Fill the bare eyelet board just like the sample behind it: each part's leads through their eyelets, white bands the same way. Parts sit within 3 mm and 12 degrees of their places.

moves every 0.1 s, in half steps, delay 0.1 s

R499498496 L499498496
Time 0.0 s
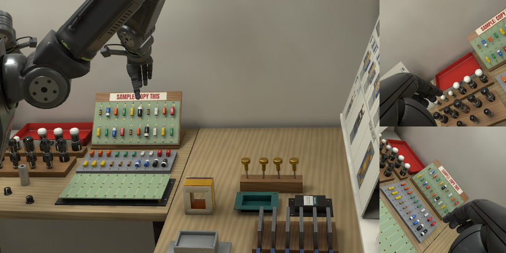C522 R456623629500600500490500599081t513490603i518589604m503590605r489590602l476588586e478535548 L374623663500600500510500401081t513510603i518411604m503410605r489410602l476412586e310561605

R499504496 L497504497
R497518499e501520504 L497518497e503520501
R497536499e501540504 L497536499e503540501
R497552499e501556504 L499552498e503556501
R497558497e506562504 L499558498e503560501
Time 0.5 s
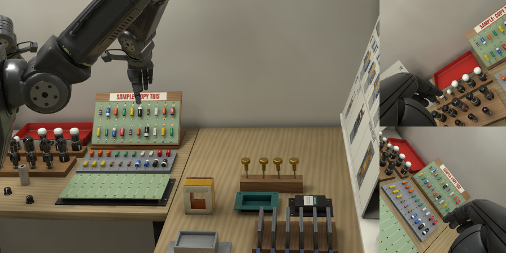C522 R456627629500600500490500599081t513490603i518589604m503590605r489590602l476588586e479538549 L373628663500600500510500401081t513510603i518411604m503410605r489410602l476412586e310563605

R497558497e506560504 L499558496e501558502
R499548496e499552503 L497548497e500552500
R499532496e494536500 L497532497e502540499
Re494518500
hold
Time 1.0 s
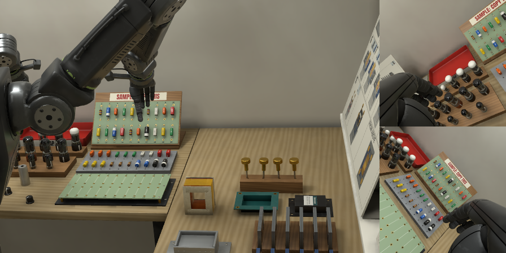C522 R456638629500600500490500599081t513490603i518589604m503590605r489590602l476588586e479550548 L374638663500600500510500401081t513510603i518411604m503410605r489410602l476412586e310575605

hold
hold
hold
hold
B502500494
B506501484
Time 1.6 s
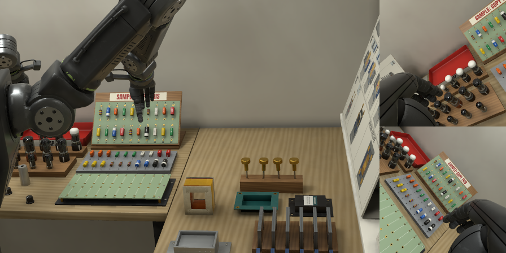C522 R456638629500600500490500599081t513490603i518589604m503590605r489590602l476588586e478550548 L374639663500600500510500401081t513510603i518411604m503410605r489410602l476412586e310576605

B511502472
B515502461
B519502450
B523503440
B526503433
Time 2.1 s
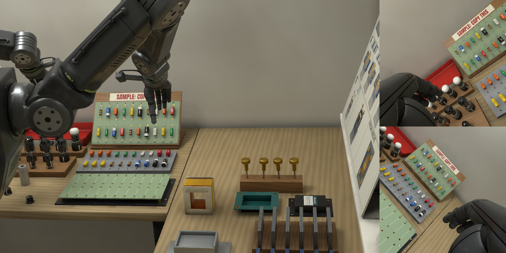C522 R468638624500600500503500600081t513490603i518589604m503590605r489590602l476588586e479550542 L391639668500600500497500400081t513510603i518411604m503410605r489410602l476412586e318576617

B528503427
B530503422
B531503419
B531503419
B531503420
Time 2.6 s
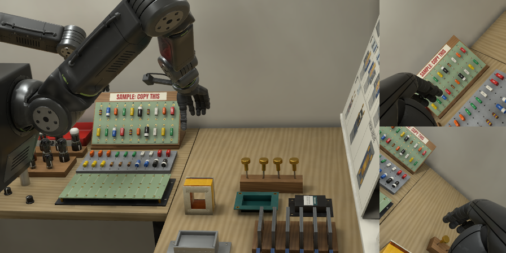C522 R491638608500600500530500595081t513490603i518589604m503590605r489590602l476588586e479550527 L428639672500600500470500405081t513510603i518411604m503410605r489410602l476412586e344576642

B530503422
B529503426
B526502432
B523502440
B519502449
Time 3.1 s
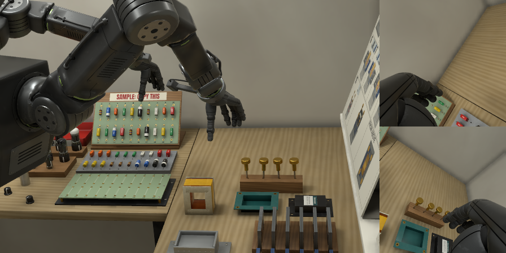C522 R508638588500600500554500584081t513490603i518589604m503590605r489590602l476588586e475550512 L465639666500600500445500416081t513510603i518411604m503410605r489410602l476412586e376576660

B515502459
B511502470
B507501483
L496498500
hold
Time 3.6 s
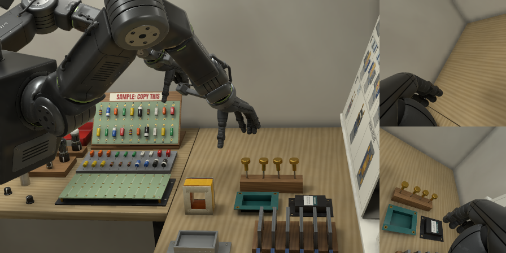C522 R513638578500600500564500577081t513490603i518589604m503590605r489590602l476588586e471550505 L479639660500600500436500423081t513510603i518411604m503410605r489410602l476412586e393576665

hold
hold
hold
hold
Lm500502500
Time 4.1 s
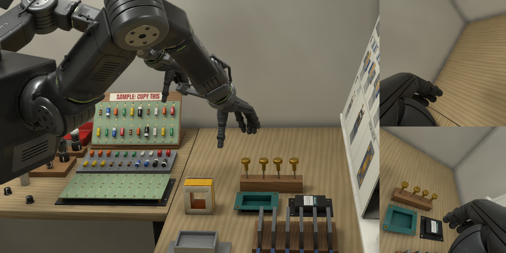C522 R513638578500600500564500577081t513490603i518589604m503590605r489590602l476588586e471550506 L479638660500600500436500423081t513510603i518411604m503410605r489410602l476412586e393576665

Li498500500m500517498r500511501l500503502
Li496500500m500540486r500539494l501520506
Li496500500m501548466r501552474l505547495
Li497500500m502535461r502542458l506552471
Lm502515471r502520460l504534461
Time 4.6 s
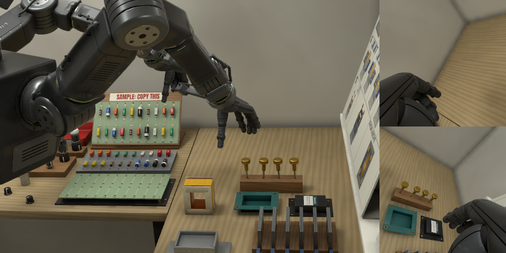C522 R513638578500600500564500577081t513490603i518589604m503590605r489590602l476588586e471550506 L479638660500600500436500423064t513510603i514411604m504456583r490456588l479446589e393576665

Lr501504477l501509470
Lm500500496l500500488
Lt500499500i500501500r500500497l501499495
L488502509500510500500t500494501i500506501
L479510523500524500500t500488501i500511501
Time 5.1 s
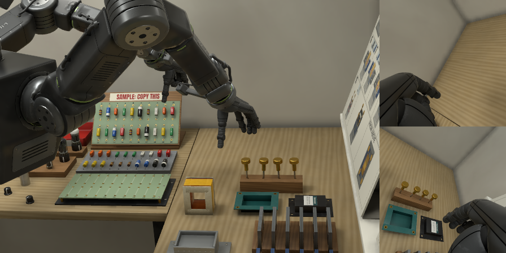C522 R513638578500600500564500577081t513490603i518589604m503590605r489590602l476588586e471550506 L479639660500600500436500423060t513510603i513412604m505463563r492466556l482467552e393576665

L462520547500536500500t500485501i500515501l500500499
L448530565499542498500t500487500i500514500
L436538583499542498500t500488500i500513500e414528559
L428546590499542498500t500487500i500512500e408530555
L427550595500542500500t500487500i500512500
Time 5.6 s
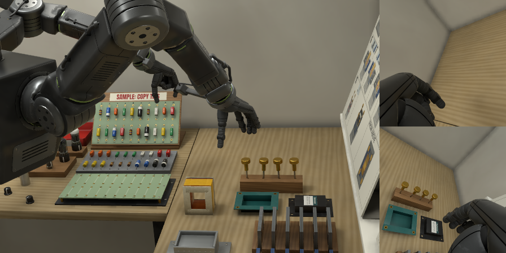C522 R513638578500600500564500577081t513490603i518589604m503590605r489590602l476588586e471550506 L470644673500600500418500443031t513491604i513432605m505463563r492466555l482467550e381580675

L425554595500542500500t500490500i500511500
L427560595500542500500t500491500i500504500
L428566592499542498500t500497500i500504500
L431574589501542497500t500497500
L434580584502542499500t500496499i500506499m500500499
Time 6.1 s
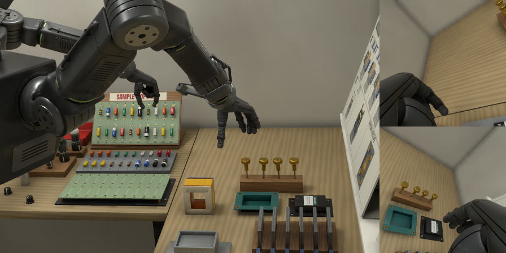C522 R513638578500600500564500577081t513490603i518589604m503590605r489590602l476588586e471550506 L455658694500600499404500472012t513478605i513443605m505463563r492466555l482467550e362590684

L444586571502542499500t499500500i499500500m501500500
L455586556502542499500t500495499i500505499
L469578538502544499500t501486496i502513496m500500498r500500498l500500498
L482564520502544499500t500501500i500499500m499500500r500500501l501500500
L492542507502534499500t500504501i499495501r500500501l500500501
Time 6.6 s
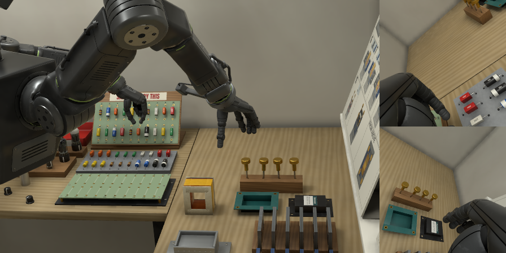C522 R513638578500600500564500577081t513490603i518589604m503590605r489590602l476588586e471550506 L445676707501600499400501504000t513469603i514454603m506463561r492466554l482467549e355608686

Lm500500501r500500501l500500501
L497506499
hold
hold
hold
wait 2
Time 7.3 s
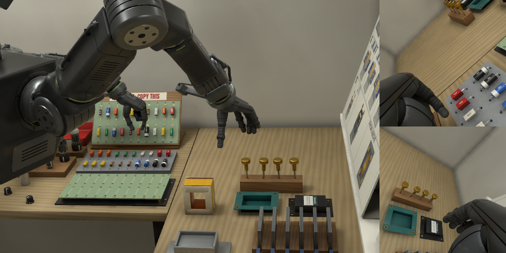C522 R513638578500600500564500577081t513490603i518589604m503590605r489590602l476588586e471550506 L445680708501600500401501515009t513476604i513446605m505463562r492466556l482467550e357614685

L497496497
hold
hold
hold
L502512495e510502498
L506530489e520512497
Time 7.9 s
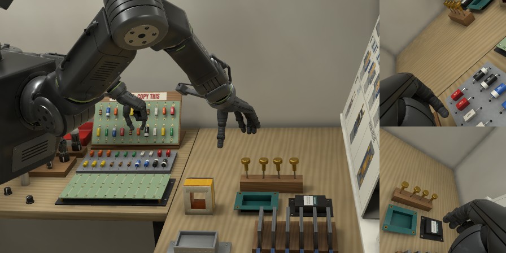C522 R513638578500600500564500577081t513490603i518589604m503590605r489590602l476588586e471550506 L445680708501600500401501515009t513476604i513446605m505463562r492466556l482467550e357614685

L508554488e522528491
L506572489e525544486
L502572495e522546485
L500558496499500498500e518538486
L497536499
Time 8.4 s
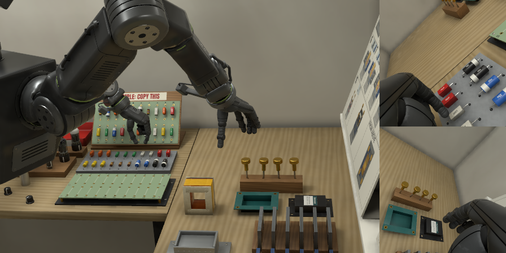C522 R513638578500600500564500577081t513490603i518589604m503590605r489590602l476588586e471550506 L446692706501600500401501515009t513476604i513446605m505463562r492466556l482467550e361620683

hold
hold
hold
L499504498500498500500
L499510498
L499516498
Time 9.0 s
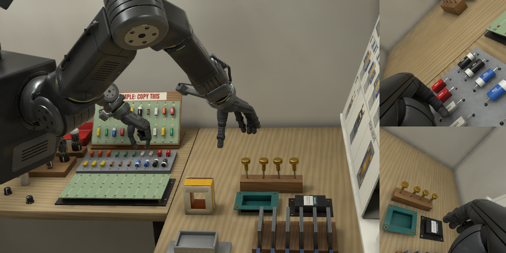C522 R513638578500600500564500577081t513490603i518589604m503590605r489590602l476588586e471550506 L446696706501600499401501514009t513476604i513446605m505463562r492466556l482467550e362623682

L499516498
L499516498
L499514498
L497512499502500499500
L497510499
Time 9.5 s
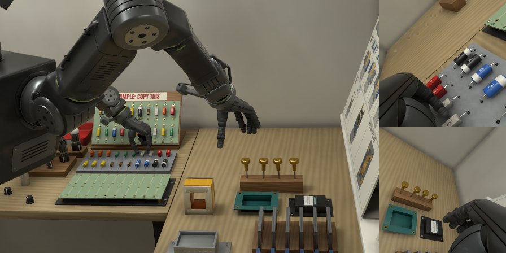C522 R513638578500600500564500577081t513490603i518589604m503590605r489590602l476588586e471550506 L447700706501600499401501514009t513476604i513446605m505463562r492466556l482467550e363625681

hold
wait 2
L497498499
L497496499t500497500i500502500
L497494499t500495500i501504500
hold
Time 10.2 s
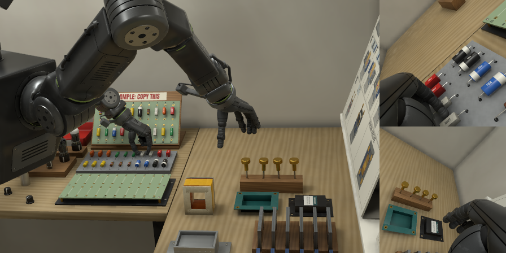C522 R513638578500600500564500577081t513490603i518589604m503590605r489590602l476588586e471550506 L447701706501600500401501514009t513476604i513446605m505463562r492466556l482467550e363626681

Lt499495500i500504500
Lt500496500i500504500
Lt500496500i500504500
Lt500499499i500501499
Li500500499m500500499r500500499l500500499
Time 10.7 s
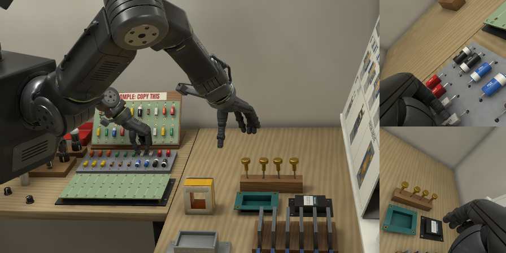C522 R513638578500600500564500577081t513490603i518589604m503590605r489590602l476588586e471550506 L447700706501600500401501514001t513470605i513450606m505463562r492466556l482467550e363626681

hold
hold
Lr500500499
hold
hold
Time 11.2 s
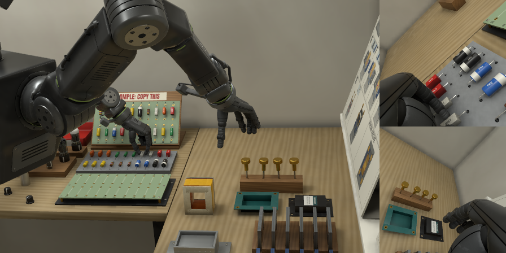C522 R513638578500600500564500577081t513490603i518589604m503590605r489590602l476588586e471550506 L447700706501600500401501514002t512471604i513450605m505463561r492466554l482467549e363626681

L498488501
L497476499
L499456487
L500444468
L504452434
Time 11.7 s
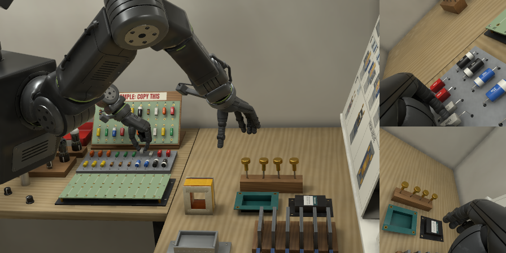C522 R513638578500600500564500577081t513490603i518589604m503590605r489590602l476588586e471550506 L447696705501600500401501514002t512471604i513450605m505463561r492466554l482467549e362623682

L507468401498502501500e488446513
L509486379
L510494370
L510498365500502500500
L511500367
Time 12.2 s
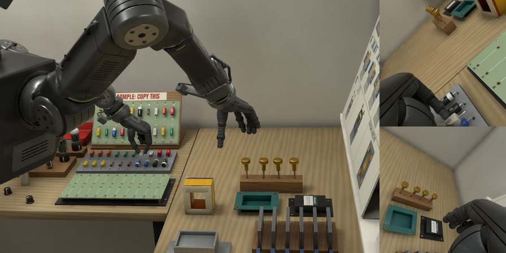C522 R513638578500600500564500577081t513490603i518589604m503590605r489590602l476588586e471550506 L449690682501600500401501515002t512471604i513450605m505463561r492466554l482467549e360612685

L508502377498502501500
L506508393
L503518424
L502526456
L499520481
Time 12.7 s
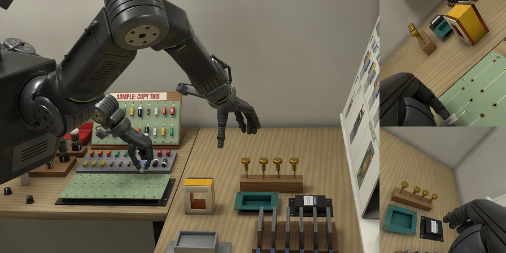C522 R513638578500600500564500577081t513490603i518589604m503590605r489590602l476588586e471550506 L450693659500600500401500516002t512471604i513450605m505463561r492466554l482467549e365611684

L500510494
hold
Li500501500
hold
L496500500
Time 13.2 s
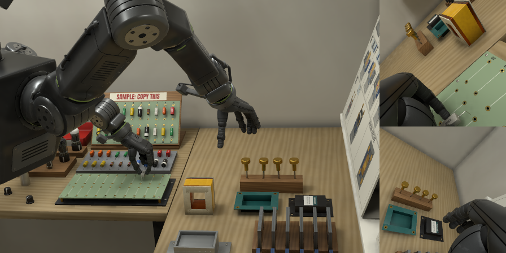C522 R513638578500600500564500577081t513490603i518589604m503590605r489590602l476588586e471550506 L451695658501600500401501516002t512471604i513450605m505463561r492466554l482467549e366614683

L492502501500498500500m500500499
L488502502500494500500
L490504502
L494506500
L496508500
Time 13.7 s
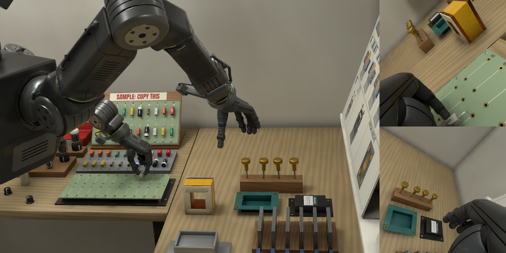C522 R513638578500600500564500577081t513490603i518589604m503590605r489590602l476588586e471550506 L450695658500600500401500513002t512471604i513450605m505463561r492466554l482467549e365615683

L497508499
L498508501
L498508501
L498508501
L497508499
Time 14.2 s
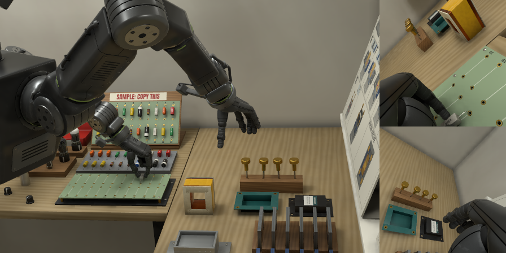C522 R513638578500600500564500577081t513490603i518589604m503590605r489590602l476588586e471550506 L450697659501600500401501513002t512471604i513450605m505463561r492466554l482467549e365617683

hold
hold
hold
hold
Lt501500500
Lt500501500i500499500
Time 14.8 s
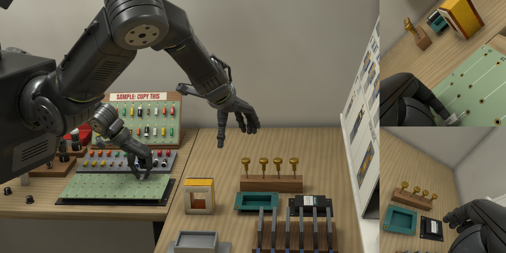C522 R513638578500600500564500577081t513490603i518589604m503590605r489590602l476588586e471550506 L450698658501600500401501513002t512471604i513450605m505463561r492466554l482467549e365617683

Lt500502500i500498500
hold
Lt500502500
L497498499i500499500m500500501r500500501
L497488499t500502500l500500501
L497474503i499499500
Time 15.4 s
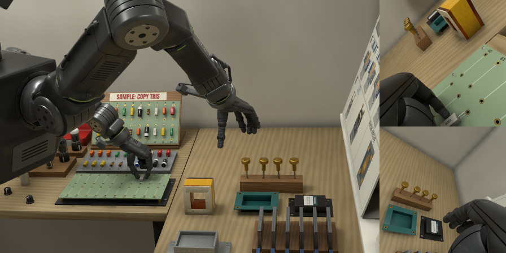C522 R513638578500600500564500577081t513490603i518589604m503590605r489590602l476588586e471550506 L450698658500600500401500513005t512473604i513448605m505463561r492466554l482467549e365617683

L499464520m500500501
L500464545e505450507
L503474574l501500500
L506486598
L508494615
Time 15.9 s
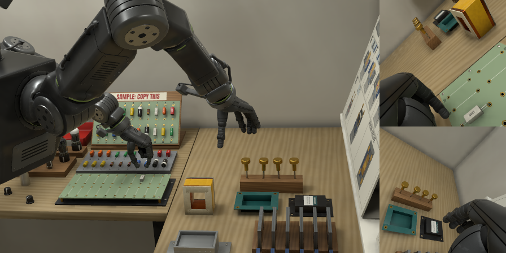C522 R513638578500600500564500577081t513490603i518589604m503590605r489590602l476588586e471550506 L450692667500600500401500514007t512474604i513447605m505463562r492466555l482467550e365610684

L509496623502500499500
L508496621
L505498618
L503504608499502498500
L502512594
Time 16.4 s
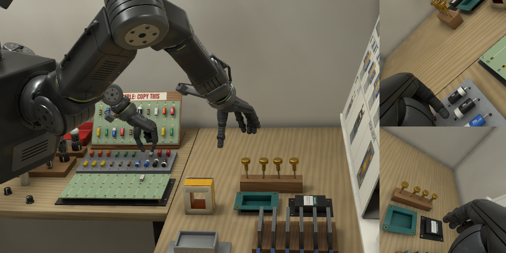C522 R513638578500600500564500577081t513490603i518589604m503590605r489590602l476588586e471550506 L453692693500600500401500513007t512474604i513447605m505463562r492466555l482467550e365614684

L501522564
L501528536
L499522513
L497512503
hold
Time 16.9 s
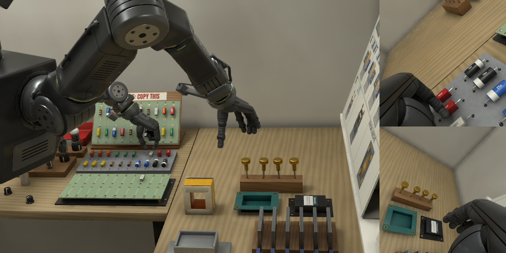C522 R513638578500600500564500577081t513490603i518589604m503590605r489590602l476588586e471550506 L453696705501600499401501514007t512474604i513447605m505463562r492466555l482467550e369624680

hold
hold
L499504498
L501508497502502499500
L501514497
L499516498
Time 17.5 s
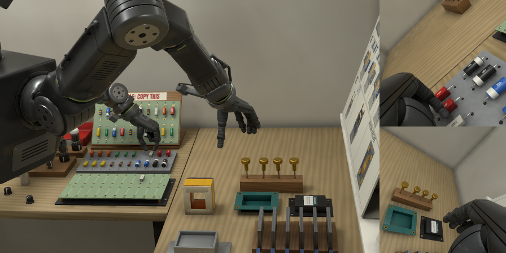C522 R513638578500600500564500577081t513490603i518589604m503590605r489590602l476588586e471550506 L454698705501600500401501515007t512474604i513447605m505463562r492466555l482467550e370624680

L497516499
L497512499
hold
hold
hold
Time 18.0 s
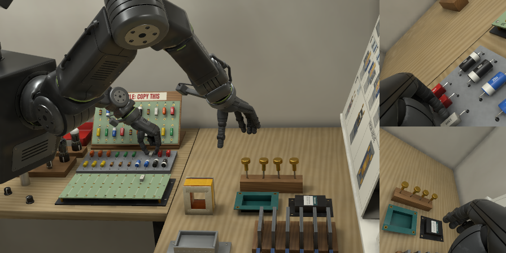C522 R513638578500600500564500577081t513490603i518589604m503590605r489590602l476588586e471550506 L454700705501600500401501515007t512474604i513447605m505463562r492466555l482467550e371627678

Lt500496500i500504500
hold
Li500504500
Lt500497500i500505500
Lt501500500i500501500
Lm500500499l500500499
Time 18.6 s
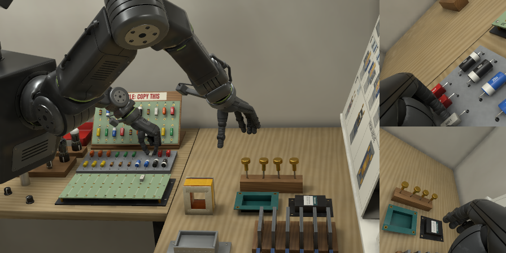C522 R513638578500600500564500577081t513490603i518589604m503590605r489590602l476588586e471550506 L454701705501600500401501515002t512471604i513451606m505463562r492466555l482467550e371627678

Lr500500499
Lt500497499i501502499
hold
Lt499498500
Li500502500
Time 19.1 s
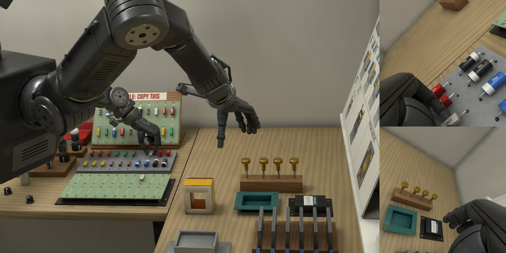C522 R513638578500600500564500577081t513490603i518589604m503590605r489590602l476588586e471550506 L454701705501600500401501515002t513471604i514451605m505463561r492466554l482467549e371627678

hold
L497494499t500498500
L497484499
L496468495
L495450487e482460520
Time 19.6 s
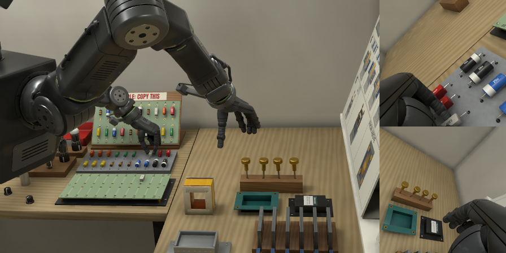C522 R513638578500600500564500577081t513490603i518589604m503590605r489590602l476588586e471550506 L454699705501600500401501515002t512472605i514451606m505463561r492466554l482467549e371626679

L494446464t501498499
L492458430
L489474399
L489488382e488440513
L487494377
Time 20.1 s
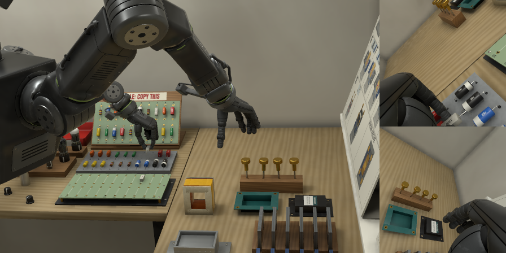C522 R513638578500600500564500577081t513490603i518589604m503590605r489590602l476588586e471550506 L453691692501600501401501515002t513471604i514451606m505463561r492466554l482467549e364616683

L487498372e510450503
L485500373496502501500e511476500
L487500372e504508499
L485500373
L486498375
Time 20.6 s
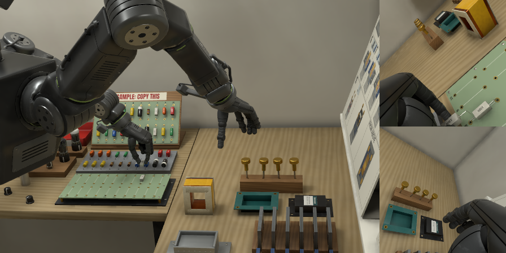C522 R513638578500600500564500577081t513490603i518589604m503590605r489590602l476588586e471550506 L450691665501600500401501516002t513471604i514451606m505463561r492466554l482467549e365607684

L488500385
L490504397
L492512419
L495524448
L496524474
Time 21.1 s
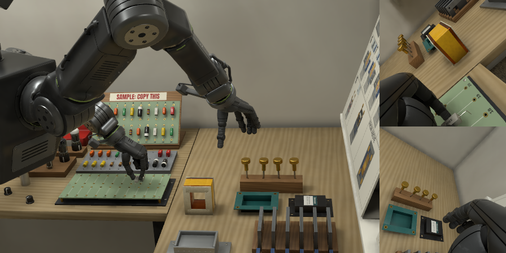C522 R513638578500600500564500577081t513490603i518589604m503590605r489590602l476588586e471550506 L448692642501600500401501516002t513471604i514451606m505463561r492466554l482467549e365618683

hold
L497506499
hold
hold
hold
hold
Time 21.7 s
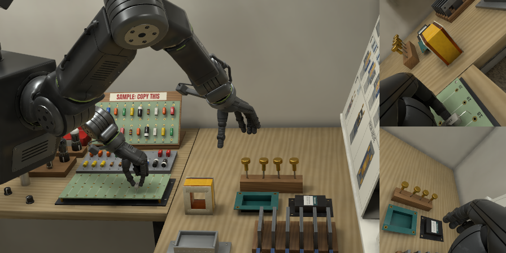C522 R513638578500600500564500577081t513490603i518589604m503590605r489590602l476588586e471550506 L448695640501600500401501516002t513471604i514451606m505463561r492466554l482467549e366621682

hold
L496498501
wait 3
L494502500
L492504501
L492506501
L496506500
L498508501
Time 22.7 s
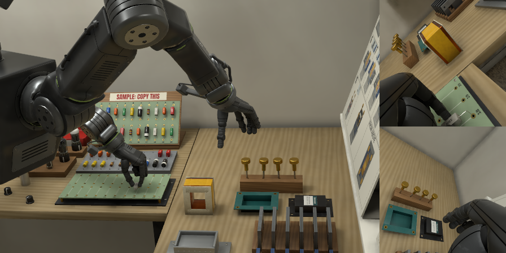C522 R513638578500600500564500577081t513490603i518589604m503590605r489590602l476588586e471550506 L447695641501600500401501516002t513471604i514451606m505463561r492466554l482467549e365622682

L498508501
L497508499
L497508499
L497508499
L497508499
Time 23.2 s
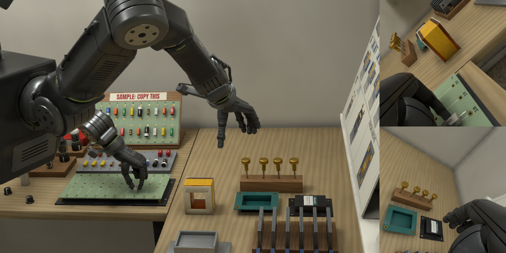C522 R513638578500600500564500577081t513490603i518589604m503590605r489590602l476588586e471550506 L447697641501600500401501516002t513471604i514451606m505463561r492466554l482467549e365623681

hold
hold
L498500501
hold
hold
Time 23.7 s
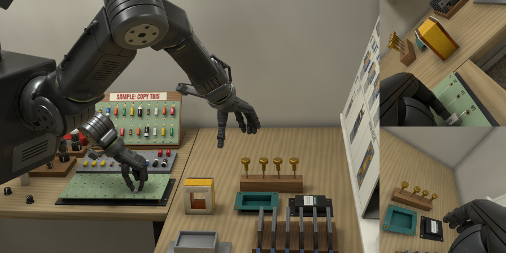C522 R513638578500600500564500577081t513490603i518589604m503590605r489590602l476588586e471550506 L447699641501600500401501516002t513471604i514451606m505463561r492466554l482467549e365624681

Lt500499500
Li500501500
Lt500501500i500499500
Lt500501500i500498500
Lt500502500i500498500
Lt500503500i499497500
Li499497500
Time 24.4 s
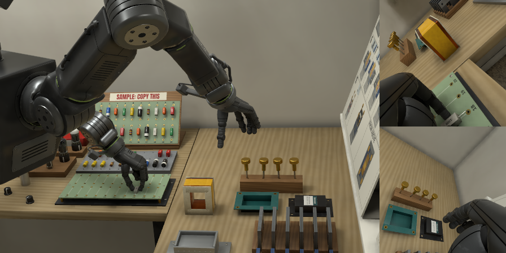C522 R513638578500600500564500577081t513490603i518589604m503590605r489590602l476588586e471550506 L447699641501600500401501516004t513473605i514450606m505463561r492466554l482467549e365624681

Lt500501500i499497500
Li500498500
hold
L497496499
L497486499
L495474504i500499500e500476506
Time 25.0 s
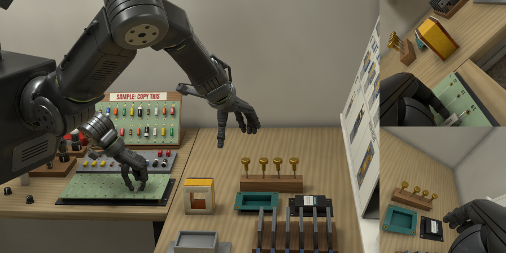C522 R513638578500600500564500577081t513490603i518589604m503590605r489590602l476588586e471550506 L447698641501600500401501516007t513475605i513447606m505463561r492466554l482467549e365624681

L490464523m500500501r500500501l500500501
L483462545i500500499
L474472577i500501500
L465486599
L461494616e459442516
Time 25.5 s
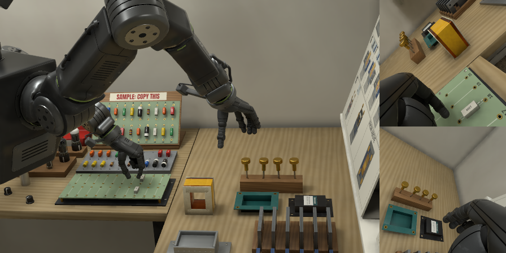C522 R513638578500600500564500577081t513490603i518589604m503590605r489590602l476588586e471550506 L444692650501600500401501516007t513475605i513447605m505463562r492466555l482467550e362616684

L458498619e470438512
L459498621e473446508
L459498621502498499500e459476505
L461498620e445514502
L458500619e442540499
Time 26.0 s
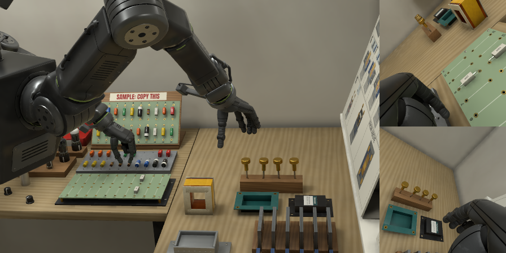C522 R513638578500600500564500577081t513490603i518589604m503590605r489590602l476588586e471550506 L436692676501600500401501515007t513475605i513447606m505463562r492466555l482467550e353605687

L458500619e449544496
L457500617
L462504607
L467510592
L478520564
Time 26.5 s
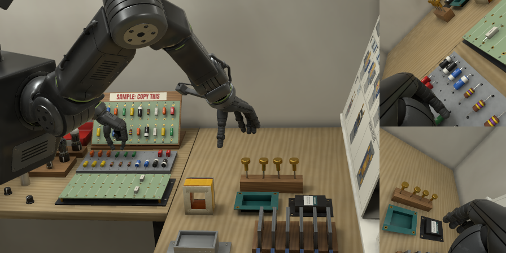C522 R513638578500600500564500577081t513490603i518589604m503590605r489590602l476588586e471550506 L428692702501600500401501515007t513475605i513447606m505463562r492466555l482467550e343614686

L485526540
L494522517
hold
hold
hold
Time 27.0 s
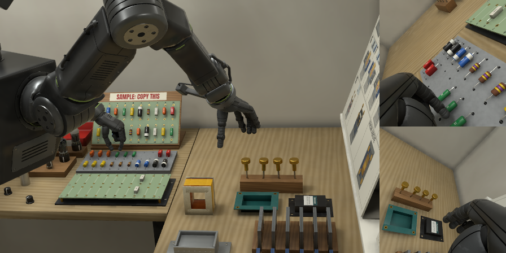C522 R513638578500600500564500577081t513490603i518589604m503590605r489590602l476588586e471550506 L426697709501600500401501515007t513475605i513447606m505463562r492466555l482467550e343620685

hold
hold
L499498498
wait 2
L501504497
L503510497
L503516497
L501518497
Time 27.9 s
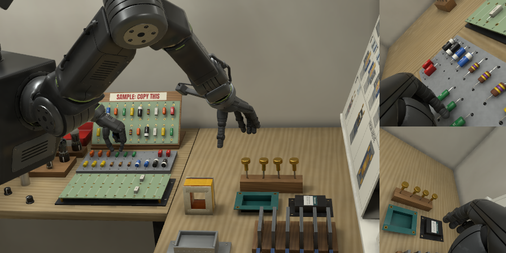C522 R513638578500600500564500577081t513490603i518589604m503590605r489590602l476588586e471550506 L426698709501600500401501515007t513475605i513447606m505463562r492466555l482467550e344620685

L499516498
L497514499
hold
hold
hold
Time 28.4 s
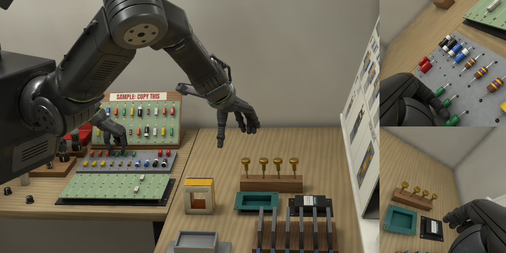C522 R513638578500600500564500577081t513490603i518589604m503590605r489590602l476588586e471550506 L426701709501600500401501515007t513475605i513447606m505463562r492466555l482467550e345622684

Lt500495500i501506500
hold
Lt500495500i501507500
Lt500499500i500506499
Lt500498499i500503498
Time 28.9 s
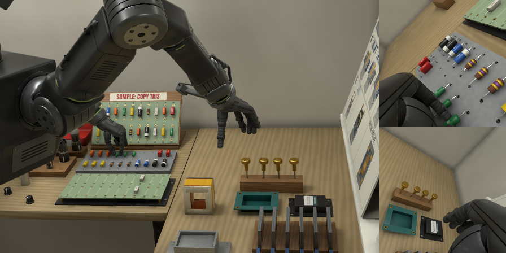C522 R513638578500600500564500577081t513490603i518589604m503590605r489590602l476588586e471550506 L426701709501600500401501515002t513471605i514451607m505463562r492466555l482467550e345622684

Lm500501499r500500499l500500499
Li500502499
L499500498
hold
hold
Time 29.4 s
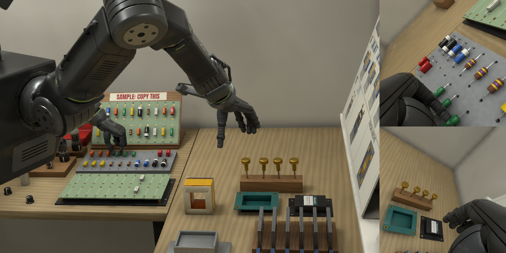C522 R513638578500600500564500577081t513490603i518589604m503590605r489590602l476588586e471550506 L426701709501600500401501515001t513472605i513452606m506464561r492466554l482467549e345622684

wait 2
L497500499500498500500
L497498499
L497498499499496498500
L499496498
L499494498
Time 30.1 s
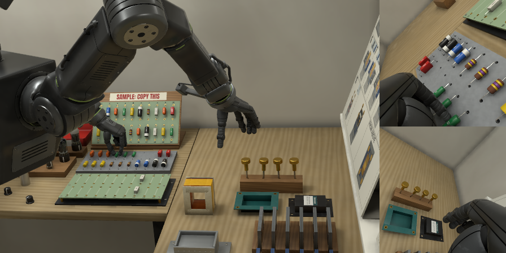C522 R513638578500600500564500577081t513490603i518589604m503590605r489590602l476588586e471550506 L426701709501600500401501514002t513472605i513452606m506464561r492466554l482467549e345622684

hold
L499494498
L499494498
hold
hold
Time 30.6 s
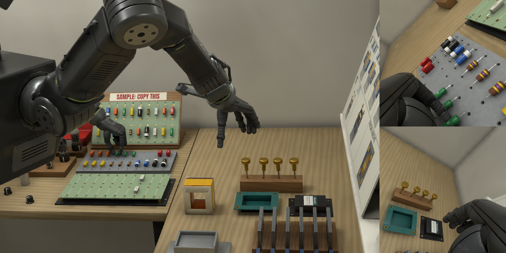C522 R513638578500600500564500577081t513490603i518589604m503590605r489590602l476588586e471550506 L426700708502600500401502513002t513472605i513452606m506464561r492466554l482467549e344622684

hold
L497498499
L496496500500498500500
L497488499
L497478499e497478503
L496462489
L489452472
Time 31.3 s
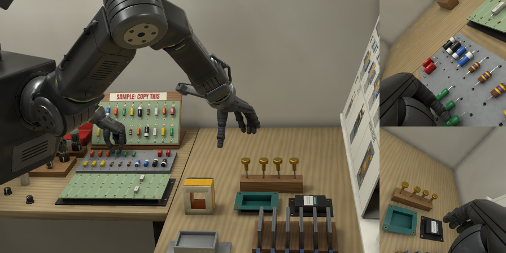C522 R513638578500600500564500577081t513490603i518589604m503590605r489590602l476588586e471550506 L426698709502600500401502512002t513472605i513452606m506464561r492466554l482467549e344620685

L480458441501502502500
L471472415
L466486395
L462494386498502501500e463460499
L462498380e464474497
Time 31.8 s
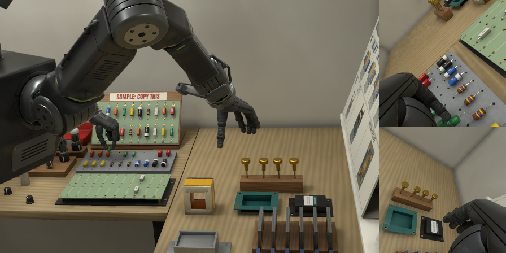C522 R513638578500600500564500577081t513490603i518589604m503590605r489590602l476588586e471550506 L422691696501600501401501513002t513472605i513452606m506464561r492466554l482467549e336611686

L462500380498504501500e463496493
L463500377
L462500380
L463500381
L462500386500502500500
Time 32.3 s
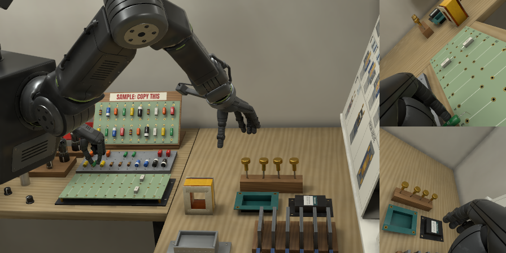C522 R513638578500600500564500577081t513490603i518589604m503590605r489590602l476588586e471550506 L414691670501600500401501515002t513472605i513452606m506464561r492466554l482467549e327610684

L467504397
L472508412
L481520439498502501500
L488526464
L494522485
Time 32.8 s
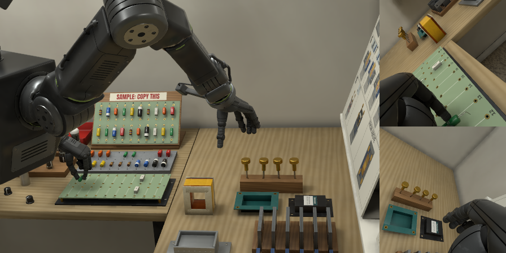C522 R513638578500600500564500577081t513490603i518589604m503590605r489590602l476588586e471550506 L407692649501600501401501516002t513472605i513452606m506464561r492466554l482467549e321618681

hold
hold
hold
L495502498500498500500
L493504498500496500500
L493506498
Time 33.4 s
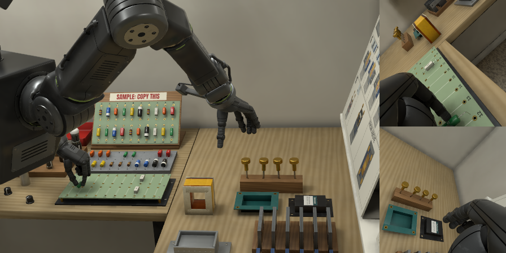C522 R513638578500600500564500577081t513490603i518589604m503590605r489590602l476588586e471550506 L406695647500600500401500516002t513472605i513452606m506464561r492466554l482467549e321620680

L496506500
L496508501
L498508501
L497508499
L499508498
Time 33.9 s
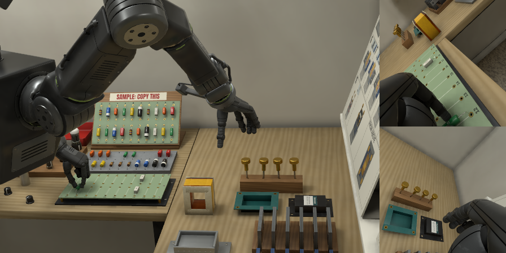C522 R513638578500600500564500577081t513490603i518589604m503590605r489590602l476588586e471550506 L406697648500600500401500514002t513472605i513452606m506464561r492466554l482467549e321621680

L499508498
L499508498
L497506499
hold
hold
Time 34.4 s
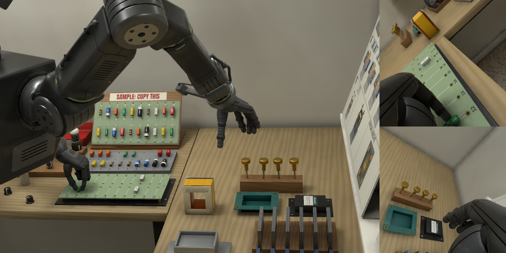C522 R513638578500600500564500577081t513490603i518589604m503590605r489590602l476588586e471550506 L406699647500600500401500514002t513472605i513452606m506464561r492466554l482467549e321622680

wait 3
L498502501
hold
hold
Lt500498500i500502500
Lt500499500i500501500
Lt500501500i500499500
Lt500501500i500498500
Lt500502500i500497500
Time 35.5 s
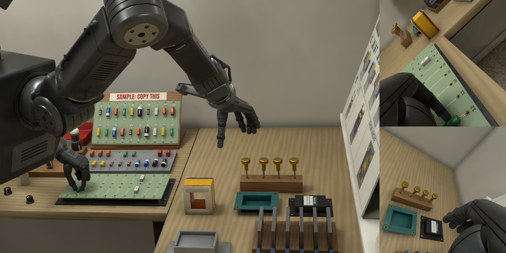C522 R513638578500600500564500577081t513490603i518589604m503590605r489590602l476588586e471550506 L406699647500600500401500515002t512473605i513452606m506464561r492466554l482467549e321622680

Lt500503500i499496500
Lt500504500i499495500
Lt500505500i499495500
Li499495500
Lt500504500i499495500
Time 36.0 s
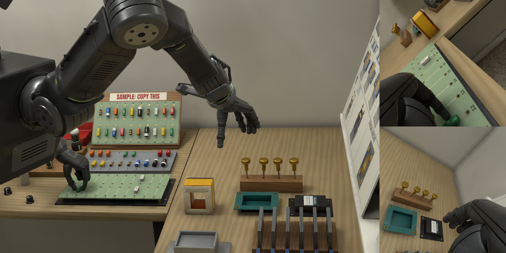C522 R513638578500600500564500577081t513490603i518589604m503590605r489590602l476588586e471550506 L405699648500600500401500514006t513475604i513449605m506464561r492466554l482467549e321622680

hold
L497498499
L497494499t500499500i500499500m500500501r500500501l500500501
L497482499t500498500i500501500
L501470502m500499500r500499500l501500500
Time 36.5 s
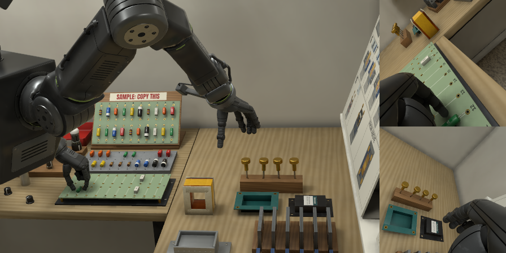C522 R513638578500600500564500577081t513490603i518589604m503590605r489590602l476588586e471550506 L405699648500600500401500514011t512478604i513445605m506464561r492466554l482467549e321622680

L511464524t500498500m500500501r500500501l501500500
L523468553m499500500r500499500e514462514
L536480587r499500500e527456520
L546490607r499500500e541454523
L552496617m500500499r500501500e556456523
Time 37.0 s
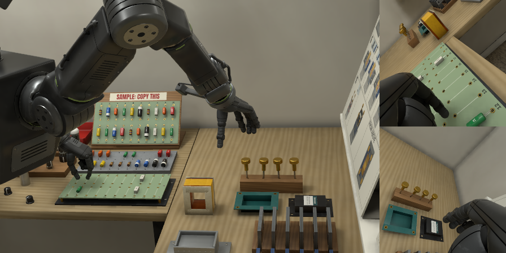C522 R513638578500600500564500577081t513490603i518589604m503590605r489590602l476588586e471550506 L409693655500600500401500515008t513475604i513447605m505464562r492466555l482467550e322616682

L553496621t500499500r500500499l500500499e564454522
L554496623
L553496625501498497500m500500501r500500501l500500501
L553496625t500499500r500500501l500500501
L551498622m500499500r501500500l501500500
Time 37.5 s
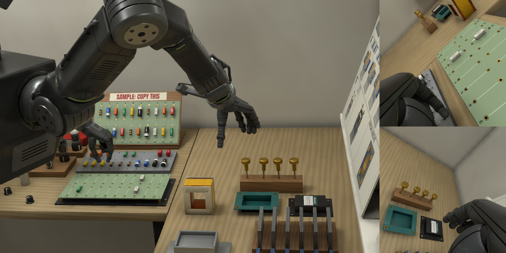C522 R513638578500600500564500577081t513490603i518589604m503590605r489590602l476588586e471550506 L421692682500600500401500515007t513475604i513447605m505464561r491466554l482467549e336608686

L547504610i500501500m500500499r500500499l500500499
L541510596
L529520568m500500501r500500501l500500501
L518528540t500501500
L506524517502500499500
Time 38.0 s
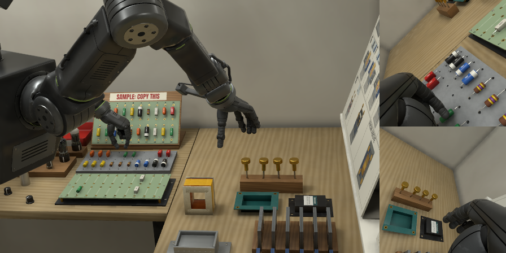C522 R513638578500600500564500577081t513490603i518589604m503590605r489590602l476588586e471550506 L432693705501600499401501514006t513474604i513447605m505464561r492466555l482467549e347617685

L500514504
hold
Li500499500
hold
hold
L499506496
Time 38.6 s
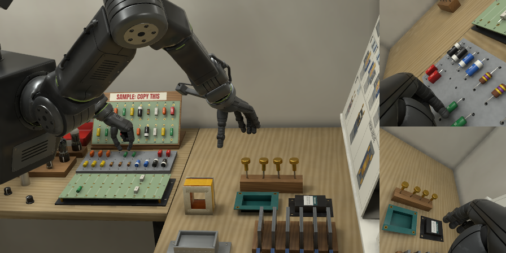C522 R513638578500600500564500577081t513490603i518589604m503590605r489590602l476588586e471550506 L433697708501600500401501514007t513475604i513447605m505463562r492466556l482467550e349620685

L500510496
L501516497
L499518498
L497516499
L497514499
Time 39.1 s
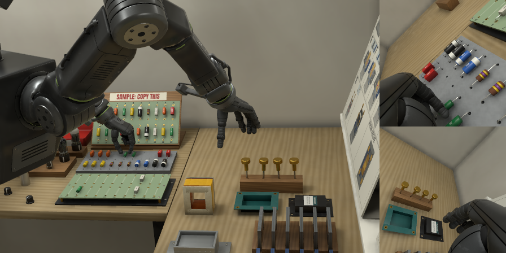C522 R513638578500600500564500577081t513490603i518589604m503590605r489590602l476588586e471550506 L433700708501600500401501514007t513475604i513447605m505463562r492466556l482467550e350622684

hold
hold
hold
Lt500498500i500501500
Lt500496500i500504500
hold
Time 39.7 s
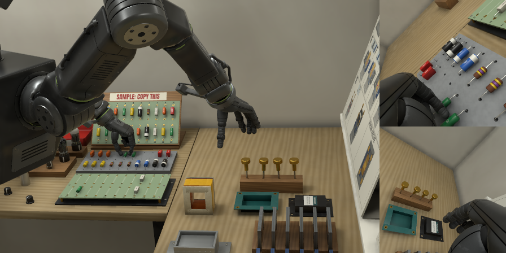C522 R513638578500600500564500577081t513490603i518589604m503590605r489590602l476588586e471550506 L433701708501600500401501514007t513474604i513447605m505463562r492466556l482467550e351623684

Lt499496500i500504500
Lt500495500i501504500
Li501504500
Lt500499500i500501500
Lt500499499m500500499r500500499l500500499
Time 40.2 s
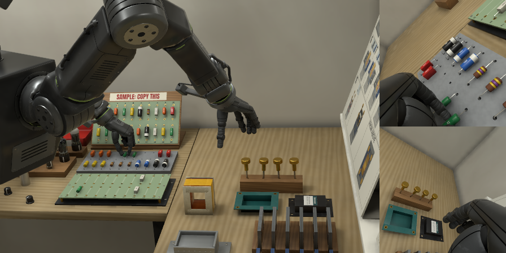C522 R513638578500600500564500577081t513490603i518589604m503590605r489590602l476588586e471550506 L433701708501600500401501514002t513471605i514451606m505463562r492466556l482467550e351623684

Li500501499
hold
Lm500500499r500500499l500500499
hold
hold
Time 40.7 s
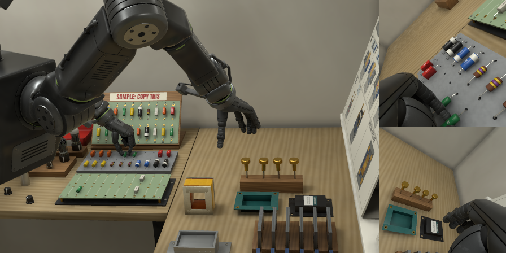C522 R513638578500600500564500577081t513490603i518589604m503590605r489590602l476588586e471550506 L433701708501600500401501514002t513472604i513451605m505463561r492466554l482467549e351623684

hold
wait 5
L499500498500502500500
L501500497
L501498497e509494501
hold
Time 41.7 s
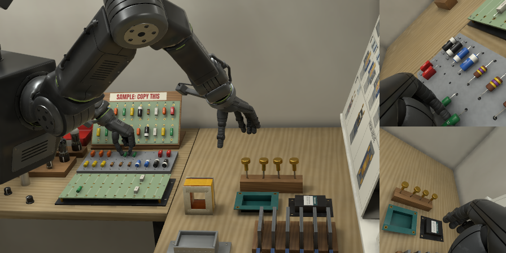C522 R513638578500600500564500577081t513490603i518589604m503590605r489590602l476588586e471550506 L433701707501600500401501515002t513472604i513451605m505463561r492466554l482467549e351623684

L500494500
hold
L497494499
hold
hold
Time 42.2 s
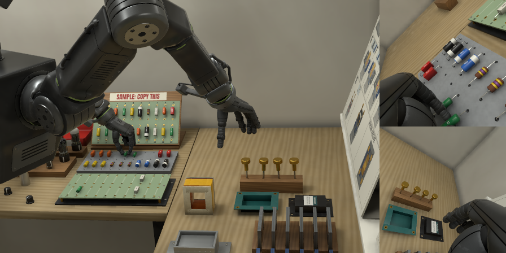C522 R513638578500600500564500577081t513490603i518589604m503590605r489590602l476588586e471550506 L433700707501600500401501515002t513472604i513451605m505463561r492466554l482467549e352622684

hold
hold
hold
L499498498
L499496498
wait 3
L497502499
L497504499
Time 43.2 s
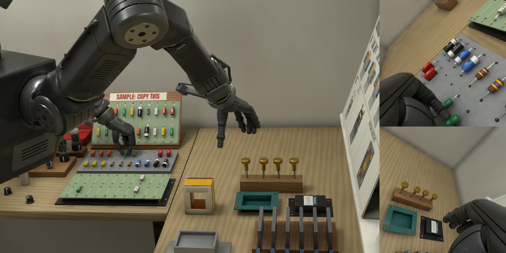C522 R513638578500600500564500577081t513490603i518589604m503590605r489590602l476588586e471550506 L433700707501600500401501515002t513472604i513451605m505463561r492466554l482467549e351622684

Lt500499500i500501500
L499502498t500501500i500499500
Lt500502500i500498500
Lt500503500i500497500
Lt500502500
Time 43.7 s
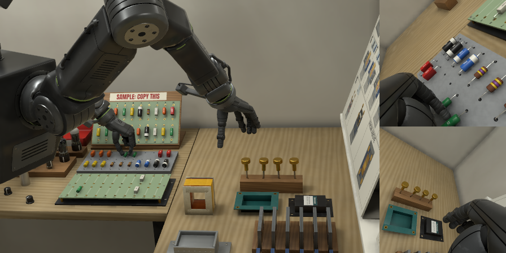C522 R513638578500600500564500577081t513490603i518589604m503590605r489590602l476588586e471550506 L433701707501600500401501515004t513473604i514450605m505463561r492466554l482467549e352622684

L497498499i499498500m500500501r500500501l500500501
L497490499i499498500
L497484499i499499500
L497478499
L499478498
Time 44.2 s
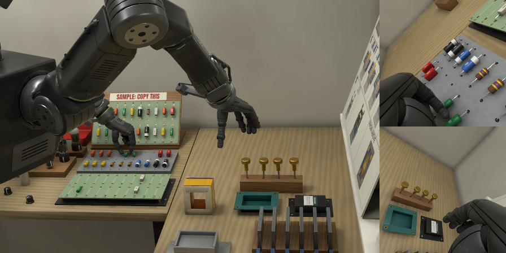C522 R513638578500600500564500577081t513490603i518589604m503590605r489590602l476588586e471550506 L433699707501600500401501515007t513474604i513447605m505463562r492466555l482467550e351622684

L499482498
hold
hold
hold
L497504499498500501500
L500510500498502501500
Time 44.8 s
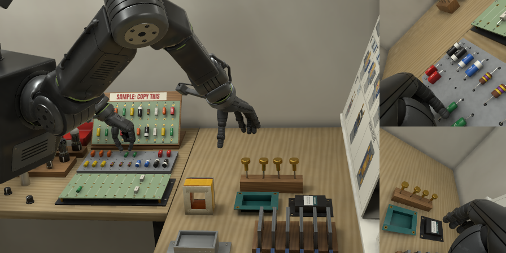C522 R513638578500600500564500577081t513490603i518589604m503590605r489590602l476588586e471550506 L433697707501600500401501515007t513474604i513447605m505463562r492466555l482467550e350620685

L500516500
L500518500
L499516498
L499512498
L497506499
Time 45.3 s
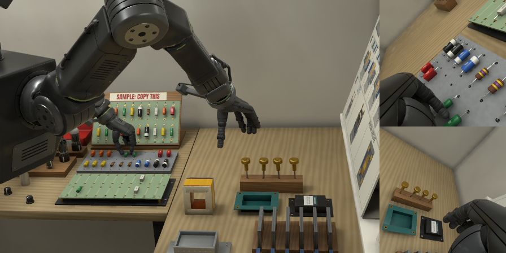C522 R513638578500600500564500577081t513490603i518589604m503590605r489590602l476588586e471550506 L434700707501600499401501516007t513474604i513447605m505463562r492466555l482467550e352622684

L497502499
hold
Lt500496500i501505500
hold
Lt500495500
Lt500496500i501505500
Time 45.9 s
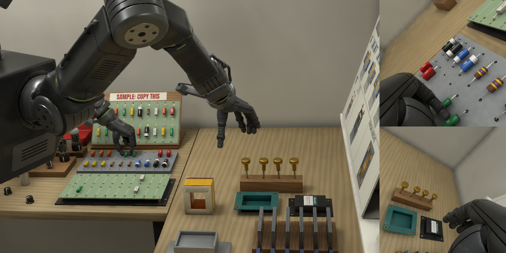C522 R513638578500600500564500577081t513490603i518589604m503590605r489590602l476588586e471550506 L434701707501600499401501516003t513472604i513450606m505463562r492466555l482467550e352623684

Lt500499500i500502500
Li500502499
Lm500500499r500500499l501500499
Li500501499
hold
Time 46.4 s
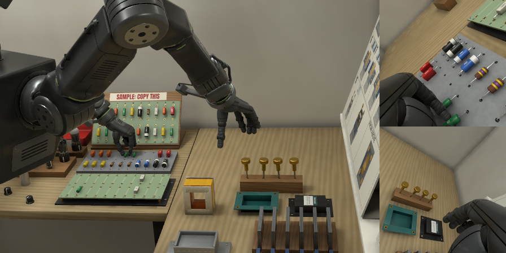C522 R513638578500600500564500577081t513490603i518589604m503590605r489590602l476588586e471550506 L434701707501600499401501516002t513471605i513451605m505463562r492466555l482467550e352623684

hold
hold
hold
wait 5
L499500498500498500500
L499498498500496500500
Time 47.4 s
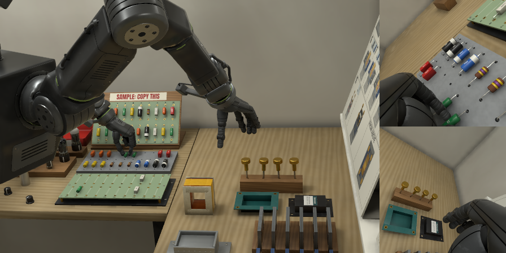C522 R513638578500600500564500577081t513490603i518589604m503590605r489590602l476588586e471550506 L434701707501600499401501516002t513471605i513451605m505463561r492466554l483467549e352623684

hold
L497496499
L497494499
L497492499t500499499
hold
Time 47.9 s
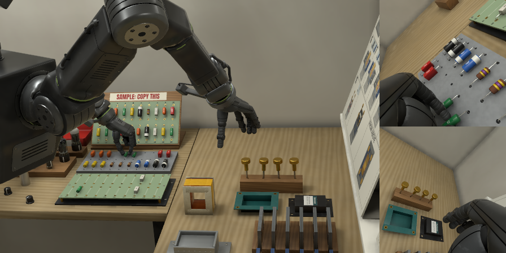C522 R513638578500600500564500577081t513490603i518589604m503590605r489590602l476588586e471550506 L434700707501600499401501514002t513472605i513451605m505463561r492466554l483467549e352622684

hold
hold
hold
L499498498500496500500
L499496498
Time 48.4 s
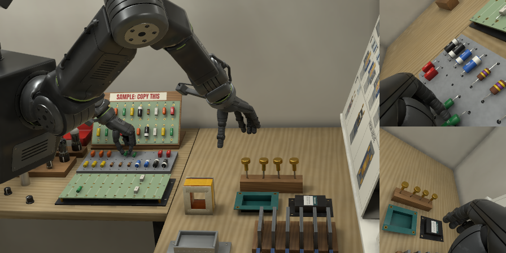C522 R513638578500600500564500577081t513490603i518589604m503590605r489590602l476588586e471550506 L434700707501600499401501514002t513472604i513451605m505463561r492466554l483467549e352622684

L499486498500496500500
L499476496
L497460486
L492452469e474456510
L484458437500502500500e470446512
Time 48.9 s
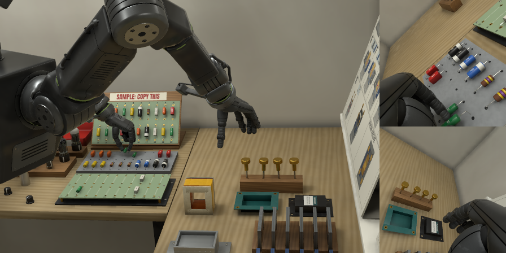C522 R513638578500600500564500577081t513490603i518589604m503590605r489590602l476588586e471550506 L434695706501600499401501512002t513472604i513451605m505463561r492466554l483467549e350619685

L477472406
L471486387500504500500
L469494377
L470498372499504498500e481476501
L471500374497504499500e473506497
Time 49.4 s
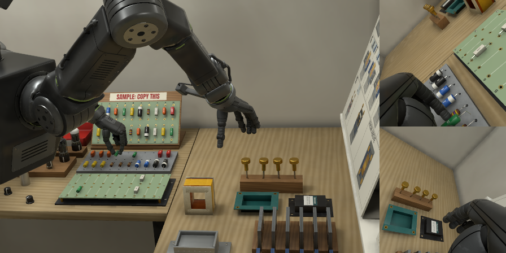C522 R513638578500600500564500577081t513490603i518589604m503590605r489590602l476588586e471550506 L429691685501600501401501514002t513472604i513451605m505463561r492466554l483467549e344607687

L472504384e468530495
L477510402498502501500
L484518431500502500500
L491526461
L495520482
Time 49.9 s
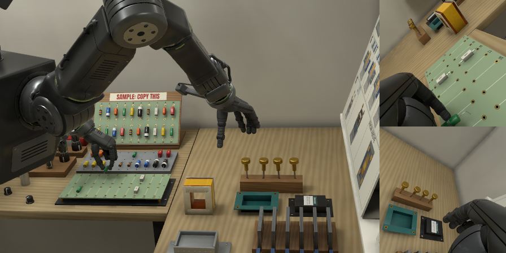C522 R513638578500600500564500577081t513490603i518589604m503590605r489590602l476588586e471550506 L424693664501600500401501515002t513472604i513451605m505463561r492466554l483467549e338612686

L497512493
hold
L497500499
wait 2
L494502500500496500500
L490504502500494500500
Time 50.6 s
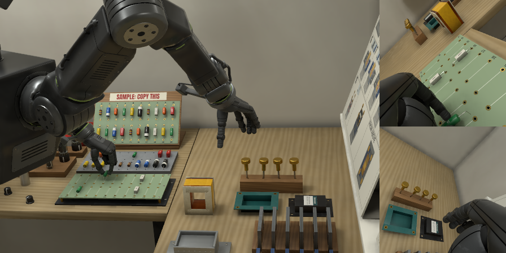C522 R513638578500600500564500577081t513490603i518589604m503590605r489590602l476588586e471550506 L423695663501600500401501516002t513472604i513451605m505463561r492466554l483467549e338614685

L490506502500494500500
L494506500
L497506499
L499506498
L499508498
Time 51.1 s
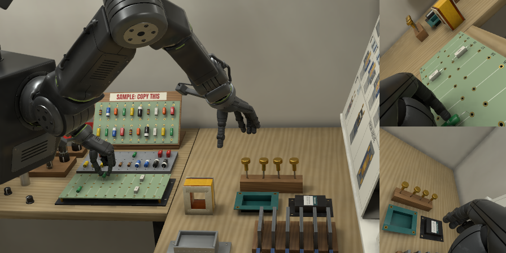C522 R513638578500600500564500577081t513490603i518589604m503590605r489590602l476588586e471550506 L422696663501600500401501513002t513472604i513451605m505463561r492466554l483467549e336616685

L497510499
L497510499
L497508499
hold
hold
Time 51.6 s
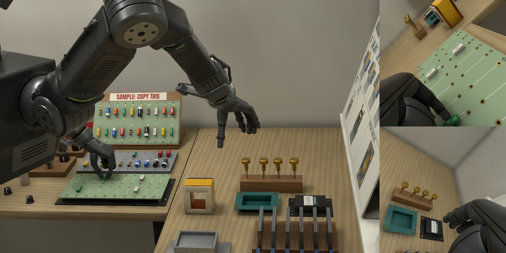C522 R513638578500600500564500577081t513490603i518589604m503590605r489590602l476588586e471550506 L422698663501600500401501513002t513472604i513451605m505463561r492466554l483467549e337617685

hold
Li500501500
Lt500499500i500501500
Lt500501500i500499500
Lt500502500i500498500
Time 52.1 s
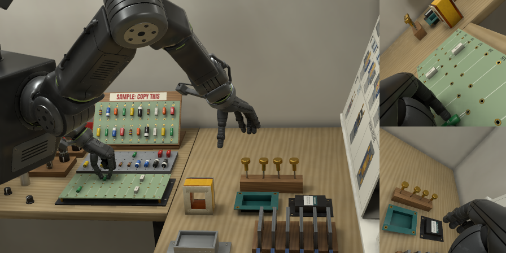C522 R513638578500600500564500577081t513490603i518589604m503590605r489590602l476588586e471550506 L422699663501600500401501513003t513472604i513451606m505463561r492466554l483467549e337617685

Lt500503500i500497500
Lt500502500
Lt500501500i499497500m500500501r500500501l500500501
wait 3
L500494500
L500484500
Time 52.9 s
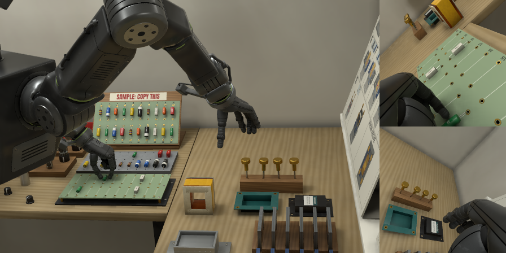C522 R513638578500600500564500577081t513490603i518589604m503590605r489590602l476588586e471550506 L422699663501600500401501513007t512474604i513447605m505463562r492466555l482467550e337617685

L499472503
L505466519
L515466539
L529476568500502500500
L537486591
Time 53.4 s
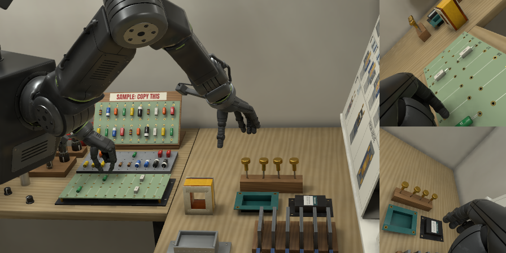C522 R513638578500600500564500577081t513490603i518589604m503590605r489590602l476588586e471550506 L423694666501600500401501513007t512474604i513447605m505463562r492466555l482467550e337613685

L544494607e552476506
L546496613e539508500
L546496613501502497500e533540496
L543498610e538550494
Re503506497 L539504601e546552491
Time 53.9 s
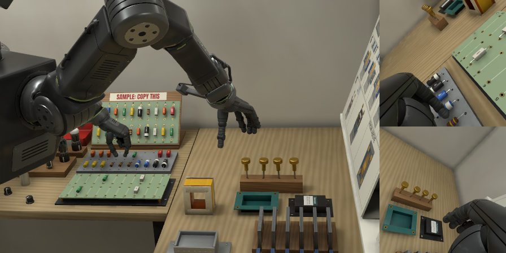C522 R513638578500600500564500577081t513490603i518589604m503590605r489590602l476588586e471550506 L433692688501600500401501514007t512474604i513447605m505463562r492466555l482467550e347610686

L533510586500502500500e549548488
L522522558e544542487
L512528532
L503522514
hold
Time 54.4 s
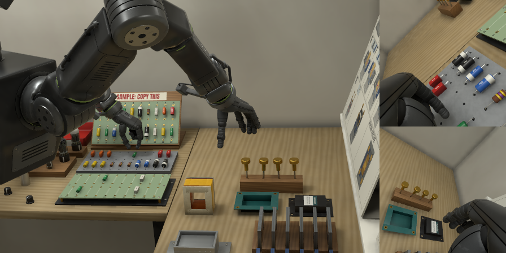C522 R513638578500600500564500577081t513490603i518589604m503590605r489590602l476588586e471550506 L440695705501600499401501516007t512474604i513447605m505463562r492466555l482467550e356620684

L497502499
hold
hold
L499506498
L499512496
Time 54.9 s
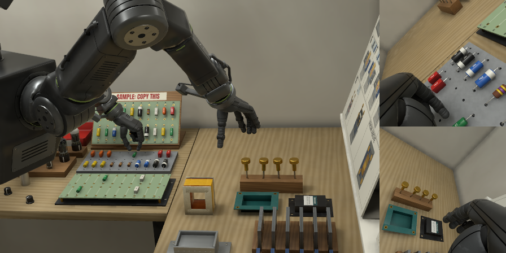C522 R513638578500600500564500577081t513490603i518589604m503590605r489590602l476588586e471550506 L440696706501600500401501515007t512474604i513447605m505463562r492466555l482467550e357621684

L499516496
L497518499501502497500
L497516499
L497514499
L497508499500500500500
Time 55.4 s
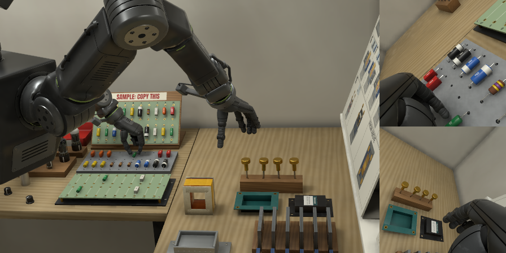C522 R513638578500600500564500577081t513490603i518589604m503590605r489590602l476588586e471550506 L440700706502600500401502516007t512474604i513447605m505463562r492466555l482467550e357624683

hold
hold
Lt500498500i500503500
Lt500496500i501505500
hold
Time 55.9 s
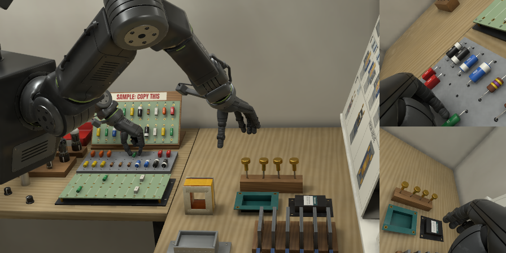C522 R513638578500600500564500577081t513490603i518589604m503590605r489590602l476588586e471550506 L440701706502600500401502516006t513474604i513448606m505463562r492466555l482467550e358625683

Lt500496501i501506500
Lt500497501i501506500
Lt500500499i500502499
Lt500500499m500501499
Lr500500499l500500499
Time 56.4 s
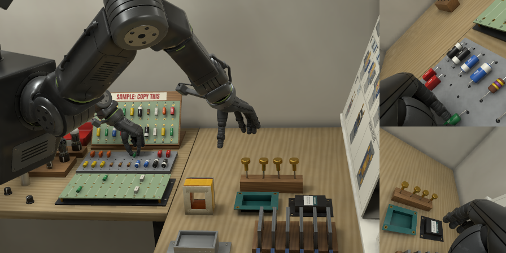C522 R513638578500600500564500577081t513490603i518589604m503590605r489590602l476588586e471550506 L440701706502600500401502516002t513471605i513451606m505463562r492466555l482467550e358624683

hold
hold
hold
hold
hold
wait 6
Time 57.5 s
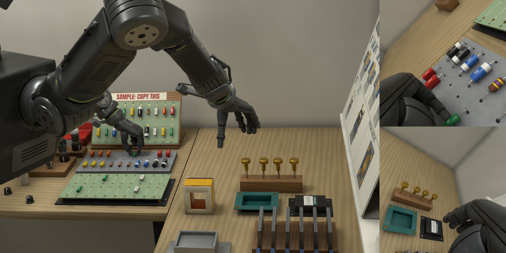C522 R513638578500600500564500577081t513490603i518589604m503590605r489590602l476588586e471550506 L440701706502600500401502516002t513471604i513451605m505464561r492466554l482467549e358625683

L497500499
hold
L498498501500502500500
L497496499
L497494499
Lm500500499
L497494499
hold
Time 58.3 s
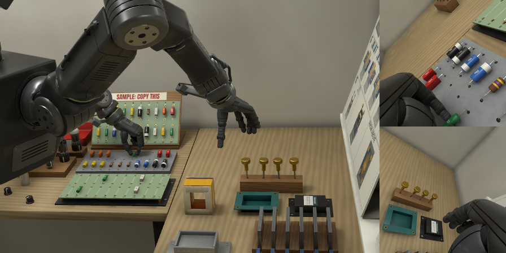C522 R513638578500600500564500577081t513490603i518589604m503590605r489590602l476588586e471550506 L440700706501600500401501517002t513472604i513451605m505464561r492466554l482467549e357624683

hold
hold
hold
L496496501500498500500
L496486501
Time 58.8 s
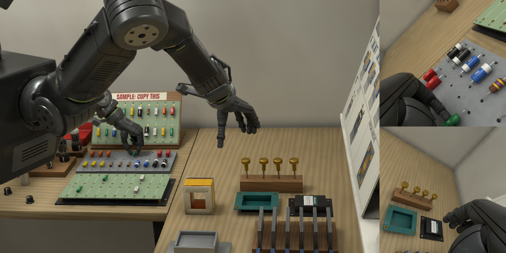C522 R513638578500600500564500577081t513490603i518589604m503590605r489590602l476588586e471550506 L440700706501600500401501517002t513472604i513451605m505464561r492466554l482467549e357624683

L497474497
L502458484
L510450464e492456512
L521456432e502452512
L529474403e516452509
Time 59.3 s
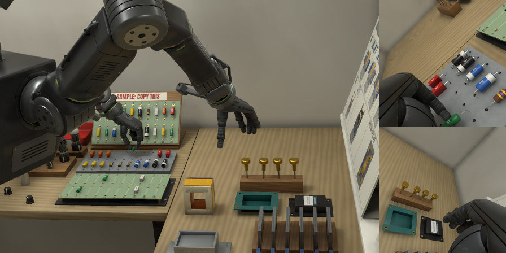C522 R513638578500600500564500577081t513490603i518589604m503590605r489590602l476588586e471550506 L441694704501600500401501516002t513472604i513451605m505464561r492466554l482467549e355619684

L536488383e529454504
L538496376e547450499
L539498373e554458494
L539498373e558476490
L538498372e549502488
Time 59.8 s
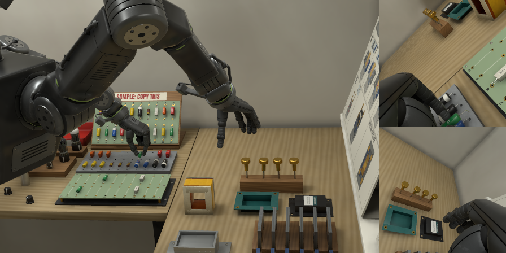C522 R513638578500600500564500577081t513490603i518589604m503590605r489590602l476588586e471550506 L448691681501600501401501516002t513472604i513451605m505464561r492466554l482467549e362608685

L538498372e544524485
L539498373e547534482
L539500378e550540479
L536502388e548546475
L528508401e544544475
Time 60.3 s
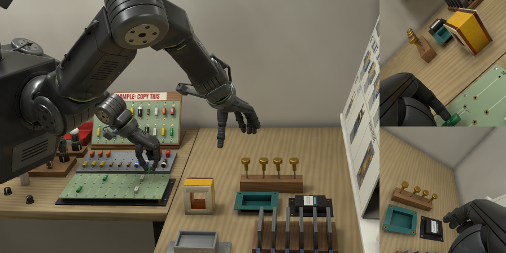C522 R513638578500600500564500577081t513490603i518589604m503590605r489590602l476588586e471550506 L457691653501600500401501516002t513472604i513451605m505464561r492466554l482467549e373612682

L518518431
L510526460
L504520483
hold
hold
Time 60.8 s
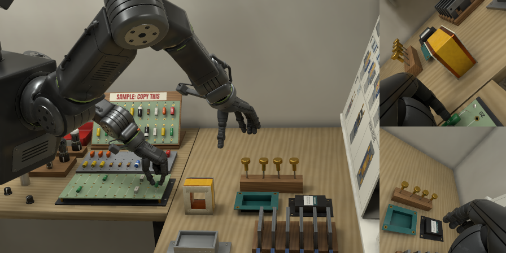C522 R513638578500600500564500577081t513490603i518589604m503590605r489590602l476588586e471550506 L462695638501600500401501516002t513472604i513451605m505464561r492466554l482467549e379620677

hold
L491502499
L487504501500498500500
L487506501
L492506501
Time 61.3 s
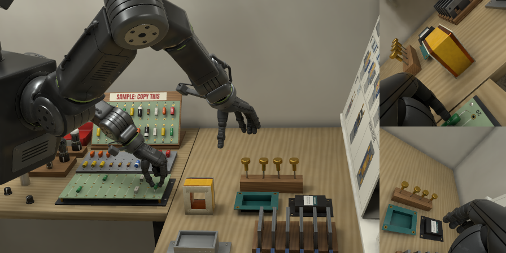C522 R513638578500600500564500577081t513490603i518589604m503590605r489590602l476588586e471550506 L461696638501600500401501516002t513472604i513451605m505464561r492466554l482467549e379621677

L496508501
L496508501
L498508501
L497508499
L497508499
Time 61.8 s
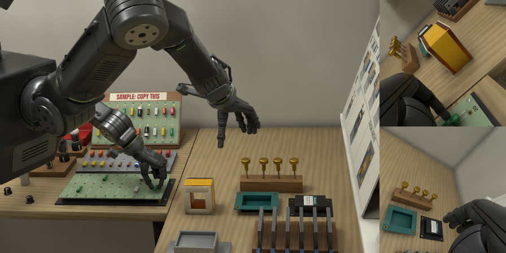C522 R513638578500600500564500577081t513490603i518589604m503590605r489590602l476588586e471550506 L461697639501600500401501515002t513472604i513451605m505464561r492466554l482467549e378622677

L497508499
hold
hold
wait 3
Lt500499500i500501500
Lt500501500i500499500
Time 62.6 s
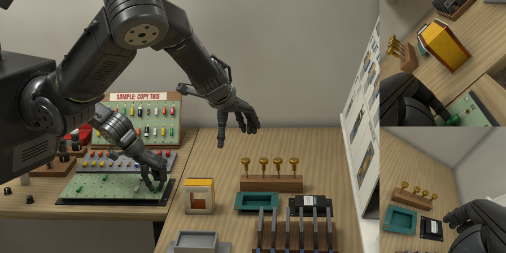C522 R513638578500600500564500577081t513490603i518589604m503590605r489590602l476588586e471550506 L461699638501600500401501515002t513472604i513451605m505464561r492466554l482467549e378623677

Lt500502500i500498500
Lt500503500i500497500
hold
L496500500
Lt500502500
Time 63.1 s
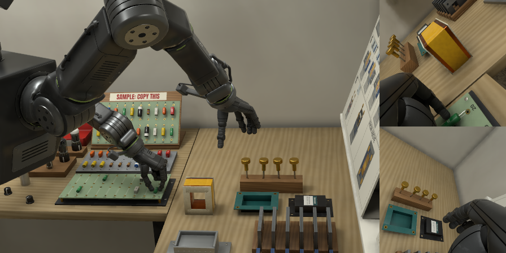C522 R513638578500600500564500577081t513490603i518589604m503590605r489590602l476588586e471550506 L461699638501600500401501515005t513473604i513449605m505464561r492466554l482467549e378623677

Lt500502500i499499500
L498498501t500502500i499499500
L498494501t500502500
L498482501
L494470502t500499500i500499500m500500501
L480464521r500500501l500500501
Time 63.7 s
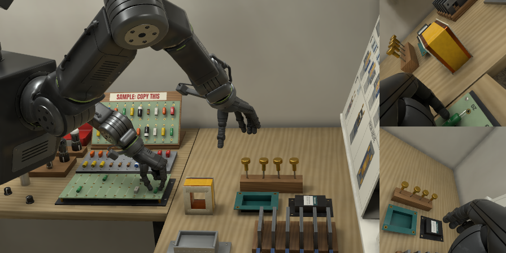C522 R513638578500600500564500577081t513490603i518589604m503590605r489590602l476588586e471550506 L461698639501600500401501515008t512476604i513448605m505464561r492466554l482467549e378623677

L463466544t500498500i500501500m500500502
L445476573t500499500m500500501e439456532
L430488591m500500499e427454533
L424496602i500501500m500499500e424450530
L421498606t500499500i500501500m500500499
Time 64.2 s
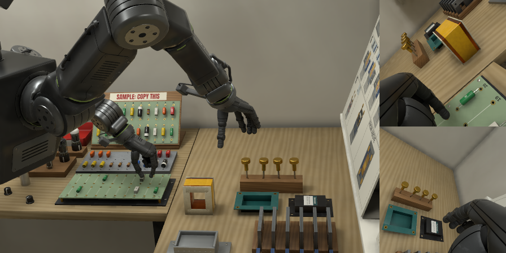C522 R513638578500600500564500577081t513490603i518589604m503590605r489590602l476588586e471550506 L453692649501600500401501515006t513474604i513448605m505464562r492466555l482467550e368615682

L421498606i500499500m500500501
L419498606i500499500e432456513
L421498606e424480508
L422500603e411510502
L428504596
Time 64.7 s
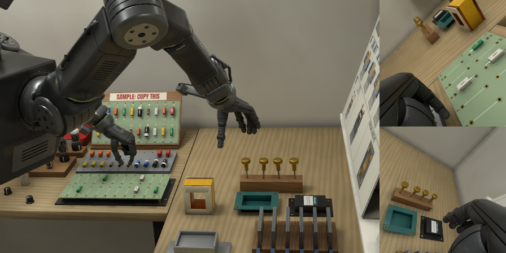C522 R513638578500600500564500577081t513490603i518589604m503590605r489590602l476588586e471550506 L436692673501600500401501515005t513474604i513448605m505463562r492466555l482467550e352606687

L434510584
L452520559
L469528536
L485524517
hold
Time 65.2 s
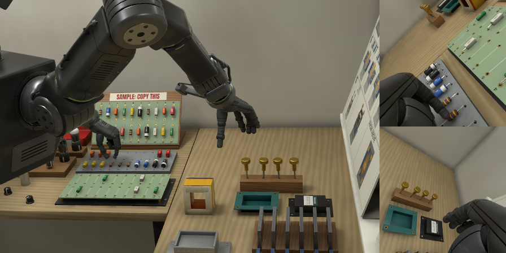C522 R513638578500600500564500577081t513490603i518589604m503590605r489590602l476588586e471550506 L423695690501600500401501515005t513473604i513448605m505463562r492466555l482467550e338612686

L498502501500500500500
hold
hold
L502504495
L503510492
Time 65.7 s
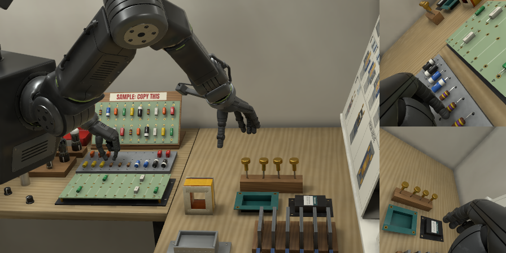C522 R513638578500600500564500577081t513490603i518589604m503590605r489590602l476588586e471550506 L423697691501600500401501515005t513473604i513448605m505463562r492466555l482467550e338613686

L503516492
L500518496
L499516498
L497514499
hold
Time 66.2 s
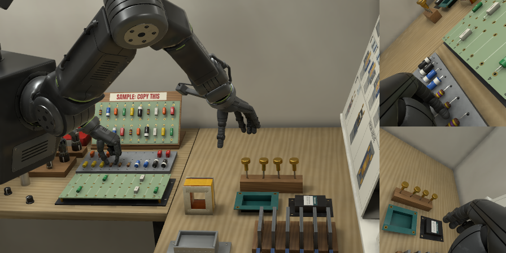C522 R513638578500600500564500577081t513490603i518589604m503590605r489590602l476588586e471550506 L423700690501600500401501515005t513473604i513448605m505463562r492466555l482467550e339615685

hold
hold
Lt500496500i500505500
hold
hold
Lt500496500i501506500
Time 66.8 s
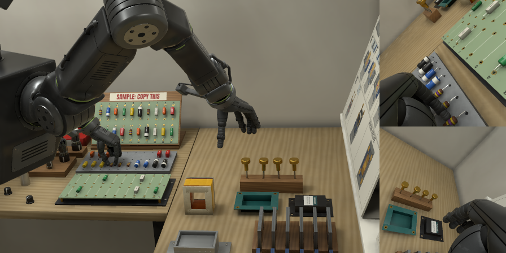C522 R513638578500600500564500577081t513490603i518589604m503590605r489590602l476588586e471550506 L424701690501600500401501515001t513471604i513451606m505463562r492466555l482467550e340616685

Lt500499500i500502499
Lm500500499l500500499
Lt500500499r500500499
hold
Lm500500499
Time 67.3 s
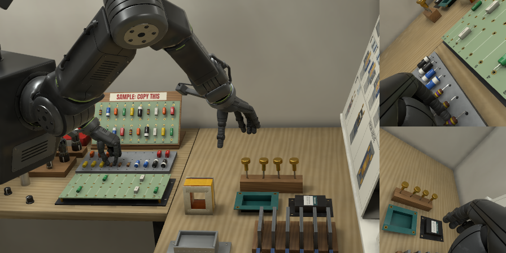C522 R513638578500600500564500577081t513490603i518589604m503590605r489590602l476588586e471550506 L423701690501600500401501515001t513471604i513452605m505463562r492466555l482467549e340616685

hold
hold
L498498501
hold
L498496501
hold
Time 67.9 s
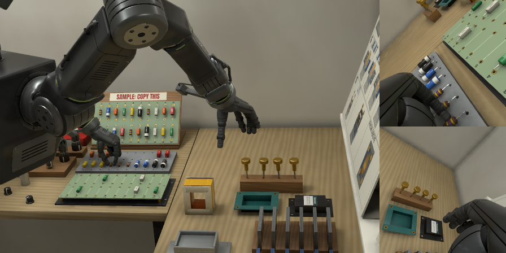C522 R513638578500600500564500577081t513490603i518589604m503590605r489590602l476588586e471550506 L423701690501600500401501515002t513472604i513452605m505463561r492466554l482467549e340616685

L497494499
L497494499
hold
hold
hold
hold
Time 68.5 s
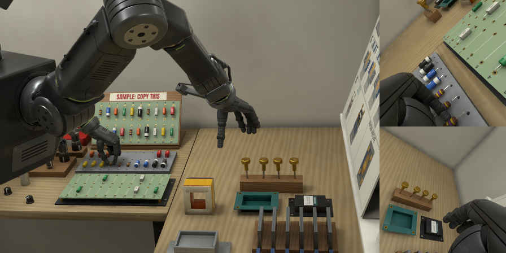C522 R513638578500600500564500577081t513490603i518589604m503590605r489590602l476588586e471550506 L423700690501600500401501515002t513472604i513452605m505463561r492466554l482467549e339615685

L499498498
hold
hold
hold
L497498499
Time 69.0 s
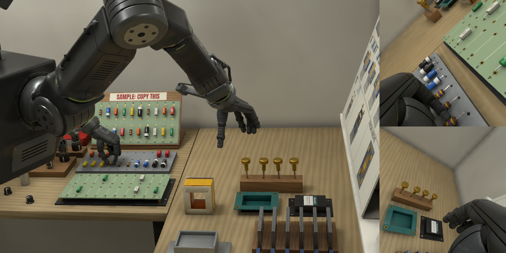C522 R513638578500600500564500577081t513490603i518589604m503590605r489590602l476588586e471550506 L423700690501600500401501515002t513472604i513452605m505463561r492466554l482467549e339615685

L497496499
L497488499
L497476499
L490462491e491470504
L481452479e477458502
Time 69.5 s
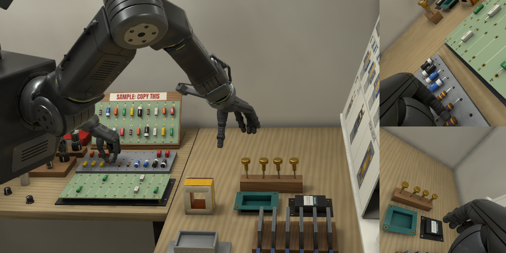C522 R513638578500600500564500577081t513490603i518589604m503590605r489590602l476588586e471550506 L423697690501600500401501515002t513472604i513452605m505463561r492466554l482467549e339614685

L461458455
L444472432
L428486414e425494484
L425494411498502501500e419510478
L429502416e426520475
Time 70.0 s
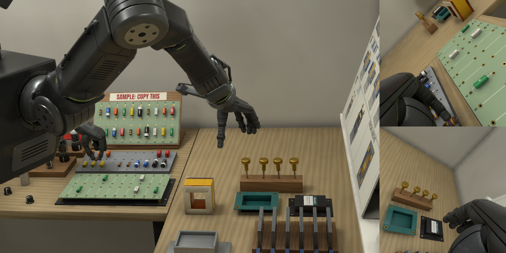C522 R513638578500600500564500577081t513490603i518589604m503590605r489590602l476588586e471550506 L413691678501600500401501515002t513472604i513452605m505463561r492466554l482467549e329607685

L440510427e445516479
L459520449500502500500
L478526470
L490522487
hold
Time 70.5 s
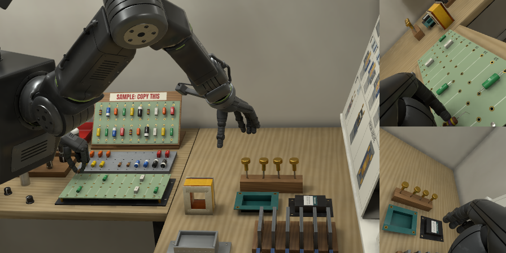C522 R513638578500600500564500577081t513490603i518589604m503590605r489590602l476588586e471550506 L403694666501600500401501516002t513472604i513452605m505463561r492466554l482467549e317611681

hold
hold
L493502498500496500500
L489504500500492500500
L489506500
L494506500
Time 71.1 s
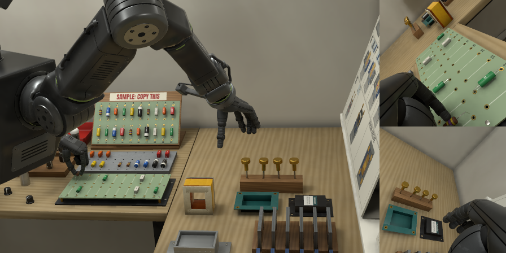C522 R513638578500600500564500577081t513490603i518589604m503590605r489590602l476588586e471550506 L402695666501600500401501515002t513472604i513452605m505463561r492466554l482467549e316612680

L497508499
L499508498
L499508498
L499508498
L499508498
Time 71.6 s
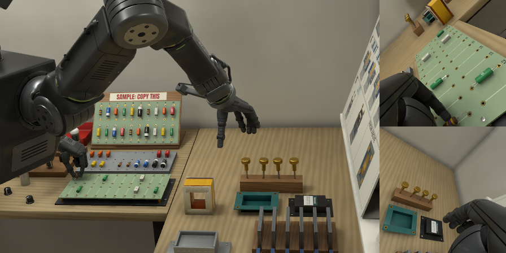C522 R513638578500600500564500577081t513490603i518589604m503590605r489590602l476588586e471550506 L401697666501600500401501513002t513472604i513452605m505463561r492466554l482467549e316613680

L499508498
hold
hold
L498500501
hold
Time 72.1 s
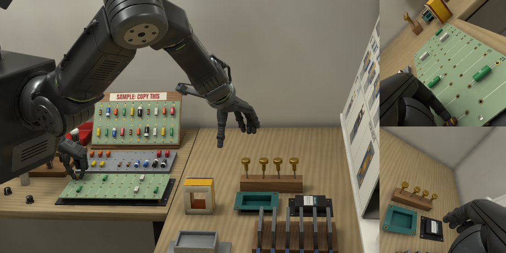C522 R513638578500600500564500577081t513490603i518589604m503590605r489590602l476588586e471550506 L401699666501600500401501513002t513472604i513452605m505463561r492466554l482467549e317614680

hold
L499500498
hold
hold
Lt500499500i500499500
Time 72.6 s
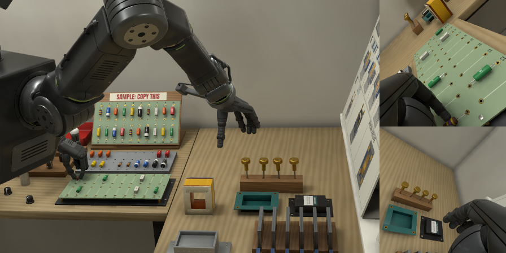C522 R513638578500600500564500577081t513490603i518589604m503590605r489590602l476588586e471550506 L401699666501600500401501513002t513472604i513452605m505463561r492466554l482467549e317614680

Lt500501500
Lt500502500i500498500
hold
hold
L497498499
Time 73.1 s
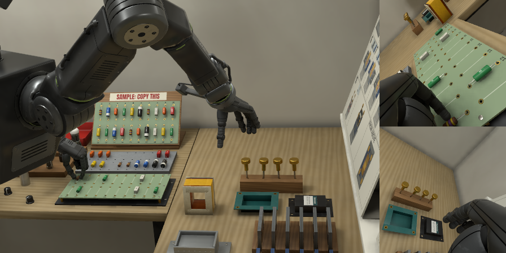C522 R513638578500600500564500577081t513490603i518589604m503590605r489590602l476588586e471550506 L401699666501600500401501513003t512473604i514451605m505463561r492466554l482467549e317614680

L497496499i499498500
L497488499
L499478498i499498500m500500501r500500501
L509468507l500500501
L525464520i500498500
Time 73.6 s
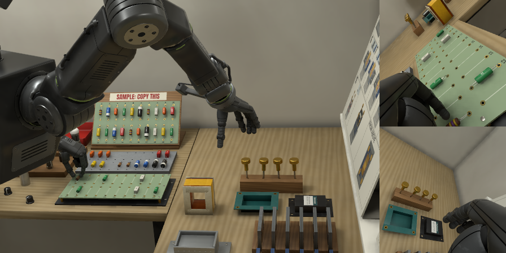C522 R513638578500600500564500577081t513490603i518589604m503590605r489590602l476588586e471550506 L401697666501600500401501513005t512473604i513449605m505463561r492467555l482467549e316613680

L547470540500502500500i500501500
L569482557i500501500
L585492570i500499500
L593496575t500499500i500499500
L590500572502502499500m500500499r500500499l501500499e595500519
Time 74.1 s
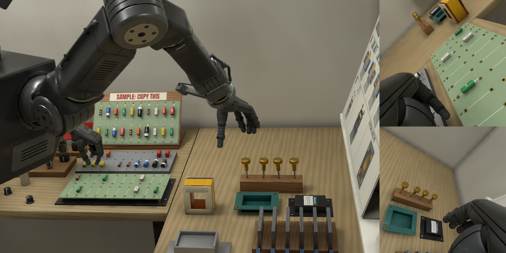C522 R513638578500600500564500577081t513490603i518589604m503590605r489590602l476588586e471550506 L414692677501600499401501514005t512474604i513449605m505463562r492466555l482467550e326610684

L581504565e586510512
L561514552
L539524534
L520526518
hold
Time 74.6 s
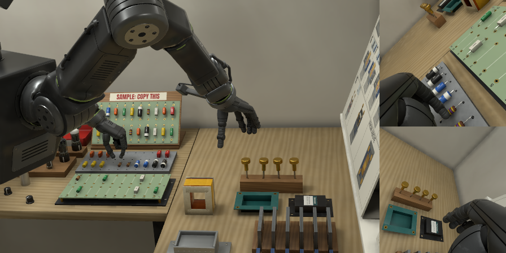C522 R513638578500600500564500577081t513490603i518589604m503590605r489590602l476588586e471550506 L429695689501600500401501515005t513473604i513448605m505463561r492467554l483467549e343612686

hold
hold
hold
L497506499500502500500
L499512498
L499518496
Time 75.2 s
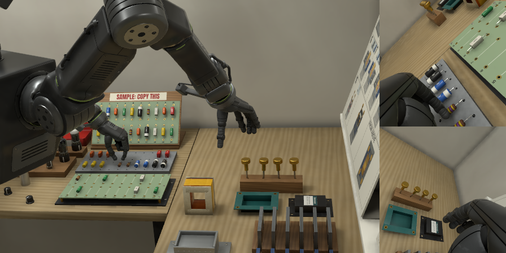C522 R513638578500600500564500577081t513490603i518589604m503590605r489590602l476588586e471550506 L430697689501600500401501515005t513473604i513448605m505463561r492467554l483467549e344614686

L499520496
L497518497
L497514499
hold
hold
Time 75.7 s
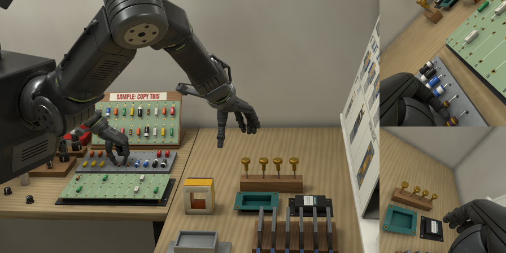C522 R513638578500600500564500577081t513490603i518589604m503590605r489590602l476588586e471550506 L430701689501600500401501516005t513473604i513448605m505463561r492467554l483467549e345617685

hold
hold
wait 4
L497500499
hold
hold
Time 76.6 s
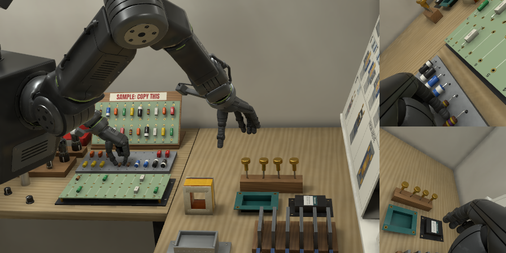C522 R513638578500600500564500577081t513490603i518589604m503590605r489590602l476588586e471550506 L430701689501600500401501516004t512473604i513448605m505463561r492467554l483467549e345617685

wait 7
L499498498
hold
hold
hold
Li500501500m500500501r500500501l500500501
Lt500497501i500503501
L497498499
Lt500496500i500505500
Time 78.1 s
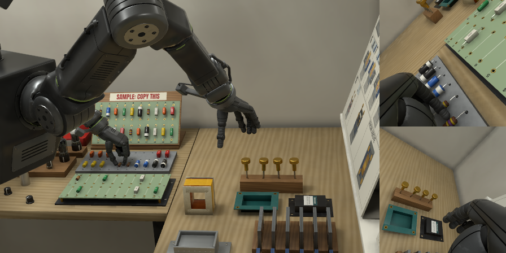C522 R513638578500600500564500577081t513490603i518589604m503590605r489590602l476588586e471550506 L430701689501600500401501516003t512472605i513450606m506463562r492467555l482467550e345617685

Lt500494500i501507500
Lt500497499i501504499
Lt501496498i501504498m500500499r500500499l500500499
Lm500500498
Lr500500498l500500498
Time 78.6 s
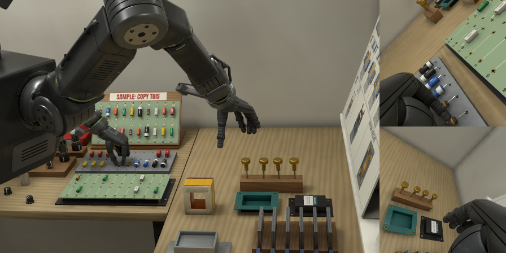C522 R513638578500600500564500577081t513490603i518589604m503590605r489590602l476588586e471550506 L430701689501600500401501516000t513470605i514452606m506463562r492467555l482467549e345617685

Lt500496499l500499499
L500496500500498500500t500497500r499499499
L500496500500494500500i500503500
hold
L497496499
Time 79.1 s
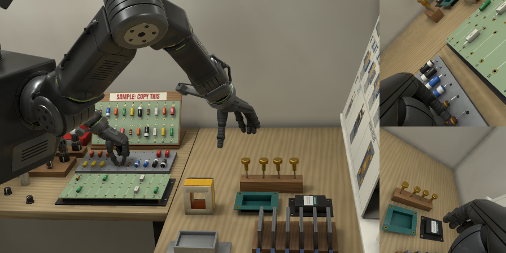C522 R513638578500600500564500577081t513490603i518589604m503590605r489590602l476588586e471550506 L430701689501600500401501514000t513470605i513452606m506463560r491466553l482466548e345617685

L497494499
L497492499i500502499
hold
hold
hold
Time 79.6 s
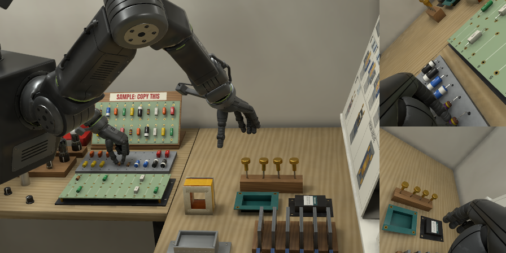C522 R513638578500600500564500577081t513490603i518589604m503590605r489590602l476588586e471550506 L430700689501600500401501513000t513470605i513452606m506463560r491466553l482466548e345616686

hold
Lr500500501
Li500502500
hold
Lt500496500i501504500m500500502r500500502l500501502
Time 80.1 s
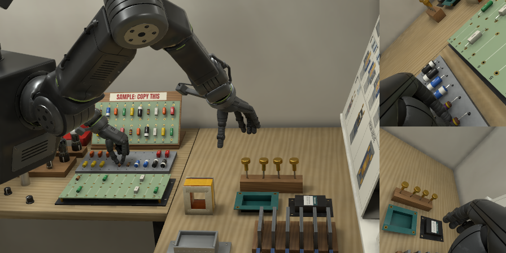C522 R513638578500600500564500577081t513490603i518589604m503590605r489590602l476588586e471550506 L430700689501600500401501513000t513468604i514454606m506463560r491466554l482466548e345616686

Li500499500
Lt500499499i500502499r500500501
Lt500500499r500500499l501500500
Lr500500499l500500499
Lt500500501i500500501
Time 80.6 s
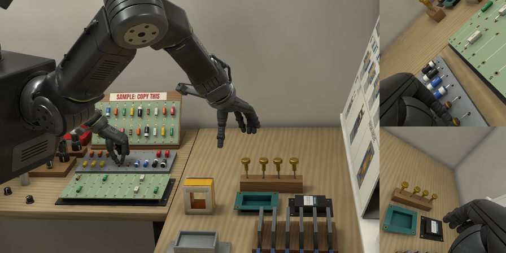C522 R513638578500600500564500577081t513490603i518589604m503590605r489590602l476588586e471550506 L430700689501600500401501513000t513467604i514455605m506463562r491466555l482467550e345616686

Li500499501r500500501l499500500
Lt500500501i500498500l500500501
Lt500502500i500497500
Lt500503500i500496500
Lt500507499i499492499
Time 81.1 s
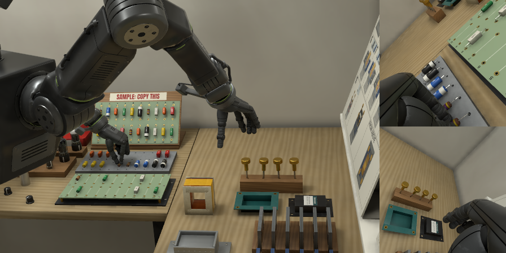C522 R513638578500600500564500577081t513490603i518589604m503590605r489590602l476588586e471550506 L430699689501600500401501513000t513468605i514455606m506463562r491466556l482467550e345615686

Lt500507499i499489498
Lt500504500i499492498
Li499497500
Li500501501
L499492498
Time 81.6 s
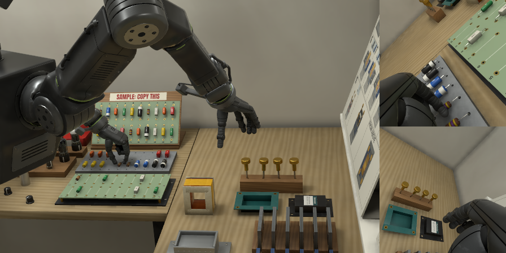C522 R513638578500600500564500577081t513490603i518589604m503590605r489590602l476588586e471550506 L430700689501600500401501513008t512474605i513445605m506463562r491466556l482467550e345616686

L497484499t500499500i500502500l501500500
L497480499i500502500
L497482499
Le505488502
hold
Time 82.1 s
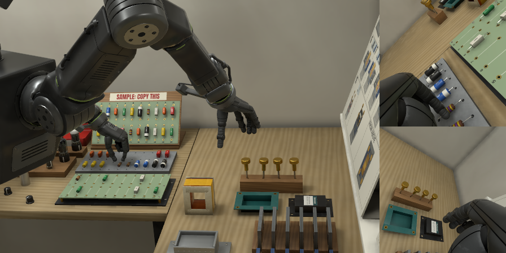C522 R513638578500600500564500577081t513490603i518589604m503590605r489590602l476588586e471550506 L430697689501600500401501513005t513473605i513448606m506463562r491466556l482467550e344614686

L499498498
hold
hold
L497504499500502500500
L498510501502504499500
L498516501
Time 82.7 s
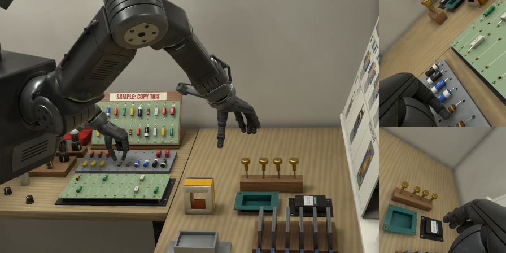C522 R513638578500600500564500577081t513490603i518589604m503590605r489590602l476588586e471550506 L430697689501600500401501514005t513473605i513448606m506463562r491466556l482467550e345613686

L498518501
L499516498
L499514498
hold
hold
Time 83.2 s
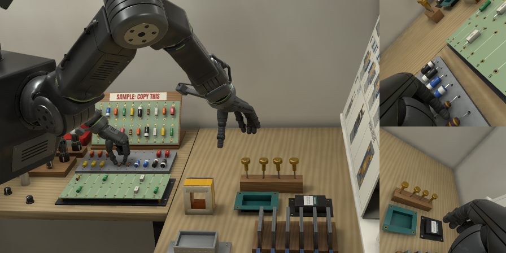C522 R513638578500600500564500577081t513490603i518589604m503590605r489590602l476588586e471550506 L430700689501600500401501515005t513473605i513449606m506463562r491466556l482467550e346616686

hold
L497500499t500494500i501506500
hold
Lt500493500i501506500
Lt500496499i500503499
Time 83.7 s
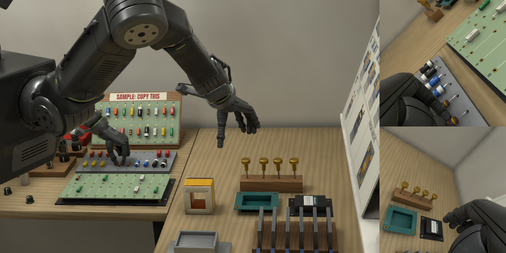C522 R513638578500600500564500577081t513490603i518589604m503590605r489590602l476588586e471550506 L430701689501600501401501515001t512471606i514452606m506463562r491466556l482467550e346616686

Lr500500499l500500499
Lm500500499
hold
hold
L497498499499498498500
L499496498499494498500
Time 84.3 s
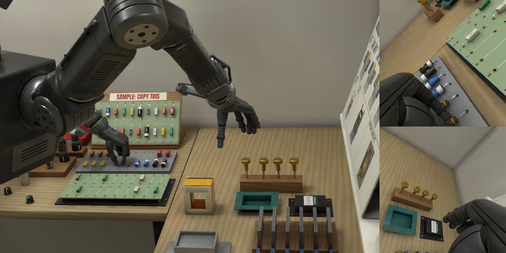C522 R513638578500600500564500577081t513490603i518589604m503590605r489590602l476588586e471550506 L430701690501600501401501515000t512470605i513452606m506463561r491466555l482467549e346616686

hold
L500494500
L499494498
L497494499
hold
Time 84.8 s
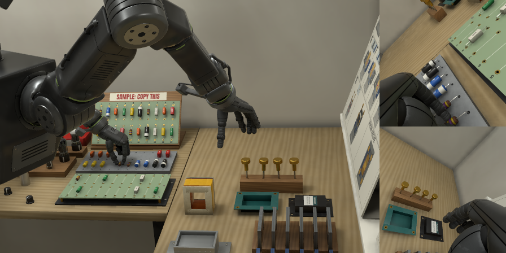C522 R513638578500600500564500577081t513490603i518589604m503590605r489590602l476588586e471550506 L430700690502600500401502512000t512470605i513452606m506463561r491466555l482467549e346615686

L497496499
hold
hold
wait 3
L499498498500498500500
L500496500500496500500
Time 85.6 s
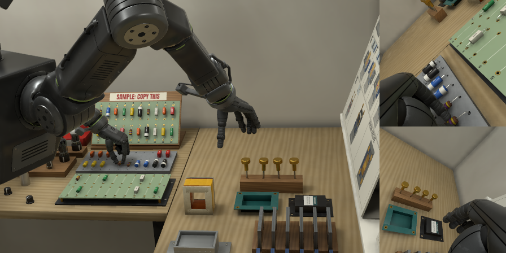C522 R513638578500600500564500577081t513490603i518589604m503590605r489590602l476588586e471550506 L430699690502600500401502512000t512470605i513452606m506463561r491466555l482467549e345615686

L499488498
L499476496
L498462484
L498452467
L496460433500502500500
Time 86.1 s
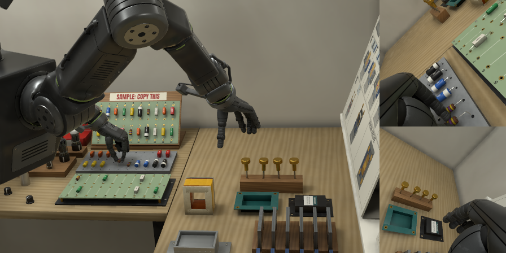C522 R513638578500600500564500577081t513490603i518589604m503590605r489590602l476588586e471550506 L430696689502600500401501511000t512470605i513452606m506463561r491466555l482467549e345612686

L493474404499504503500
L491490381499506503500
L490496375
L491498373500504500500
L491498377499504498500
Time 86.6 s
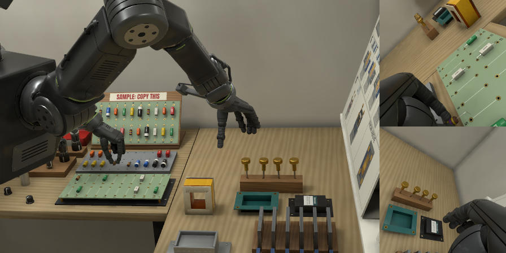C522 R513638578500600500564500577081t513490603i518589604m503590605r489590602l476588586e471550506 L429691669500600500401500513000t512470605i513452606m506463561r491466555l482467549e343610686

L493502387499504498500
L494508402
L495518431500502500500
L496526461e515526494
L496522484498502501500
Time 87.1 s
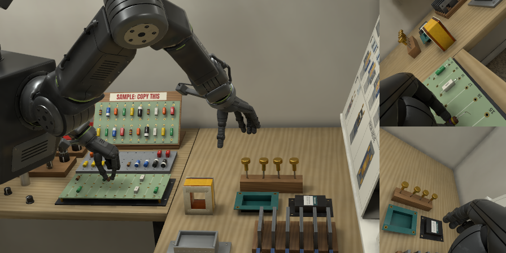C522 R513638578500600500564500577081t513490603i518589604m503590605r489590602l476588586e471550506 L428692646501600500401501515000t512470605i513452606m506463561r491466555l482467549e343621684

hold
hold
hold
L493502498500494500500
L491504499500490500500
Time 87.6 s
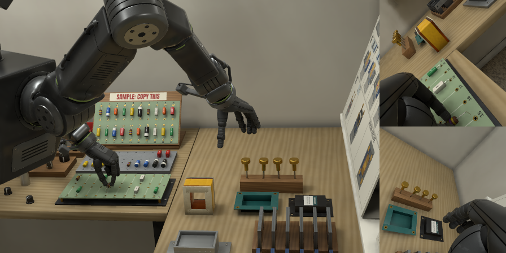C522 R513638578500600500564500577081t513490603i518589604m503590605r489590602l476588586e471550506 L427695644500600500401500516000t512470605i513452606m506463561r491466555l482467549e345622684

L491506499
L494506500
L496506500502498499500
L497506499
L499508498
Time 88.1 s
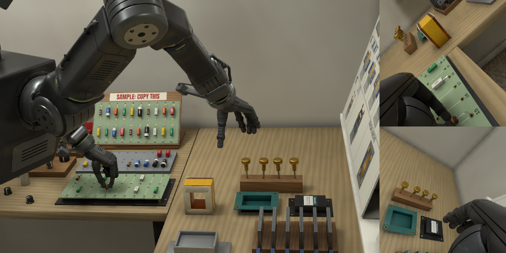C522 R513638578500600500564500577081t513490603i518589604m503590605r489590602l476588586e471550506 L426696644500600500401500512000t512470605i513452606m506463561r491466555l482467549e343624683

L499510498
L497510499
L497508499
hold
L498502501
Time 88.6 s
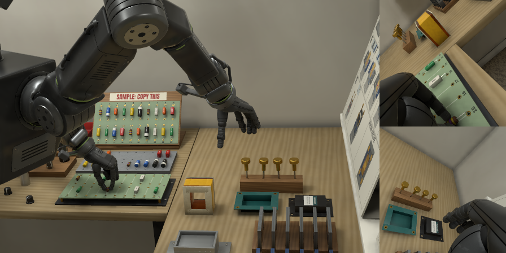C522 R513638578500600500564500577081t513490603i518589604m503590605r489590602l476588586e471550506 L426698644500600500401500511000t512470605i513452606m506463561r491466555l482467549e343626683

L498500501
hold
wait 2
Lt500498499i500502499r500500499
Lt500499500i500501500r500500499
Lt500501500i500499500r500500501
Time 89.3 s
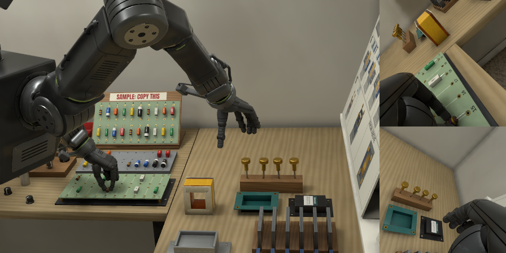C522 R513638578500600500564500577081t513490603i518589604m503590605r489590602l476588586e471550506 L426699644500600500401500511000t512470605i513452606m506463561r491466555l482467549e343626683

Li500499500r500500501
Lt500502500i500498500
Lt500503500i500497500
Lt500506500i499495500
Lt500506500i499494500
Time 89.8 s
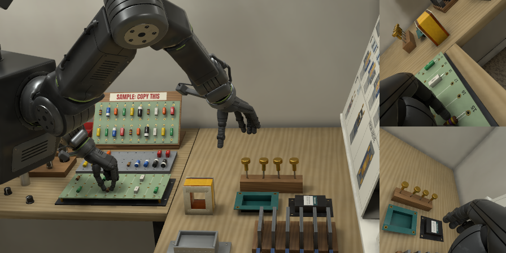C522 R513638578500600500564500577081t513490603i518589604m503590605r489590602l476588586e471550506 L426699644500600500401500511003t512472605i513449606m506463561r492466555l482467549e343626683

Lt500506500
hold
hold
L497498499
L497494499t500496499i500502499m500500501
L497484499i501503499
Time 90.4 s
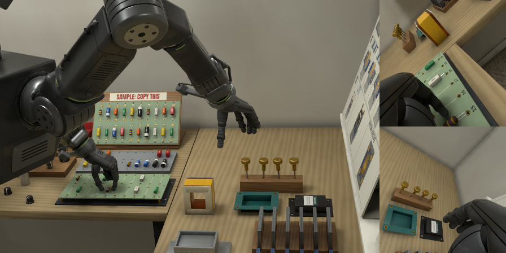C522 R513638578500600500564500577081t513490603i518589604m503590605r489590602l476588586e471550506 L426699644500600500401500511012t512478605i512445606m506463561r492466555l482467549e343626683

L499472503t501496499m500501500r500500499
L503466520t500498500i500501500m500500501r500500501l500500501
L510466541499502498500t501500500i499499500m499500500r501500500
L515476571t500500501i499500501r500500501
L520486595t501500500i500500501
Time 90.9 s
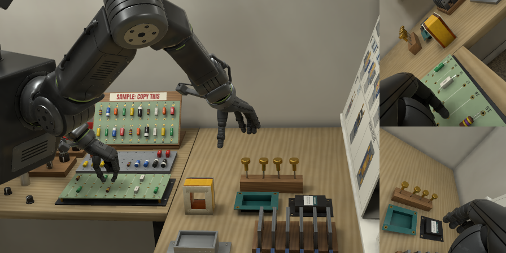C522 R513638578500600500564500577081t513490603i518589604m503590605r489590602l476588586e471550506 L427693648501600500401501512007t513474604i513447605m505463562r492466555l482467550e343622684

L524494611498502501500t500499500i500501500m500500499r500500499l500500499e524440512
L526498617i500502500m500500501r499500500l501500500e537434512
L526498618500504500500r499500500e544438509
L526498617m500500501r500500501e531472503
L523500605
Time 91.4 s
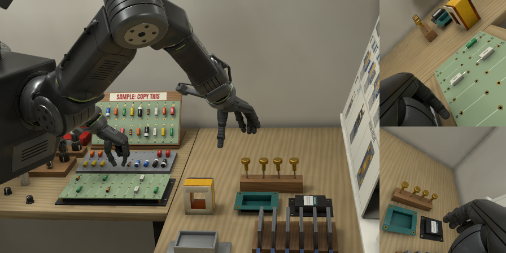C522 R513638578500600500564500577081t513490603i518589604m503590605r489590602l476588586e471550506 L433692673500600499401501514005t513474604i513448606m505463563r491466555l482467550e347609687

L519508589
L511520562501502497500
L506526536
L501522515
hold
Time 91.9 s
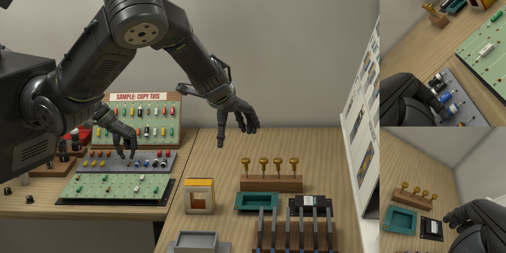C522 R513638578500600500564500577081t513490603i518589604m503590605r489590602l476588586e471550506 L437696688501600499401501515005t513474604i513449606m505463563r492466556l483467550e350613686

hold
hold
L499504498
L499510498501500502500
L499516498
L499518498
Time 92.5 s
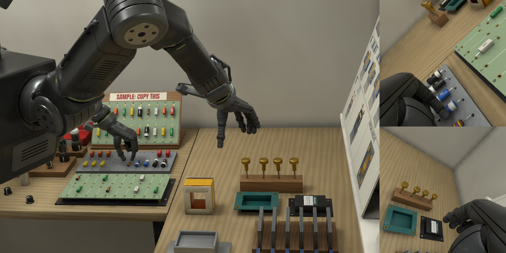C522 R513638578500600500564500577081t513490603i518589604m503590605r489590602l476588586e471550506 L437697689501600500401501515005t513474604i513449606m505463563r492466556l483467550e351615686

L499518498
L497514499
hold
L497502499
hold
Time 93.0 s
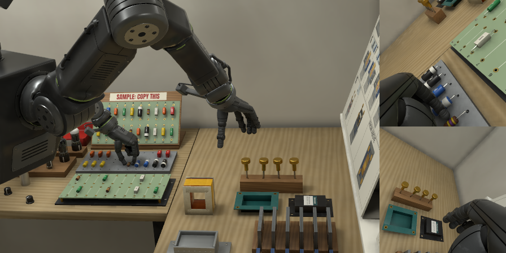C522 R513638578500600500564500577081t513490603i518589604m503590605r489590602l476588586e471550506 L437701689501600500401501515005t513474604i513449606m505463563r492466556l483467550e352617685

Lt500496500i501506500
hold
Lt500496500i501507499
Lt500499500
Lm500500499r500500499l500500499
hold
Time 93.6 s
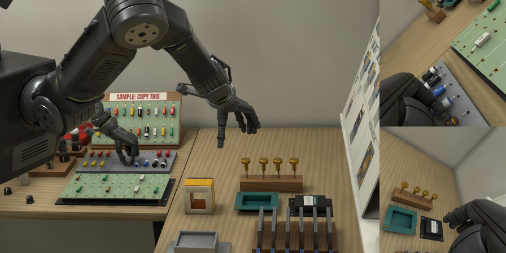C522 R513638578500600500564500577081t513490603i518589604m503590605r489590602l476588586e471550506 L437701689501600500401501515001t513471605i513453606m505463563r492466556l483467550e352617685

Li500502499r500500498
Lm500500499
hold
hold
hold
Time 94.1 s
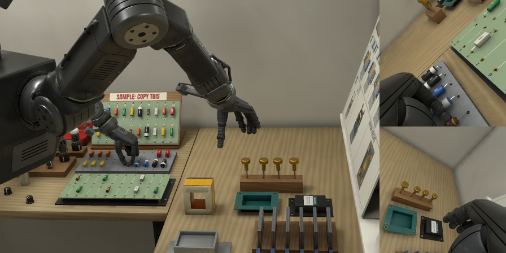C522 R513638578500600500564500577081t513490603i518589604m503590605r489590602l476588586e471550506 L437701689501600500401501515001t513472605i513453605m505463561r492466554l482467549e352617685

hold
L497500499500498500500
L497498499
L499496498
L499496498500498500500
L500494500
L498492501
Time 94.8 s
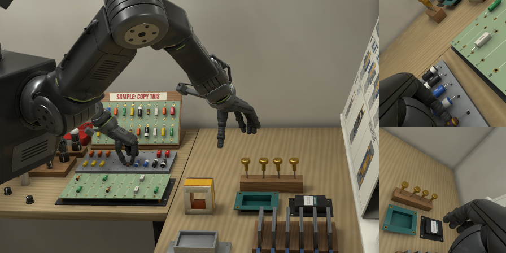C522 R513638578500600500564500577081t513490603i518589604m503590605r489590602l476588586e471550506 L437701689500600500401500514001t513472605i513453605m505463561r492466554l482467549e352617685

hold
L497496499
hold
hold
hold
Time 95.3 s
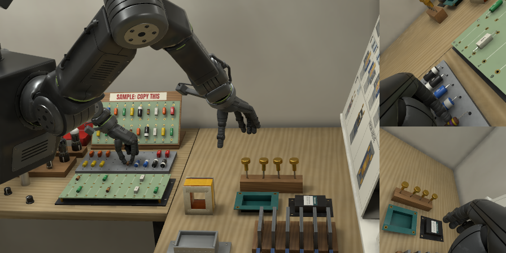C522 R513638578500600500564500577081t513490603i518589604m503590605r489590602l476588586e471550506 L437700689500600500401500514001t513472605i513453605m505463561r492466554l482467549e352616685

hold
hold
L499498498
L499496498
L499488498
L499478496e501478504
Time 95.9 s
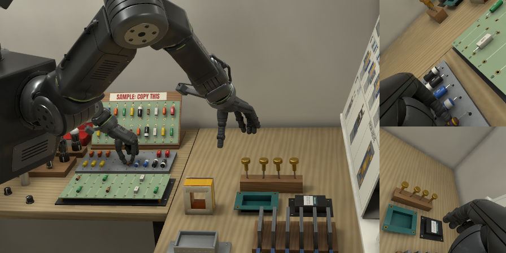C522 R513638578500600500564500577081t513490603i518589604m503590605r489590602l476588586e471550506 L437700689500600500401500514001t513472605i513453605m505463561r492466554l482467549e352616685

L500464489e498468505
L503454475t500498499e502460506
L510458449
L518468420499502498500
L522484397
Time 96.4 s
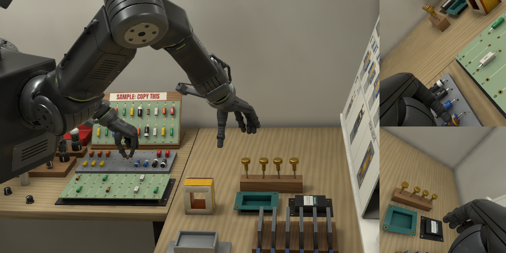C522 R513638578500600500564500577081t513490603i518589604m503590605r489590602l476588586e471550506 L438692683500600500401500514001t513472604i514454605m505463561r492466554l482467549e352609686

L524494390499504498500
L522504397
L518510414
L511518440
L504524466500502500500
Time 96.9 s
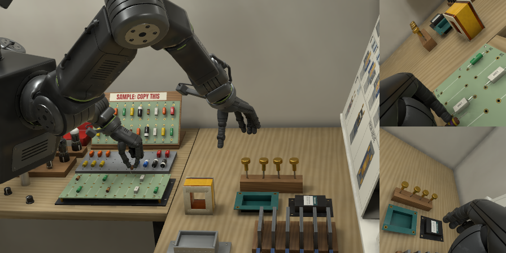C522 R513638578500600500564500577081t513490603i518589604m503590605r489590602l476588586e472550506 L444692662501600500401501516000t513472604i514454605m505463561r492466554l482467549e358610686

L501520487
L499510496
L497502499499500498500
hold
hold
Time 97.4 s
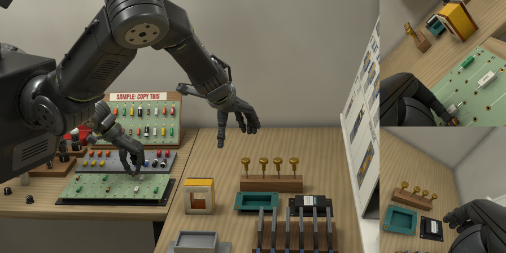C522 R513638578500600500564500577081t513490603i518589604m503590605r489590602l476588586e472550506 L444695659501600500401501517000t513472604i514454605m505463561r492466554l482467549e359615685

L498500501502498510500
L498502501503498520500
L498502501506496528500
L496502501506496526500
L496502501505496518500
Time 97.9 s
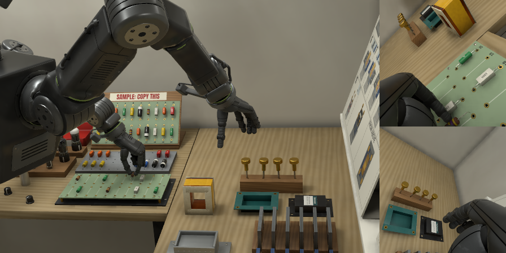C522 R513638578500600500564500577081t513490603i518589604m503590605r489590602l476588586e471550506 L444695660490599502402490515000t513472604i514454605m505463561r492466554l482467549e363612684

L496504501502498510500
L497506499
L497508499
L497508499
L497508499
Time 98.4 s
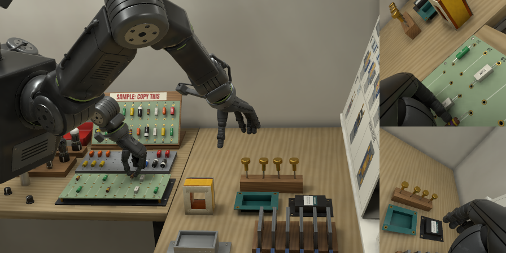C522 R513638578500600500564500577081t513490603i518589604m503590605r489590602l476588586e471550506 L443697660484599503402483513000t513472604i514454605m505463561r492466554l482467549e367611683

L497508499
L497506499
hold
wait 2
Lt500499500i500501500
Lt499500500i500501500
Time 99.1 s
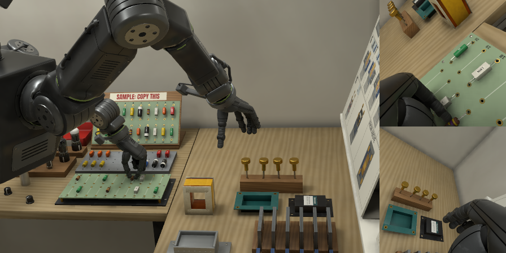C522 R513638578500600500564500577081t513490603i518589604m503590605r489590602l476588586e471550506 L443698660484599503402484513000t513472604i514454605m505463561r492466554l482467549e367612683

Lt500501500i500499500
Lt500502500i500498500
Lt501503500i500497500
Lt500502500i499495500
Lt500501500m500500501r500500501
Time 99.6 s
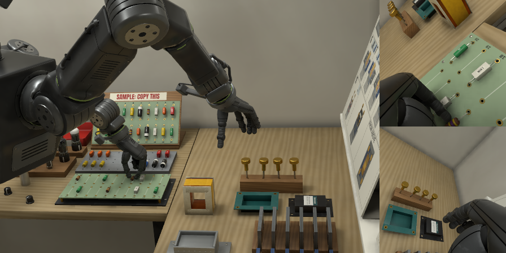C522 R513638578500600500564500577081t513490603i518589604m503590605r489590602l476588586e471550506 L443698660484599503402484513003t513473604i514452605m505463561r492466554l482467549e367612683

Lt500499500
L498492501
L498478501i500498500e499484503
L487468510499500498500l500500501e486472508
L463464527500500496500
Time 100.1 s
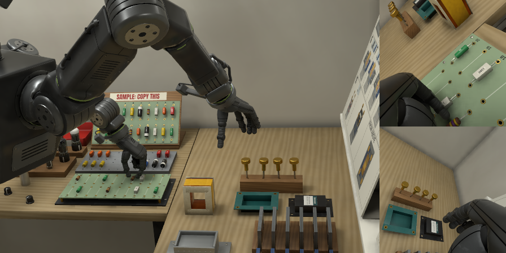C522 R513638578500600500564500577081t513490603i518589604m503590605r489590602l476588586e471550506 L443697660484599503402484514005t513474604i513449605m505463562r492466555l482467549e367611683

L437470548499502492500t500502500i500498500
L412482566498502490500
L399492578498502488500
L393498584498502488500e379498502
L393498584498502490500e378498494
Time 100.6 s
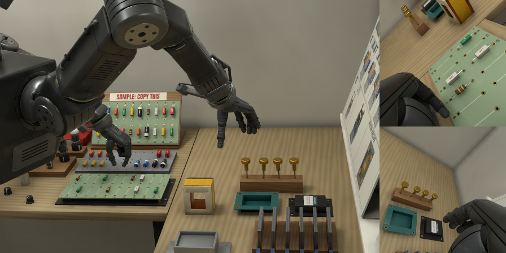C522 R513638578500600500564500577081t513490603i518589604m503590605r489590602l476588586e471550506 L431692670490599502402490514008t513475604i513447605m505463562r492466555l482467550e350606687

L393500584498500490500
L398502580498500490500
L405506575498502490500
L424514559499502492500
L447526540500502494500
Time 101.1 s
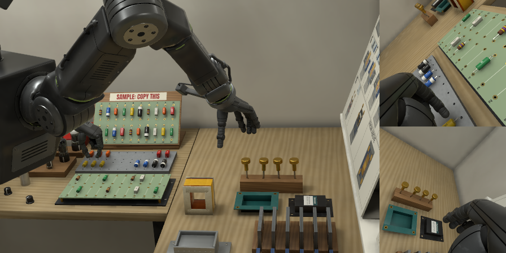C522 R513638578500600500564500577081t513490603i518589604m503590605r489590602l476588586e471550506 L408692689498600500401498515008t513475604i513447605m505463562r492466555l482467550e325608684

L472528522
hold
L496506501
hold
hold
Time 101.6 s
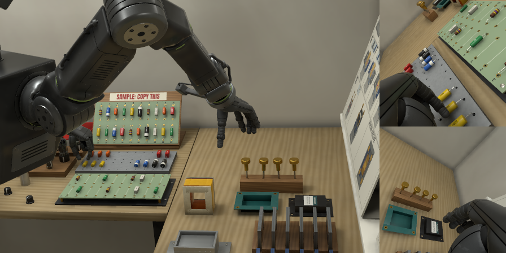C522 R513638578500600500564500577081t513490603i518589604m503590605r489590602l476588586e471550506 L402696695501600500401501516008t513475604i513447605m505463562r492466555l482467550e320612682

hold
L501504497499500498500
L503510497
L503516497
L501518497
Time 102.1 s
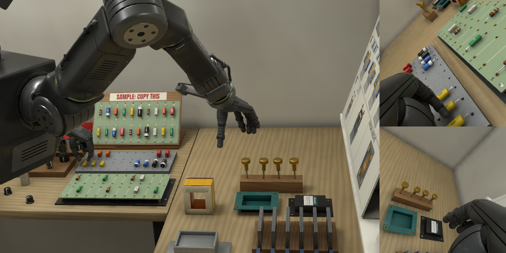C522 R513638578500600500564500577081t513490603i518589604m503590605r489590602l476588586e471550506 L402698694501600500401501516008t513475604i513447605m505463562r492466555l482467550e320612682

L499516498
L499512498
L499506498
hold
hold
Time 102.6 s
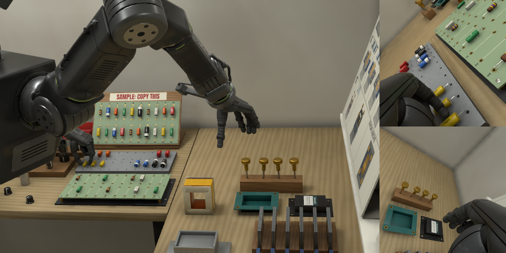C522 R513638578500600500564500577081t513490603i518589604m503590605r489590602l476588586e471550506 L402701694502600500401502516008t513475604i513447605m505463562r492466555l482467550e321614682

Lt500497500i500502500
Lt500495500i500504500
Lt500495500i500504500
Lt500495500i500504500
Lt500499500i500501500
Ll500500499
Li500501499m500500499r500500499
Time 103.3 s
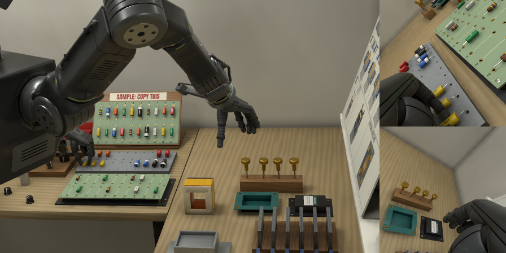C522 R513638578500600500564500577081t513490603i518589604m503590605r489590602l476588586e471550506 L402701694502600500401502516003t513472605i513449606m505463562r492466555l482467550e321614682

Lt500499499
hold
hold
hold
L499488498
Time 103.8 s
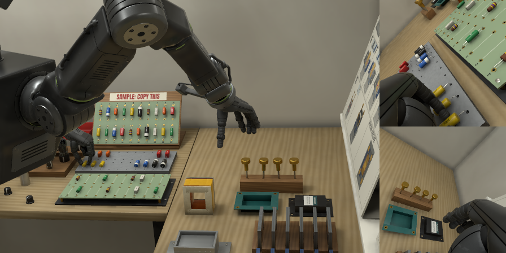C522 R513638578500600500564500577081t513490603i518589604m503590605r489590602l476588586e471550506 L402701694502600500401502516003t513472604i513450605m505463561r492466554l482467549e322614682

L499476496
L498456488e489472500
L498446473e482462498
L497452441
L494468408
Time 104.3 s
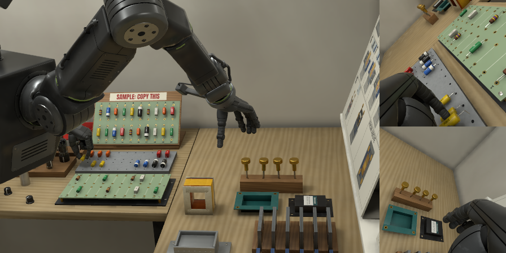C522 R513638578500600500564500577081t513490603i518589604m503590605r489590602l476588586e471550506 L402693691502600500401502516003t513472604i513450605m505463561r492466554l482467549e319610681

L493484383500502500500e477496490
L493494370498502501500e479512489
L492498368
L493500372
L493502383500500500500
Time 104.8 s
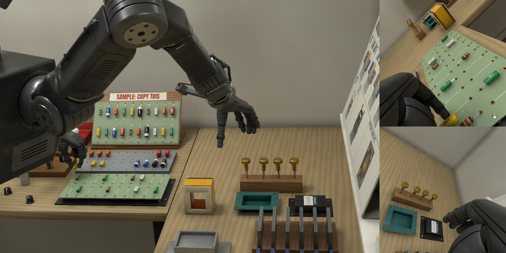C522 R513638578500600500564500577081t513490603i518589604m503590605r489590602l476588586e471550506 L400691666501600500401501517003t513472604i513450605m505463561r492466554l482467549e314609679

L495508399
L496518429
L497526458
L497522482
hold
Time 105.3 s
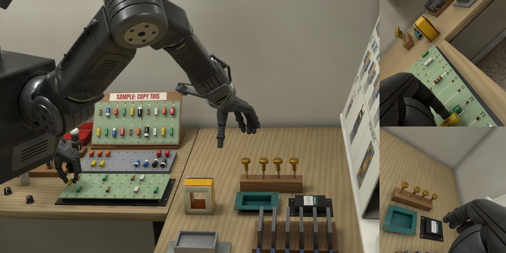C522 R513638578500600500564500577081t513490603i518589604m503590605r489590602l476588586e471550506 L399694649501600500401501517003t513472604i513450605m505463561r492466554l482467549e314617678

hold
hold
L496502500500498500500
L494506500500496500500
L494508500
L496508500
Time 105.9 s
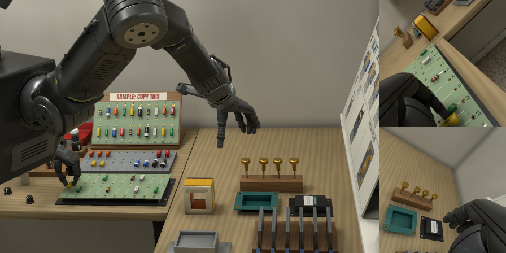C522 R513638578500600500564500577081t513490603i518589604m503590605r489590602l476588586e471550506 L399695648501600500401501515003t513472604i513450605m505463561r492466554l482467549e314618678

L498506501
L497508499
L497508499
L499510498
L499508498
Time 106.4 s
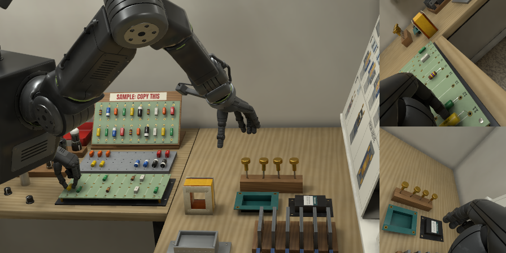C522 R513638578500600500564500577081t513490603i518589604m503590605r489590602l476588586e471550506 L399697649501600500401501515003t513472604i513450605m505463561r492466554l482467549e314619677

L499508498
hold
hold
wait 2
Lt500499500
Lt500501500i500499500
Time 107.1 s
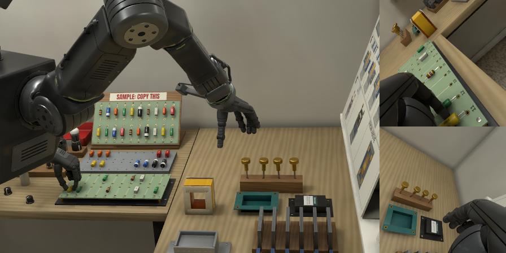C522 R513638578500600500564500577081t513490603i518589604m503590605r489590602l476588586e471550506 L399699649501600500401501515003t513472604i513450605m505463561r492466554l482467549e314620677

Lt500502500i500498500
Lt500503500i500497500
Lt500502500
Lr500500501
L497498499t500501500m500500501l500500501
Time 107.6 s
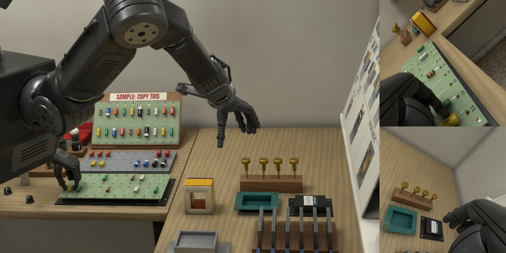C522 R513638578500600500564500577081t513490603i518589604m503590605r489590602l476588586e471550506 L399699649501600500401501515007t513475604i513447605m505463561r492466554l482467549e314620677

L497494499
L497484499i499499500
L499474503
L503466520
L510466541t500499500
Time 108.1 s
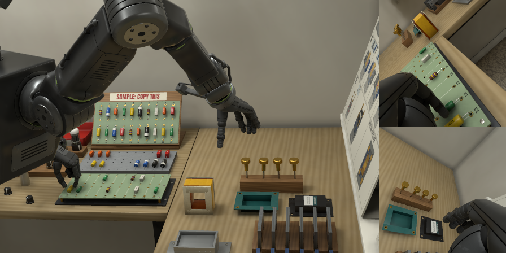C522 R513638578500600500564500577081t513490603i518589604m503590605r489590602l476588586e471550506 L399696649501600500401501515009t512475604i513446605m505463562r492466555l482467550e314619677

L515474571
L521486593e519462516
L523496609e529458521
L526498617e538464522
L525496619502500499500t500501500e534478517
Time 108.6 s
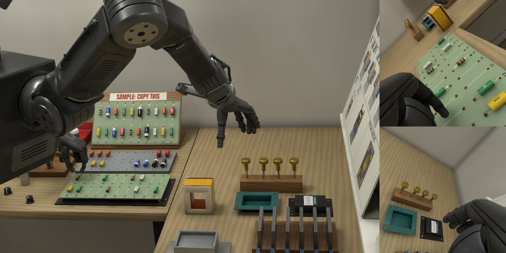C522 R513638578500600500564500577081t513490603i518589604m503590605r489590602l476588586e471550506 L403692667501600499401501515008t513475604i513446605m505463562r492466555l482467550e316611680

Re502506495 L523498615e533494513
L521502603
L519510587
L513520561
L507526536
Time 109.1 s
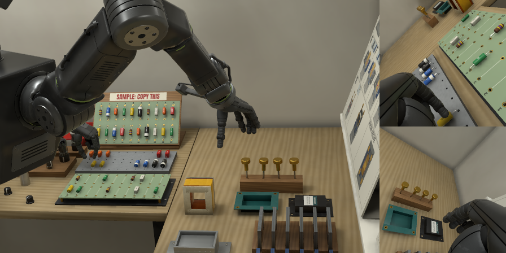C522 R513638578500600500564500577081t513490603i518589604m503590605r489590602l476588586e471550506 L408693690501600500401501515009t512476604i513446605m505463562r492466555l482467550e323610683

L502520516
hold
hold
L499500496500502500500
hold
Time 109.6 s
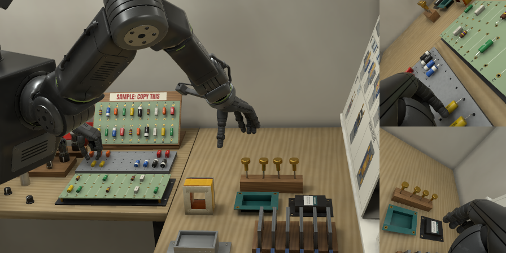C522 R513638578500600500564500577081t513490603i518589604m503590605r489590602l476588586e471550506 L409696693501600500401501515009t512476604i513446605m505463562r492466555l482467550e325613683

hold
hold
L498504501
L499510503
L501516502
L500518500
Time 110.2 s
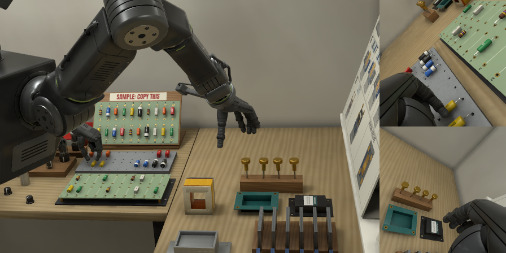C522 R513638578500600500564500577081t513490603i518589604m503590605r489590602l476588586e471550506 L409697693501600500401501516009t512476604i513446605m505463562r492466555l482467550e326613683

L499516498
L497512499501498497500
hold
hold
L499500498500500500500
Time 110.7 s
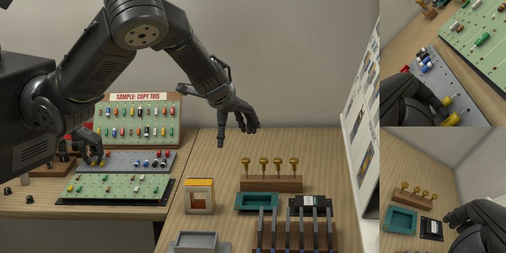C522 R513638578500600500564500577081t513490603i518589604m503590605r489590602l476588586e471550506 L409701694502600500401502516009t512476604i513446605m505463562r492466555l482467550e327615683

Lt500497500i500502500
Lt500495500i500504500
hold
Lt500495500i500504500
Lt500497500
Lt500499500i500501500
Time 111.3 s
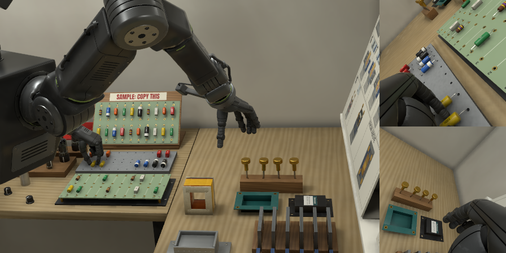C522 R513638578500600500564500577081t513490603i518589604m503590605r489590602l476588586e471550506 L409701694501600500401501516003t512472605i513449606m505463562r492466555l482467550e327615683

Lm500500499r500500499l501500499
hold
Li500501499
hold
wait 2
L499488498
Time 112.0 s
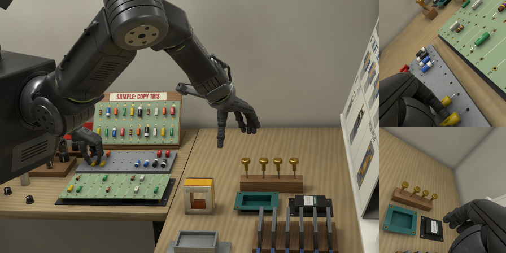C522 R513638578500600500564500577081t513490603i518589604m503590605r489590602l476588586e471550506 L409701694501600500401501516003t512472605i513449605m505463561r492466554l483467549e327615683

L499474496
L506454487
L517444472e505462507
L540452442
L559470413
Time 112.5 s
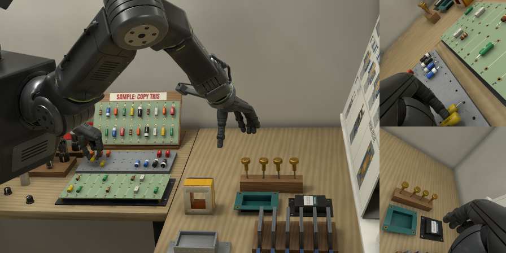C522 R513638578500600500564500577081t513490603i518589604m503590605r489590602l476588586e471550506 L410694692502600500401502516003t512472605i513449605m505463561r492466554l483467549e325612683

L570486393
L574494388498502501500
L568500394
L560508406
L541518435t501499499
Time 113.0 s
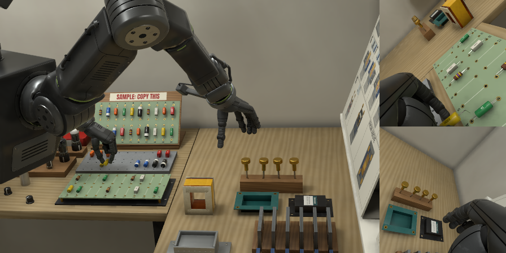C522 R513638578500600500564500577081t513490603i518589604m503590605r489590602l476588586e472550506 L424691671501600500401501517003t512472605i513449605m505463561r492466554l483467549e338610686

L523526461
L509522484
Lt500499500
hold
hold
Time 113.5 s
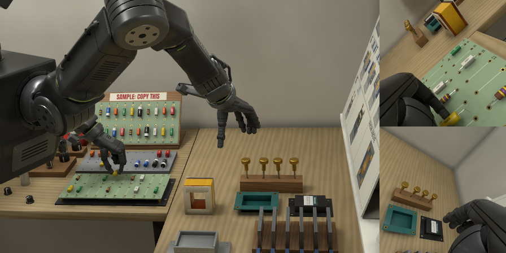C522 R513638578500600500564500577081t513490603i518589604m503590605r489590602l476588586e472550506 L430695662501600500401501516004t513472604i513449605m505463561r492466554l483467549e344616685

hold
L493502498
L489504500500502500500
L487506501
L492506501
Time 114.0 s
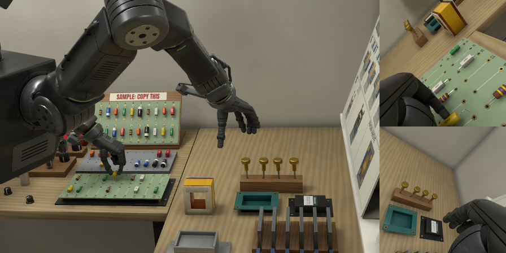C522 R513638578500600500564500577081t513490603i518589604m503590605r489590602l476588586e472550506 L430695662501600499401501517004t513472605i513449605m505463561r492466554l483467549e343617685

L496506500
L497508499
L500508500
L500510500
L498508501
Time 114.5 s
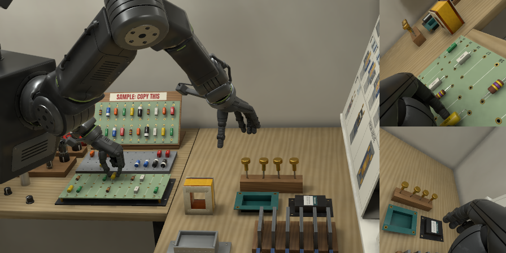C522 R513638578500600500564500577081t513490603i518589604m503590605r489590602l476588586e472550506 L429697662501600499402501517004t513472605i513449605m505463561r492466554l483467549e343617685

L497508499
hold
hold
hold
hold
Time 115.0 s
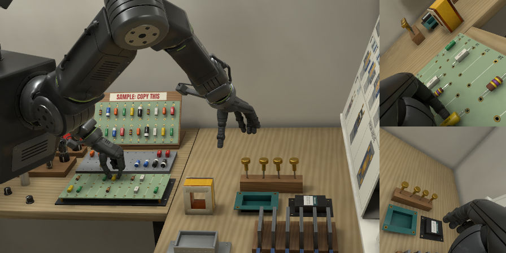C522 R513638578500600500564500577081t513490603i518589604m503590605r489590602l476588586e472550506 L429699662501600500401501517004t513472605i513449605m505463561r492466554l483467549e343618685

Lt500499500
Lt500501500i500499500
Lt500502500i500498500
Lt500503500i500497500
hold
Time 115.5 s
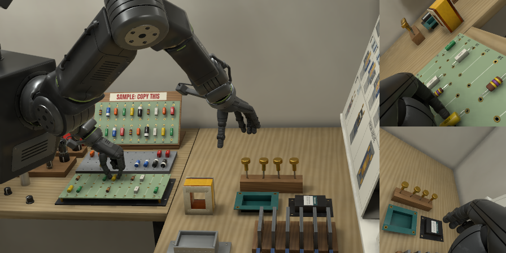C522 R513638578500600500564500577081t513490603i518589604m503590605r489590602l476588586e472550506 L429699662501600499402501517005t513473605i513448605m505463561r492466554l483467549e343618685

Li499499500
L497498499
L497494499
L497484499
L497474503t500501500m500500501r500500501
L491466516i500499500l500500501
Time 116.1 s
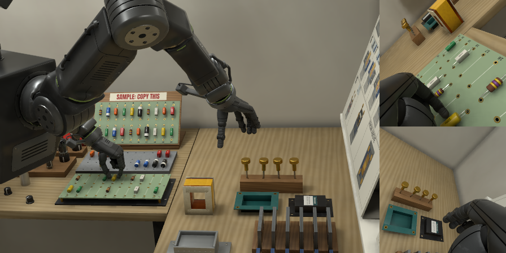C522 R513638578500600500564500577081t513490603i518589604m503590605r489590602l476588586e472550506 L429698662501600499402501517008t513475605i513447605m505463561r492466554l483467549e343618685

L483466534e483458506
L472474560e479450506
L462486583e476446505
L454494597502498499500e468468500
L454498602e457492495
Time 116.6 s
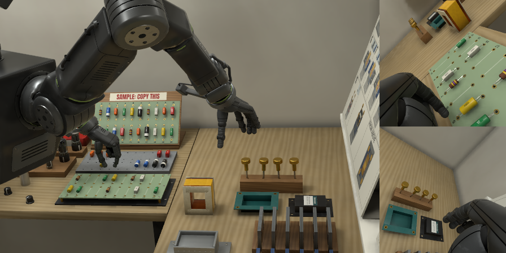C522 R513638578500600500564500577081t513490603i518589604m503590605r489590602l476588586e471550506 L425692671501600499402501517009t513476605i513446605m505463562r492466555l482467550e339609686

L456504592
L462512579
L473522553
L484526530
L492520512
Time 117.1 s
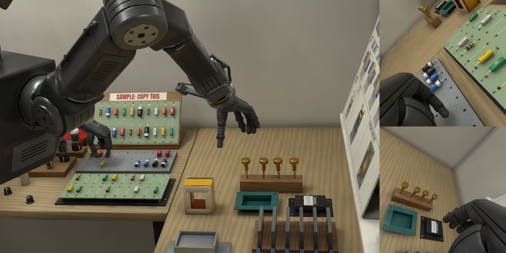C522 R513638578500600500564500577081t513490603i518589604m503590605r489590602l476588586e471550506 L417694690501600500401501516009t513476605i513446605m505463562r492466555l482467550e332611685

L497510503
hold
L499500498500498500500
hold
hold
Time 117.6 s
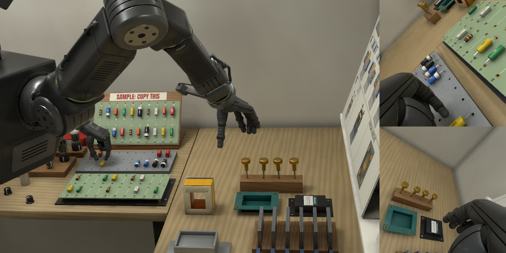C522 R513638578500600500564500577081t513490603i518589604m503590605r489590602l476588586e471550506 L416697692501600500401501516009t513476605i513446605m505463562r492466555l482467550e332613685

hold
L500504500
L500508500
L500514500
L499516498
L499516498
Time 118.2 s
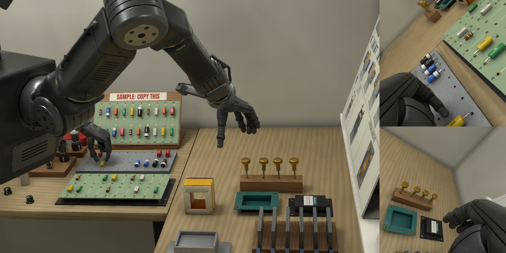C522 R513638578500600500564500577081t513490603i518589604m503590605r489590602l476588586e471550506 L416698692501600500401501516009t513476605i513446605m505463562r492466555l482467550e332614685

L499512498
hold
hold
hold
Lt500494500i500504500
hold
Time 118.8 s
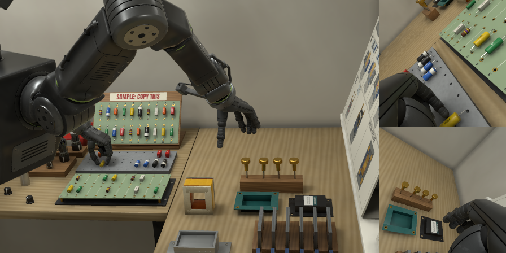C522 R513638578500600500564500577081t513490603i518589604m503590605r489590602l476588586e471550506 L416701692501600500401501516009t513476605i513446605m505463562r492466555l482467550e333615684

hold
Lt500497500i500504500
Lt500499499i500501499
Lm500501499r500500499l500500499
Li500500499
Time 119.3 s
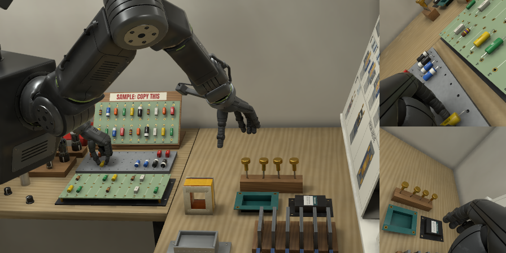C522 R513638578500600500564500577081t513490603i518589604m503590605r489590602l476588586e471550506 L416700692501600500401501516003t512472605i513449605m505463562r492466555l482467550e333615684

hold
Lm500500499
hold
hold
L499488498
L499476498
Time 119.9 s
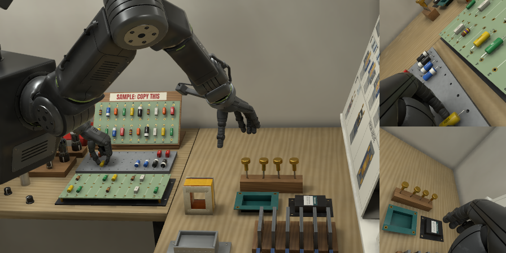C522 R513638578500600500564500577081t513490603i518589604m503590605r489590602l476588586e471550506 L416700692501600500401501516003t513471604i513449605m505463561r492466554l482467549e333615684

L503458492
L512448482e502464506
L532452455
L552466429
L565484408
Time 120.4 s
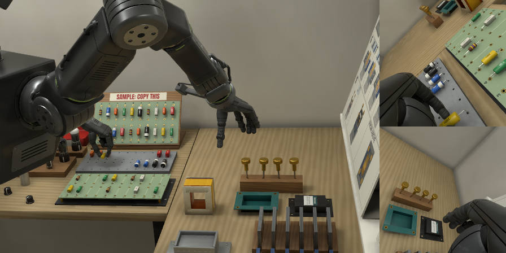C522 R513638578500600500564500577081t513490603i518589604m503590605r489590602l476588586e471550506 L419692688501600500401501516003t513471604i513449605m505463561r492466554l482467549e333610685

L571492400
L574498396
L574498396
L572498397
L572498399499500498500
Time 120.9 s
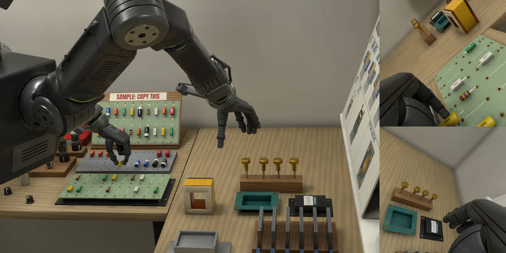C522 R513638578500600500564500577081t513490603i518589604m503590605r489590602l476588586e471550506 L435691666501600500401500516003t513471604i513449605m505463561r492466554l482467549e347610686

L572498399e582542483
L571500402e586536479
L565504408
L555508421
L537518445500502500500
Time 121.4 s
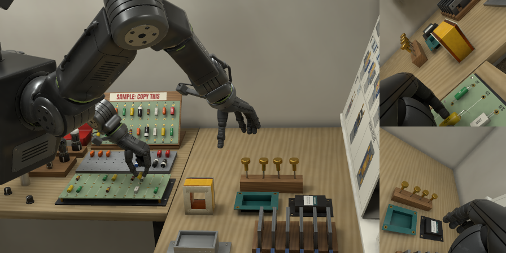C522 R513638578500600500564500577081t513490603i518589604m503590605r489590602l476588586e471550506 L451691645501600500401501516003t513471604i513449605m505463561r492466554l482467549e364619683

L519524471
L505520490
L499510496499500498500
hold
hold
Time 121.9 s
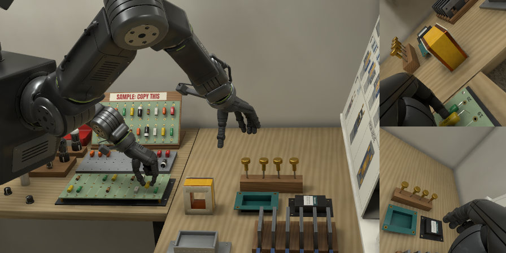C522 R513638578500600500564500577081t513490603i518589604m503590605r489590602l476588586e471550506 L455695639501600500401501517003t513471604i513449605m505463561r492466554l482467549e371624679

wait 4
L496498501
hold
Lt501499500
L498500501
hold
hold
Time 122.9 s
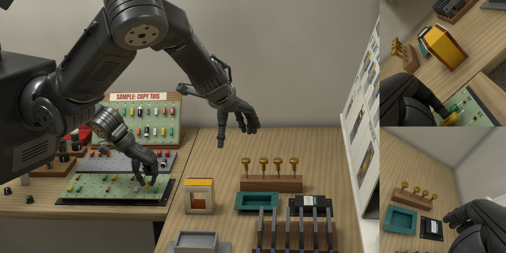C522 R513638578500600500564500577081t513490603i518589604m503590605r489590602l476588586e471550506 L455695639501600500401501517003t513472604i513449605m505463561r492466554l482467549e371624679

L492502501
L489504500t500498500
L489506500
L494506500
L496508500i500501500
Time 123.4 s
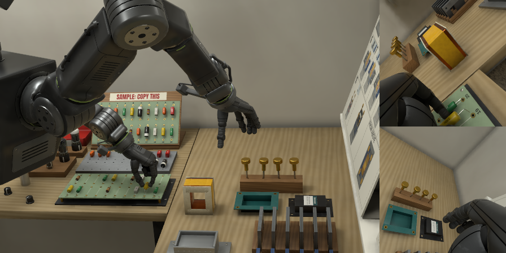C522 R513638578500600500564500577081t513490603i518589604m503590605r489590602l476588586e471550506 L454696640501600500401501517003t513471605i513449605m505463561r492466554l482467549e370625680

L498508501
L497508499
L497508499t499499500
L497510499
L497508499
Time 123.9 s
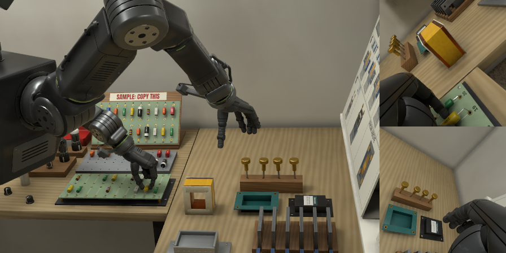C522 R513638578500600500564500577081t513490603i518589604m503590605r489590602l476588586e471550506 L454698640501600500401501517003t513471605i513448605m505463561r492466554l482467549e370626679

Lt500499499
L496502501
hold
hold
hold
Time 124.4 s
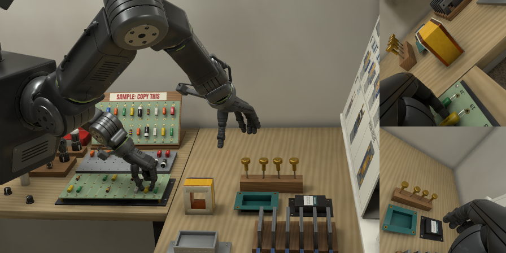C522 R513638578500600500564500577081t513490603i518589604m503590605r489590602l476588586e471550506 L454699640501600500401501517003t513471604i513448605m505463561r492466554l482467549e370627679

hold
Li500501500
Lt500501500i500499500
Lt500502500i500498500
hold
Lt500502500
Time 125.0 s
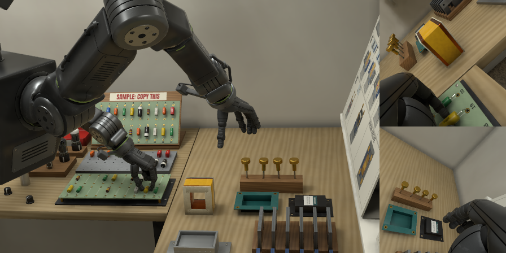C522 R513638578500600500564500577081t513490603i518589604m503590605r489590602l476588586e471550506 L454699640501600500401501517004t513472604i513448605m505463561r492466554l482467549e370627679

hold
L497496499i500498500
L497492499t500502500
L497482499t500503500
L497472503i499500500m500500501r500500501
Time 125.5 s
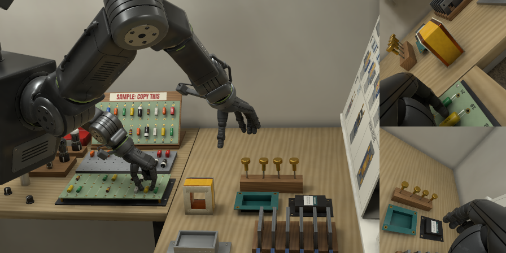C522 R513638578500600500564500577081t513490603i518589604m503590605r489590602l476588586e471550506 L454698640501600500401501517006t513473604i513446605m505463561r492466554l482467549e370627679

L493464522l500500501
L488464547t500501501
L482474580e472448522
L475488602
L473496618500498500500
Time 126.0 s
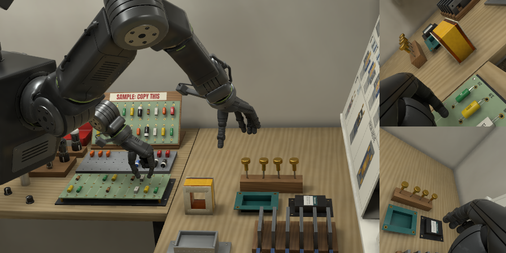C522 R513638578500600500564500577081t513490603i518589604m503590605r489590602l476588586e471550506 L452692649501600500401501517009t513476605i513446605m505463562r492466555l482467550e366620682

L472498622
L470498623
L471498620
L472502611
L477510597
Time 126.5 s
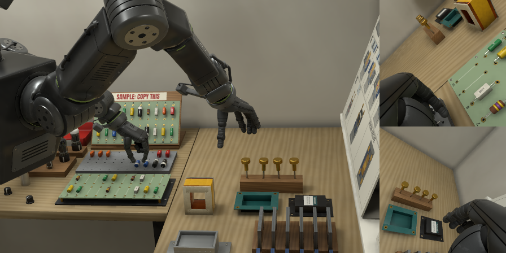C522 R513638578500600500564500577081t513490603i518589604m503590605r489590602l476588586e471550506 L446692676501600500401501516009t513476605i513446605m505463562r492466555l482467550e359611685

L484520569
L490526540
L494522517502498499500
hold
hold
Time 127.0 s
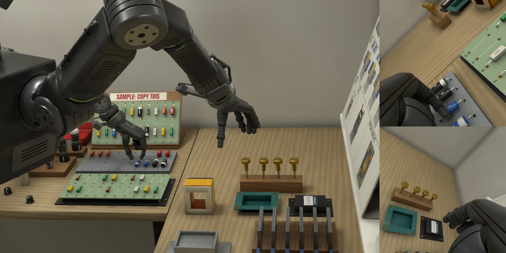C522 R513638578500600500564500577081t513490603i518589604m503590605r489590602l476588586e471550506 L444696688501600500401501515009t513476605i513446605m505463562r492466555l482467550e356616685

hold
hold
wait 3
L499498496
hold
hold
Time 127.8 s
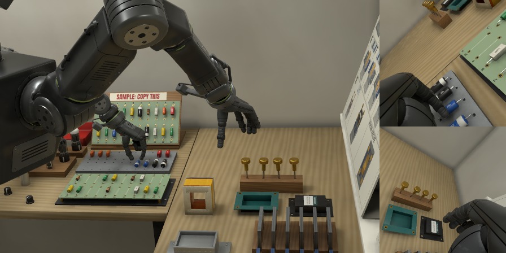C522 R513638578500600500564500577081t513490603i518589604m503590605r489590602l476588586e471550506 L444696688501600500401501515009t513476605i513446605m505463562r492466555l482467550e356616685

hold
L498504501500502500500
L498510501
L498516501
L497518499
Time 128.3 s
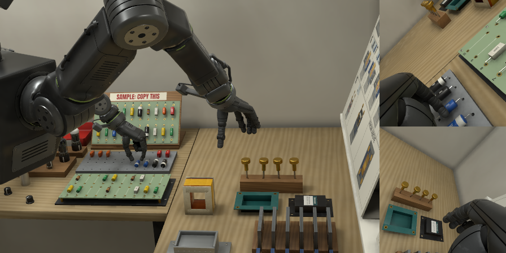C522 R513638578500600500564500577081t513490603i518589604m503590605r489590602l476588586e471550506 L444698688501600500401501516009t513476605i513446605m505463562r492466555l482467550e357617685

L497516499
L497512499
L497506499500500500500
hold
hold
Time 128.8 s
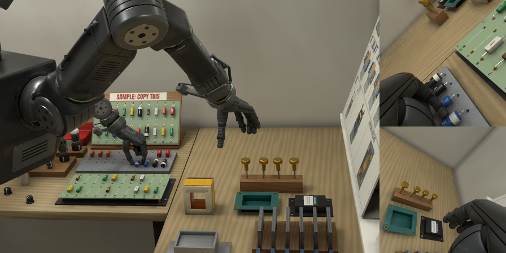C522 R513638578500600500564500577081t513490603i518589604m503590605r489590602l476588586e471550506 L444701688501600500401501516009t513476605i513446605m505463562r492466555l482467550e357620684

Lt500496500i500501501
Lt500494500i500504501
hold
Lt500494500i501507500
Lt500498499i501505499
Lt500498499l500500499
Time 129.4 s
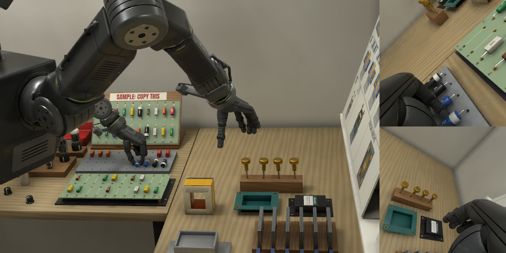C522 R513638578500600500564500577081t513490603i518589604m503590605r489590602l476588586e471550506 L444701688501600500401501516003t513471605i513449607m505463562r492466555l482467550e357620684

Lm500500499r500500499
Li500502499
hold
hold
L497488499
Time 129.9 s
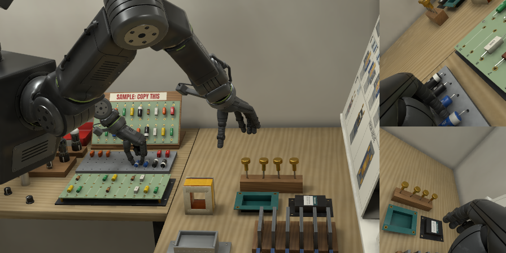C522 R513638578500600500564500577081t513490603i518589604m503590605r489590602l476588586e471550506 L444701688501600500401501516003t512472605i513449606m505463561r492466554l482467549e357620684

L497478499
L492460497e495468508
L482448488
L457450472
L431464454
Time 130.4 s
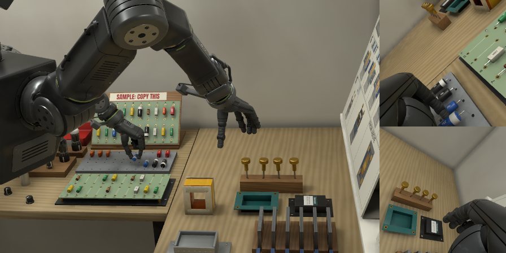C522 R513638578500600500564500577081t513490603i518589604m503590605r489590602l476588586e471550506 L442694687501600500401501516003t512472605i513449606m505463561r492467554l482467549e356615685

L410480438
L401492431
L398498430
L399502432
L407506437
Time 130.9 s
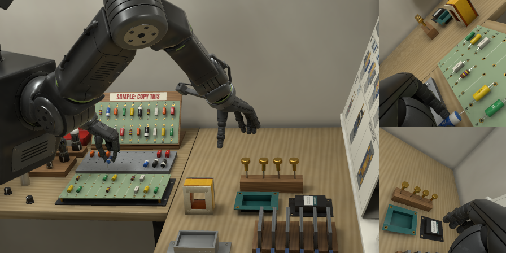C522 R513638578500600500564500577081t513490603i518589604m503590605r489590602l476588586e471550506 L423690674501600501401501516003t512472605i513449606m505463561r492467554l482467549e339608686

L421510445
L446520461
L470526477
L487522490
L495512498498502501500
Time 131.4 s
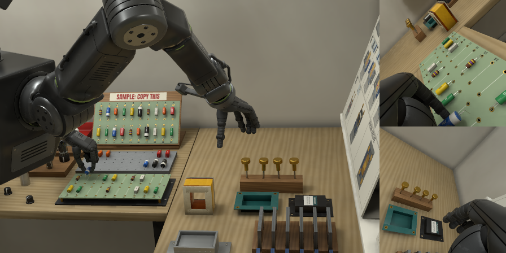C522 R513638578500600500564500577081t513490603i518589604m503590605r489590602l476588586e471550506 L410694665501600500401501516003t512472605i513449606m505463561r492467554l482467549e324612683

hold
L499498498
hold
L497498499500498500500
L493502498500496500500
L491506499500492500500
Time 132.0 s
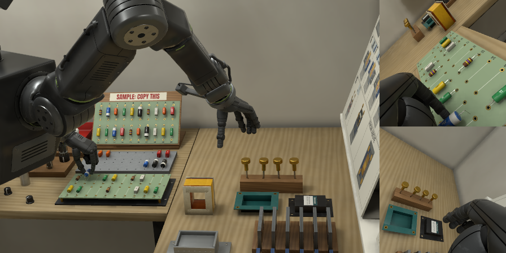C522 R513638578500600500564500577081t513490603i518589604m503590605r489590602l476588586e471550506 L409695665501600499401501517003t512472605i513449606m505463561r492467554l482467549e324612683

L491506499
L495506498
L497506499
L499508498
L499508498
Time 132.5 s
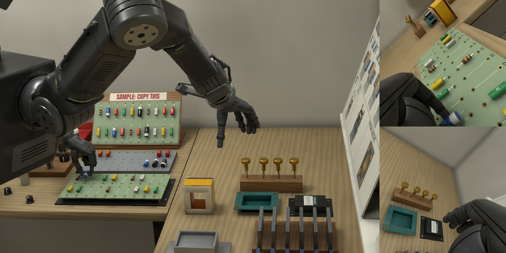C522 R513638578500600500564500577081t513490603i518589604m503590605r489590602l476588586e471550506 L408696665501600499401501513003t512472605i513449606m505463561r492467554l482467549e323614682

L499510498
L497510499
L497508499
hold
L500502500
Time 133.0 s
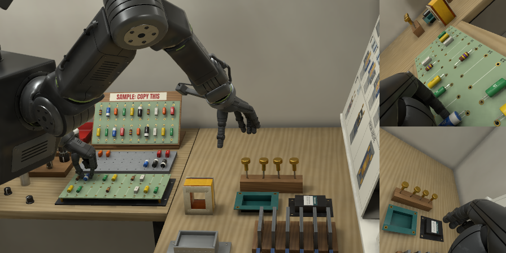C522 R513638578500600500564500577081t513490603i518589604m503590605r489590602l476588586e471550506 L408698665501600499401501513003t512472605i513449606m505463561r492467554l482467549e323615682

hold
hold
hold
Lt500498500i500501500
Lt499500500i500501500
Lt500501500i500499500
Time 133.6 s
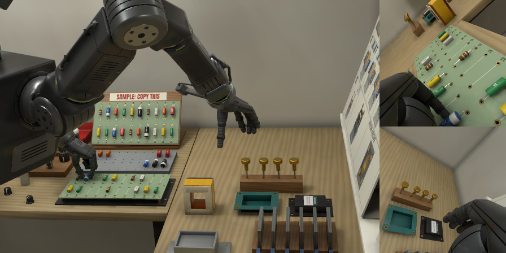C522 R513638578500600500564500577081t513490603i518589604m503590605r489590602l476588586e471550506 L408699665501600499401501513003t512472605i513449606m505463561r492467554l482467549e323615682

Lt500502500i500498500
L497500499t500503500i500497500
Lt500504500i499496500
Lt500505500i499496500
Li499496500
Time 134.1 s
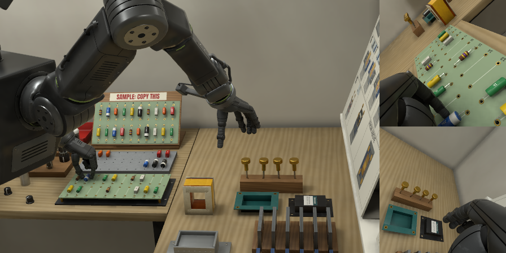C522 R513638578500600500564500577081t513490603i518589604m503590605r489590602l476588586e471550506 L408699665501600499401501513007t512474605i513447606m505463561r492467554l482467549e323615682

Lt501504500
Li500497500
L499498498t500502500
L499496498
L499488498t500498500i500502500m500500501r500500501l500500501
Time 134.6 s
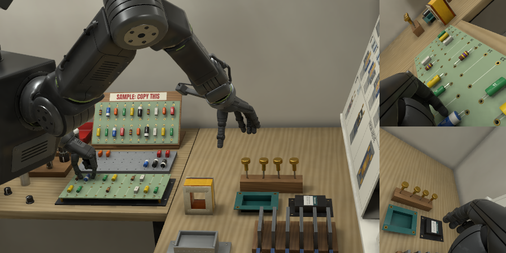C522 R513638578500600500564500577081t513490603i518589604m503590605r489590602l476588586e471550506 L408699665501600499401501513013t513479605i512443606m505463561r492467554l482467549e323615682

L497478499t500497499i500504499
L508468505t500497500
L529464514i500502500m500500501e524472512
L556470528e557474519
L580482540e584474523
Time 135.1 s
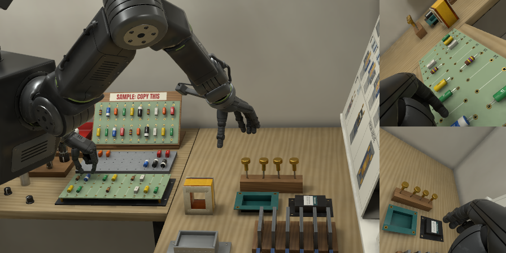C522 R513638578500600500564500577081t513490603i518589604m503590605r489590602l476588586e471550506 L410694666501600499401501513009t513476605i513446605m505463562r492467555l482467550e324612683

L598492548502502499500e600482521
L606496553502502499500
L607498555
L608496557
L602500553502502499500
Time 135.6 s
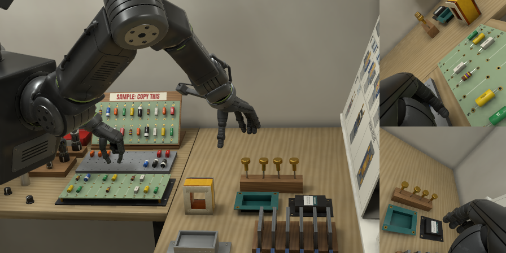C522 R513638578500600500564500577081t513490603i518589604m503590605r489590602l476588586e471550506 L430692676500600499401501514009t513476605i513446606m505463562r492467555l482467550e345608687

L593504548
L571516535
L545526523
L522526513
L507518506
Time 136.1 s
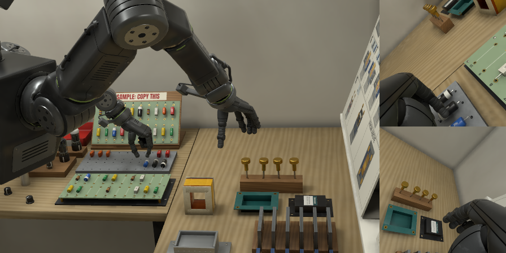C522 R513638578500600500564500577081t513490603i518589604m503590605r489590602l476588586e471550506 L449694686500600500401500515009t513476605i513446606m505463562r492467555l482467550e362614684

L499506503
hold
hold
hold
L497504499
L496510501499502498500
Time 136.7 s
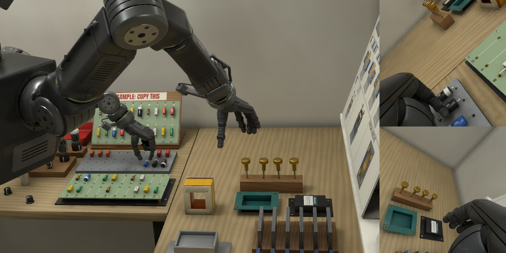C522 R513638578500600500564500577081t513490603i518589604m503590605r489590602l476588586e471550506 L451696687501600500401501515009t513476605i513446606m505463562r492467555l482467550e363617684

L496516501
L496518501
L497516499
L497512499
hold
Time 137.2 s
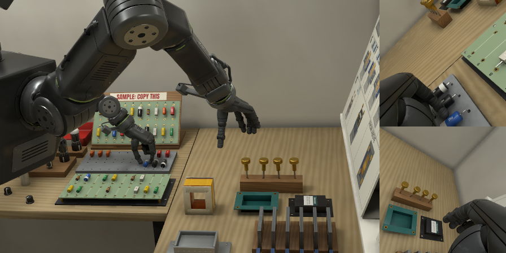C522 R513638578500600500564500577081t513490603i518589604m503590605r489590602l476588586e471550506 L450700687501600500401501516009t513476605i513446606m505463562r492467555l482467550e363620683

hold
hold
Lt500494500i501506500
hold
Lt500494500i501507500
Lt500498499i500503499
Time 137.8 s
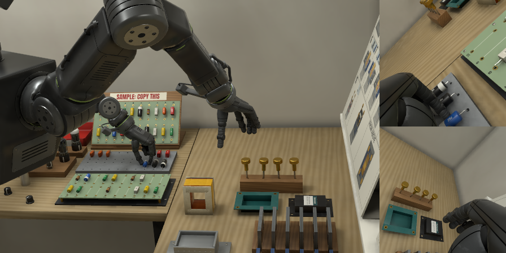C522 R513638578500600500564500577081t513490603i518589604m503590605r489590602l476588586e471550506 L450701687501600500401501516004t513472605i513449606m505463562r492467555l482467550e363621683

Li500503499m500500499
L497500499r500500499l501500499
hold
Lm500500499
hold
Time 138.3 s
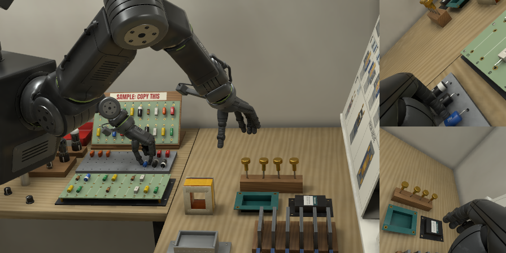C522 R513638578500600500564500577081t513490603i518589604m503590605r489590602l476588586e471550506 L450701687501600500401501516004t513473604i513450606m505463561r492467554l483467549e363621683

hold
L497488499
L497476497
L493458492e493462509
L483446483
L461452459
L438466434
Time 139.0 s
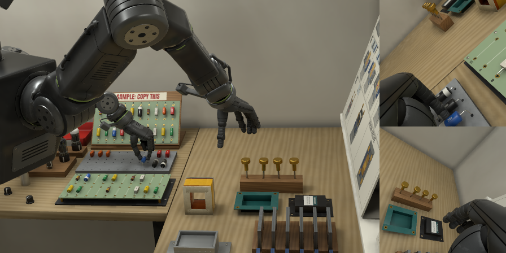C522 R513638578500600500564500577081t513490603i518589604m503590605r489590602l476588586e471550506 L450695686502600500401502516004t513473604i513450606m505463561r492467554l483467549e362615684

L422482414
L414492405
L413498403
L413500403
L414500405
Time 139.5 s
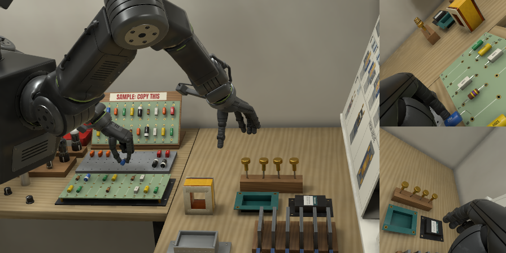C522 R513638578500600500564500577081t513490603i518589604m503590605r489590602l476588586e471550506 L434691669502600500401501516004t513473604i513450606m505463561r492467554l483467549e348608687

L416500406
L424504414
L435508426
L455518449e475522490
L471526470e493516494
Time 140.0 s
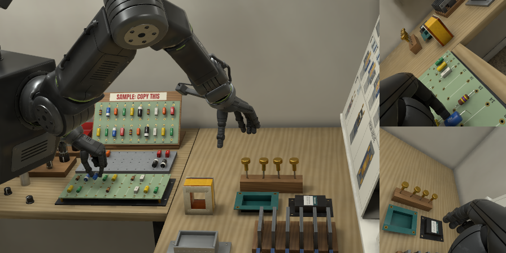C522 R513638578500600500564500577081t513490603i518589604m503590605r489590602l476588586e471550506 L417691650502600500401502516004t513473604i513450606m505463561r492467554l483467549e332617684

L487522488e501510497
L494512496e501508497
Le502502499
hold
hold
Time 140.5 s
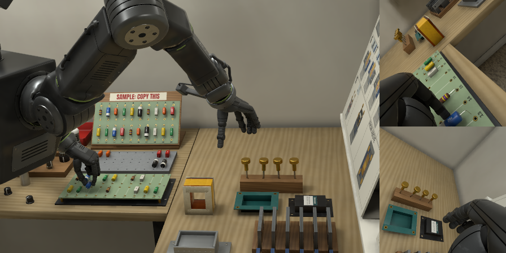C522 R513638578500600500564500577081t513490603i518589604m503590605r489590602l476588586e471550506 L413695646501600500401501516004t513473604i513450606m505463561r492467554l483467549e330619683

L496502500
L494504502
L494506502
L496506500
L497508499
L497508499
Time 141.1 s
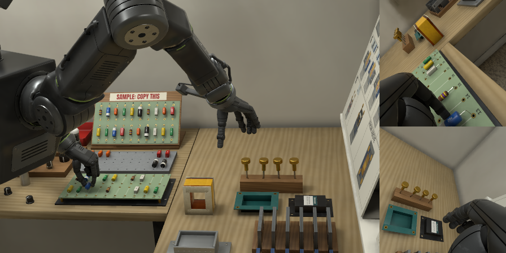C522 R513638578500600500564500577081t513490603i518589604m503590605r489590602l476588586e471550506 L413696647501600500401501516004t513473604i513450606m505463561r492467554l483467549e330619683

L497508499
L497508499
L498510501
L500508500
L499506498
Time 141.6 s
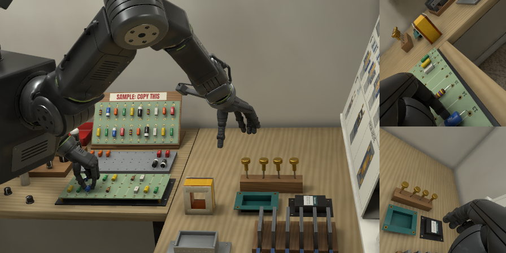C522 R513638578500600500564500577081t513490603i518589604m503590605r489590602l476588586e471550506 L413698647501600500401501516004t513473604i513450606m505463561r492467554l483467549e330621683

hold
L497500499
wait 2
Lt500499500i500501500
Lt500499500i500500501
Lt500501500i500499500
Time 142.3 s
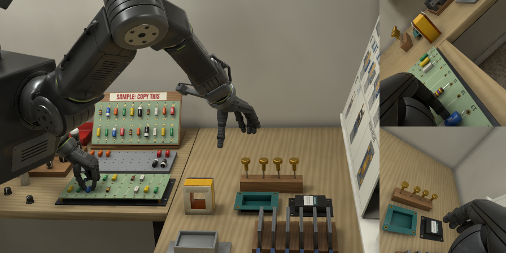C522 R513638578500600500564500577081t513490603i518589604m503590605r489590602l476588586e471550506 L413699647501600500401501516004t513473605i513450606m505463561r492467554l483467549e330621683

Lt500502500i500498500
Lt500503500i500497499
Lt500503500i499496500
Lt500502500i499496500
Lt501500500m500500501
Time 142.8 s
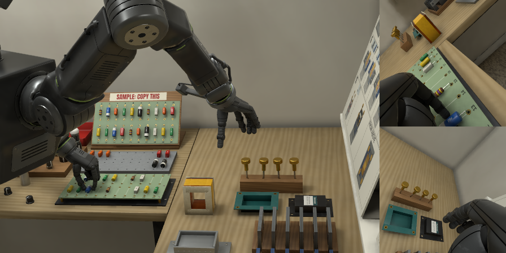C522 R513638578500600500564500577081t513490603i518589604m503590605r489590602l476588586e471550506 L413699647501600500401501516008t512476605i513447606m505463561r492467554l483467549e330621683

Lt500499500
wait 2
L499496498
L499488498
L497476499r500500501l500500501
L507468508
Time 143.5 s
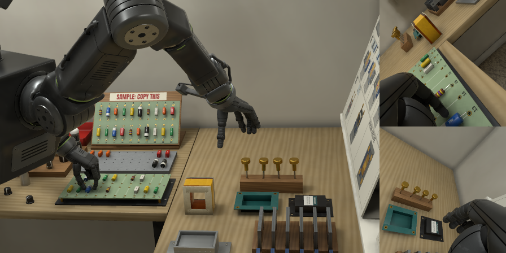C522 R513638578500600500564500577081t513490603i518589604m503590605r489590602l476588586e471550506 L413697646501600500401501516009t512476605i512445606m506463562r492467554l483467549e330621683

L524466523i500500499
L548472541t500501500
L569482561
L584490573
L591496581
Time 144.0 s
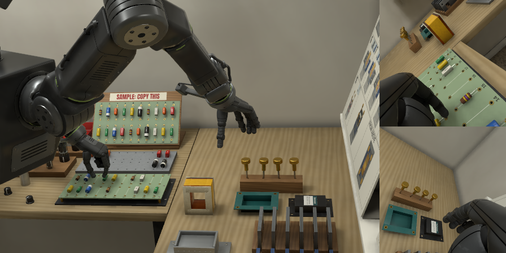C522 R513638578500600500564500577081t513490603i518589604m503590605r489590602l476588586e471550506 L421692654501600500401501516010t512476605i513445605m506463562r492467555l482467550e335615685

L591498581500500500500
L590498583
L590496583502500499500e595474496
L593496584e582500490
L588498578
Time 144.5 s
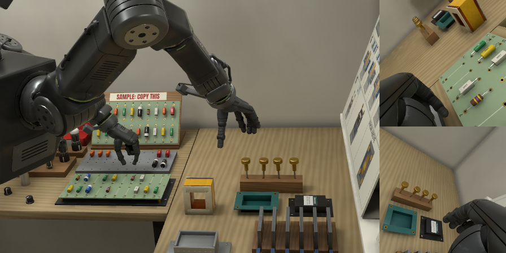C522 R513638578500600500564500577081t513490603i518589604m503590605r489590602l476588586e471550506 L442692672500600499401501517010t512477605i513445605m506463562r492467555l482467550e356608686

L579506570
L560514554
L537526535
L517526517
hold
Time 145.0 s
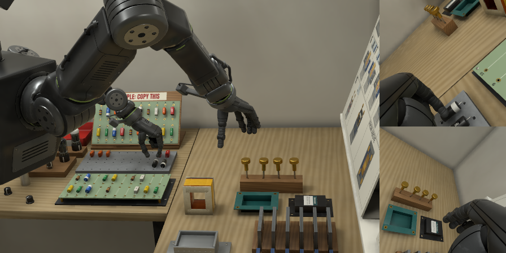C522 R513638578500600500564500577081t513490603i518589604m503590605r489590602l476588586e471550506 L457694685501600500401501517010t512477605i513445605m506463562r492467555l482467550e368616682

hold
hold
hold
hold
L496506501500498500500
L496512501
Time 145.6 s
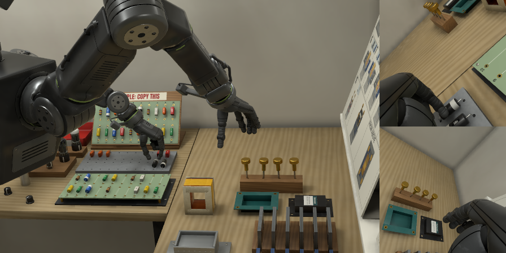C522 R513638578500600500564500577081t513490603i518589604m503590605r489590602l476588586e471550506 L457696685501600500401501516010t512477605i513445605m506463562r492467555l482467550e369618682

L496516501
L496518500
L497518499
L497514499
hold
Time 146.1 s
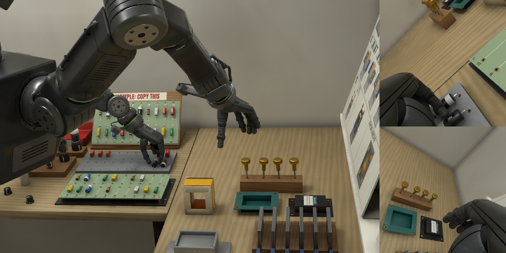C522 R513638578500600500564500577081t513490603i518589604m503590605r489590602l476588586e471550506 L457700686501600500401501515010t512477605i513445605m506463562r492467555l482467550e369621681

hold
hold
Lt500494500i500504500
hold
Lt500494500i500504500
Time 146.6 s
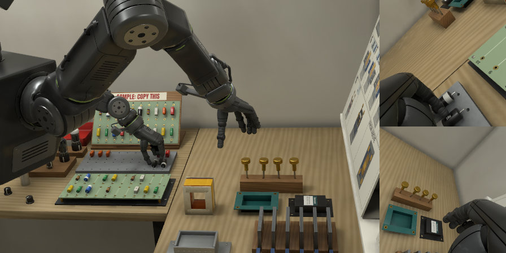C522 R513638578500600500564500577081t513490603i518589604m503590605r489590602l476588586e471550506 L457701686501600500401501516007t512474605i513447605m506463562r492467555l482467550e370622681

Lt500498500i500501500
Lt500498499
Lm500500499r500500499l500500499
Li500502499
hold
hold
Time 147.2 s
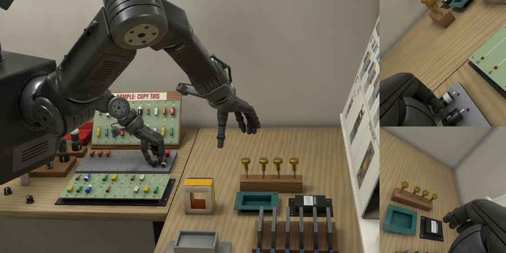C522 R513638578500600500564500577081t513490603i518589604m503590605r489590602l476588586e471550506 L457701686501600500401501516005t512472605i513447606m506463561r492467555l482467549e370622681

hold
L497490499i500501500
L497478497
L493458492e494462511
L483446483
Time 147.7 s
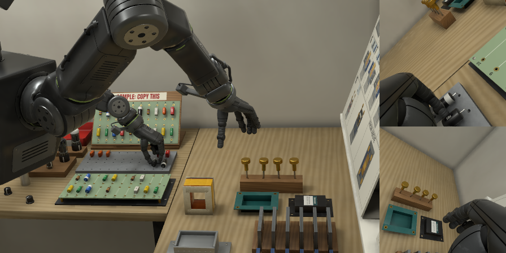C522 R513638578500600500564500577081t513490603i518589604m503590605r489590602l476588586e471550506 L457699686501600500401501516005t512473605i513447605m506463561r492467554l482467549e369621681

L464450458
L444464432
L429482412e453456516
L422492404498502501500e440490512
L428502408e435520508
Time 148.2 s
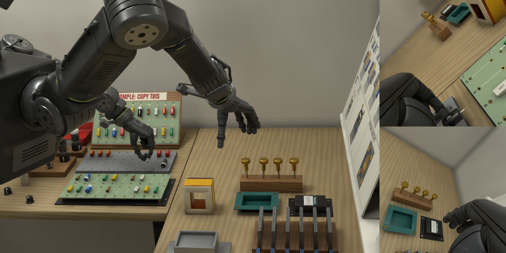C522 R513638578500600500564500577081t513490603i518589604m503590605r489590602l476588586e471550506 L449691676501600501401501515005t512472605i513447605m506463561r492467554l482467549e363608685

L437508421e446528504
L458520446
L475526469
L489520487
hold
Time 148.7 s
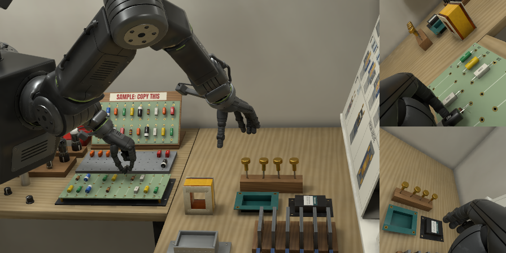C522 R513638578500600500564500577081t513490603i518589604m503590605r489590602l476588586e471550506 L437693661501600500401501516005t512472605i513447605m506463561r492467554l482467549e352613686

L497502497
hold
hold
L494502500
L490506502500498500500
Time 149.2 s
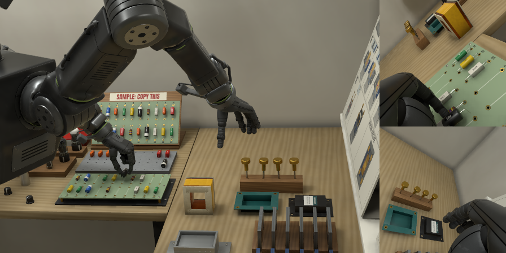C522 R513638578500600500564500577081t513490603i518589604m503590605r489590602l476588586e471550506 L437695660501600500401501516005t512472605i513447605m506463561r492467554l482467549e352614686

L490508502
L494508500
L497506499
L497506499
L497508499
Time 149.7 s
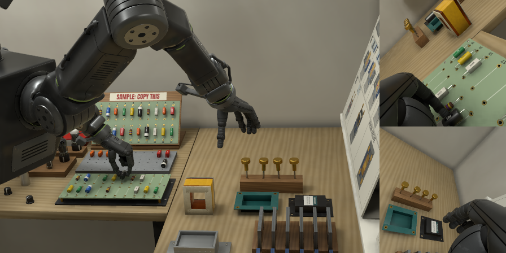C522 R513638578500600500564500577081t513490603i518589604m503590605r489590602l476588586e471550506 L436696661501600500401501515005t512472605i513447605m506463561r492467554l482467549e351615686

L497510499
L498510501
L498508501
hold
hold
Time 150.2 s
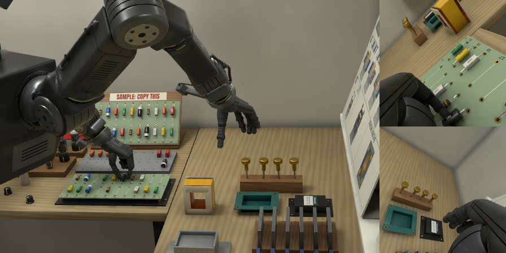C522 R513638578500600500564500577081t513490603i518589604m503590605r489590602l476588586e471550506 L436699661500600500401501515005t512472605i513447605m506463561r492467554l482467549e351617685

hold
Lt500499500
L499500498i500501500
Lt500501500i500499500
Lt500501500i500498500
Lt500502500i500497500
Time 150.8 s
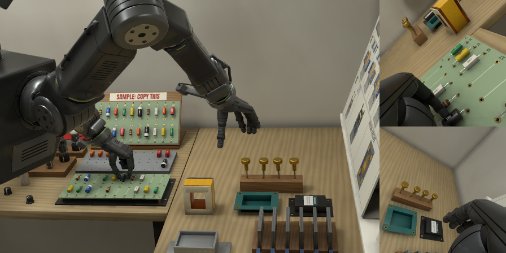C522 R513638578500600500564500577081t513490603i518589604m503590605r489590602l476588586e471550506 L436699661501600500401501515006t512473605i513447606m506463561r492467554l482467549e352617685

Lt500502500
Lt500503500
hold
Li500499500
L497496499
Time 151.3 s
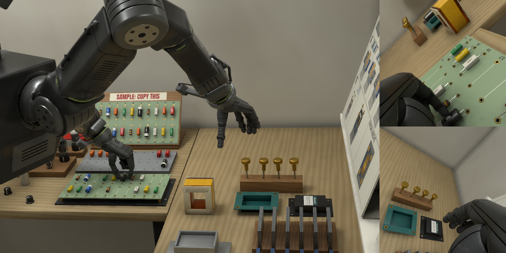C522 R513638578500600500564500577081t513490603i518589604m503590605r489590602l476588586e471550506 L436699661501600500401501515009t512476604i513445605m506463561r492467554l482467549e352617685

L497492499t501501500i500498500
L497482499t501501500i499500500
L501472502i500501500m500500501r500500501
L516466513l500500501
L533466530i500501500
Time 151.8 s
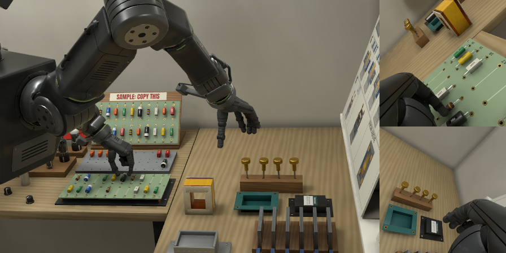C522 R513638578500600500564500577081t513490603i518589604m503590605r489590602l476588586e471550506 L436696661501600500401501515011t513477605i513444605m506463561r492467555l482467549e351615685

L557476549
L577488565
L589494575501500497500
L592496578
L586502572
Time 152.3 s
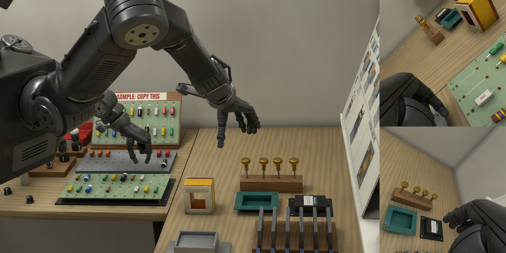C522 R513638578500600500564500577081t513490603i518589604m503590605r489590602l476588586e471550506 L451692673501600500401501516010t513477604i513445605m506463562r492467555l482467550e363609685

L571508561
L549520543
L527526526
L511522511
L501512504
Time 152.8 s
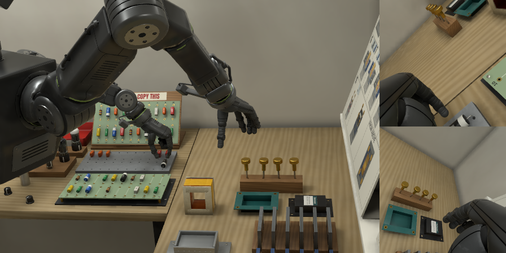C522 R513638578500600500564500577081t513490603i518589604m503590605r489590602l476588586e471550506 L464695684501600499401501516010t513477604i513445605m506463562r492467555l482467550e374619680

hold
hold
hold
L497504499
L497510499
L497516499
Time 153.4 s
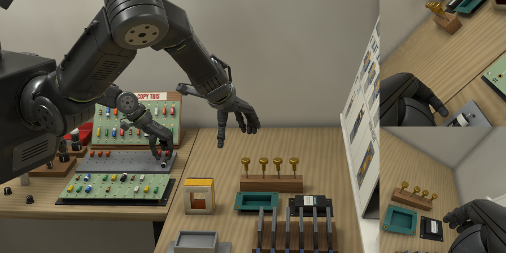C522 R513638578500600500564500577081t513490603i518589604m503590605r489590602l476588586e471550506 L465697684501600500401501515010t513477604i513445605m506463562r492467555l482467550e375620679

L496518500
L496516500
L496512500
hold
hold
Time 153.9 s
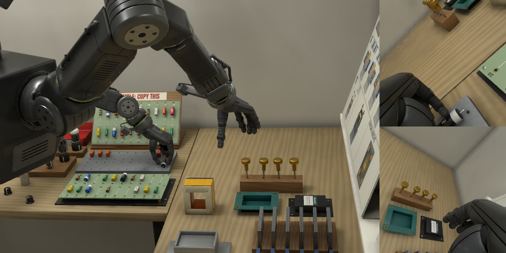C522 R513638578500600500564500577081t513490603i518589604m503590605r489590602l476588586e471550506 L464700684501600500401501515010t513477604i513445605m506463562r492467555l482467550e376623678

hold
Lt500495500i501506500
hold
Lt500495500i501506500
Lt500499499i500502499
Li500502499r500500499
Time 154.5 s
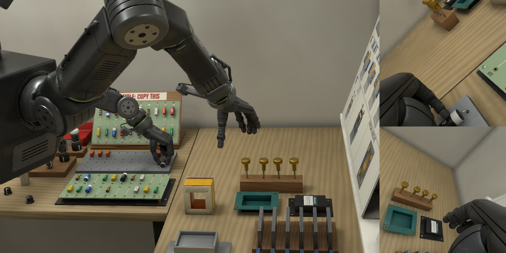C522 R513638578500600500564500577081t513490603i518589604m503590605r489590602l476588586e471550506 L464700684501600500401501515005t513474605i513449606m506463562r492467555l482467550e376623678

Lm500500499l500500499
hold
Lt500498500
hold
hold
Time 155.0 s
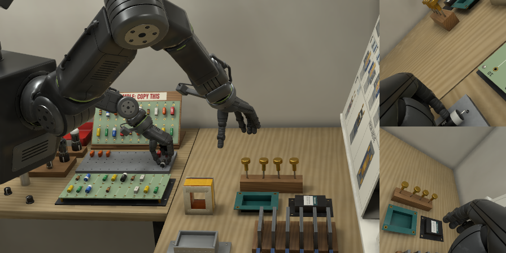C522 R513638578500600500564500577081t513490603i518589604m503590605r489590602l476588586e471550506 L464700684501600500401501515006t513474604i513449605m506463561r492467555l482467549e376623678

L497488499e505486502
L497474497e498476507
L493454488e495456515
L483444472e480444521
L467450442
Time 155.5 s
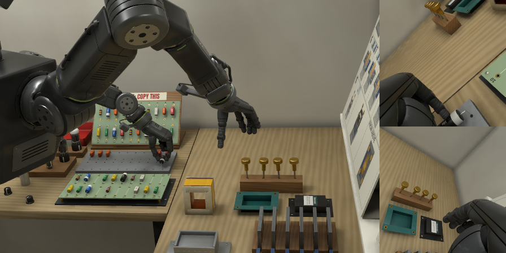C522 R513638578500600500564500577081t513490603i518589604m503590605r489590602l476588586e471550506 L464696683502600500401502515006t513474604i513449605m506463561r492467555l482467549e375619679

L449470412e471430520
L438486389501502502500e470454516
L432496380499502503500e458492514
L433498376e449528511
L434500380e453542507
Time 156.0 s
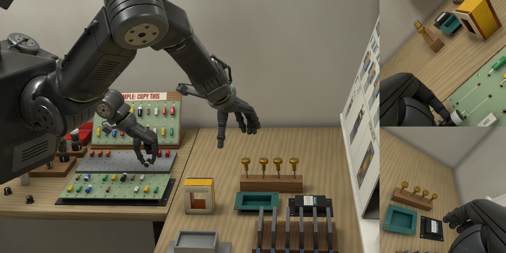C522 R513638578500600500564500577081t513490603i518589604m503590605r489590602l476588586e471550506 L453691663501600501401501516006t513474604i513449605m506463561r492467554l482467549e369608683

L440502390
L448508404
L463516433
L478526459
L489522483
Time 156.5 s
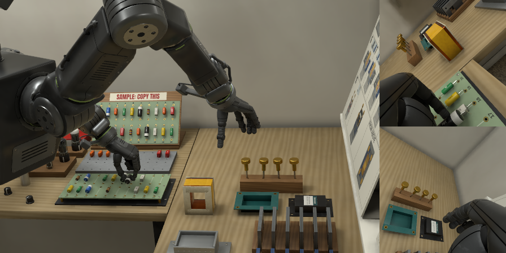C522 R513638578500600500564500577081t513490603i518589604m503590605r489590602l476588586e471550506 L442692643501600500401501516006t513474604i513449605m506463561r492467554l482467549e360618684

hold
L497502499
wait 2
L494502500
L490504502499498498500
L490508502
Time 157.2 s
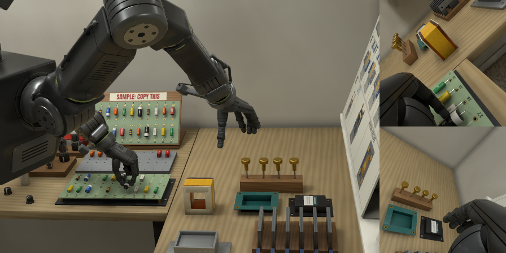C522 R513638578500600500564500577081t513490603i518589604m503590605r489590602l476588586e471550506 L441695642500600500401500516006t513474604i513449605m506463561r492467554l482467549e360621683

hold
L496506501500498500500
L498506501
L497510499
L497510499
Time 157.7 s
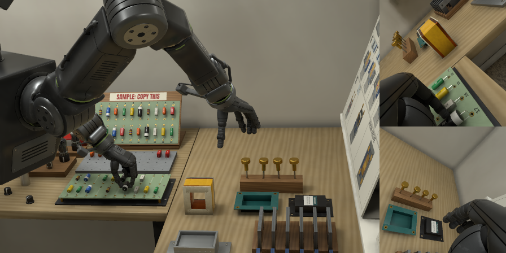C522 R513638578500600500564500577081t513490603i518589604m503590605r489590602l476588586e471550506 L440696642501600500401501515006t513474604i513449605m506463561r492467554l482467549e359622683

L497510499
L498508501
hold
hold
L497500499
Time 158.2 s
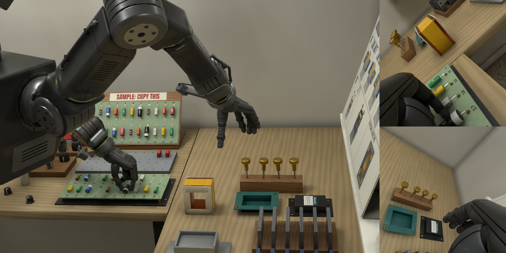C522 R513638578500600500564500577081t513490603i518589604m503590605r489590602l476588586e471550506 L440699642501600500401501515006t513474604i513449605m506463561r492467554l482467549e359624683

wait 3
Lt500499500i500501500
hold
Lt500501500i500499500
Lt500502500
Lt500502500i500498500
Lt500502500i500498500
Lt500501500i499497500
hold
Li500498500
L497496499i500499500m500500501r500500501l500500501
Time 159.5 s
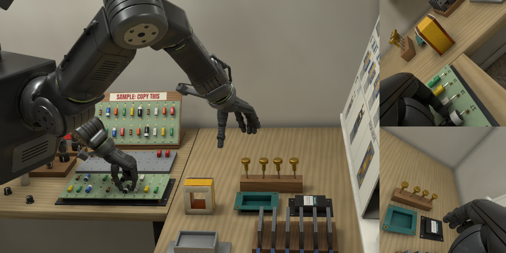C522 R513638578500600500564500577081t513490603i518589604m503590605r489590602l476588586e471550506 L440699642501600500401501515010t512477605i513446605m506463561r492467554l482467549e359624683

L497492499
L498480501
L500470504
L506464526
L516468552t500499500i500501500e506448510
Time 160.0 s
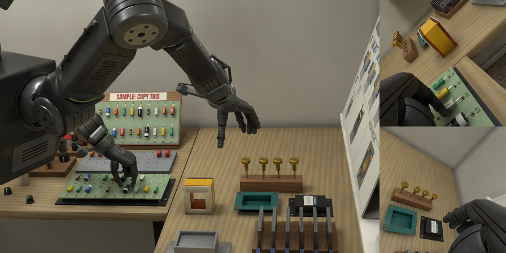C522 R513638578500600500564500577081t513490603i518589604m503590605r489590602l476588586e471550506 L440695642501600500401501515010t512477605i513445605m506463562r492467555l482467550e358622683

L526478584t500498500i500502500
L533490607500502500500
L536496621i500501500
L538496627e540454497
L541494628e530482495
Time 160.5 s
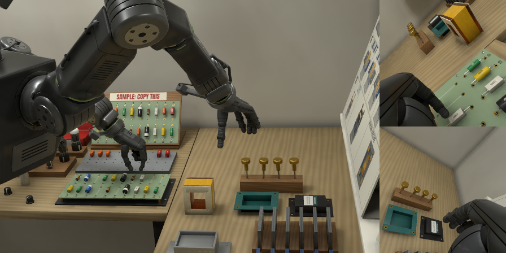C522 R513638578500600500564500577081t513490603i518589604m503590605r489590602l476588586e471550506 L447692663500600500401500516008t513475605i513447606m506463562r492467555l482467550e362610685

L541496628
L540496626
L537500623
L533504614
L527510599
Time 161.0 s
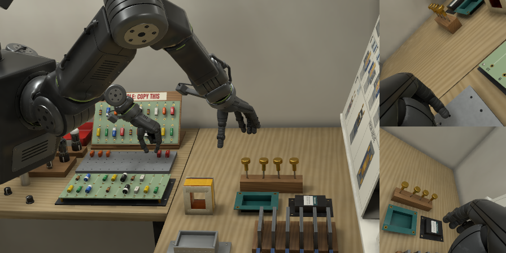C522 R513638578500600500564500577081t513490603i518589604m503590605r489590602l476588586e471550506 L456691691501600500401501516008t513475605i513447606m506463562r492467555l482467550e367614683

L519520570
L510528541
L502524516
hold
hold
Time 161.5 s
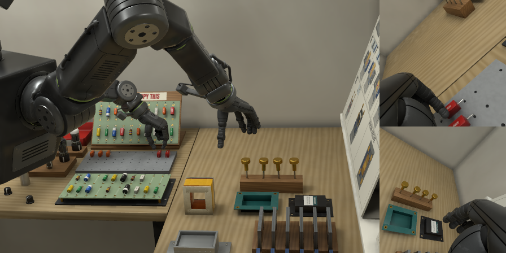C522 R513638578500600500564500577081t513490603i518589604m503590605r489590602l476588586e471550506 L460696703501600500401501516008t513475605i513447606m506463562r492467555l482467550e376625677

hold
hold
L497504497
L496510495
L498514494
L499514496
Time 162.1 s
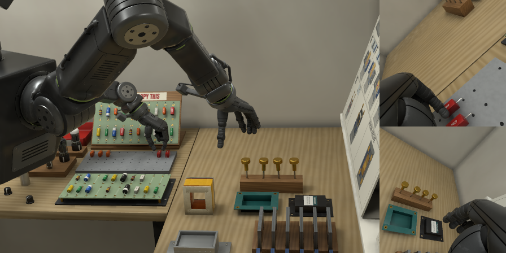C522 R513638578500600500564500577081t513490603i518589604m503590605r489590602l476588586e471550506 L460697703501600500401501515008t513475605i513447606m506463562r492467555l482467550e376626677

L497512499
L496510500
L496506500
hold
hold
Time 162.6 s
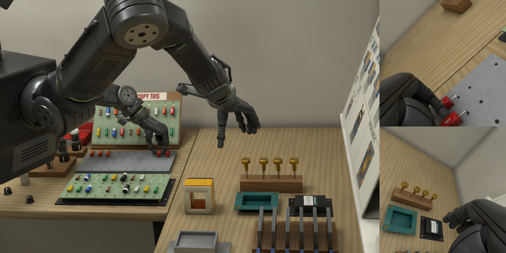C522 R513638578500600500564500577081t513490603i518589604m503590605r489590602l476588586e471550506 L460700703501600500401501516008t513475605i513447606m506463562r492467555l482467550e377628675

Lt500497500i500503500
Lt500495500i500506500
Lt500495500i501506500
Lt500495500i501506500
Lt500498499i500503499
Li500502499m500500499r500499499l500500499
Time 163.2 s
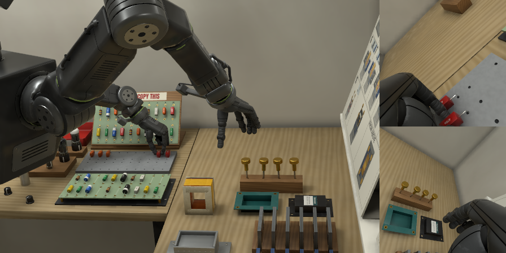C522 R513638578500600500564500577081t513490603i518589604m503590605r489590602l476588586e471550506 L460700703501600500401501516002t513472605i513451606m506463562r492467555l482467550e377628675

hold
hold
hold
L497488499
L497474497
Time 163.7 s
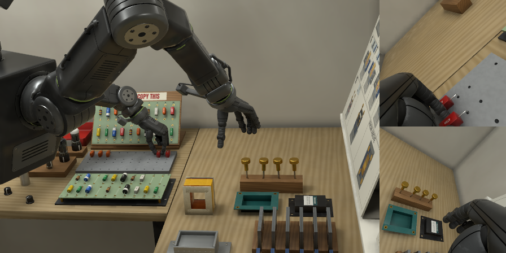C522 R513638578500600500564500577081t513490603i518589604m503590605r489590602l476588586e471550506 L460700703501600500401501515002t513472604i513451606m506463561r492466554l482467549e377628675

L491454488e475462525
L482444477e457448532
L463450448500502500500e438438539
Re506504498 L444468421e425438538
L429484399e424436531
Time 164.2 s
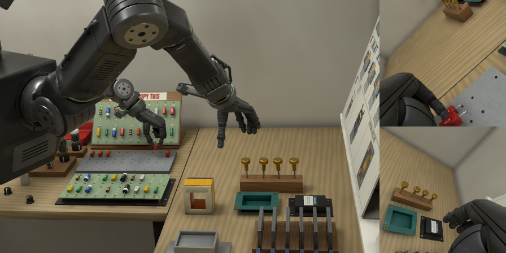C522 R513638578500600500564500577081t513490603i518589604m503590605r489590602l476588586e471550506 L458691699501600501401501516002t512472604i513451606m506463561r492466554l482467549e371619681

L423494390e440434523
L420498387e448444516
L422500387e440470510
L421500385497502499500
L423500384
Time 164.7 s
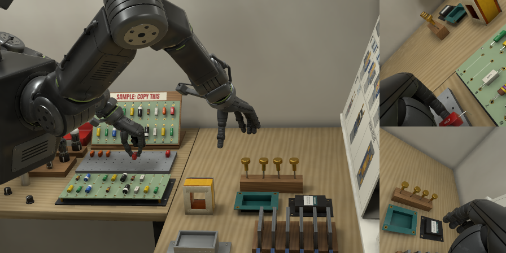C522 R513638578500600500564500577081t513490603i518589604m503590605r489590602l476588586e471550506 L442690677501600501401501516002t512472604i513451606m506463561r492466554l482467549e356606686

L422500387
L426500391
L431502400
L441506414
L459518439
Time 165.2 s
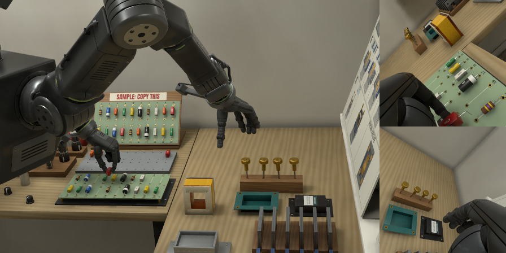C522 R513638578500600500564500577081t513490603i518589604m503590605r489590602l476588586e471550506 L426690653502600500401502517002t512472604i513451606m506463561r492466554l482467549e340615685

L476526464
L490522485
L495512493
L497504499
hold
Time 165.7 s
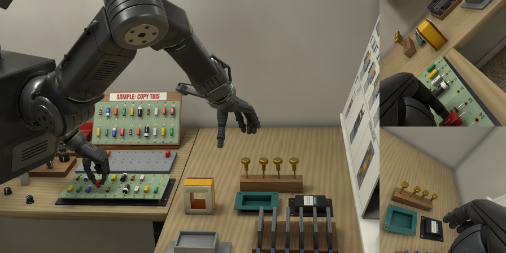C522 R513638578500600500564500577081t513490603i518589604m503590605r489590602l476588586e471550506 L420694645502600500401502517002t512472604i513451606m506463561r492466554l482467549e337621684

hold
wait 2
L496502500500498500500
L492506501500496500500
L492508501
L494508500
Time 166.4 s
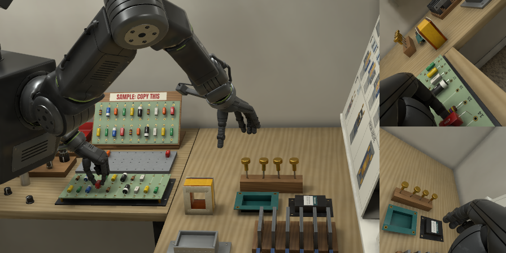C522 R513638578500600500564500577081t513490603i518589604m503590605r489590602l476588586e471550506 L420694645501600500401501516002t512472604i513451606m506463561r492466554l482467549e336622684

L497506499
L497506499
L499508498e504502500
L497510499e504502500
L497510499e504502500
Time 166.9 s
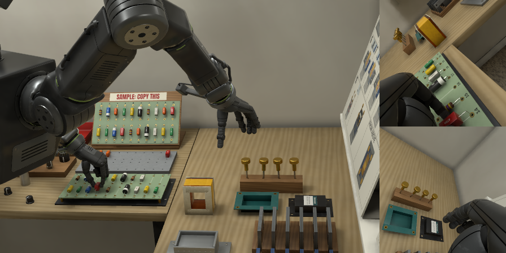C522 R513638578500600500564500577081t513490603i518589604m503590605r489590602l476588586e471550506 L419696645501600500401501515002t512472604i513451606m506463561r492466554l482467549e336623683

L498508501e502504499
Le502502499
hold
hold
hold
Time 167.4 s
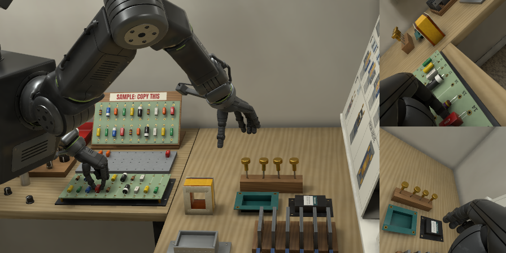C522 R513638578500600500564500577081t513490603i518589604m503590605r489590602l476588586e471550506 L419698645501600500401501515002t512472604i513451606m506463561r492466554l482467549e336623683

Lt500499500
Li500501500
Lt500501500i500499500
Lt500501500i500498500
Lt500502500i500498500
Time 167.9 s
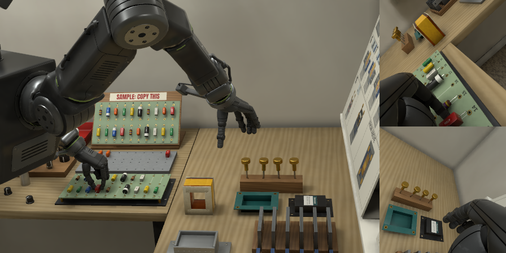C522 R513638578500600500564500577081t513490603i518589604m503590605r489590602l476588586e471550506 L419698645501600500401501515003t512472605i513450606m506463561r492466554l482467549e336623683

Lt500503500i499497500
Li499496500
Lt500501500m500500501r500500501l500500501
Li500498500
hold
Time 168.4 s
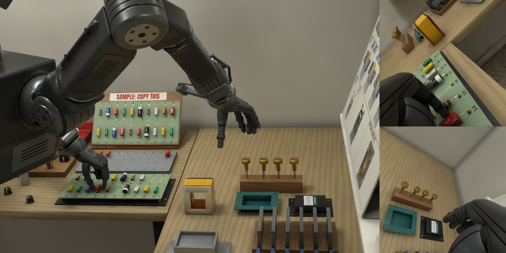C522 R513638578500600500564500577081t513490603i518589604m503590605r489590602l476588586e471550506 L419698645501600500401501515008t512475605i513446606m506463561r492466555l482467549e336623683

L499498498
L499486498
L501474502l501500500
L514466520
L532468539i500501500
L555478565
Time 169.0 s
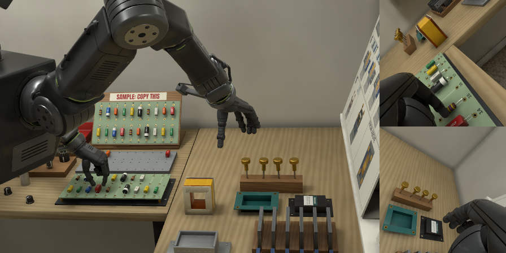C522 R513638578500600500564500577081t513490603i518589604m503590605r489590602l476588586e471550506 L420695646501600500401501515008t512475605i513446606m506463562r492466555l482467550e336621684

L568488583e563452514
L577496594
L579498600
L581496599
L582494601e581480494
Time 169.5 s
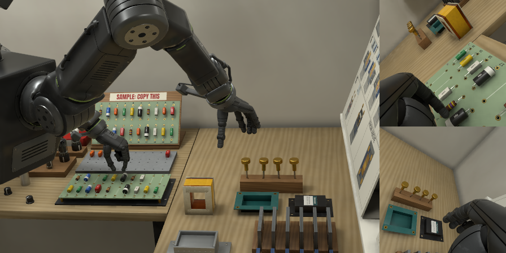C522 R513638578500600500564500577081t513490603i518589604m503590605r489590602l476588586e471550506 L435692664501600499401501515008t512475605i513447606m506463562r492466555l482467550e350611686

L582494601e567514489
L581496599
L581498598
L578500596
L573506588
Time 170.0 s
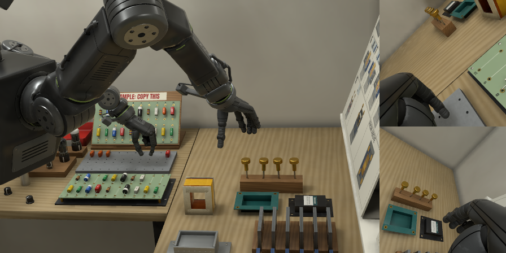C522 R513638578500600500564500577081t513490603i518589604m503590605r489590602l476588586e471550506 L454691686501600500401501515008t512475605i513447606m506463562r492466555l482467550e365614684

L562512577
L542522552
L522528530
L507524512
hold
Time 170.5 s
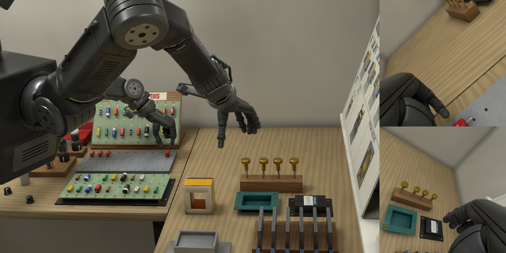C522 R513638578500600500564500577081t513490603i518589604m503590605r489590602l476588586e471550506 L467694701501600500401501515008t512475605i513447606m506463562r492466555l482467550e382625674

hold
hold
L497500497
hold
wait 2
L495498498
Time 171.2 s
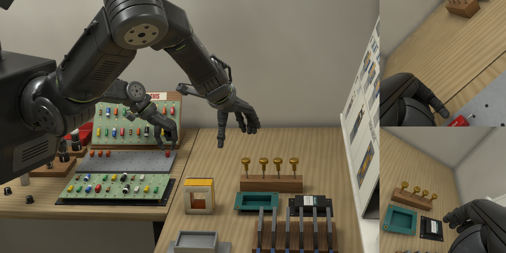C522 R513638578500600500564500577081t513490603i518589604m503590605r489590602l476588586e471550506 L467696702501600500401501515008t512475605i513447606m506463562r492466555l482467550e384627672

hold
hold
hold
L497502497
L497508497500502500500
L497512497
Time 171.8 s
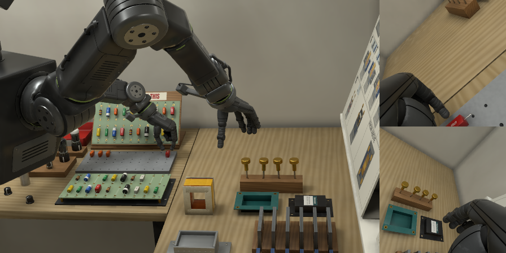C522 R513638578500600500564500577081t513490603i518589604m503590605r489590602l476588586e471550506 L467697702501600500401501515008t512475605i513447606m506463562r492466555l482467550e384627672

L497514497
L497512497
L496510500
hold
hold
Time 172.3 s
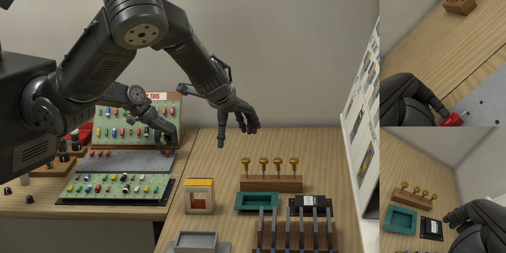C522 R513638578500600500564500577081t513490603i518589604m503590605r489590602l476588586e471550506 L467700702501600500401501516008t512475605i513447606m506463562r492466555l482467550e386629670

hold
Lt500497500i500504500
Lt500495500i500507500
Lt500495500i501507500
Lt500495500i501507499
Lt501498499i501504498
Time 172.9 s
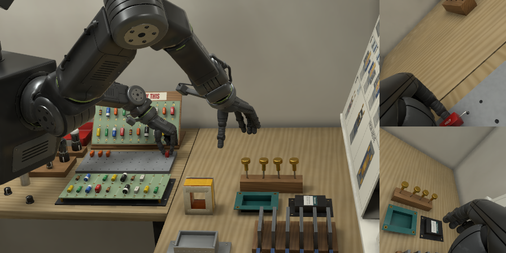C522 R513638578500600500564500577081t513490603i518589604m503590605r489590602l476588586e471550506 L467700702501600500401501516003t512472605i513451606m506463562r492466555l482467550e386629670

Li500503499m500500499r500500499l500500499
hold
Lt500498499
hold
hold
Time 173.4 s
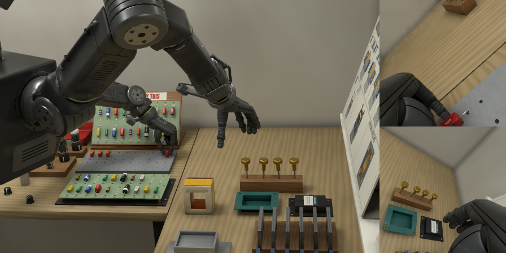C522 R513638578500600500564500577081t513490603i518589604m503590605r489590602l476588586e471550506 L467700702501600500401501516003t513473604i513452606m506463561r492466554l482467549e386629670

hold
hold
L496496500
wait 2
L496488500
L497474497
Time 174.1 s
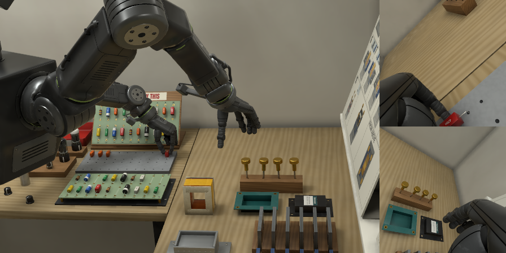C522 R513638578500600500564500577081t513490603i518589604m503590605r489590602l476588586e471550506 L467700702501600500401501516003t513473604i513452606m506463561r492466554l482467549e386629670

L496456489e475466529
L496444474
L493452438
L491468405
L491484381
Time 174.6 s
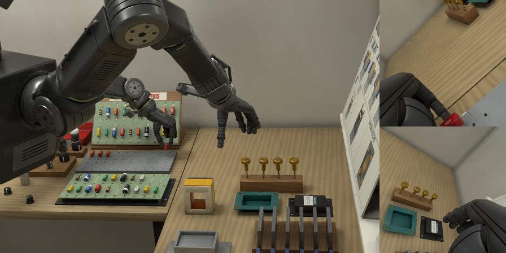C522 R513638578500600500564500577081t513490603i518589604m503590605r489590602l476588586e471550506 L467691698501600501401501516003t513473604i513452606m506463561r492466554l482467549e380622676

L491492371e493442516
L492496368e515434505
L490500369e528434495
L490504380e523464493
L492508396e519498493
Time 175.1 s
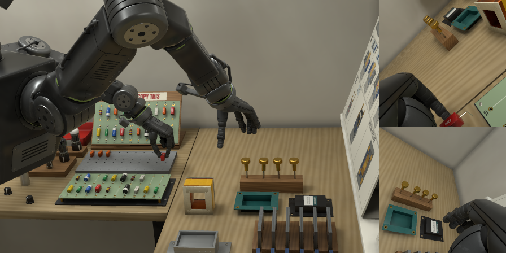C522 R513638578500600500564500577081t513490603i518589604m503590605r489590602l476588586e471550506 L466690671501600501401501516003t513473604i513452606m506463561r492466554l482467549e378608680

Re501506497 L493518427
L495524459498500501500
L495520482
hold
hold
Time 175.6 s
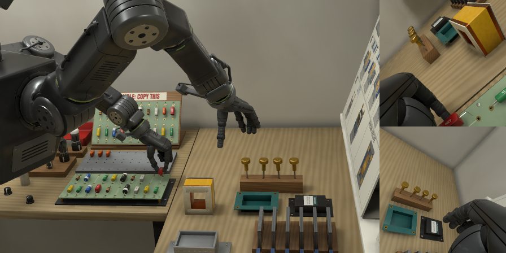C522 R513638578500600500564500577081t513490603i518589604m503590605r489590602l476588586e471550506 L464693656501600500401501516003t513473604i513452606m506463561r492466554l482467549e381610678

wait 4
L498500501
hold
hold
L497498499
hold
hold
L495502498
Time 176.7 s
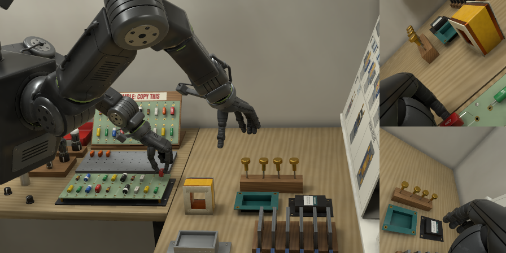C522 R513638578500600500564500577081t513490603i518589604m503590605r489590602l476588586e471550506 L465694656501600500401501516003t513473604i513452606m506463561r492466554l482467549e381610678

L493504498
L493506498500498500500
L496506500
L497506499
L497508499
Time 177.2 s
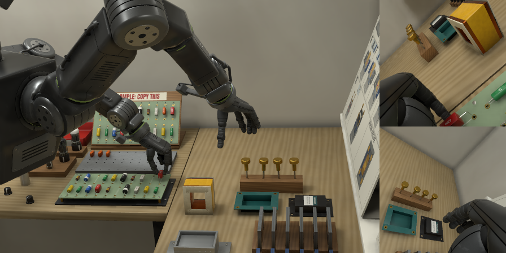C522 R513638578500600500564500577081t513490603i518589604m503590605r489590602l476588586e471550506 L464695656501600500401501515003t513473604i513452606m506463561r492466554l482467549e380611678

L497508499
L497510499
L497508499
L496508500
hold
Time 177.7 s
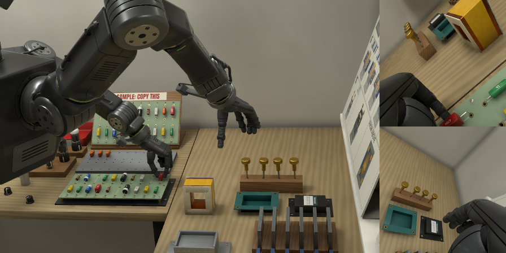C522 R513638578500600500564500577081t513490603i518589604m503590605r489590602l476588586e471550506 L464697656501600500401501515003t513473604i513452606m506463561r492466554l482467549e381613678

hold
hold
Lt500499500
Li500501500
Lt500501500i500499500
Lt500501500i500498500
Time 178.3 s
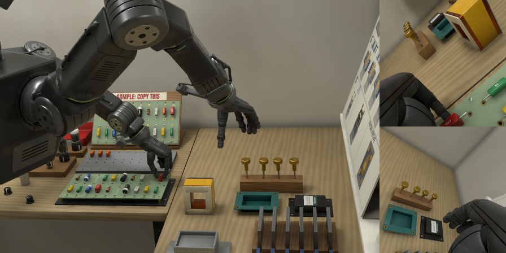C522 R513638578500600500564500577081t513490603i518589604m503590605r489590602l476588586e471550506 L464698656501600500401501515004t512473605i513452606m506463561r492466554l482467549e381613678

Lt500502500i500498500
Lt500503500i499497500
Lt500503500i499494500
Lt500501500i499496499m500500501r500500501l500500501
Lt500499500
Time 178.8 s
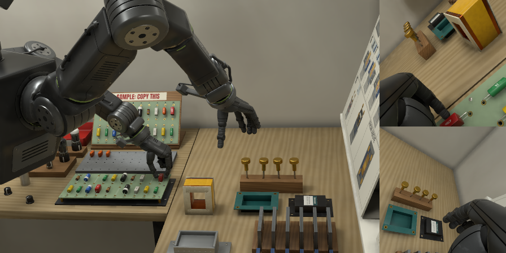C522 R513638578500600500564500577081t513490603i518589604m503590605r489590602l476588586e471550506 L464698656501600500401501515009t512477605i513447606m506463561r492466554l482467549e381613678

hold
L497498499
L497486499
L494474502
L480466514
L460470530i500501500
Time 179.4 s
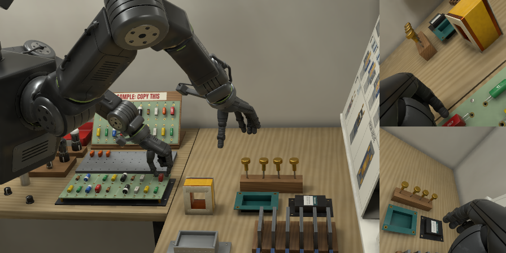C522 R513638578500600500564500577081t513490603i518589604m503590605r489590602l476588586e471550506 L464696656501600500401501515008t512475605i513446605m506463562r492466555l482467550e380612678

L437478554
L422488571
L411496580e414484527
L407500581e406502523
L406500584e398514518
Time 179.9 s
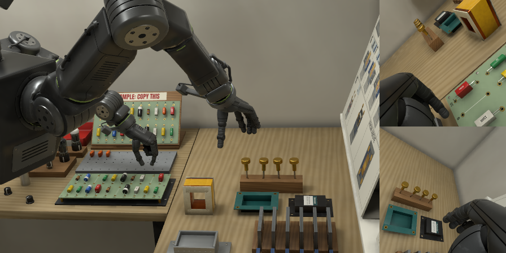C522 R513638578500600500564500577081t513490603i518589604m503590605r489590602l476588586e471550506 L452692668501600500401501515008t512475605i513447605m506463562r492466555l482467550e368606684

L408500583
L406498584500502500500
L408498583
L406500584
L408500583
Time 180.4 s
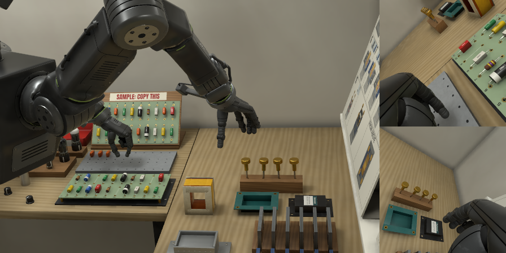C522 R513638578500600500564500577081t513490603i518589604m503590605r489590602l476588586e471550506 L432692687501600500401501516008t512475605i513447605m506463562r492466555l482467550e345610686

L408500583e431516488
L410500582e442510488
L416502577
L427508567
L447516546
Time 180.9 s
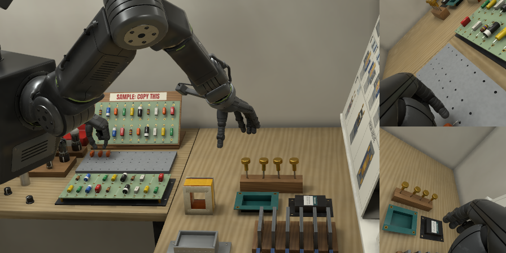C522 R513638578500600500564500577081t513490603i518589604m503590605r489590602l476588586e471550506 L412692705501600499401501516008t512475605i513447605m506463562r492466555l482467550e330614684

L466522528
L484518513
L493510505
hold
hold
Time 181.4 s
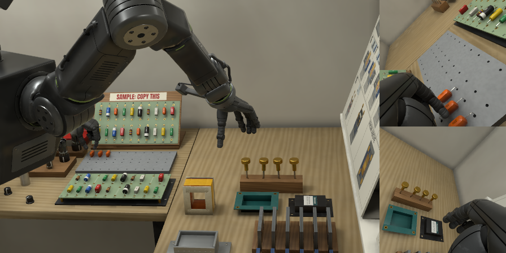C522 R513638578500600500564500577081t513490603i518589604m503590605r489590602l476588586e471550506 L405695712501600499401501516008t512475605i513447605m506463562r492466555l482467550e327617683

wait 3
L501498497
hold
L501498497
hold
hold
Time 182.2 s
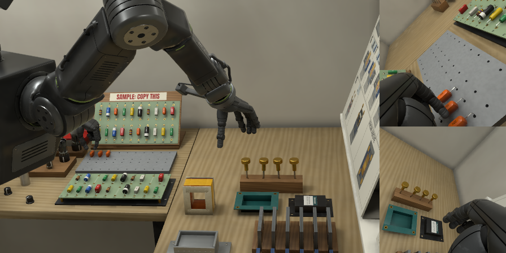C522 R513638578500600500564500577081t513490603i518589604m503590605r489590602l476588586e471550506 L405696712501600500401501516008t512475605i513447605m506463562r492466555l482467550e327617683

L499504496
L500508496
L500514496
L499516498
L499514498
L499510498
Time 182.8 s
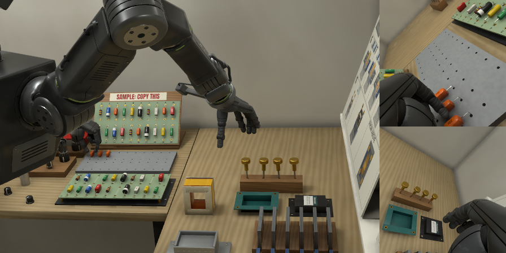C522 R513638578500600500564500577081t513490603i518589604m503590605r489590602l476588586e471550506 L405698712501600500401501516008t512475605i513447605m506463562r492466555l482467550e328618683

L499506498
hold
hold
Lt500497500i500503500
Lt500495500i500505500
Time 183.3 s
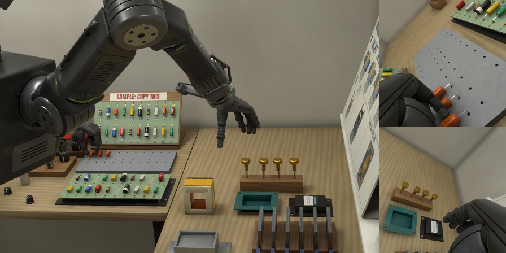C522 R513638578500600500564500577081t513490603i518589604m503590605r489590602l476588586e471550506 L405699712501600500401501516008t512475605i513447605m506463562r492466555l482467550e329619683

Lt500495500
Lt500495500i501505500
Lt500498499i500502499
Lm499500499r499500499l500500499
hold
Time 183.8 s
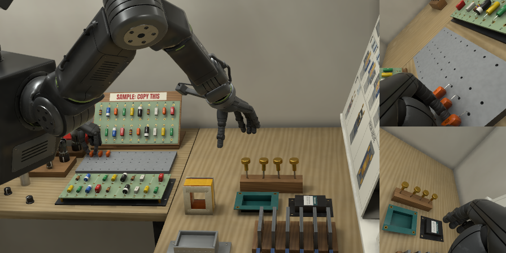C522 R513638578500600500564500577081t513490603i518589604m503590605r489590602l476588586e471550506 L405699712501600500401501516002t512472605i513451606m506463562r492466555l482467550e329619683

hold
hold
L499486498
L499474496
L501454485
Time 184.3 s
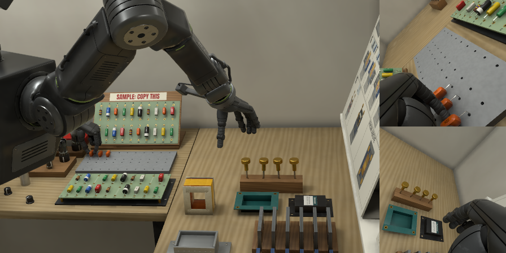C522 R513638578500600500564500577081t513490603i518589604m503590605r489590602l476588586e471550506 L405699712501600500401501516003t512472604i513451605m505463562r491466554l482467549e328619683

L507444467
L515452434e478462500
L522470401e485462501
L528486378e497466503
L531494370499500498500e507470506
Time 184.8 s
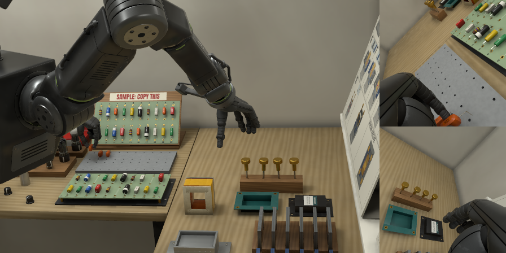C522 R513638578500600500564500577081t513490603i518589604m503590605r489590602l476588586e471550506 L408690700501600500401501516003t512472604i513451605m505463562r491466554l482467549e324612683

L531496368e516480507
L529500369
L528502378
L525508392
L518516424
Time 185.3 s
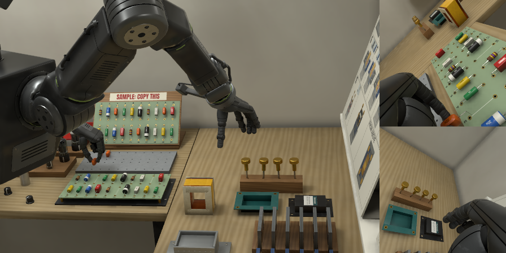C522 R513638578500600500564500577081t513490603i518589604m503590605r489590602l476588586e471550506 L415690672501600500401501516003t512472604i513451605m505463562r491466554l482467549e327609684

L509524456
L503522480
hold
hold
hold
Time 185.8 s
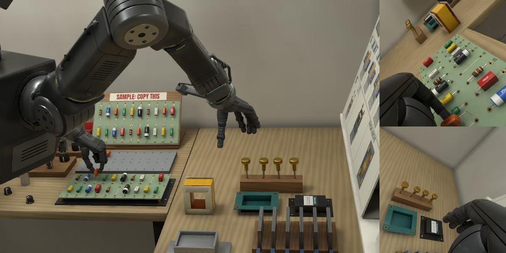C522 R513638578500600500564500577081t513490603i518589604m503590605r489590602l476588586e471550506 L416694664501600500401501516003t512472604i513451605m505463562r491466554l482467549e329615684

L494502502500496500500
L491506504500494500500
L491508504500494500500
L494508500
L497508499
L499508498
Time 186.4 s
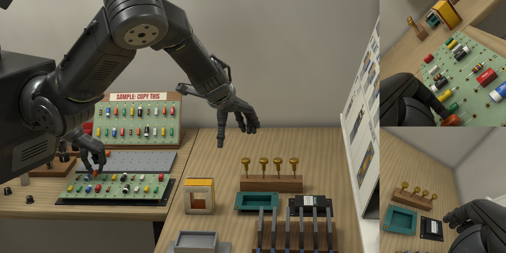C522 R513638578500600500564500577081t513490603i518589604m503590605r489590602l476588586e471550506 L415695664501600500401501513003t512472604i513451605m505463562r491466554l482467549e328616683

L499508498
L500508500
L498508501
L498508501
L497506499
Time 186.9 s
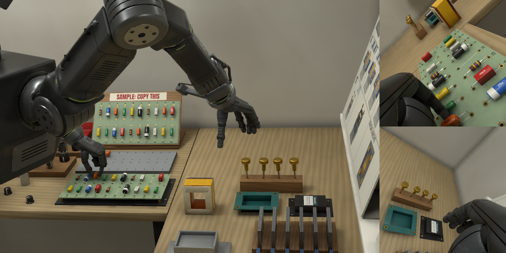C522 R513638578500600500564500577081t513490603i518589604m503590605r489590602l476588586e471550506 L416697664501600500401501513003t512472604i513451605m505463562r491466554l482467549e329617683

hold
hold
hold
Lt501499500i500501500
Lt501500500i500501500
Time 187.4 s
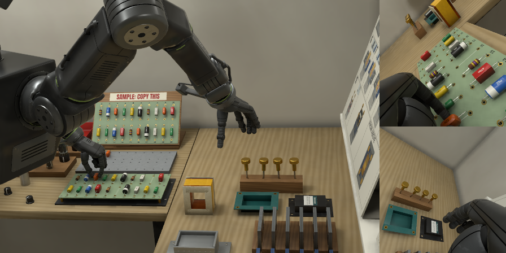C522 R513638578500600500564500577081t513490603i518589604m503590605r489590602l476588586e471550506 L415698664501600500401501513003t512472604i513451605m505463562r491466554l482467549e329617683

Lt500501500i500499500
Lt500502500i500498500
Lt500502500i500497500
Lt500502500
hold
Li499498500m500500501r500500501l500500501
L499492498
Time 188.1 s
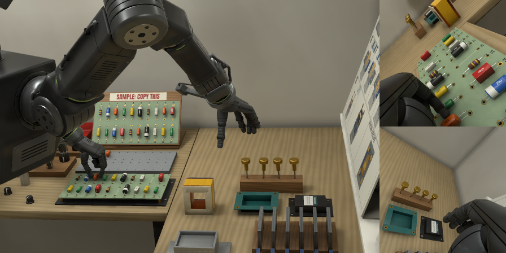C522 R513638578500600500564500577081t513490603i518589604m503590605r489590602l476588586e471550506 L415698664501600500401501513007t512475604i513448605m505463561r491466554l482467549e329617683

L499480498
L497470510i500499500
L495468532
L493474560500502500500
L491484587
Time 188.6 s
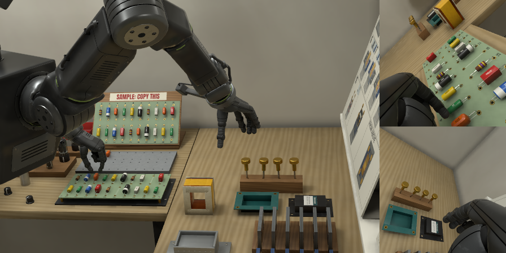C522 R513638578500600500564500577081t513490603i518589604m503590605r489590602l476588586e471550506 L415693667501600500401501513008t512475604i513447605m505463563r491466555l482467550e328615683

L490490607500502500500
L490494618
L489496620
L489498620500502500500
L489500611
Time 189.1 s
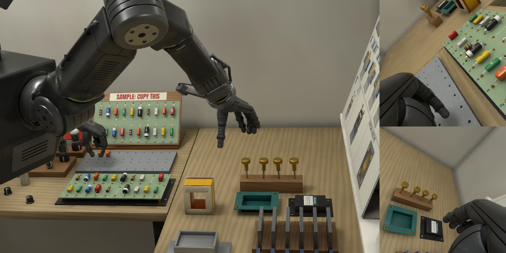C522 R513638578500600500564500577081t513490603i518589604m503590605r489590602l476588586e471550506 L413692691501600500401501514008t512475604i513447605m505463563r491466555l482467550e328608684

L490504601502504499500
L492512578
L494522552
L497522527
hold
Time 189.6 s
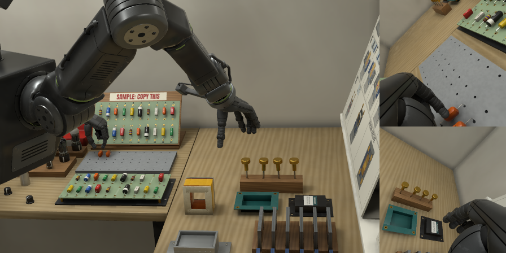C522 R513638578500600500564500577081t513490603i518589604m503590605r489590602l476588586e471550506 L412694710501600500401501516008t512475604i513447605m505463563r491466555l482467550e331616684

hold
hold
L499504496500500500500
L500510496
L500516496
L499516498
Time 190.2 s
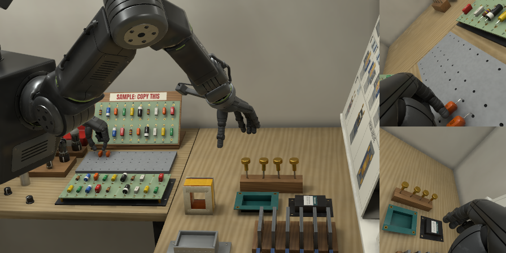C522 R513638578500600500564500577081t513490603i518589604m503590605r489590602l476588586e471550506 L412697711501600500401501516008t512475604i513447605m505463563r491466555l482467550e333617684

L498514501
L497510499
L499506498
L499502498
Le508492503
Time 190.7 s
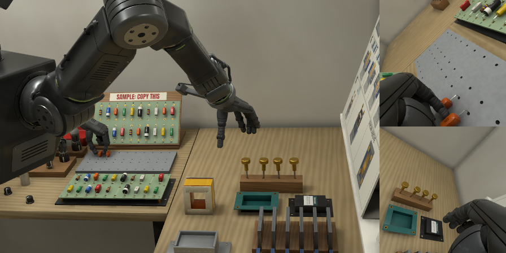C522 R513638578500600500564500577081t513490603i518589604m503590605r489590602l476588586e471550506 L412699711501600500401501516008t512475604i513447605m505463563r491466555l482467550e334619684

Lt500497500i500502500
Lt500495500i500504500
Li500504500
Lt500496500i500505500
Lt500499500i500501500
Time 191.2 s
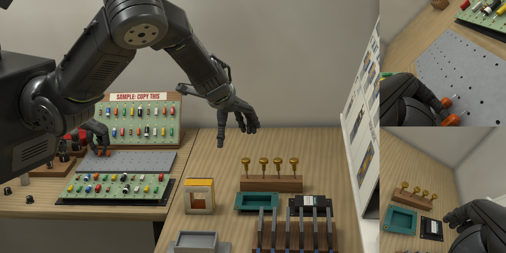C522 R513638578500600500564500577081t513490603i518589604m503590605r489590602l476588586e471550506 L412700711501600500401501516003t512471605i513450605m505463562r491466555l482467550e334618684

Lm500501499r500500499l501500499
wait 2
L499488498m500500499
L499474496
L501456487
L506444472
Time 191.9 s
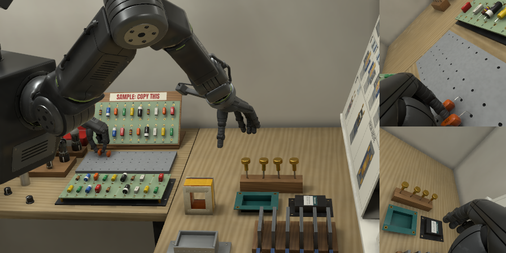C522 R513638578500600500564500577081t513490603i518589604m503590605r489590602l476588586e471550506 L412697710501600500401501516003t512471605i513450606m505463561r491466555l482467549e334617684

L519452437
L530468407
L538486382
L542494375
L541496373
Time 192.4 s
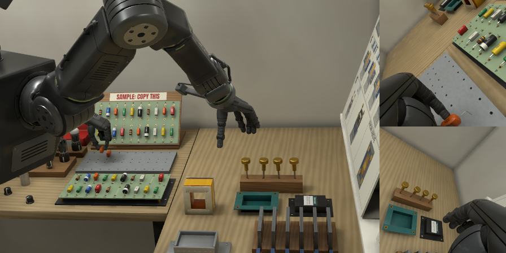C522 R513638578500600500564500577081t513490603i518589604m503590605r489590602l476588586e471550506 L418690694501600501401501516003t512471605i513450606m505463561r491466555l482467549e331609685

L540498371e543490507
L540498371498502501500e536518503
L540498371e532540500
L541498373e540552497
L540500377e547556495
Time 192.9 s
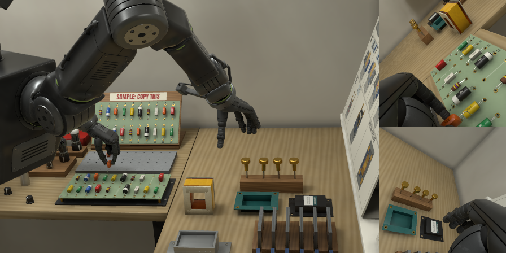C522 R513638578500600500564500577081t513490603i518589604m503590605r489590602l476588586e471550506 L426689666500600500401500517003t512471605i513450606m505463561r491466555l482467549e339609686

L537502385e551554493
L532508400e552550491
L522518429
L512526459
L504522481
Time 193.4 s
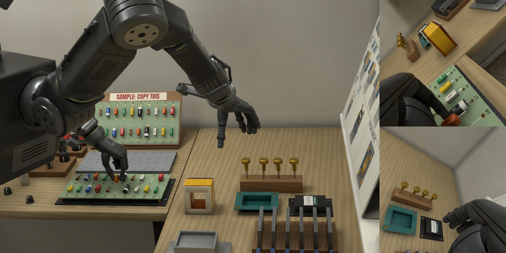C522 R513638578500600500564500577081t513490603i518589604m503590605r489590602l476588586e471550506 L434692644500600500401500517003t512471605i513450606m505463561r491466555l482467549e350620685

hold
hold
hold
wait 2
L496498501t501499499
hold
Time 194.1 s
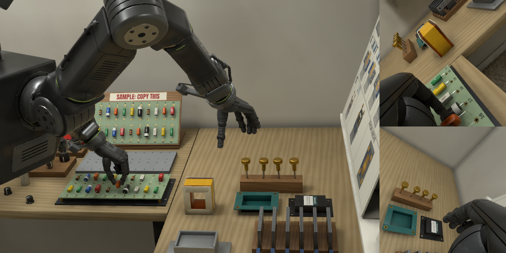C522 R513638578500600500564500577081t513490603i518589604m503590605r489590602l476588586e471550506 L434694643500600500401501517003t512472605i513450606m505463561r491466555l482467549e351623684

Lt500497499i500502499
L497500499
hold
L497500499t500498500
hold
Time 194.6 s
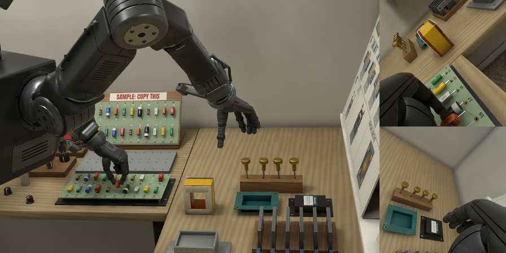C522 R513638578500600500564500577081t513490603i518589604m503590605r489590602l476588586e471550506 L434694643500600500401501517002t512471604i513450605m505463561r491466555l482467549e351623684

L496500500500498500500
L492504501
L492506501
L494506500500498500500
L496506500
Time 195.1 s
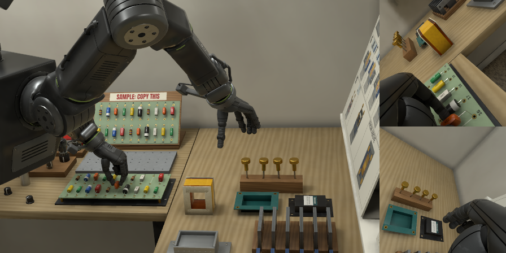C522 R513638578500600500564500577081t513490603i518589604m503590605r489590602l476588586e471550506 L433695643500600500401500516002t512471605i513450605m505463561r491466555l482467549e350624684

L497506499
L497508499
L497508499
L497510499
L497510499
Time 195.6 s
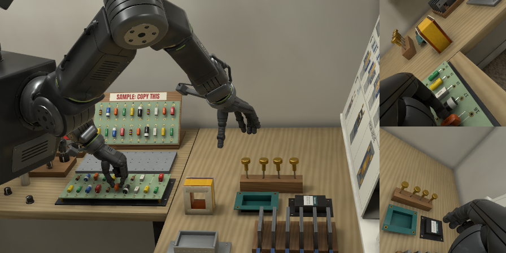C522 R513638578500600500564500577081t513490603i518589604m503590605r489590602l476588586e471550506 L433696643500600500401500515002t512471605i513450605m505463561r491466555l482467549e350625683

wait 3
L498500501
Lt500499500i500501500
Lt500501500i500499500
Lt500502500i500498500
Lt500502500i500498500
Lt500503500i499497500
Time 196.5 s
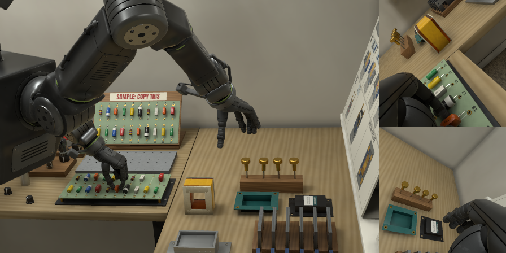C522 R513638578500600500564500577081t513490603i518589604m503590605r489590602l476588586e471550506 L433698643500600500401500515003t512472605i513449605m505463561r491466555l482467549e350626683

Lt500503500
Lm500500501r500500501l500500501
L499496498i500499500
L497486499
L497476503
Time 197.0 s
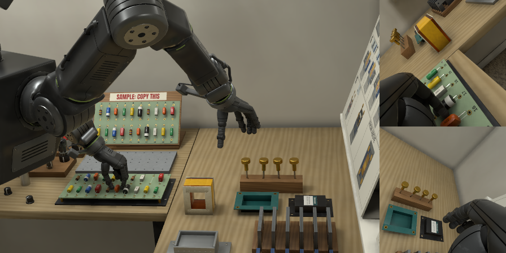C522 R513638578500600500564500577081t513490603i518589604m503590605r489590602l476588586e471550506 L433697643500600500401500515008t512476605i513447605m505463562r491466555l482467550e350626683

L493470522
L487470544
L482478576
L475488597499500498500t501500500e466444511
L472496611
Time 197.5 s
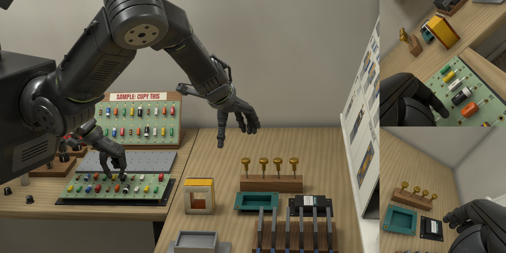C522 R513638578500600500564500577081t513490603i518589604m503590605r489590602l476588586e471550506 L431692652500600500401500515008t512476605i513447605m505463562r491466555l482467550e346620685

L473498618
L473498618
L473498620502500499500e486462503
L473498620e478488500
L471498619
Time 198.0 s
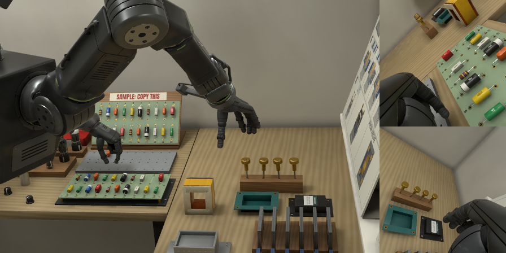C522 R513638578500600500564500577081t513490603i518589604m503590605r489590602l476588586e471550506 L426692678501600500401501515008t513475605i513447605m505463562r491466555l482467550e341608686

L472498616
L471498614
L474502604
L477508590
L484516564
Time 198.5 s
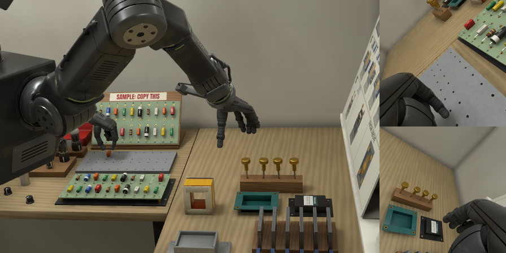C522 R513638578500600500564500577081t513490603i518589604m503590605r489590602l476588586e471550506 L420692703501600499401501515008t513475605i513447605m505463562r491466555l482467550e336613685

L489524539
L496518517
L498510505
hold
hold
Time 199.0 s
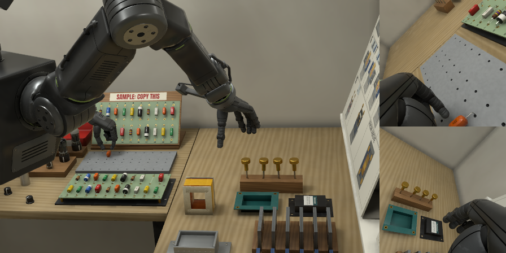C522 R513638578500600500564500577081t513490603i518589604m503590605r489590602l476588586e471550506 L419696710501600500401501515008t513475605i513447605m505463562r491466555l482467550e338618685

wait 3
L499498498
hold
hold
L500504496500502500500
L500508494
L500514494
L499514496
L499512498
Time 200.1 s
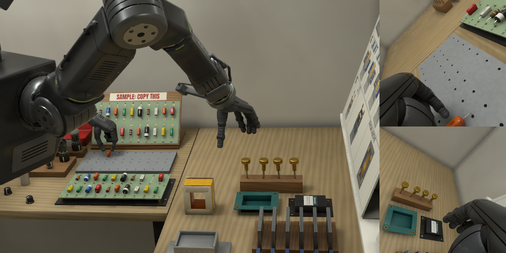C522 R513638578500600500564500577081t513490603i518589604m503590605r489590602l476588586e471550506 L419697709501600500401501516008t513475605i513447605m505463562r491466555l482467550e338619684

L499510498
hold
hold
hold
Lt500497500i500502500
Lt499494500i500504500
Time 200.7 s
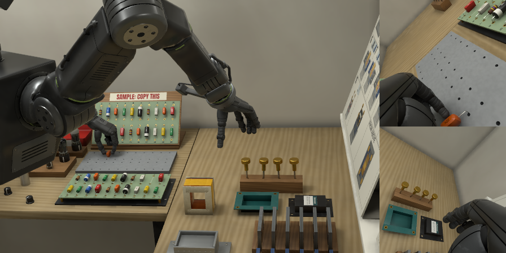C522 R513638578500600500564500577081t513490603i518589604m503590605r489590602l476588586e471550506 L419699709501600500401501516008t513475605i513447605m505463562r491466555l482467550e339621684

Li500504500
Lt500495500i501505500
Lt500498499i500501499
Li500501499r500500499l500500499
Lm500500499
Li500501500
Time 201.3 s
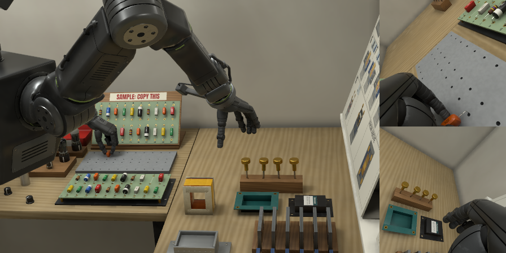C522 R513638578500600500564500577081t513490603i518589604m503590605r489590602l476588586e471550506 L419699709501600500401501516002t512471605i513450605m505463562r491466555l482467550e339621684

hold
hold
L497488499
L499476498e500480504
L503458492
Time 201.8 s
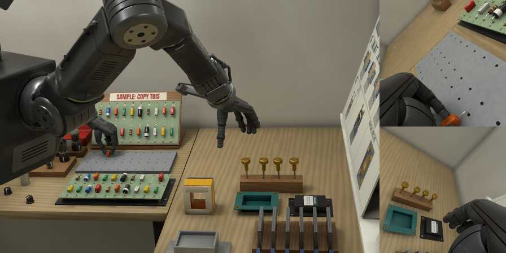C522 R513638578500600500564500577081t513490603i518589604m503590605r489590602l476588586e471550506 L419699709501600500401501516002t512471604i513449605m505463561r491466555l482467549e339620684

L512448480r500500499
L530452456
L550466429
L566482410e542470508
L571492402e559470507
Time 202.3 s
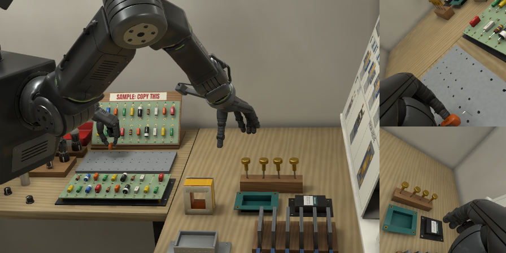C522 R513638578500600500564500577081t513490603i518589604m503590605r489590602l476588586e471550506 L424690703501600500401501516002t512471604i513449605m505463561r491466554l482467549e339613686

L574498398e575466505
L574498398e584466502
L572498397e582476496
L572498397e576494492
L572498399e577506488
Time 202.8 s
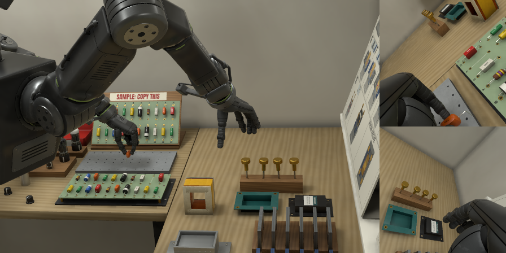C522 R513638578500600500564500577081t513490603i518589604m503590605r489590602l476588586e471550506 L440690681501600500401501516002t512471604i513449605m505463561r491466554l482467549e354606686

L571500402
L566502410
L556508423
L537518445
L518524469
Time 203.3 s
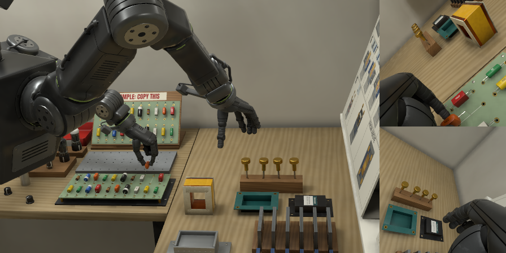C522 R513638578500600500564500577081t513490603i518589604m503590605r489590602l476588586e471550506 L455690661501600500401501516002t512471604i513449605m505463561r491466554l482467549e369610683

L506520487
hold
hold
hold
hold
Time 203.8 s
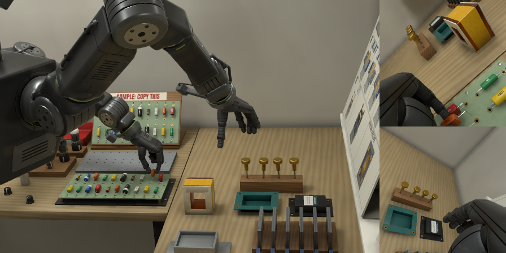C522 R513638578500600500564500577081t513490603i518589604m503590605r489590602l476588586e471550506 L458694657501600500401501516002t512471604i513449605m505463561r491466554l482467549e372614681

hold
hold
L494498502
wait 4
L495502498
L490504497500498500500
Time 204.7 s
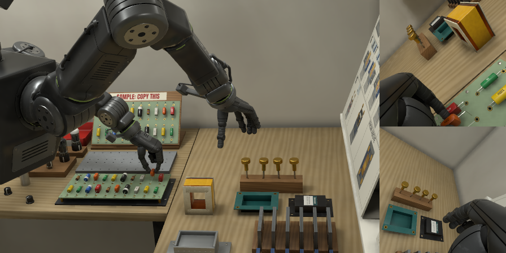C522 R513638578500600500564500577081t513490603i518589604m503590605r489590602l476588586e471550506 L458694657501600500401501516002t512471604i513449605m505463561r491466554l482467549e372614682

L490506497
L493506498
L496506500
L498508501
L497508499
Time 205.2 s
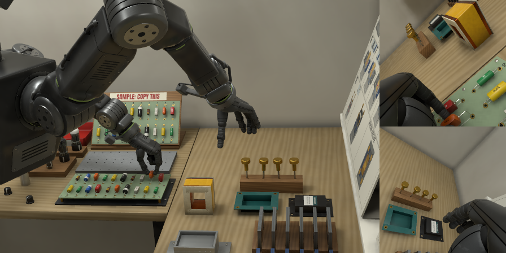C522 R513638578500600500564500577081t513490603i518589604m503590605r489590602l476588586e471550506 L457695657501600500401501515002t512471604i513449605m505463561r491466554l482467549e371615682

L497510499
L497508499
L498508501
hold
hold
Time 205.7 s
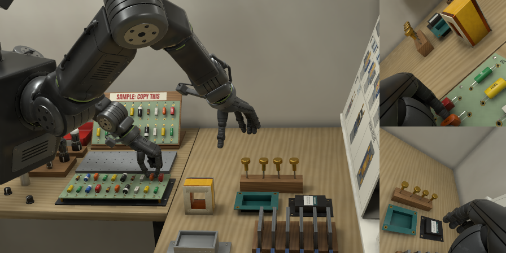C522 R513638578500600500564500577081t513490603i518589604m503590605r489590602l476588586e471550506 L457697657501600500401501515002t512471604i513449605m505463561r491466554l482467549e372616681

L497500499
hold
hold
Lt500499500
Lt501500500i500499500
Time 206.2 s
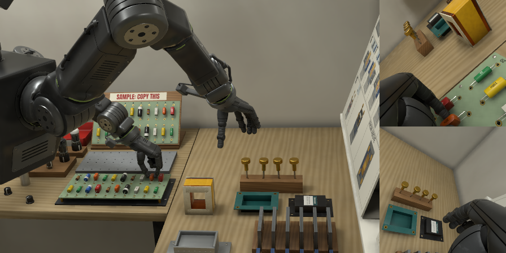C522 R513638578500600500564500577081t513490603i518589604m503590605r489590602l476588586e471550506 L457698657501600500401501515002t512471604i513450605m505463561r491466554l482467549e372617681

Lt500501500
Lt500502500i500498500
Lt500503500i500497500
hold
Lr500500501
Lt500501500m500500501l500500501
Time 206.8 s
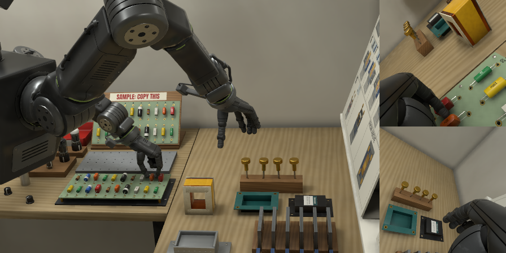C522 R513638578500600500564500577081t513490603i518589604m503590605r489590602l476588586e471550506 L457698657501600500401501515006t512474604i513447605m505463561r491466554l482467549e372617681

L497492499
L497478499r500500501
L490460502
L477444507e473458515
L454436514t500506500i499494500e452448521
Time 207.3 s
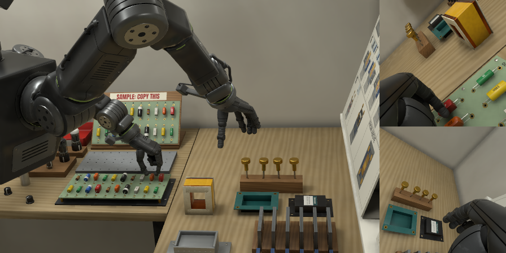C522 R513638578500600500564500577081t513490603i518589604m503590605r489590602l476588586e471550506 L457695657501600500401501515008t512475604i513446605m505463562r491466555l482467550e371615682

L425436523t500512500i499489500e428446524
L402442529t500516500i499484500e402450523
L389448534i500488500e389448519
L383452535
L383454535
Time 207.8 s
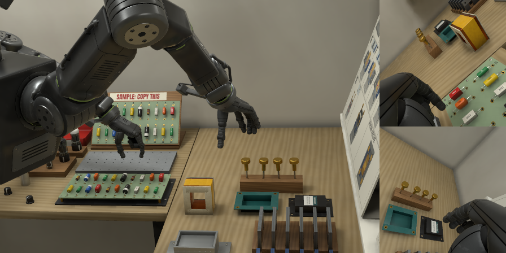C522 R513638578500600500564500577081t513490603i518589604m503590605r489590602l476588586e471550506 L441681662502600500401502515029t512489604i512432606m505463562r491466555l482467550e354604686

L384454534e373468489
L384454534498502501500e369482478
L390458532
L400462530
L418468525
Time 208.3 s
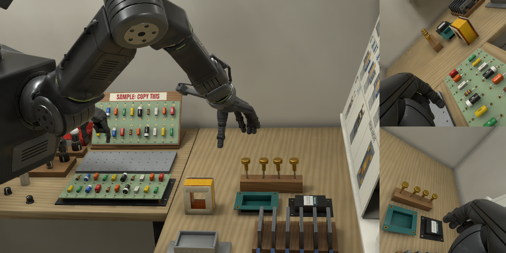C522 R513638578500600500564500577081t513490603i518589604m503590605r489590602l476588586e471550506 L417671670502600500401502516033t512492604i513430605m505463562r491466555l482467550e325598684

L438476517
L461484511
L481492505
hold
hold
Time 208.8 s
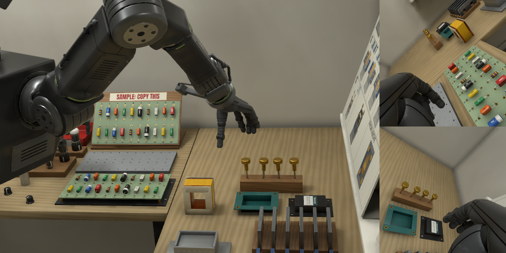C522 R513638578500600500564500577081t513490603i518589604m503590605r489590602l476588586e471550506 L404666674502600500401502516033t512492604i513430605m505463562r491466555l482467550e311598678

L497500499
hold
hold
hold
hold
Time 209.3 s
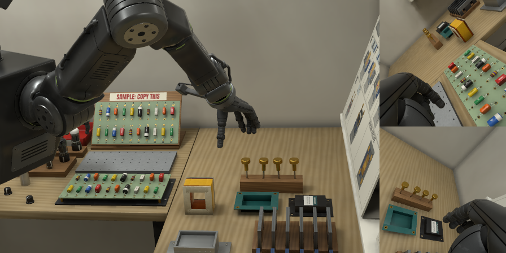C522 R513638578500600500564500577081t513490603i518589604m503590605r489590602l476588586e471550506 L404667675501600499401501516033t512492604i513430605m505463562r491466555l482467550e311598678

hold
hold
hold
hold
hold
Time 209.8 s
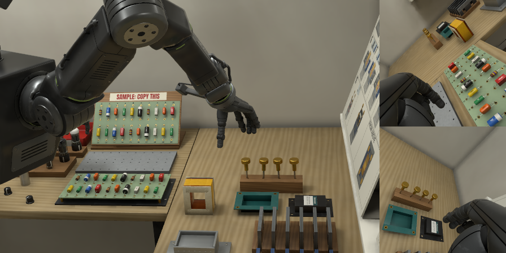C522 R513638578500600500564500577081t513490603i518589604m503590605r489590602l476588586e471550506 L404667675501600499401501516033t512492604i513430605m505463562r491466555l482467550e311598678

done
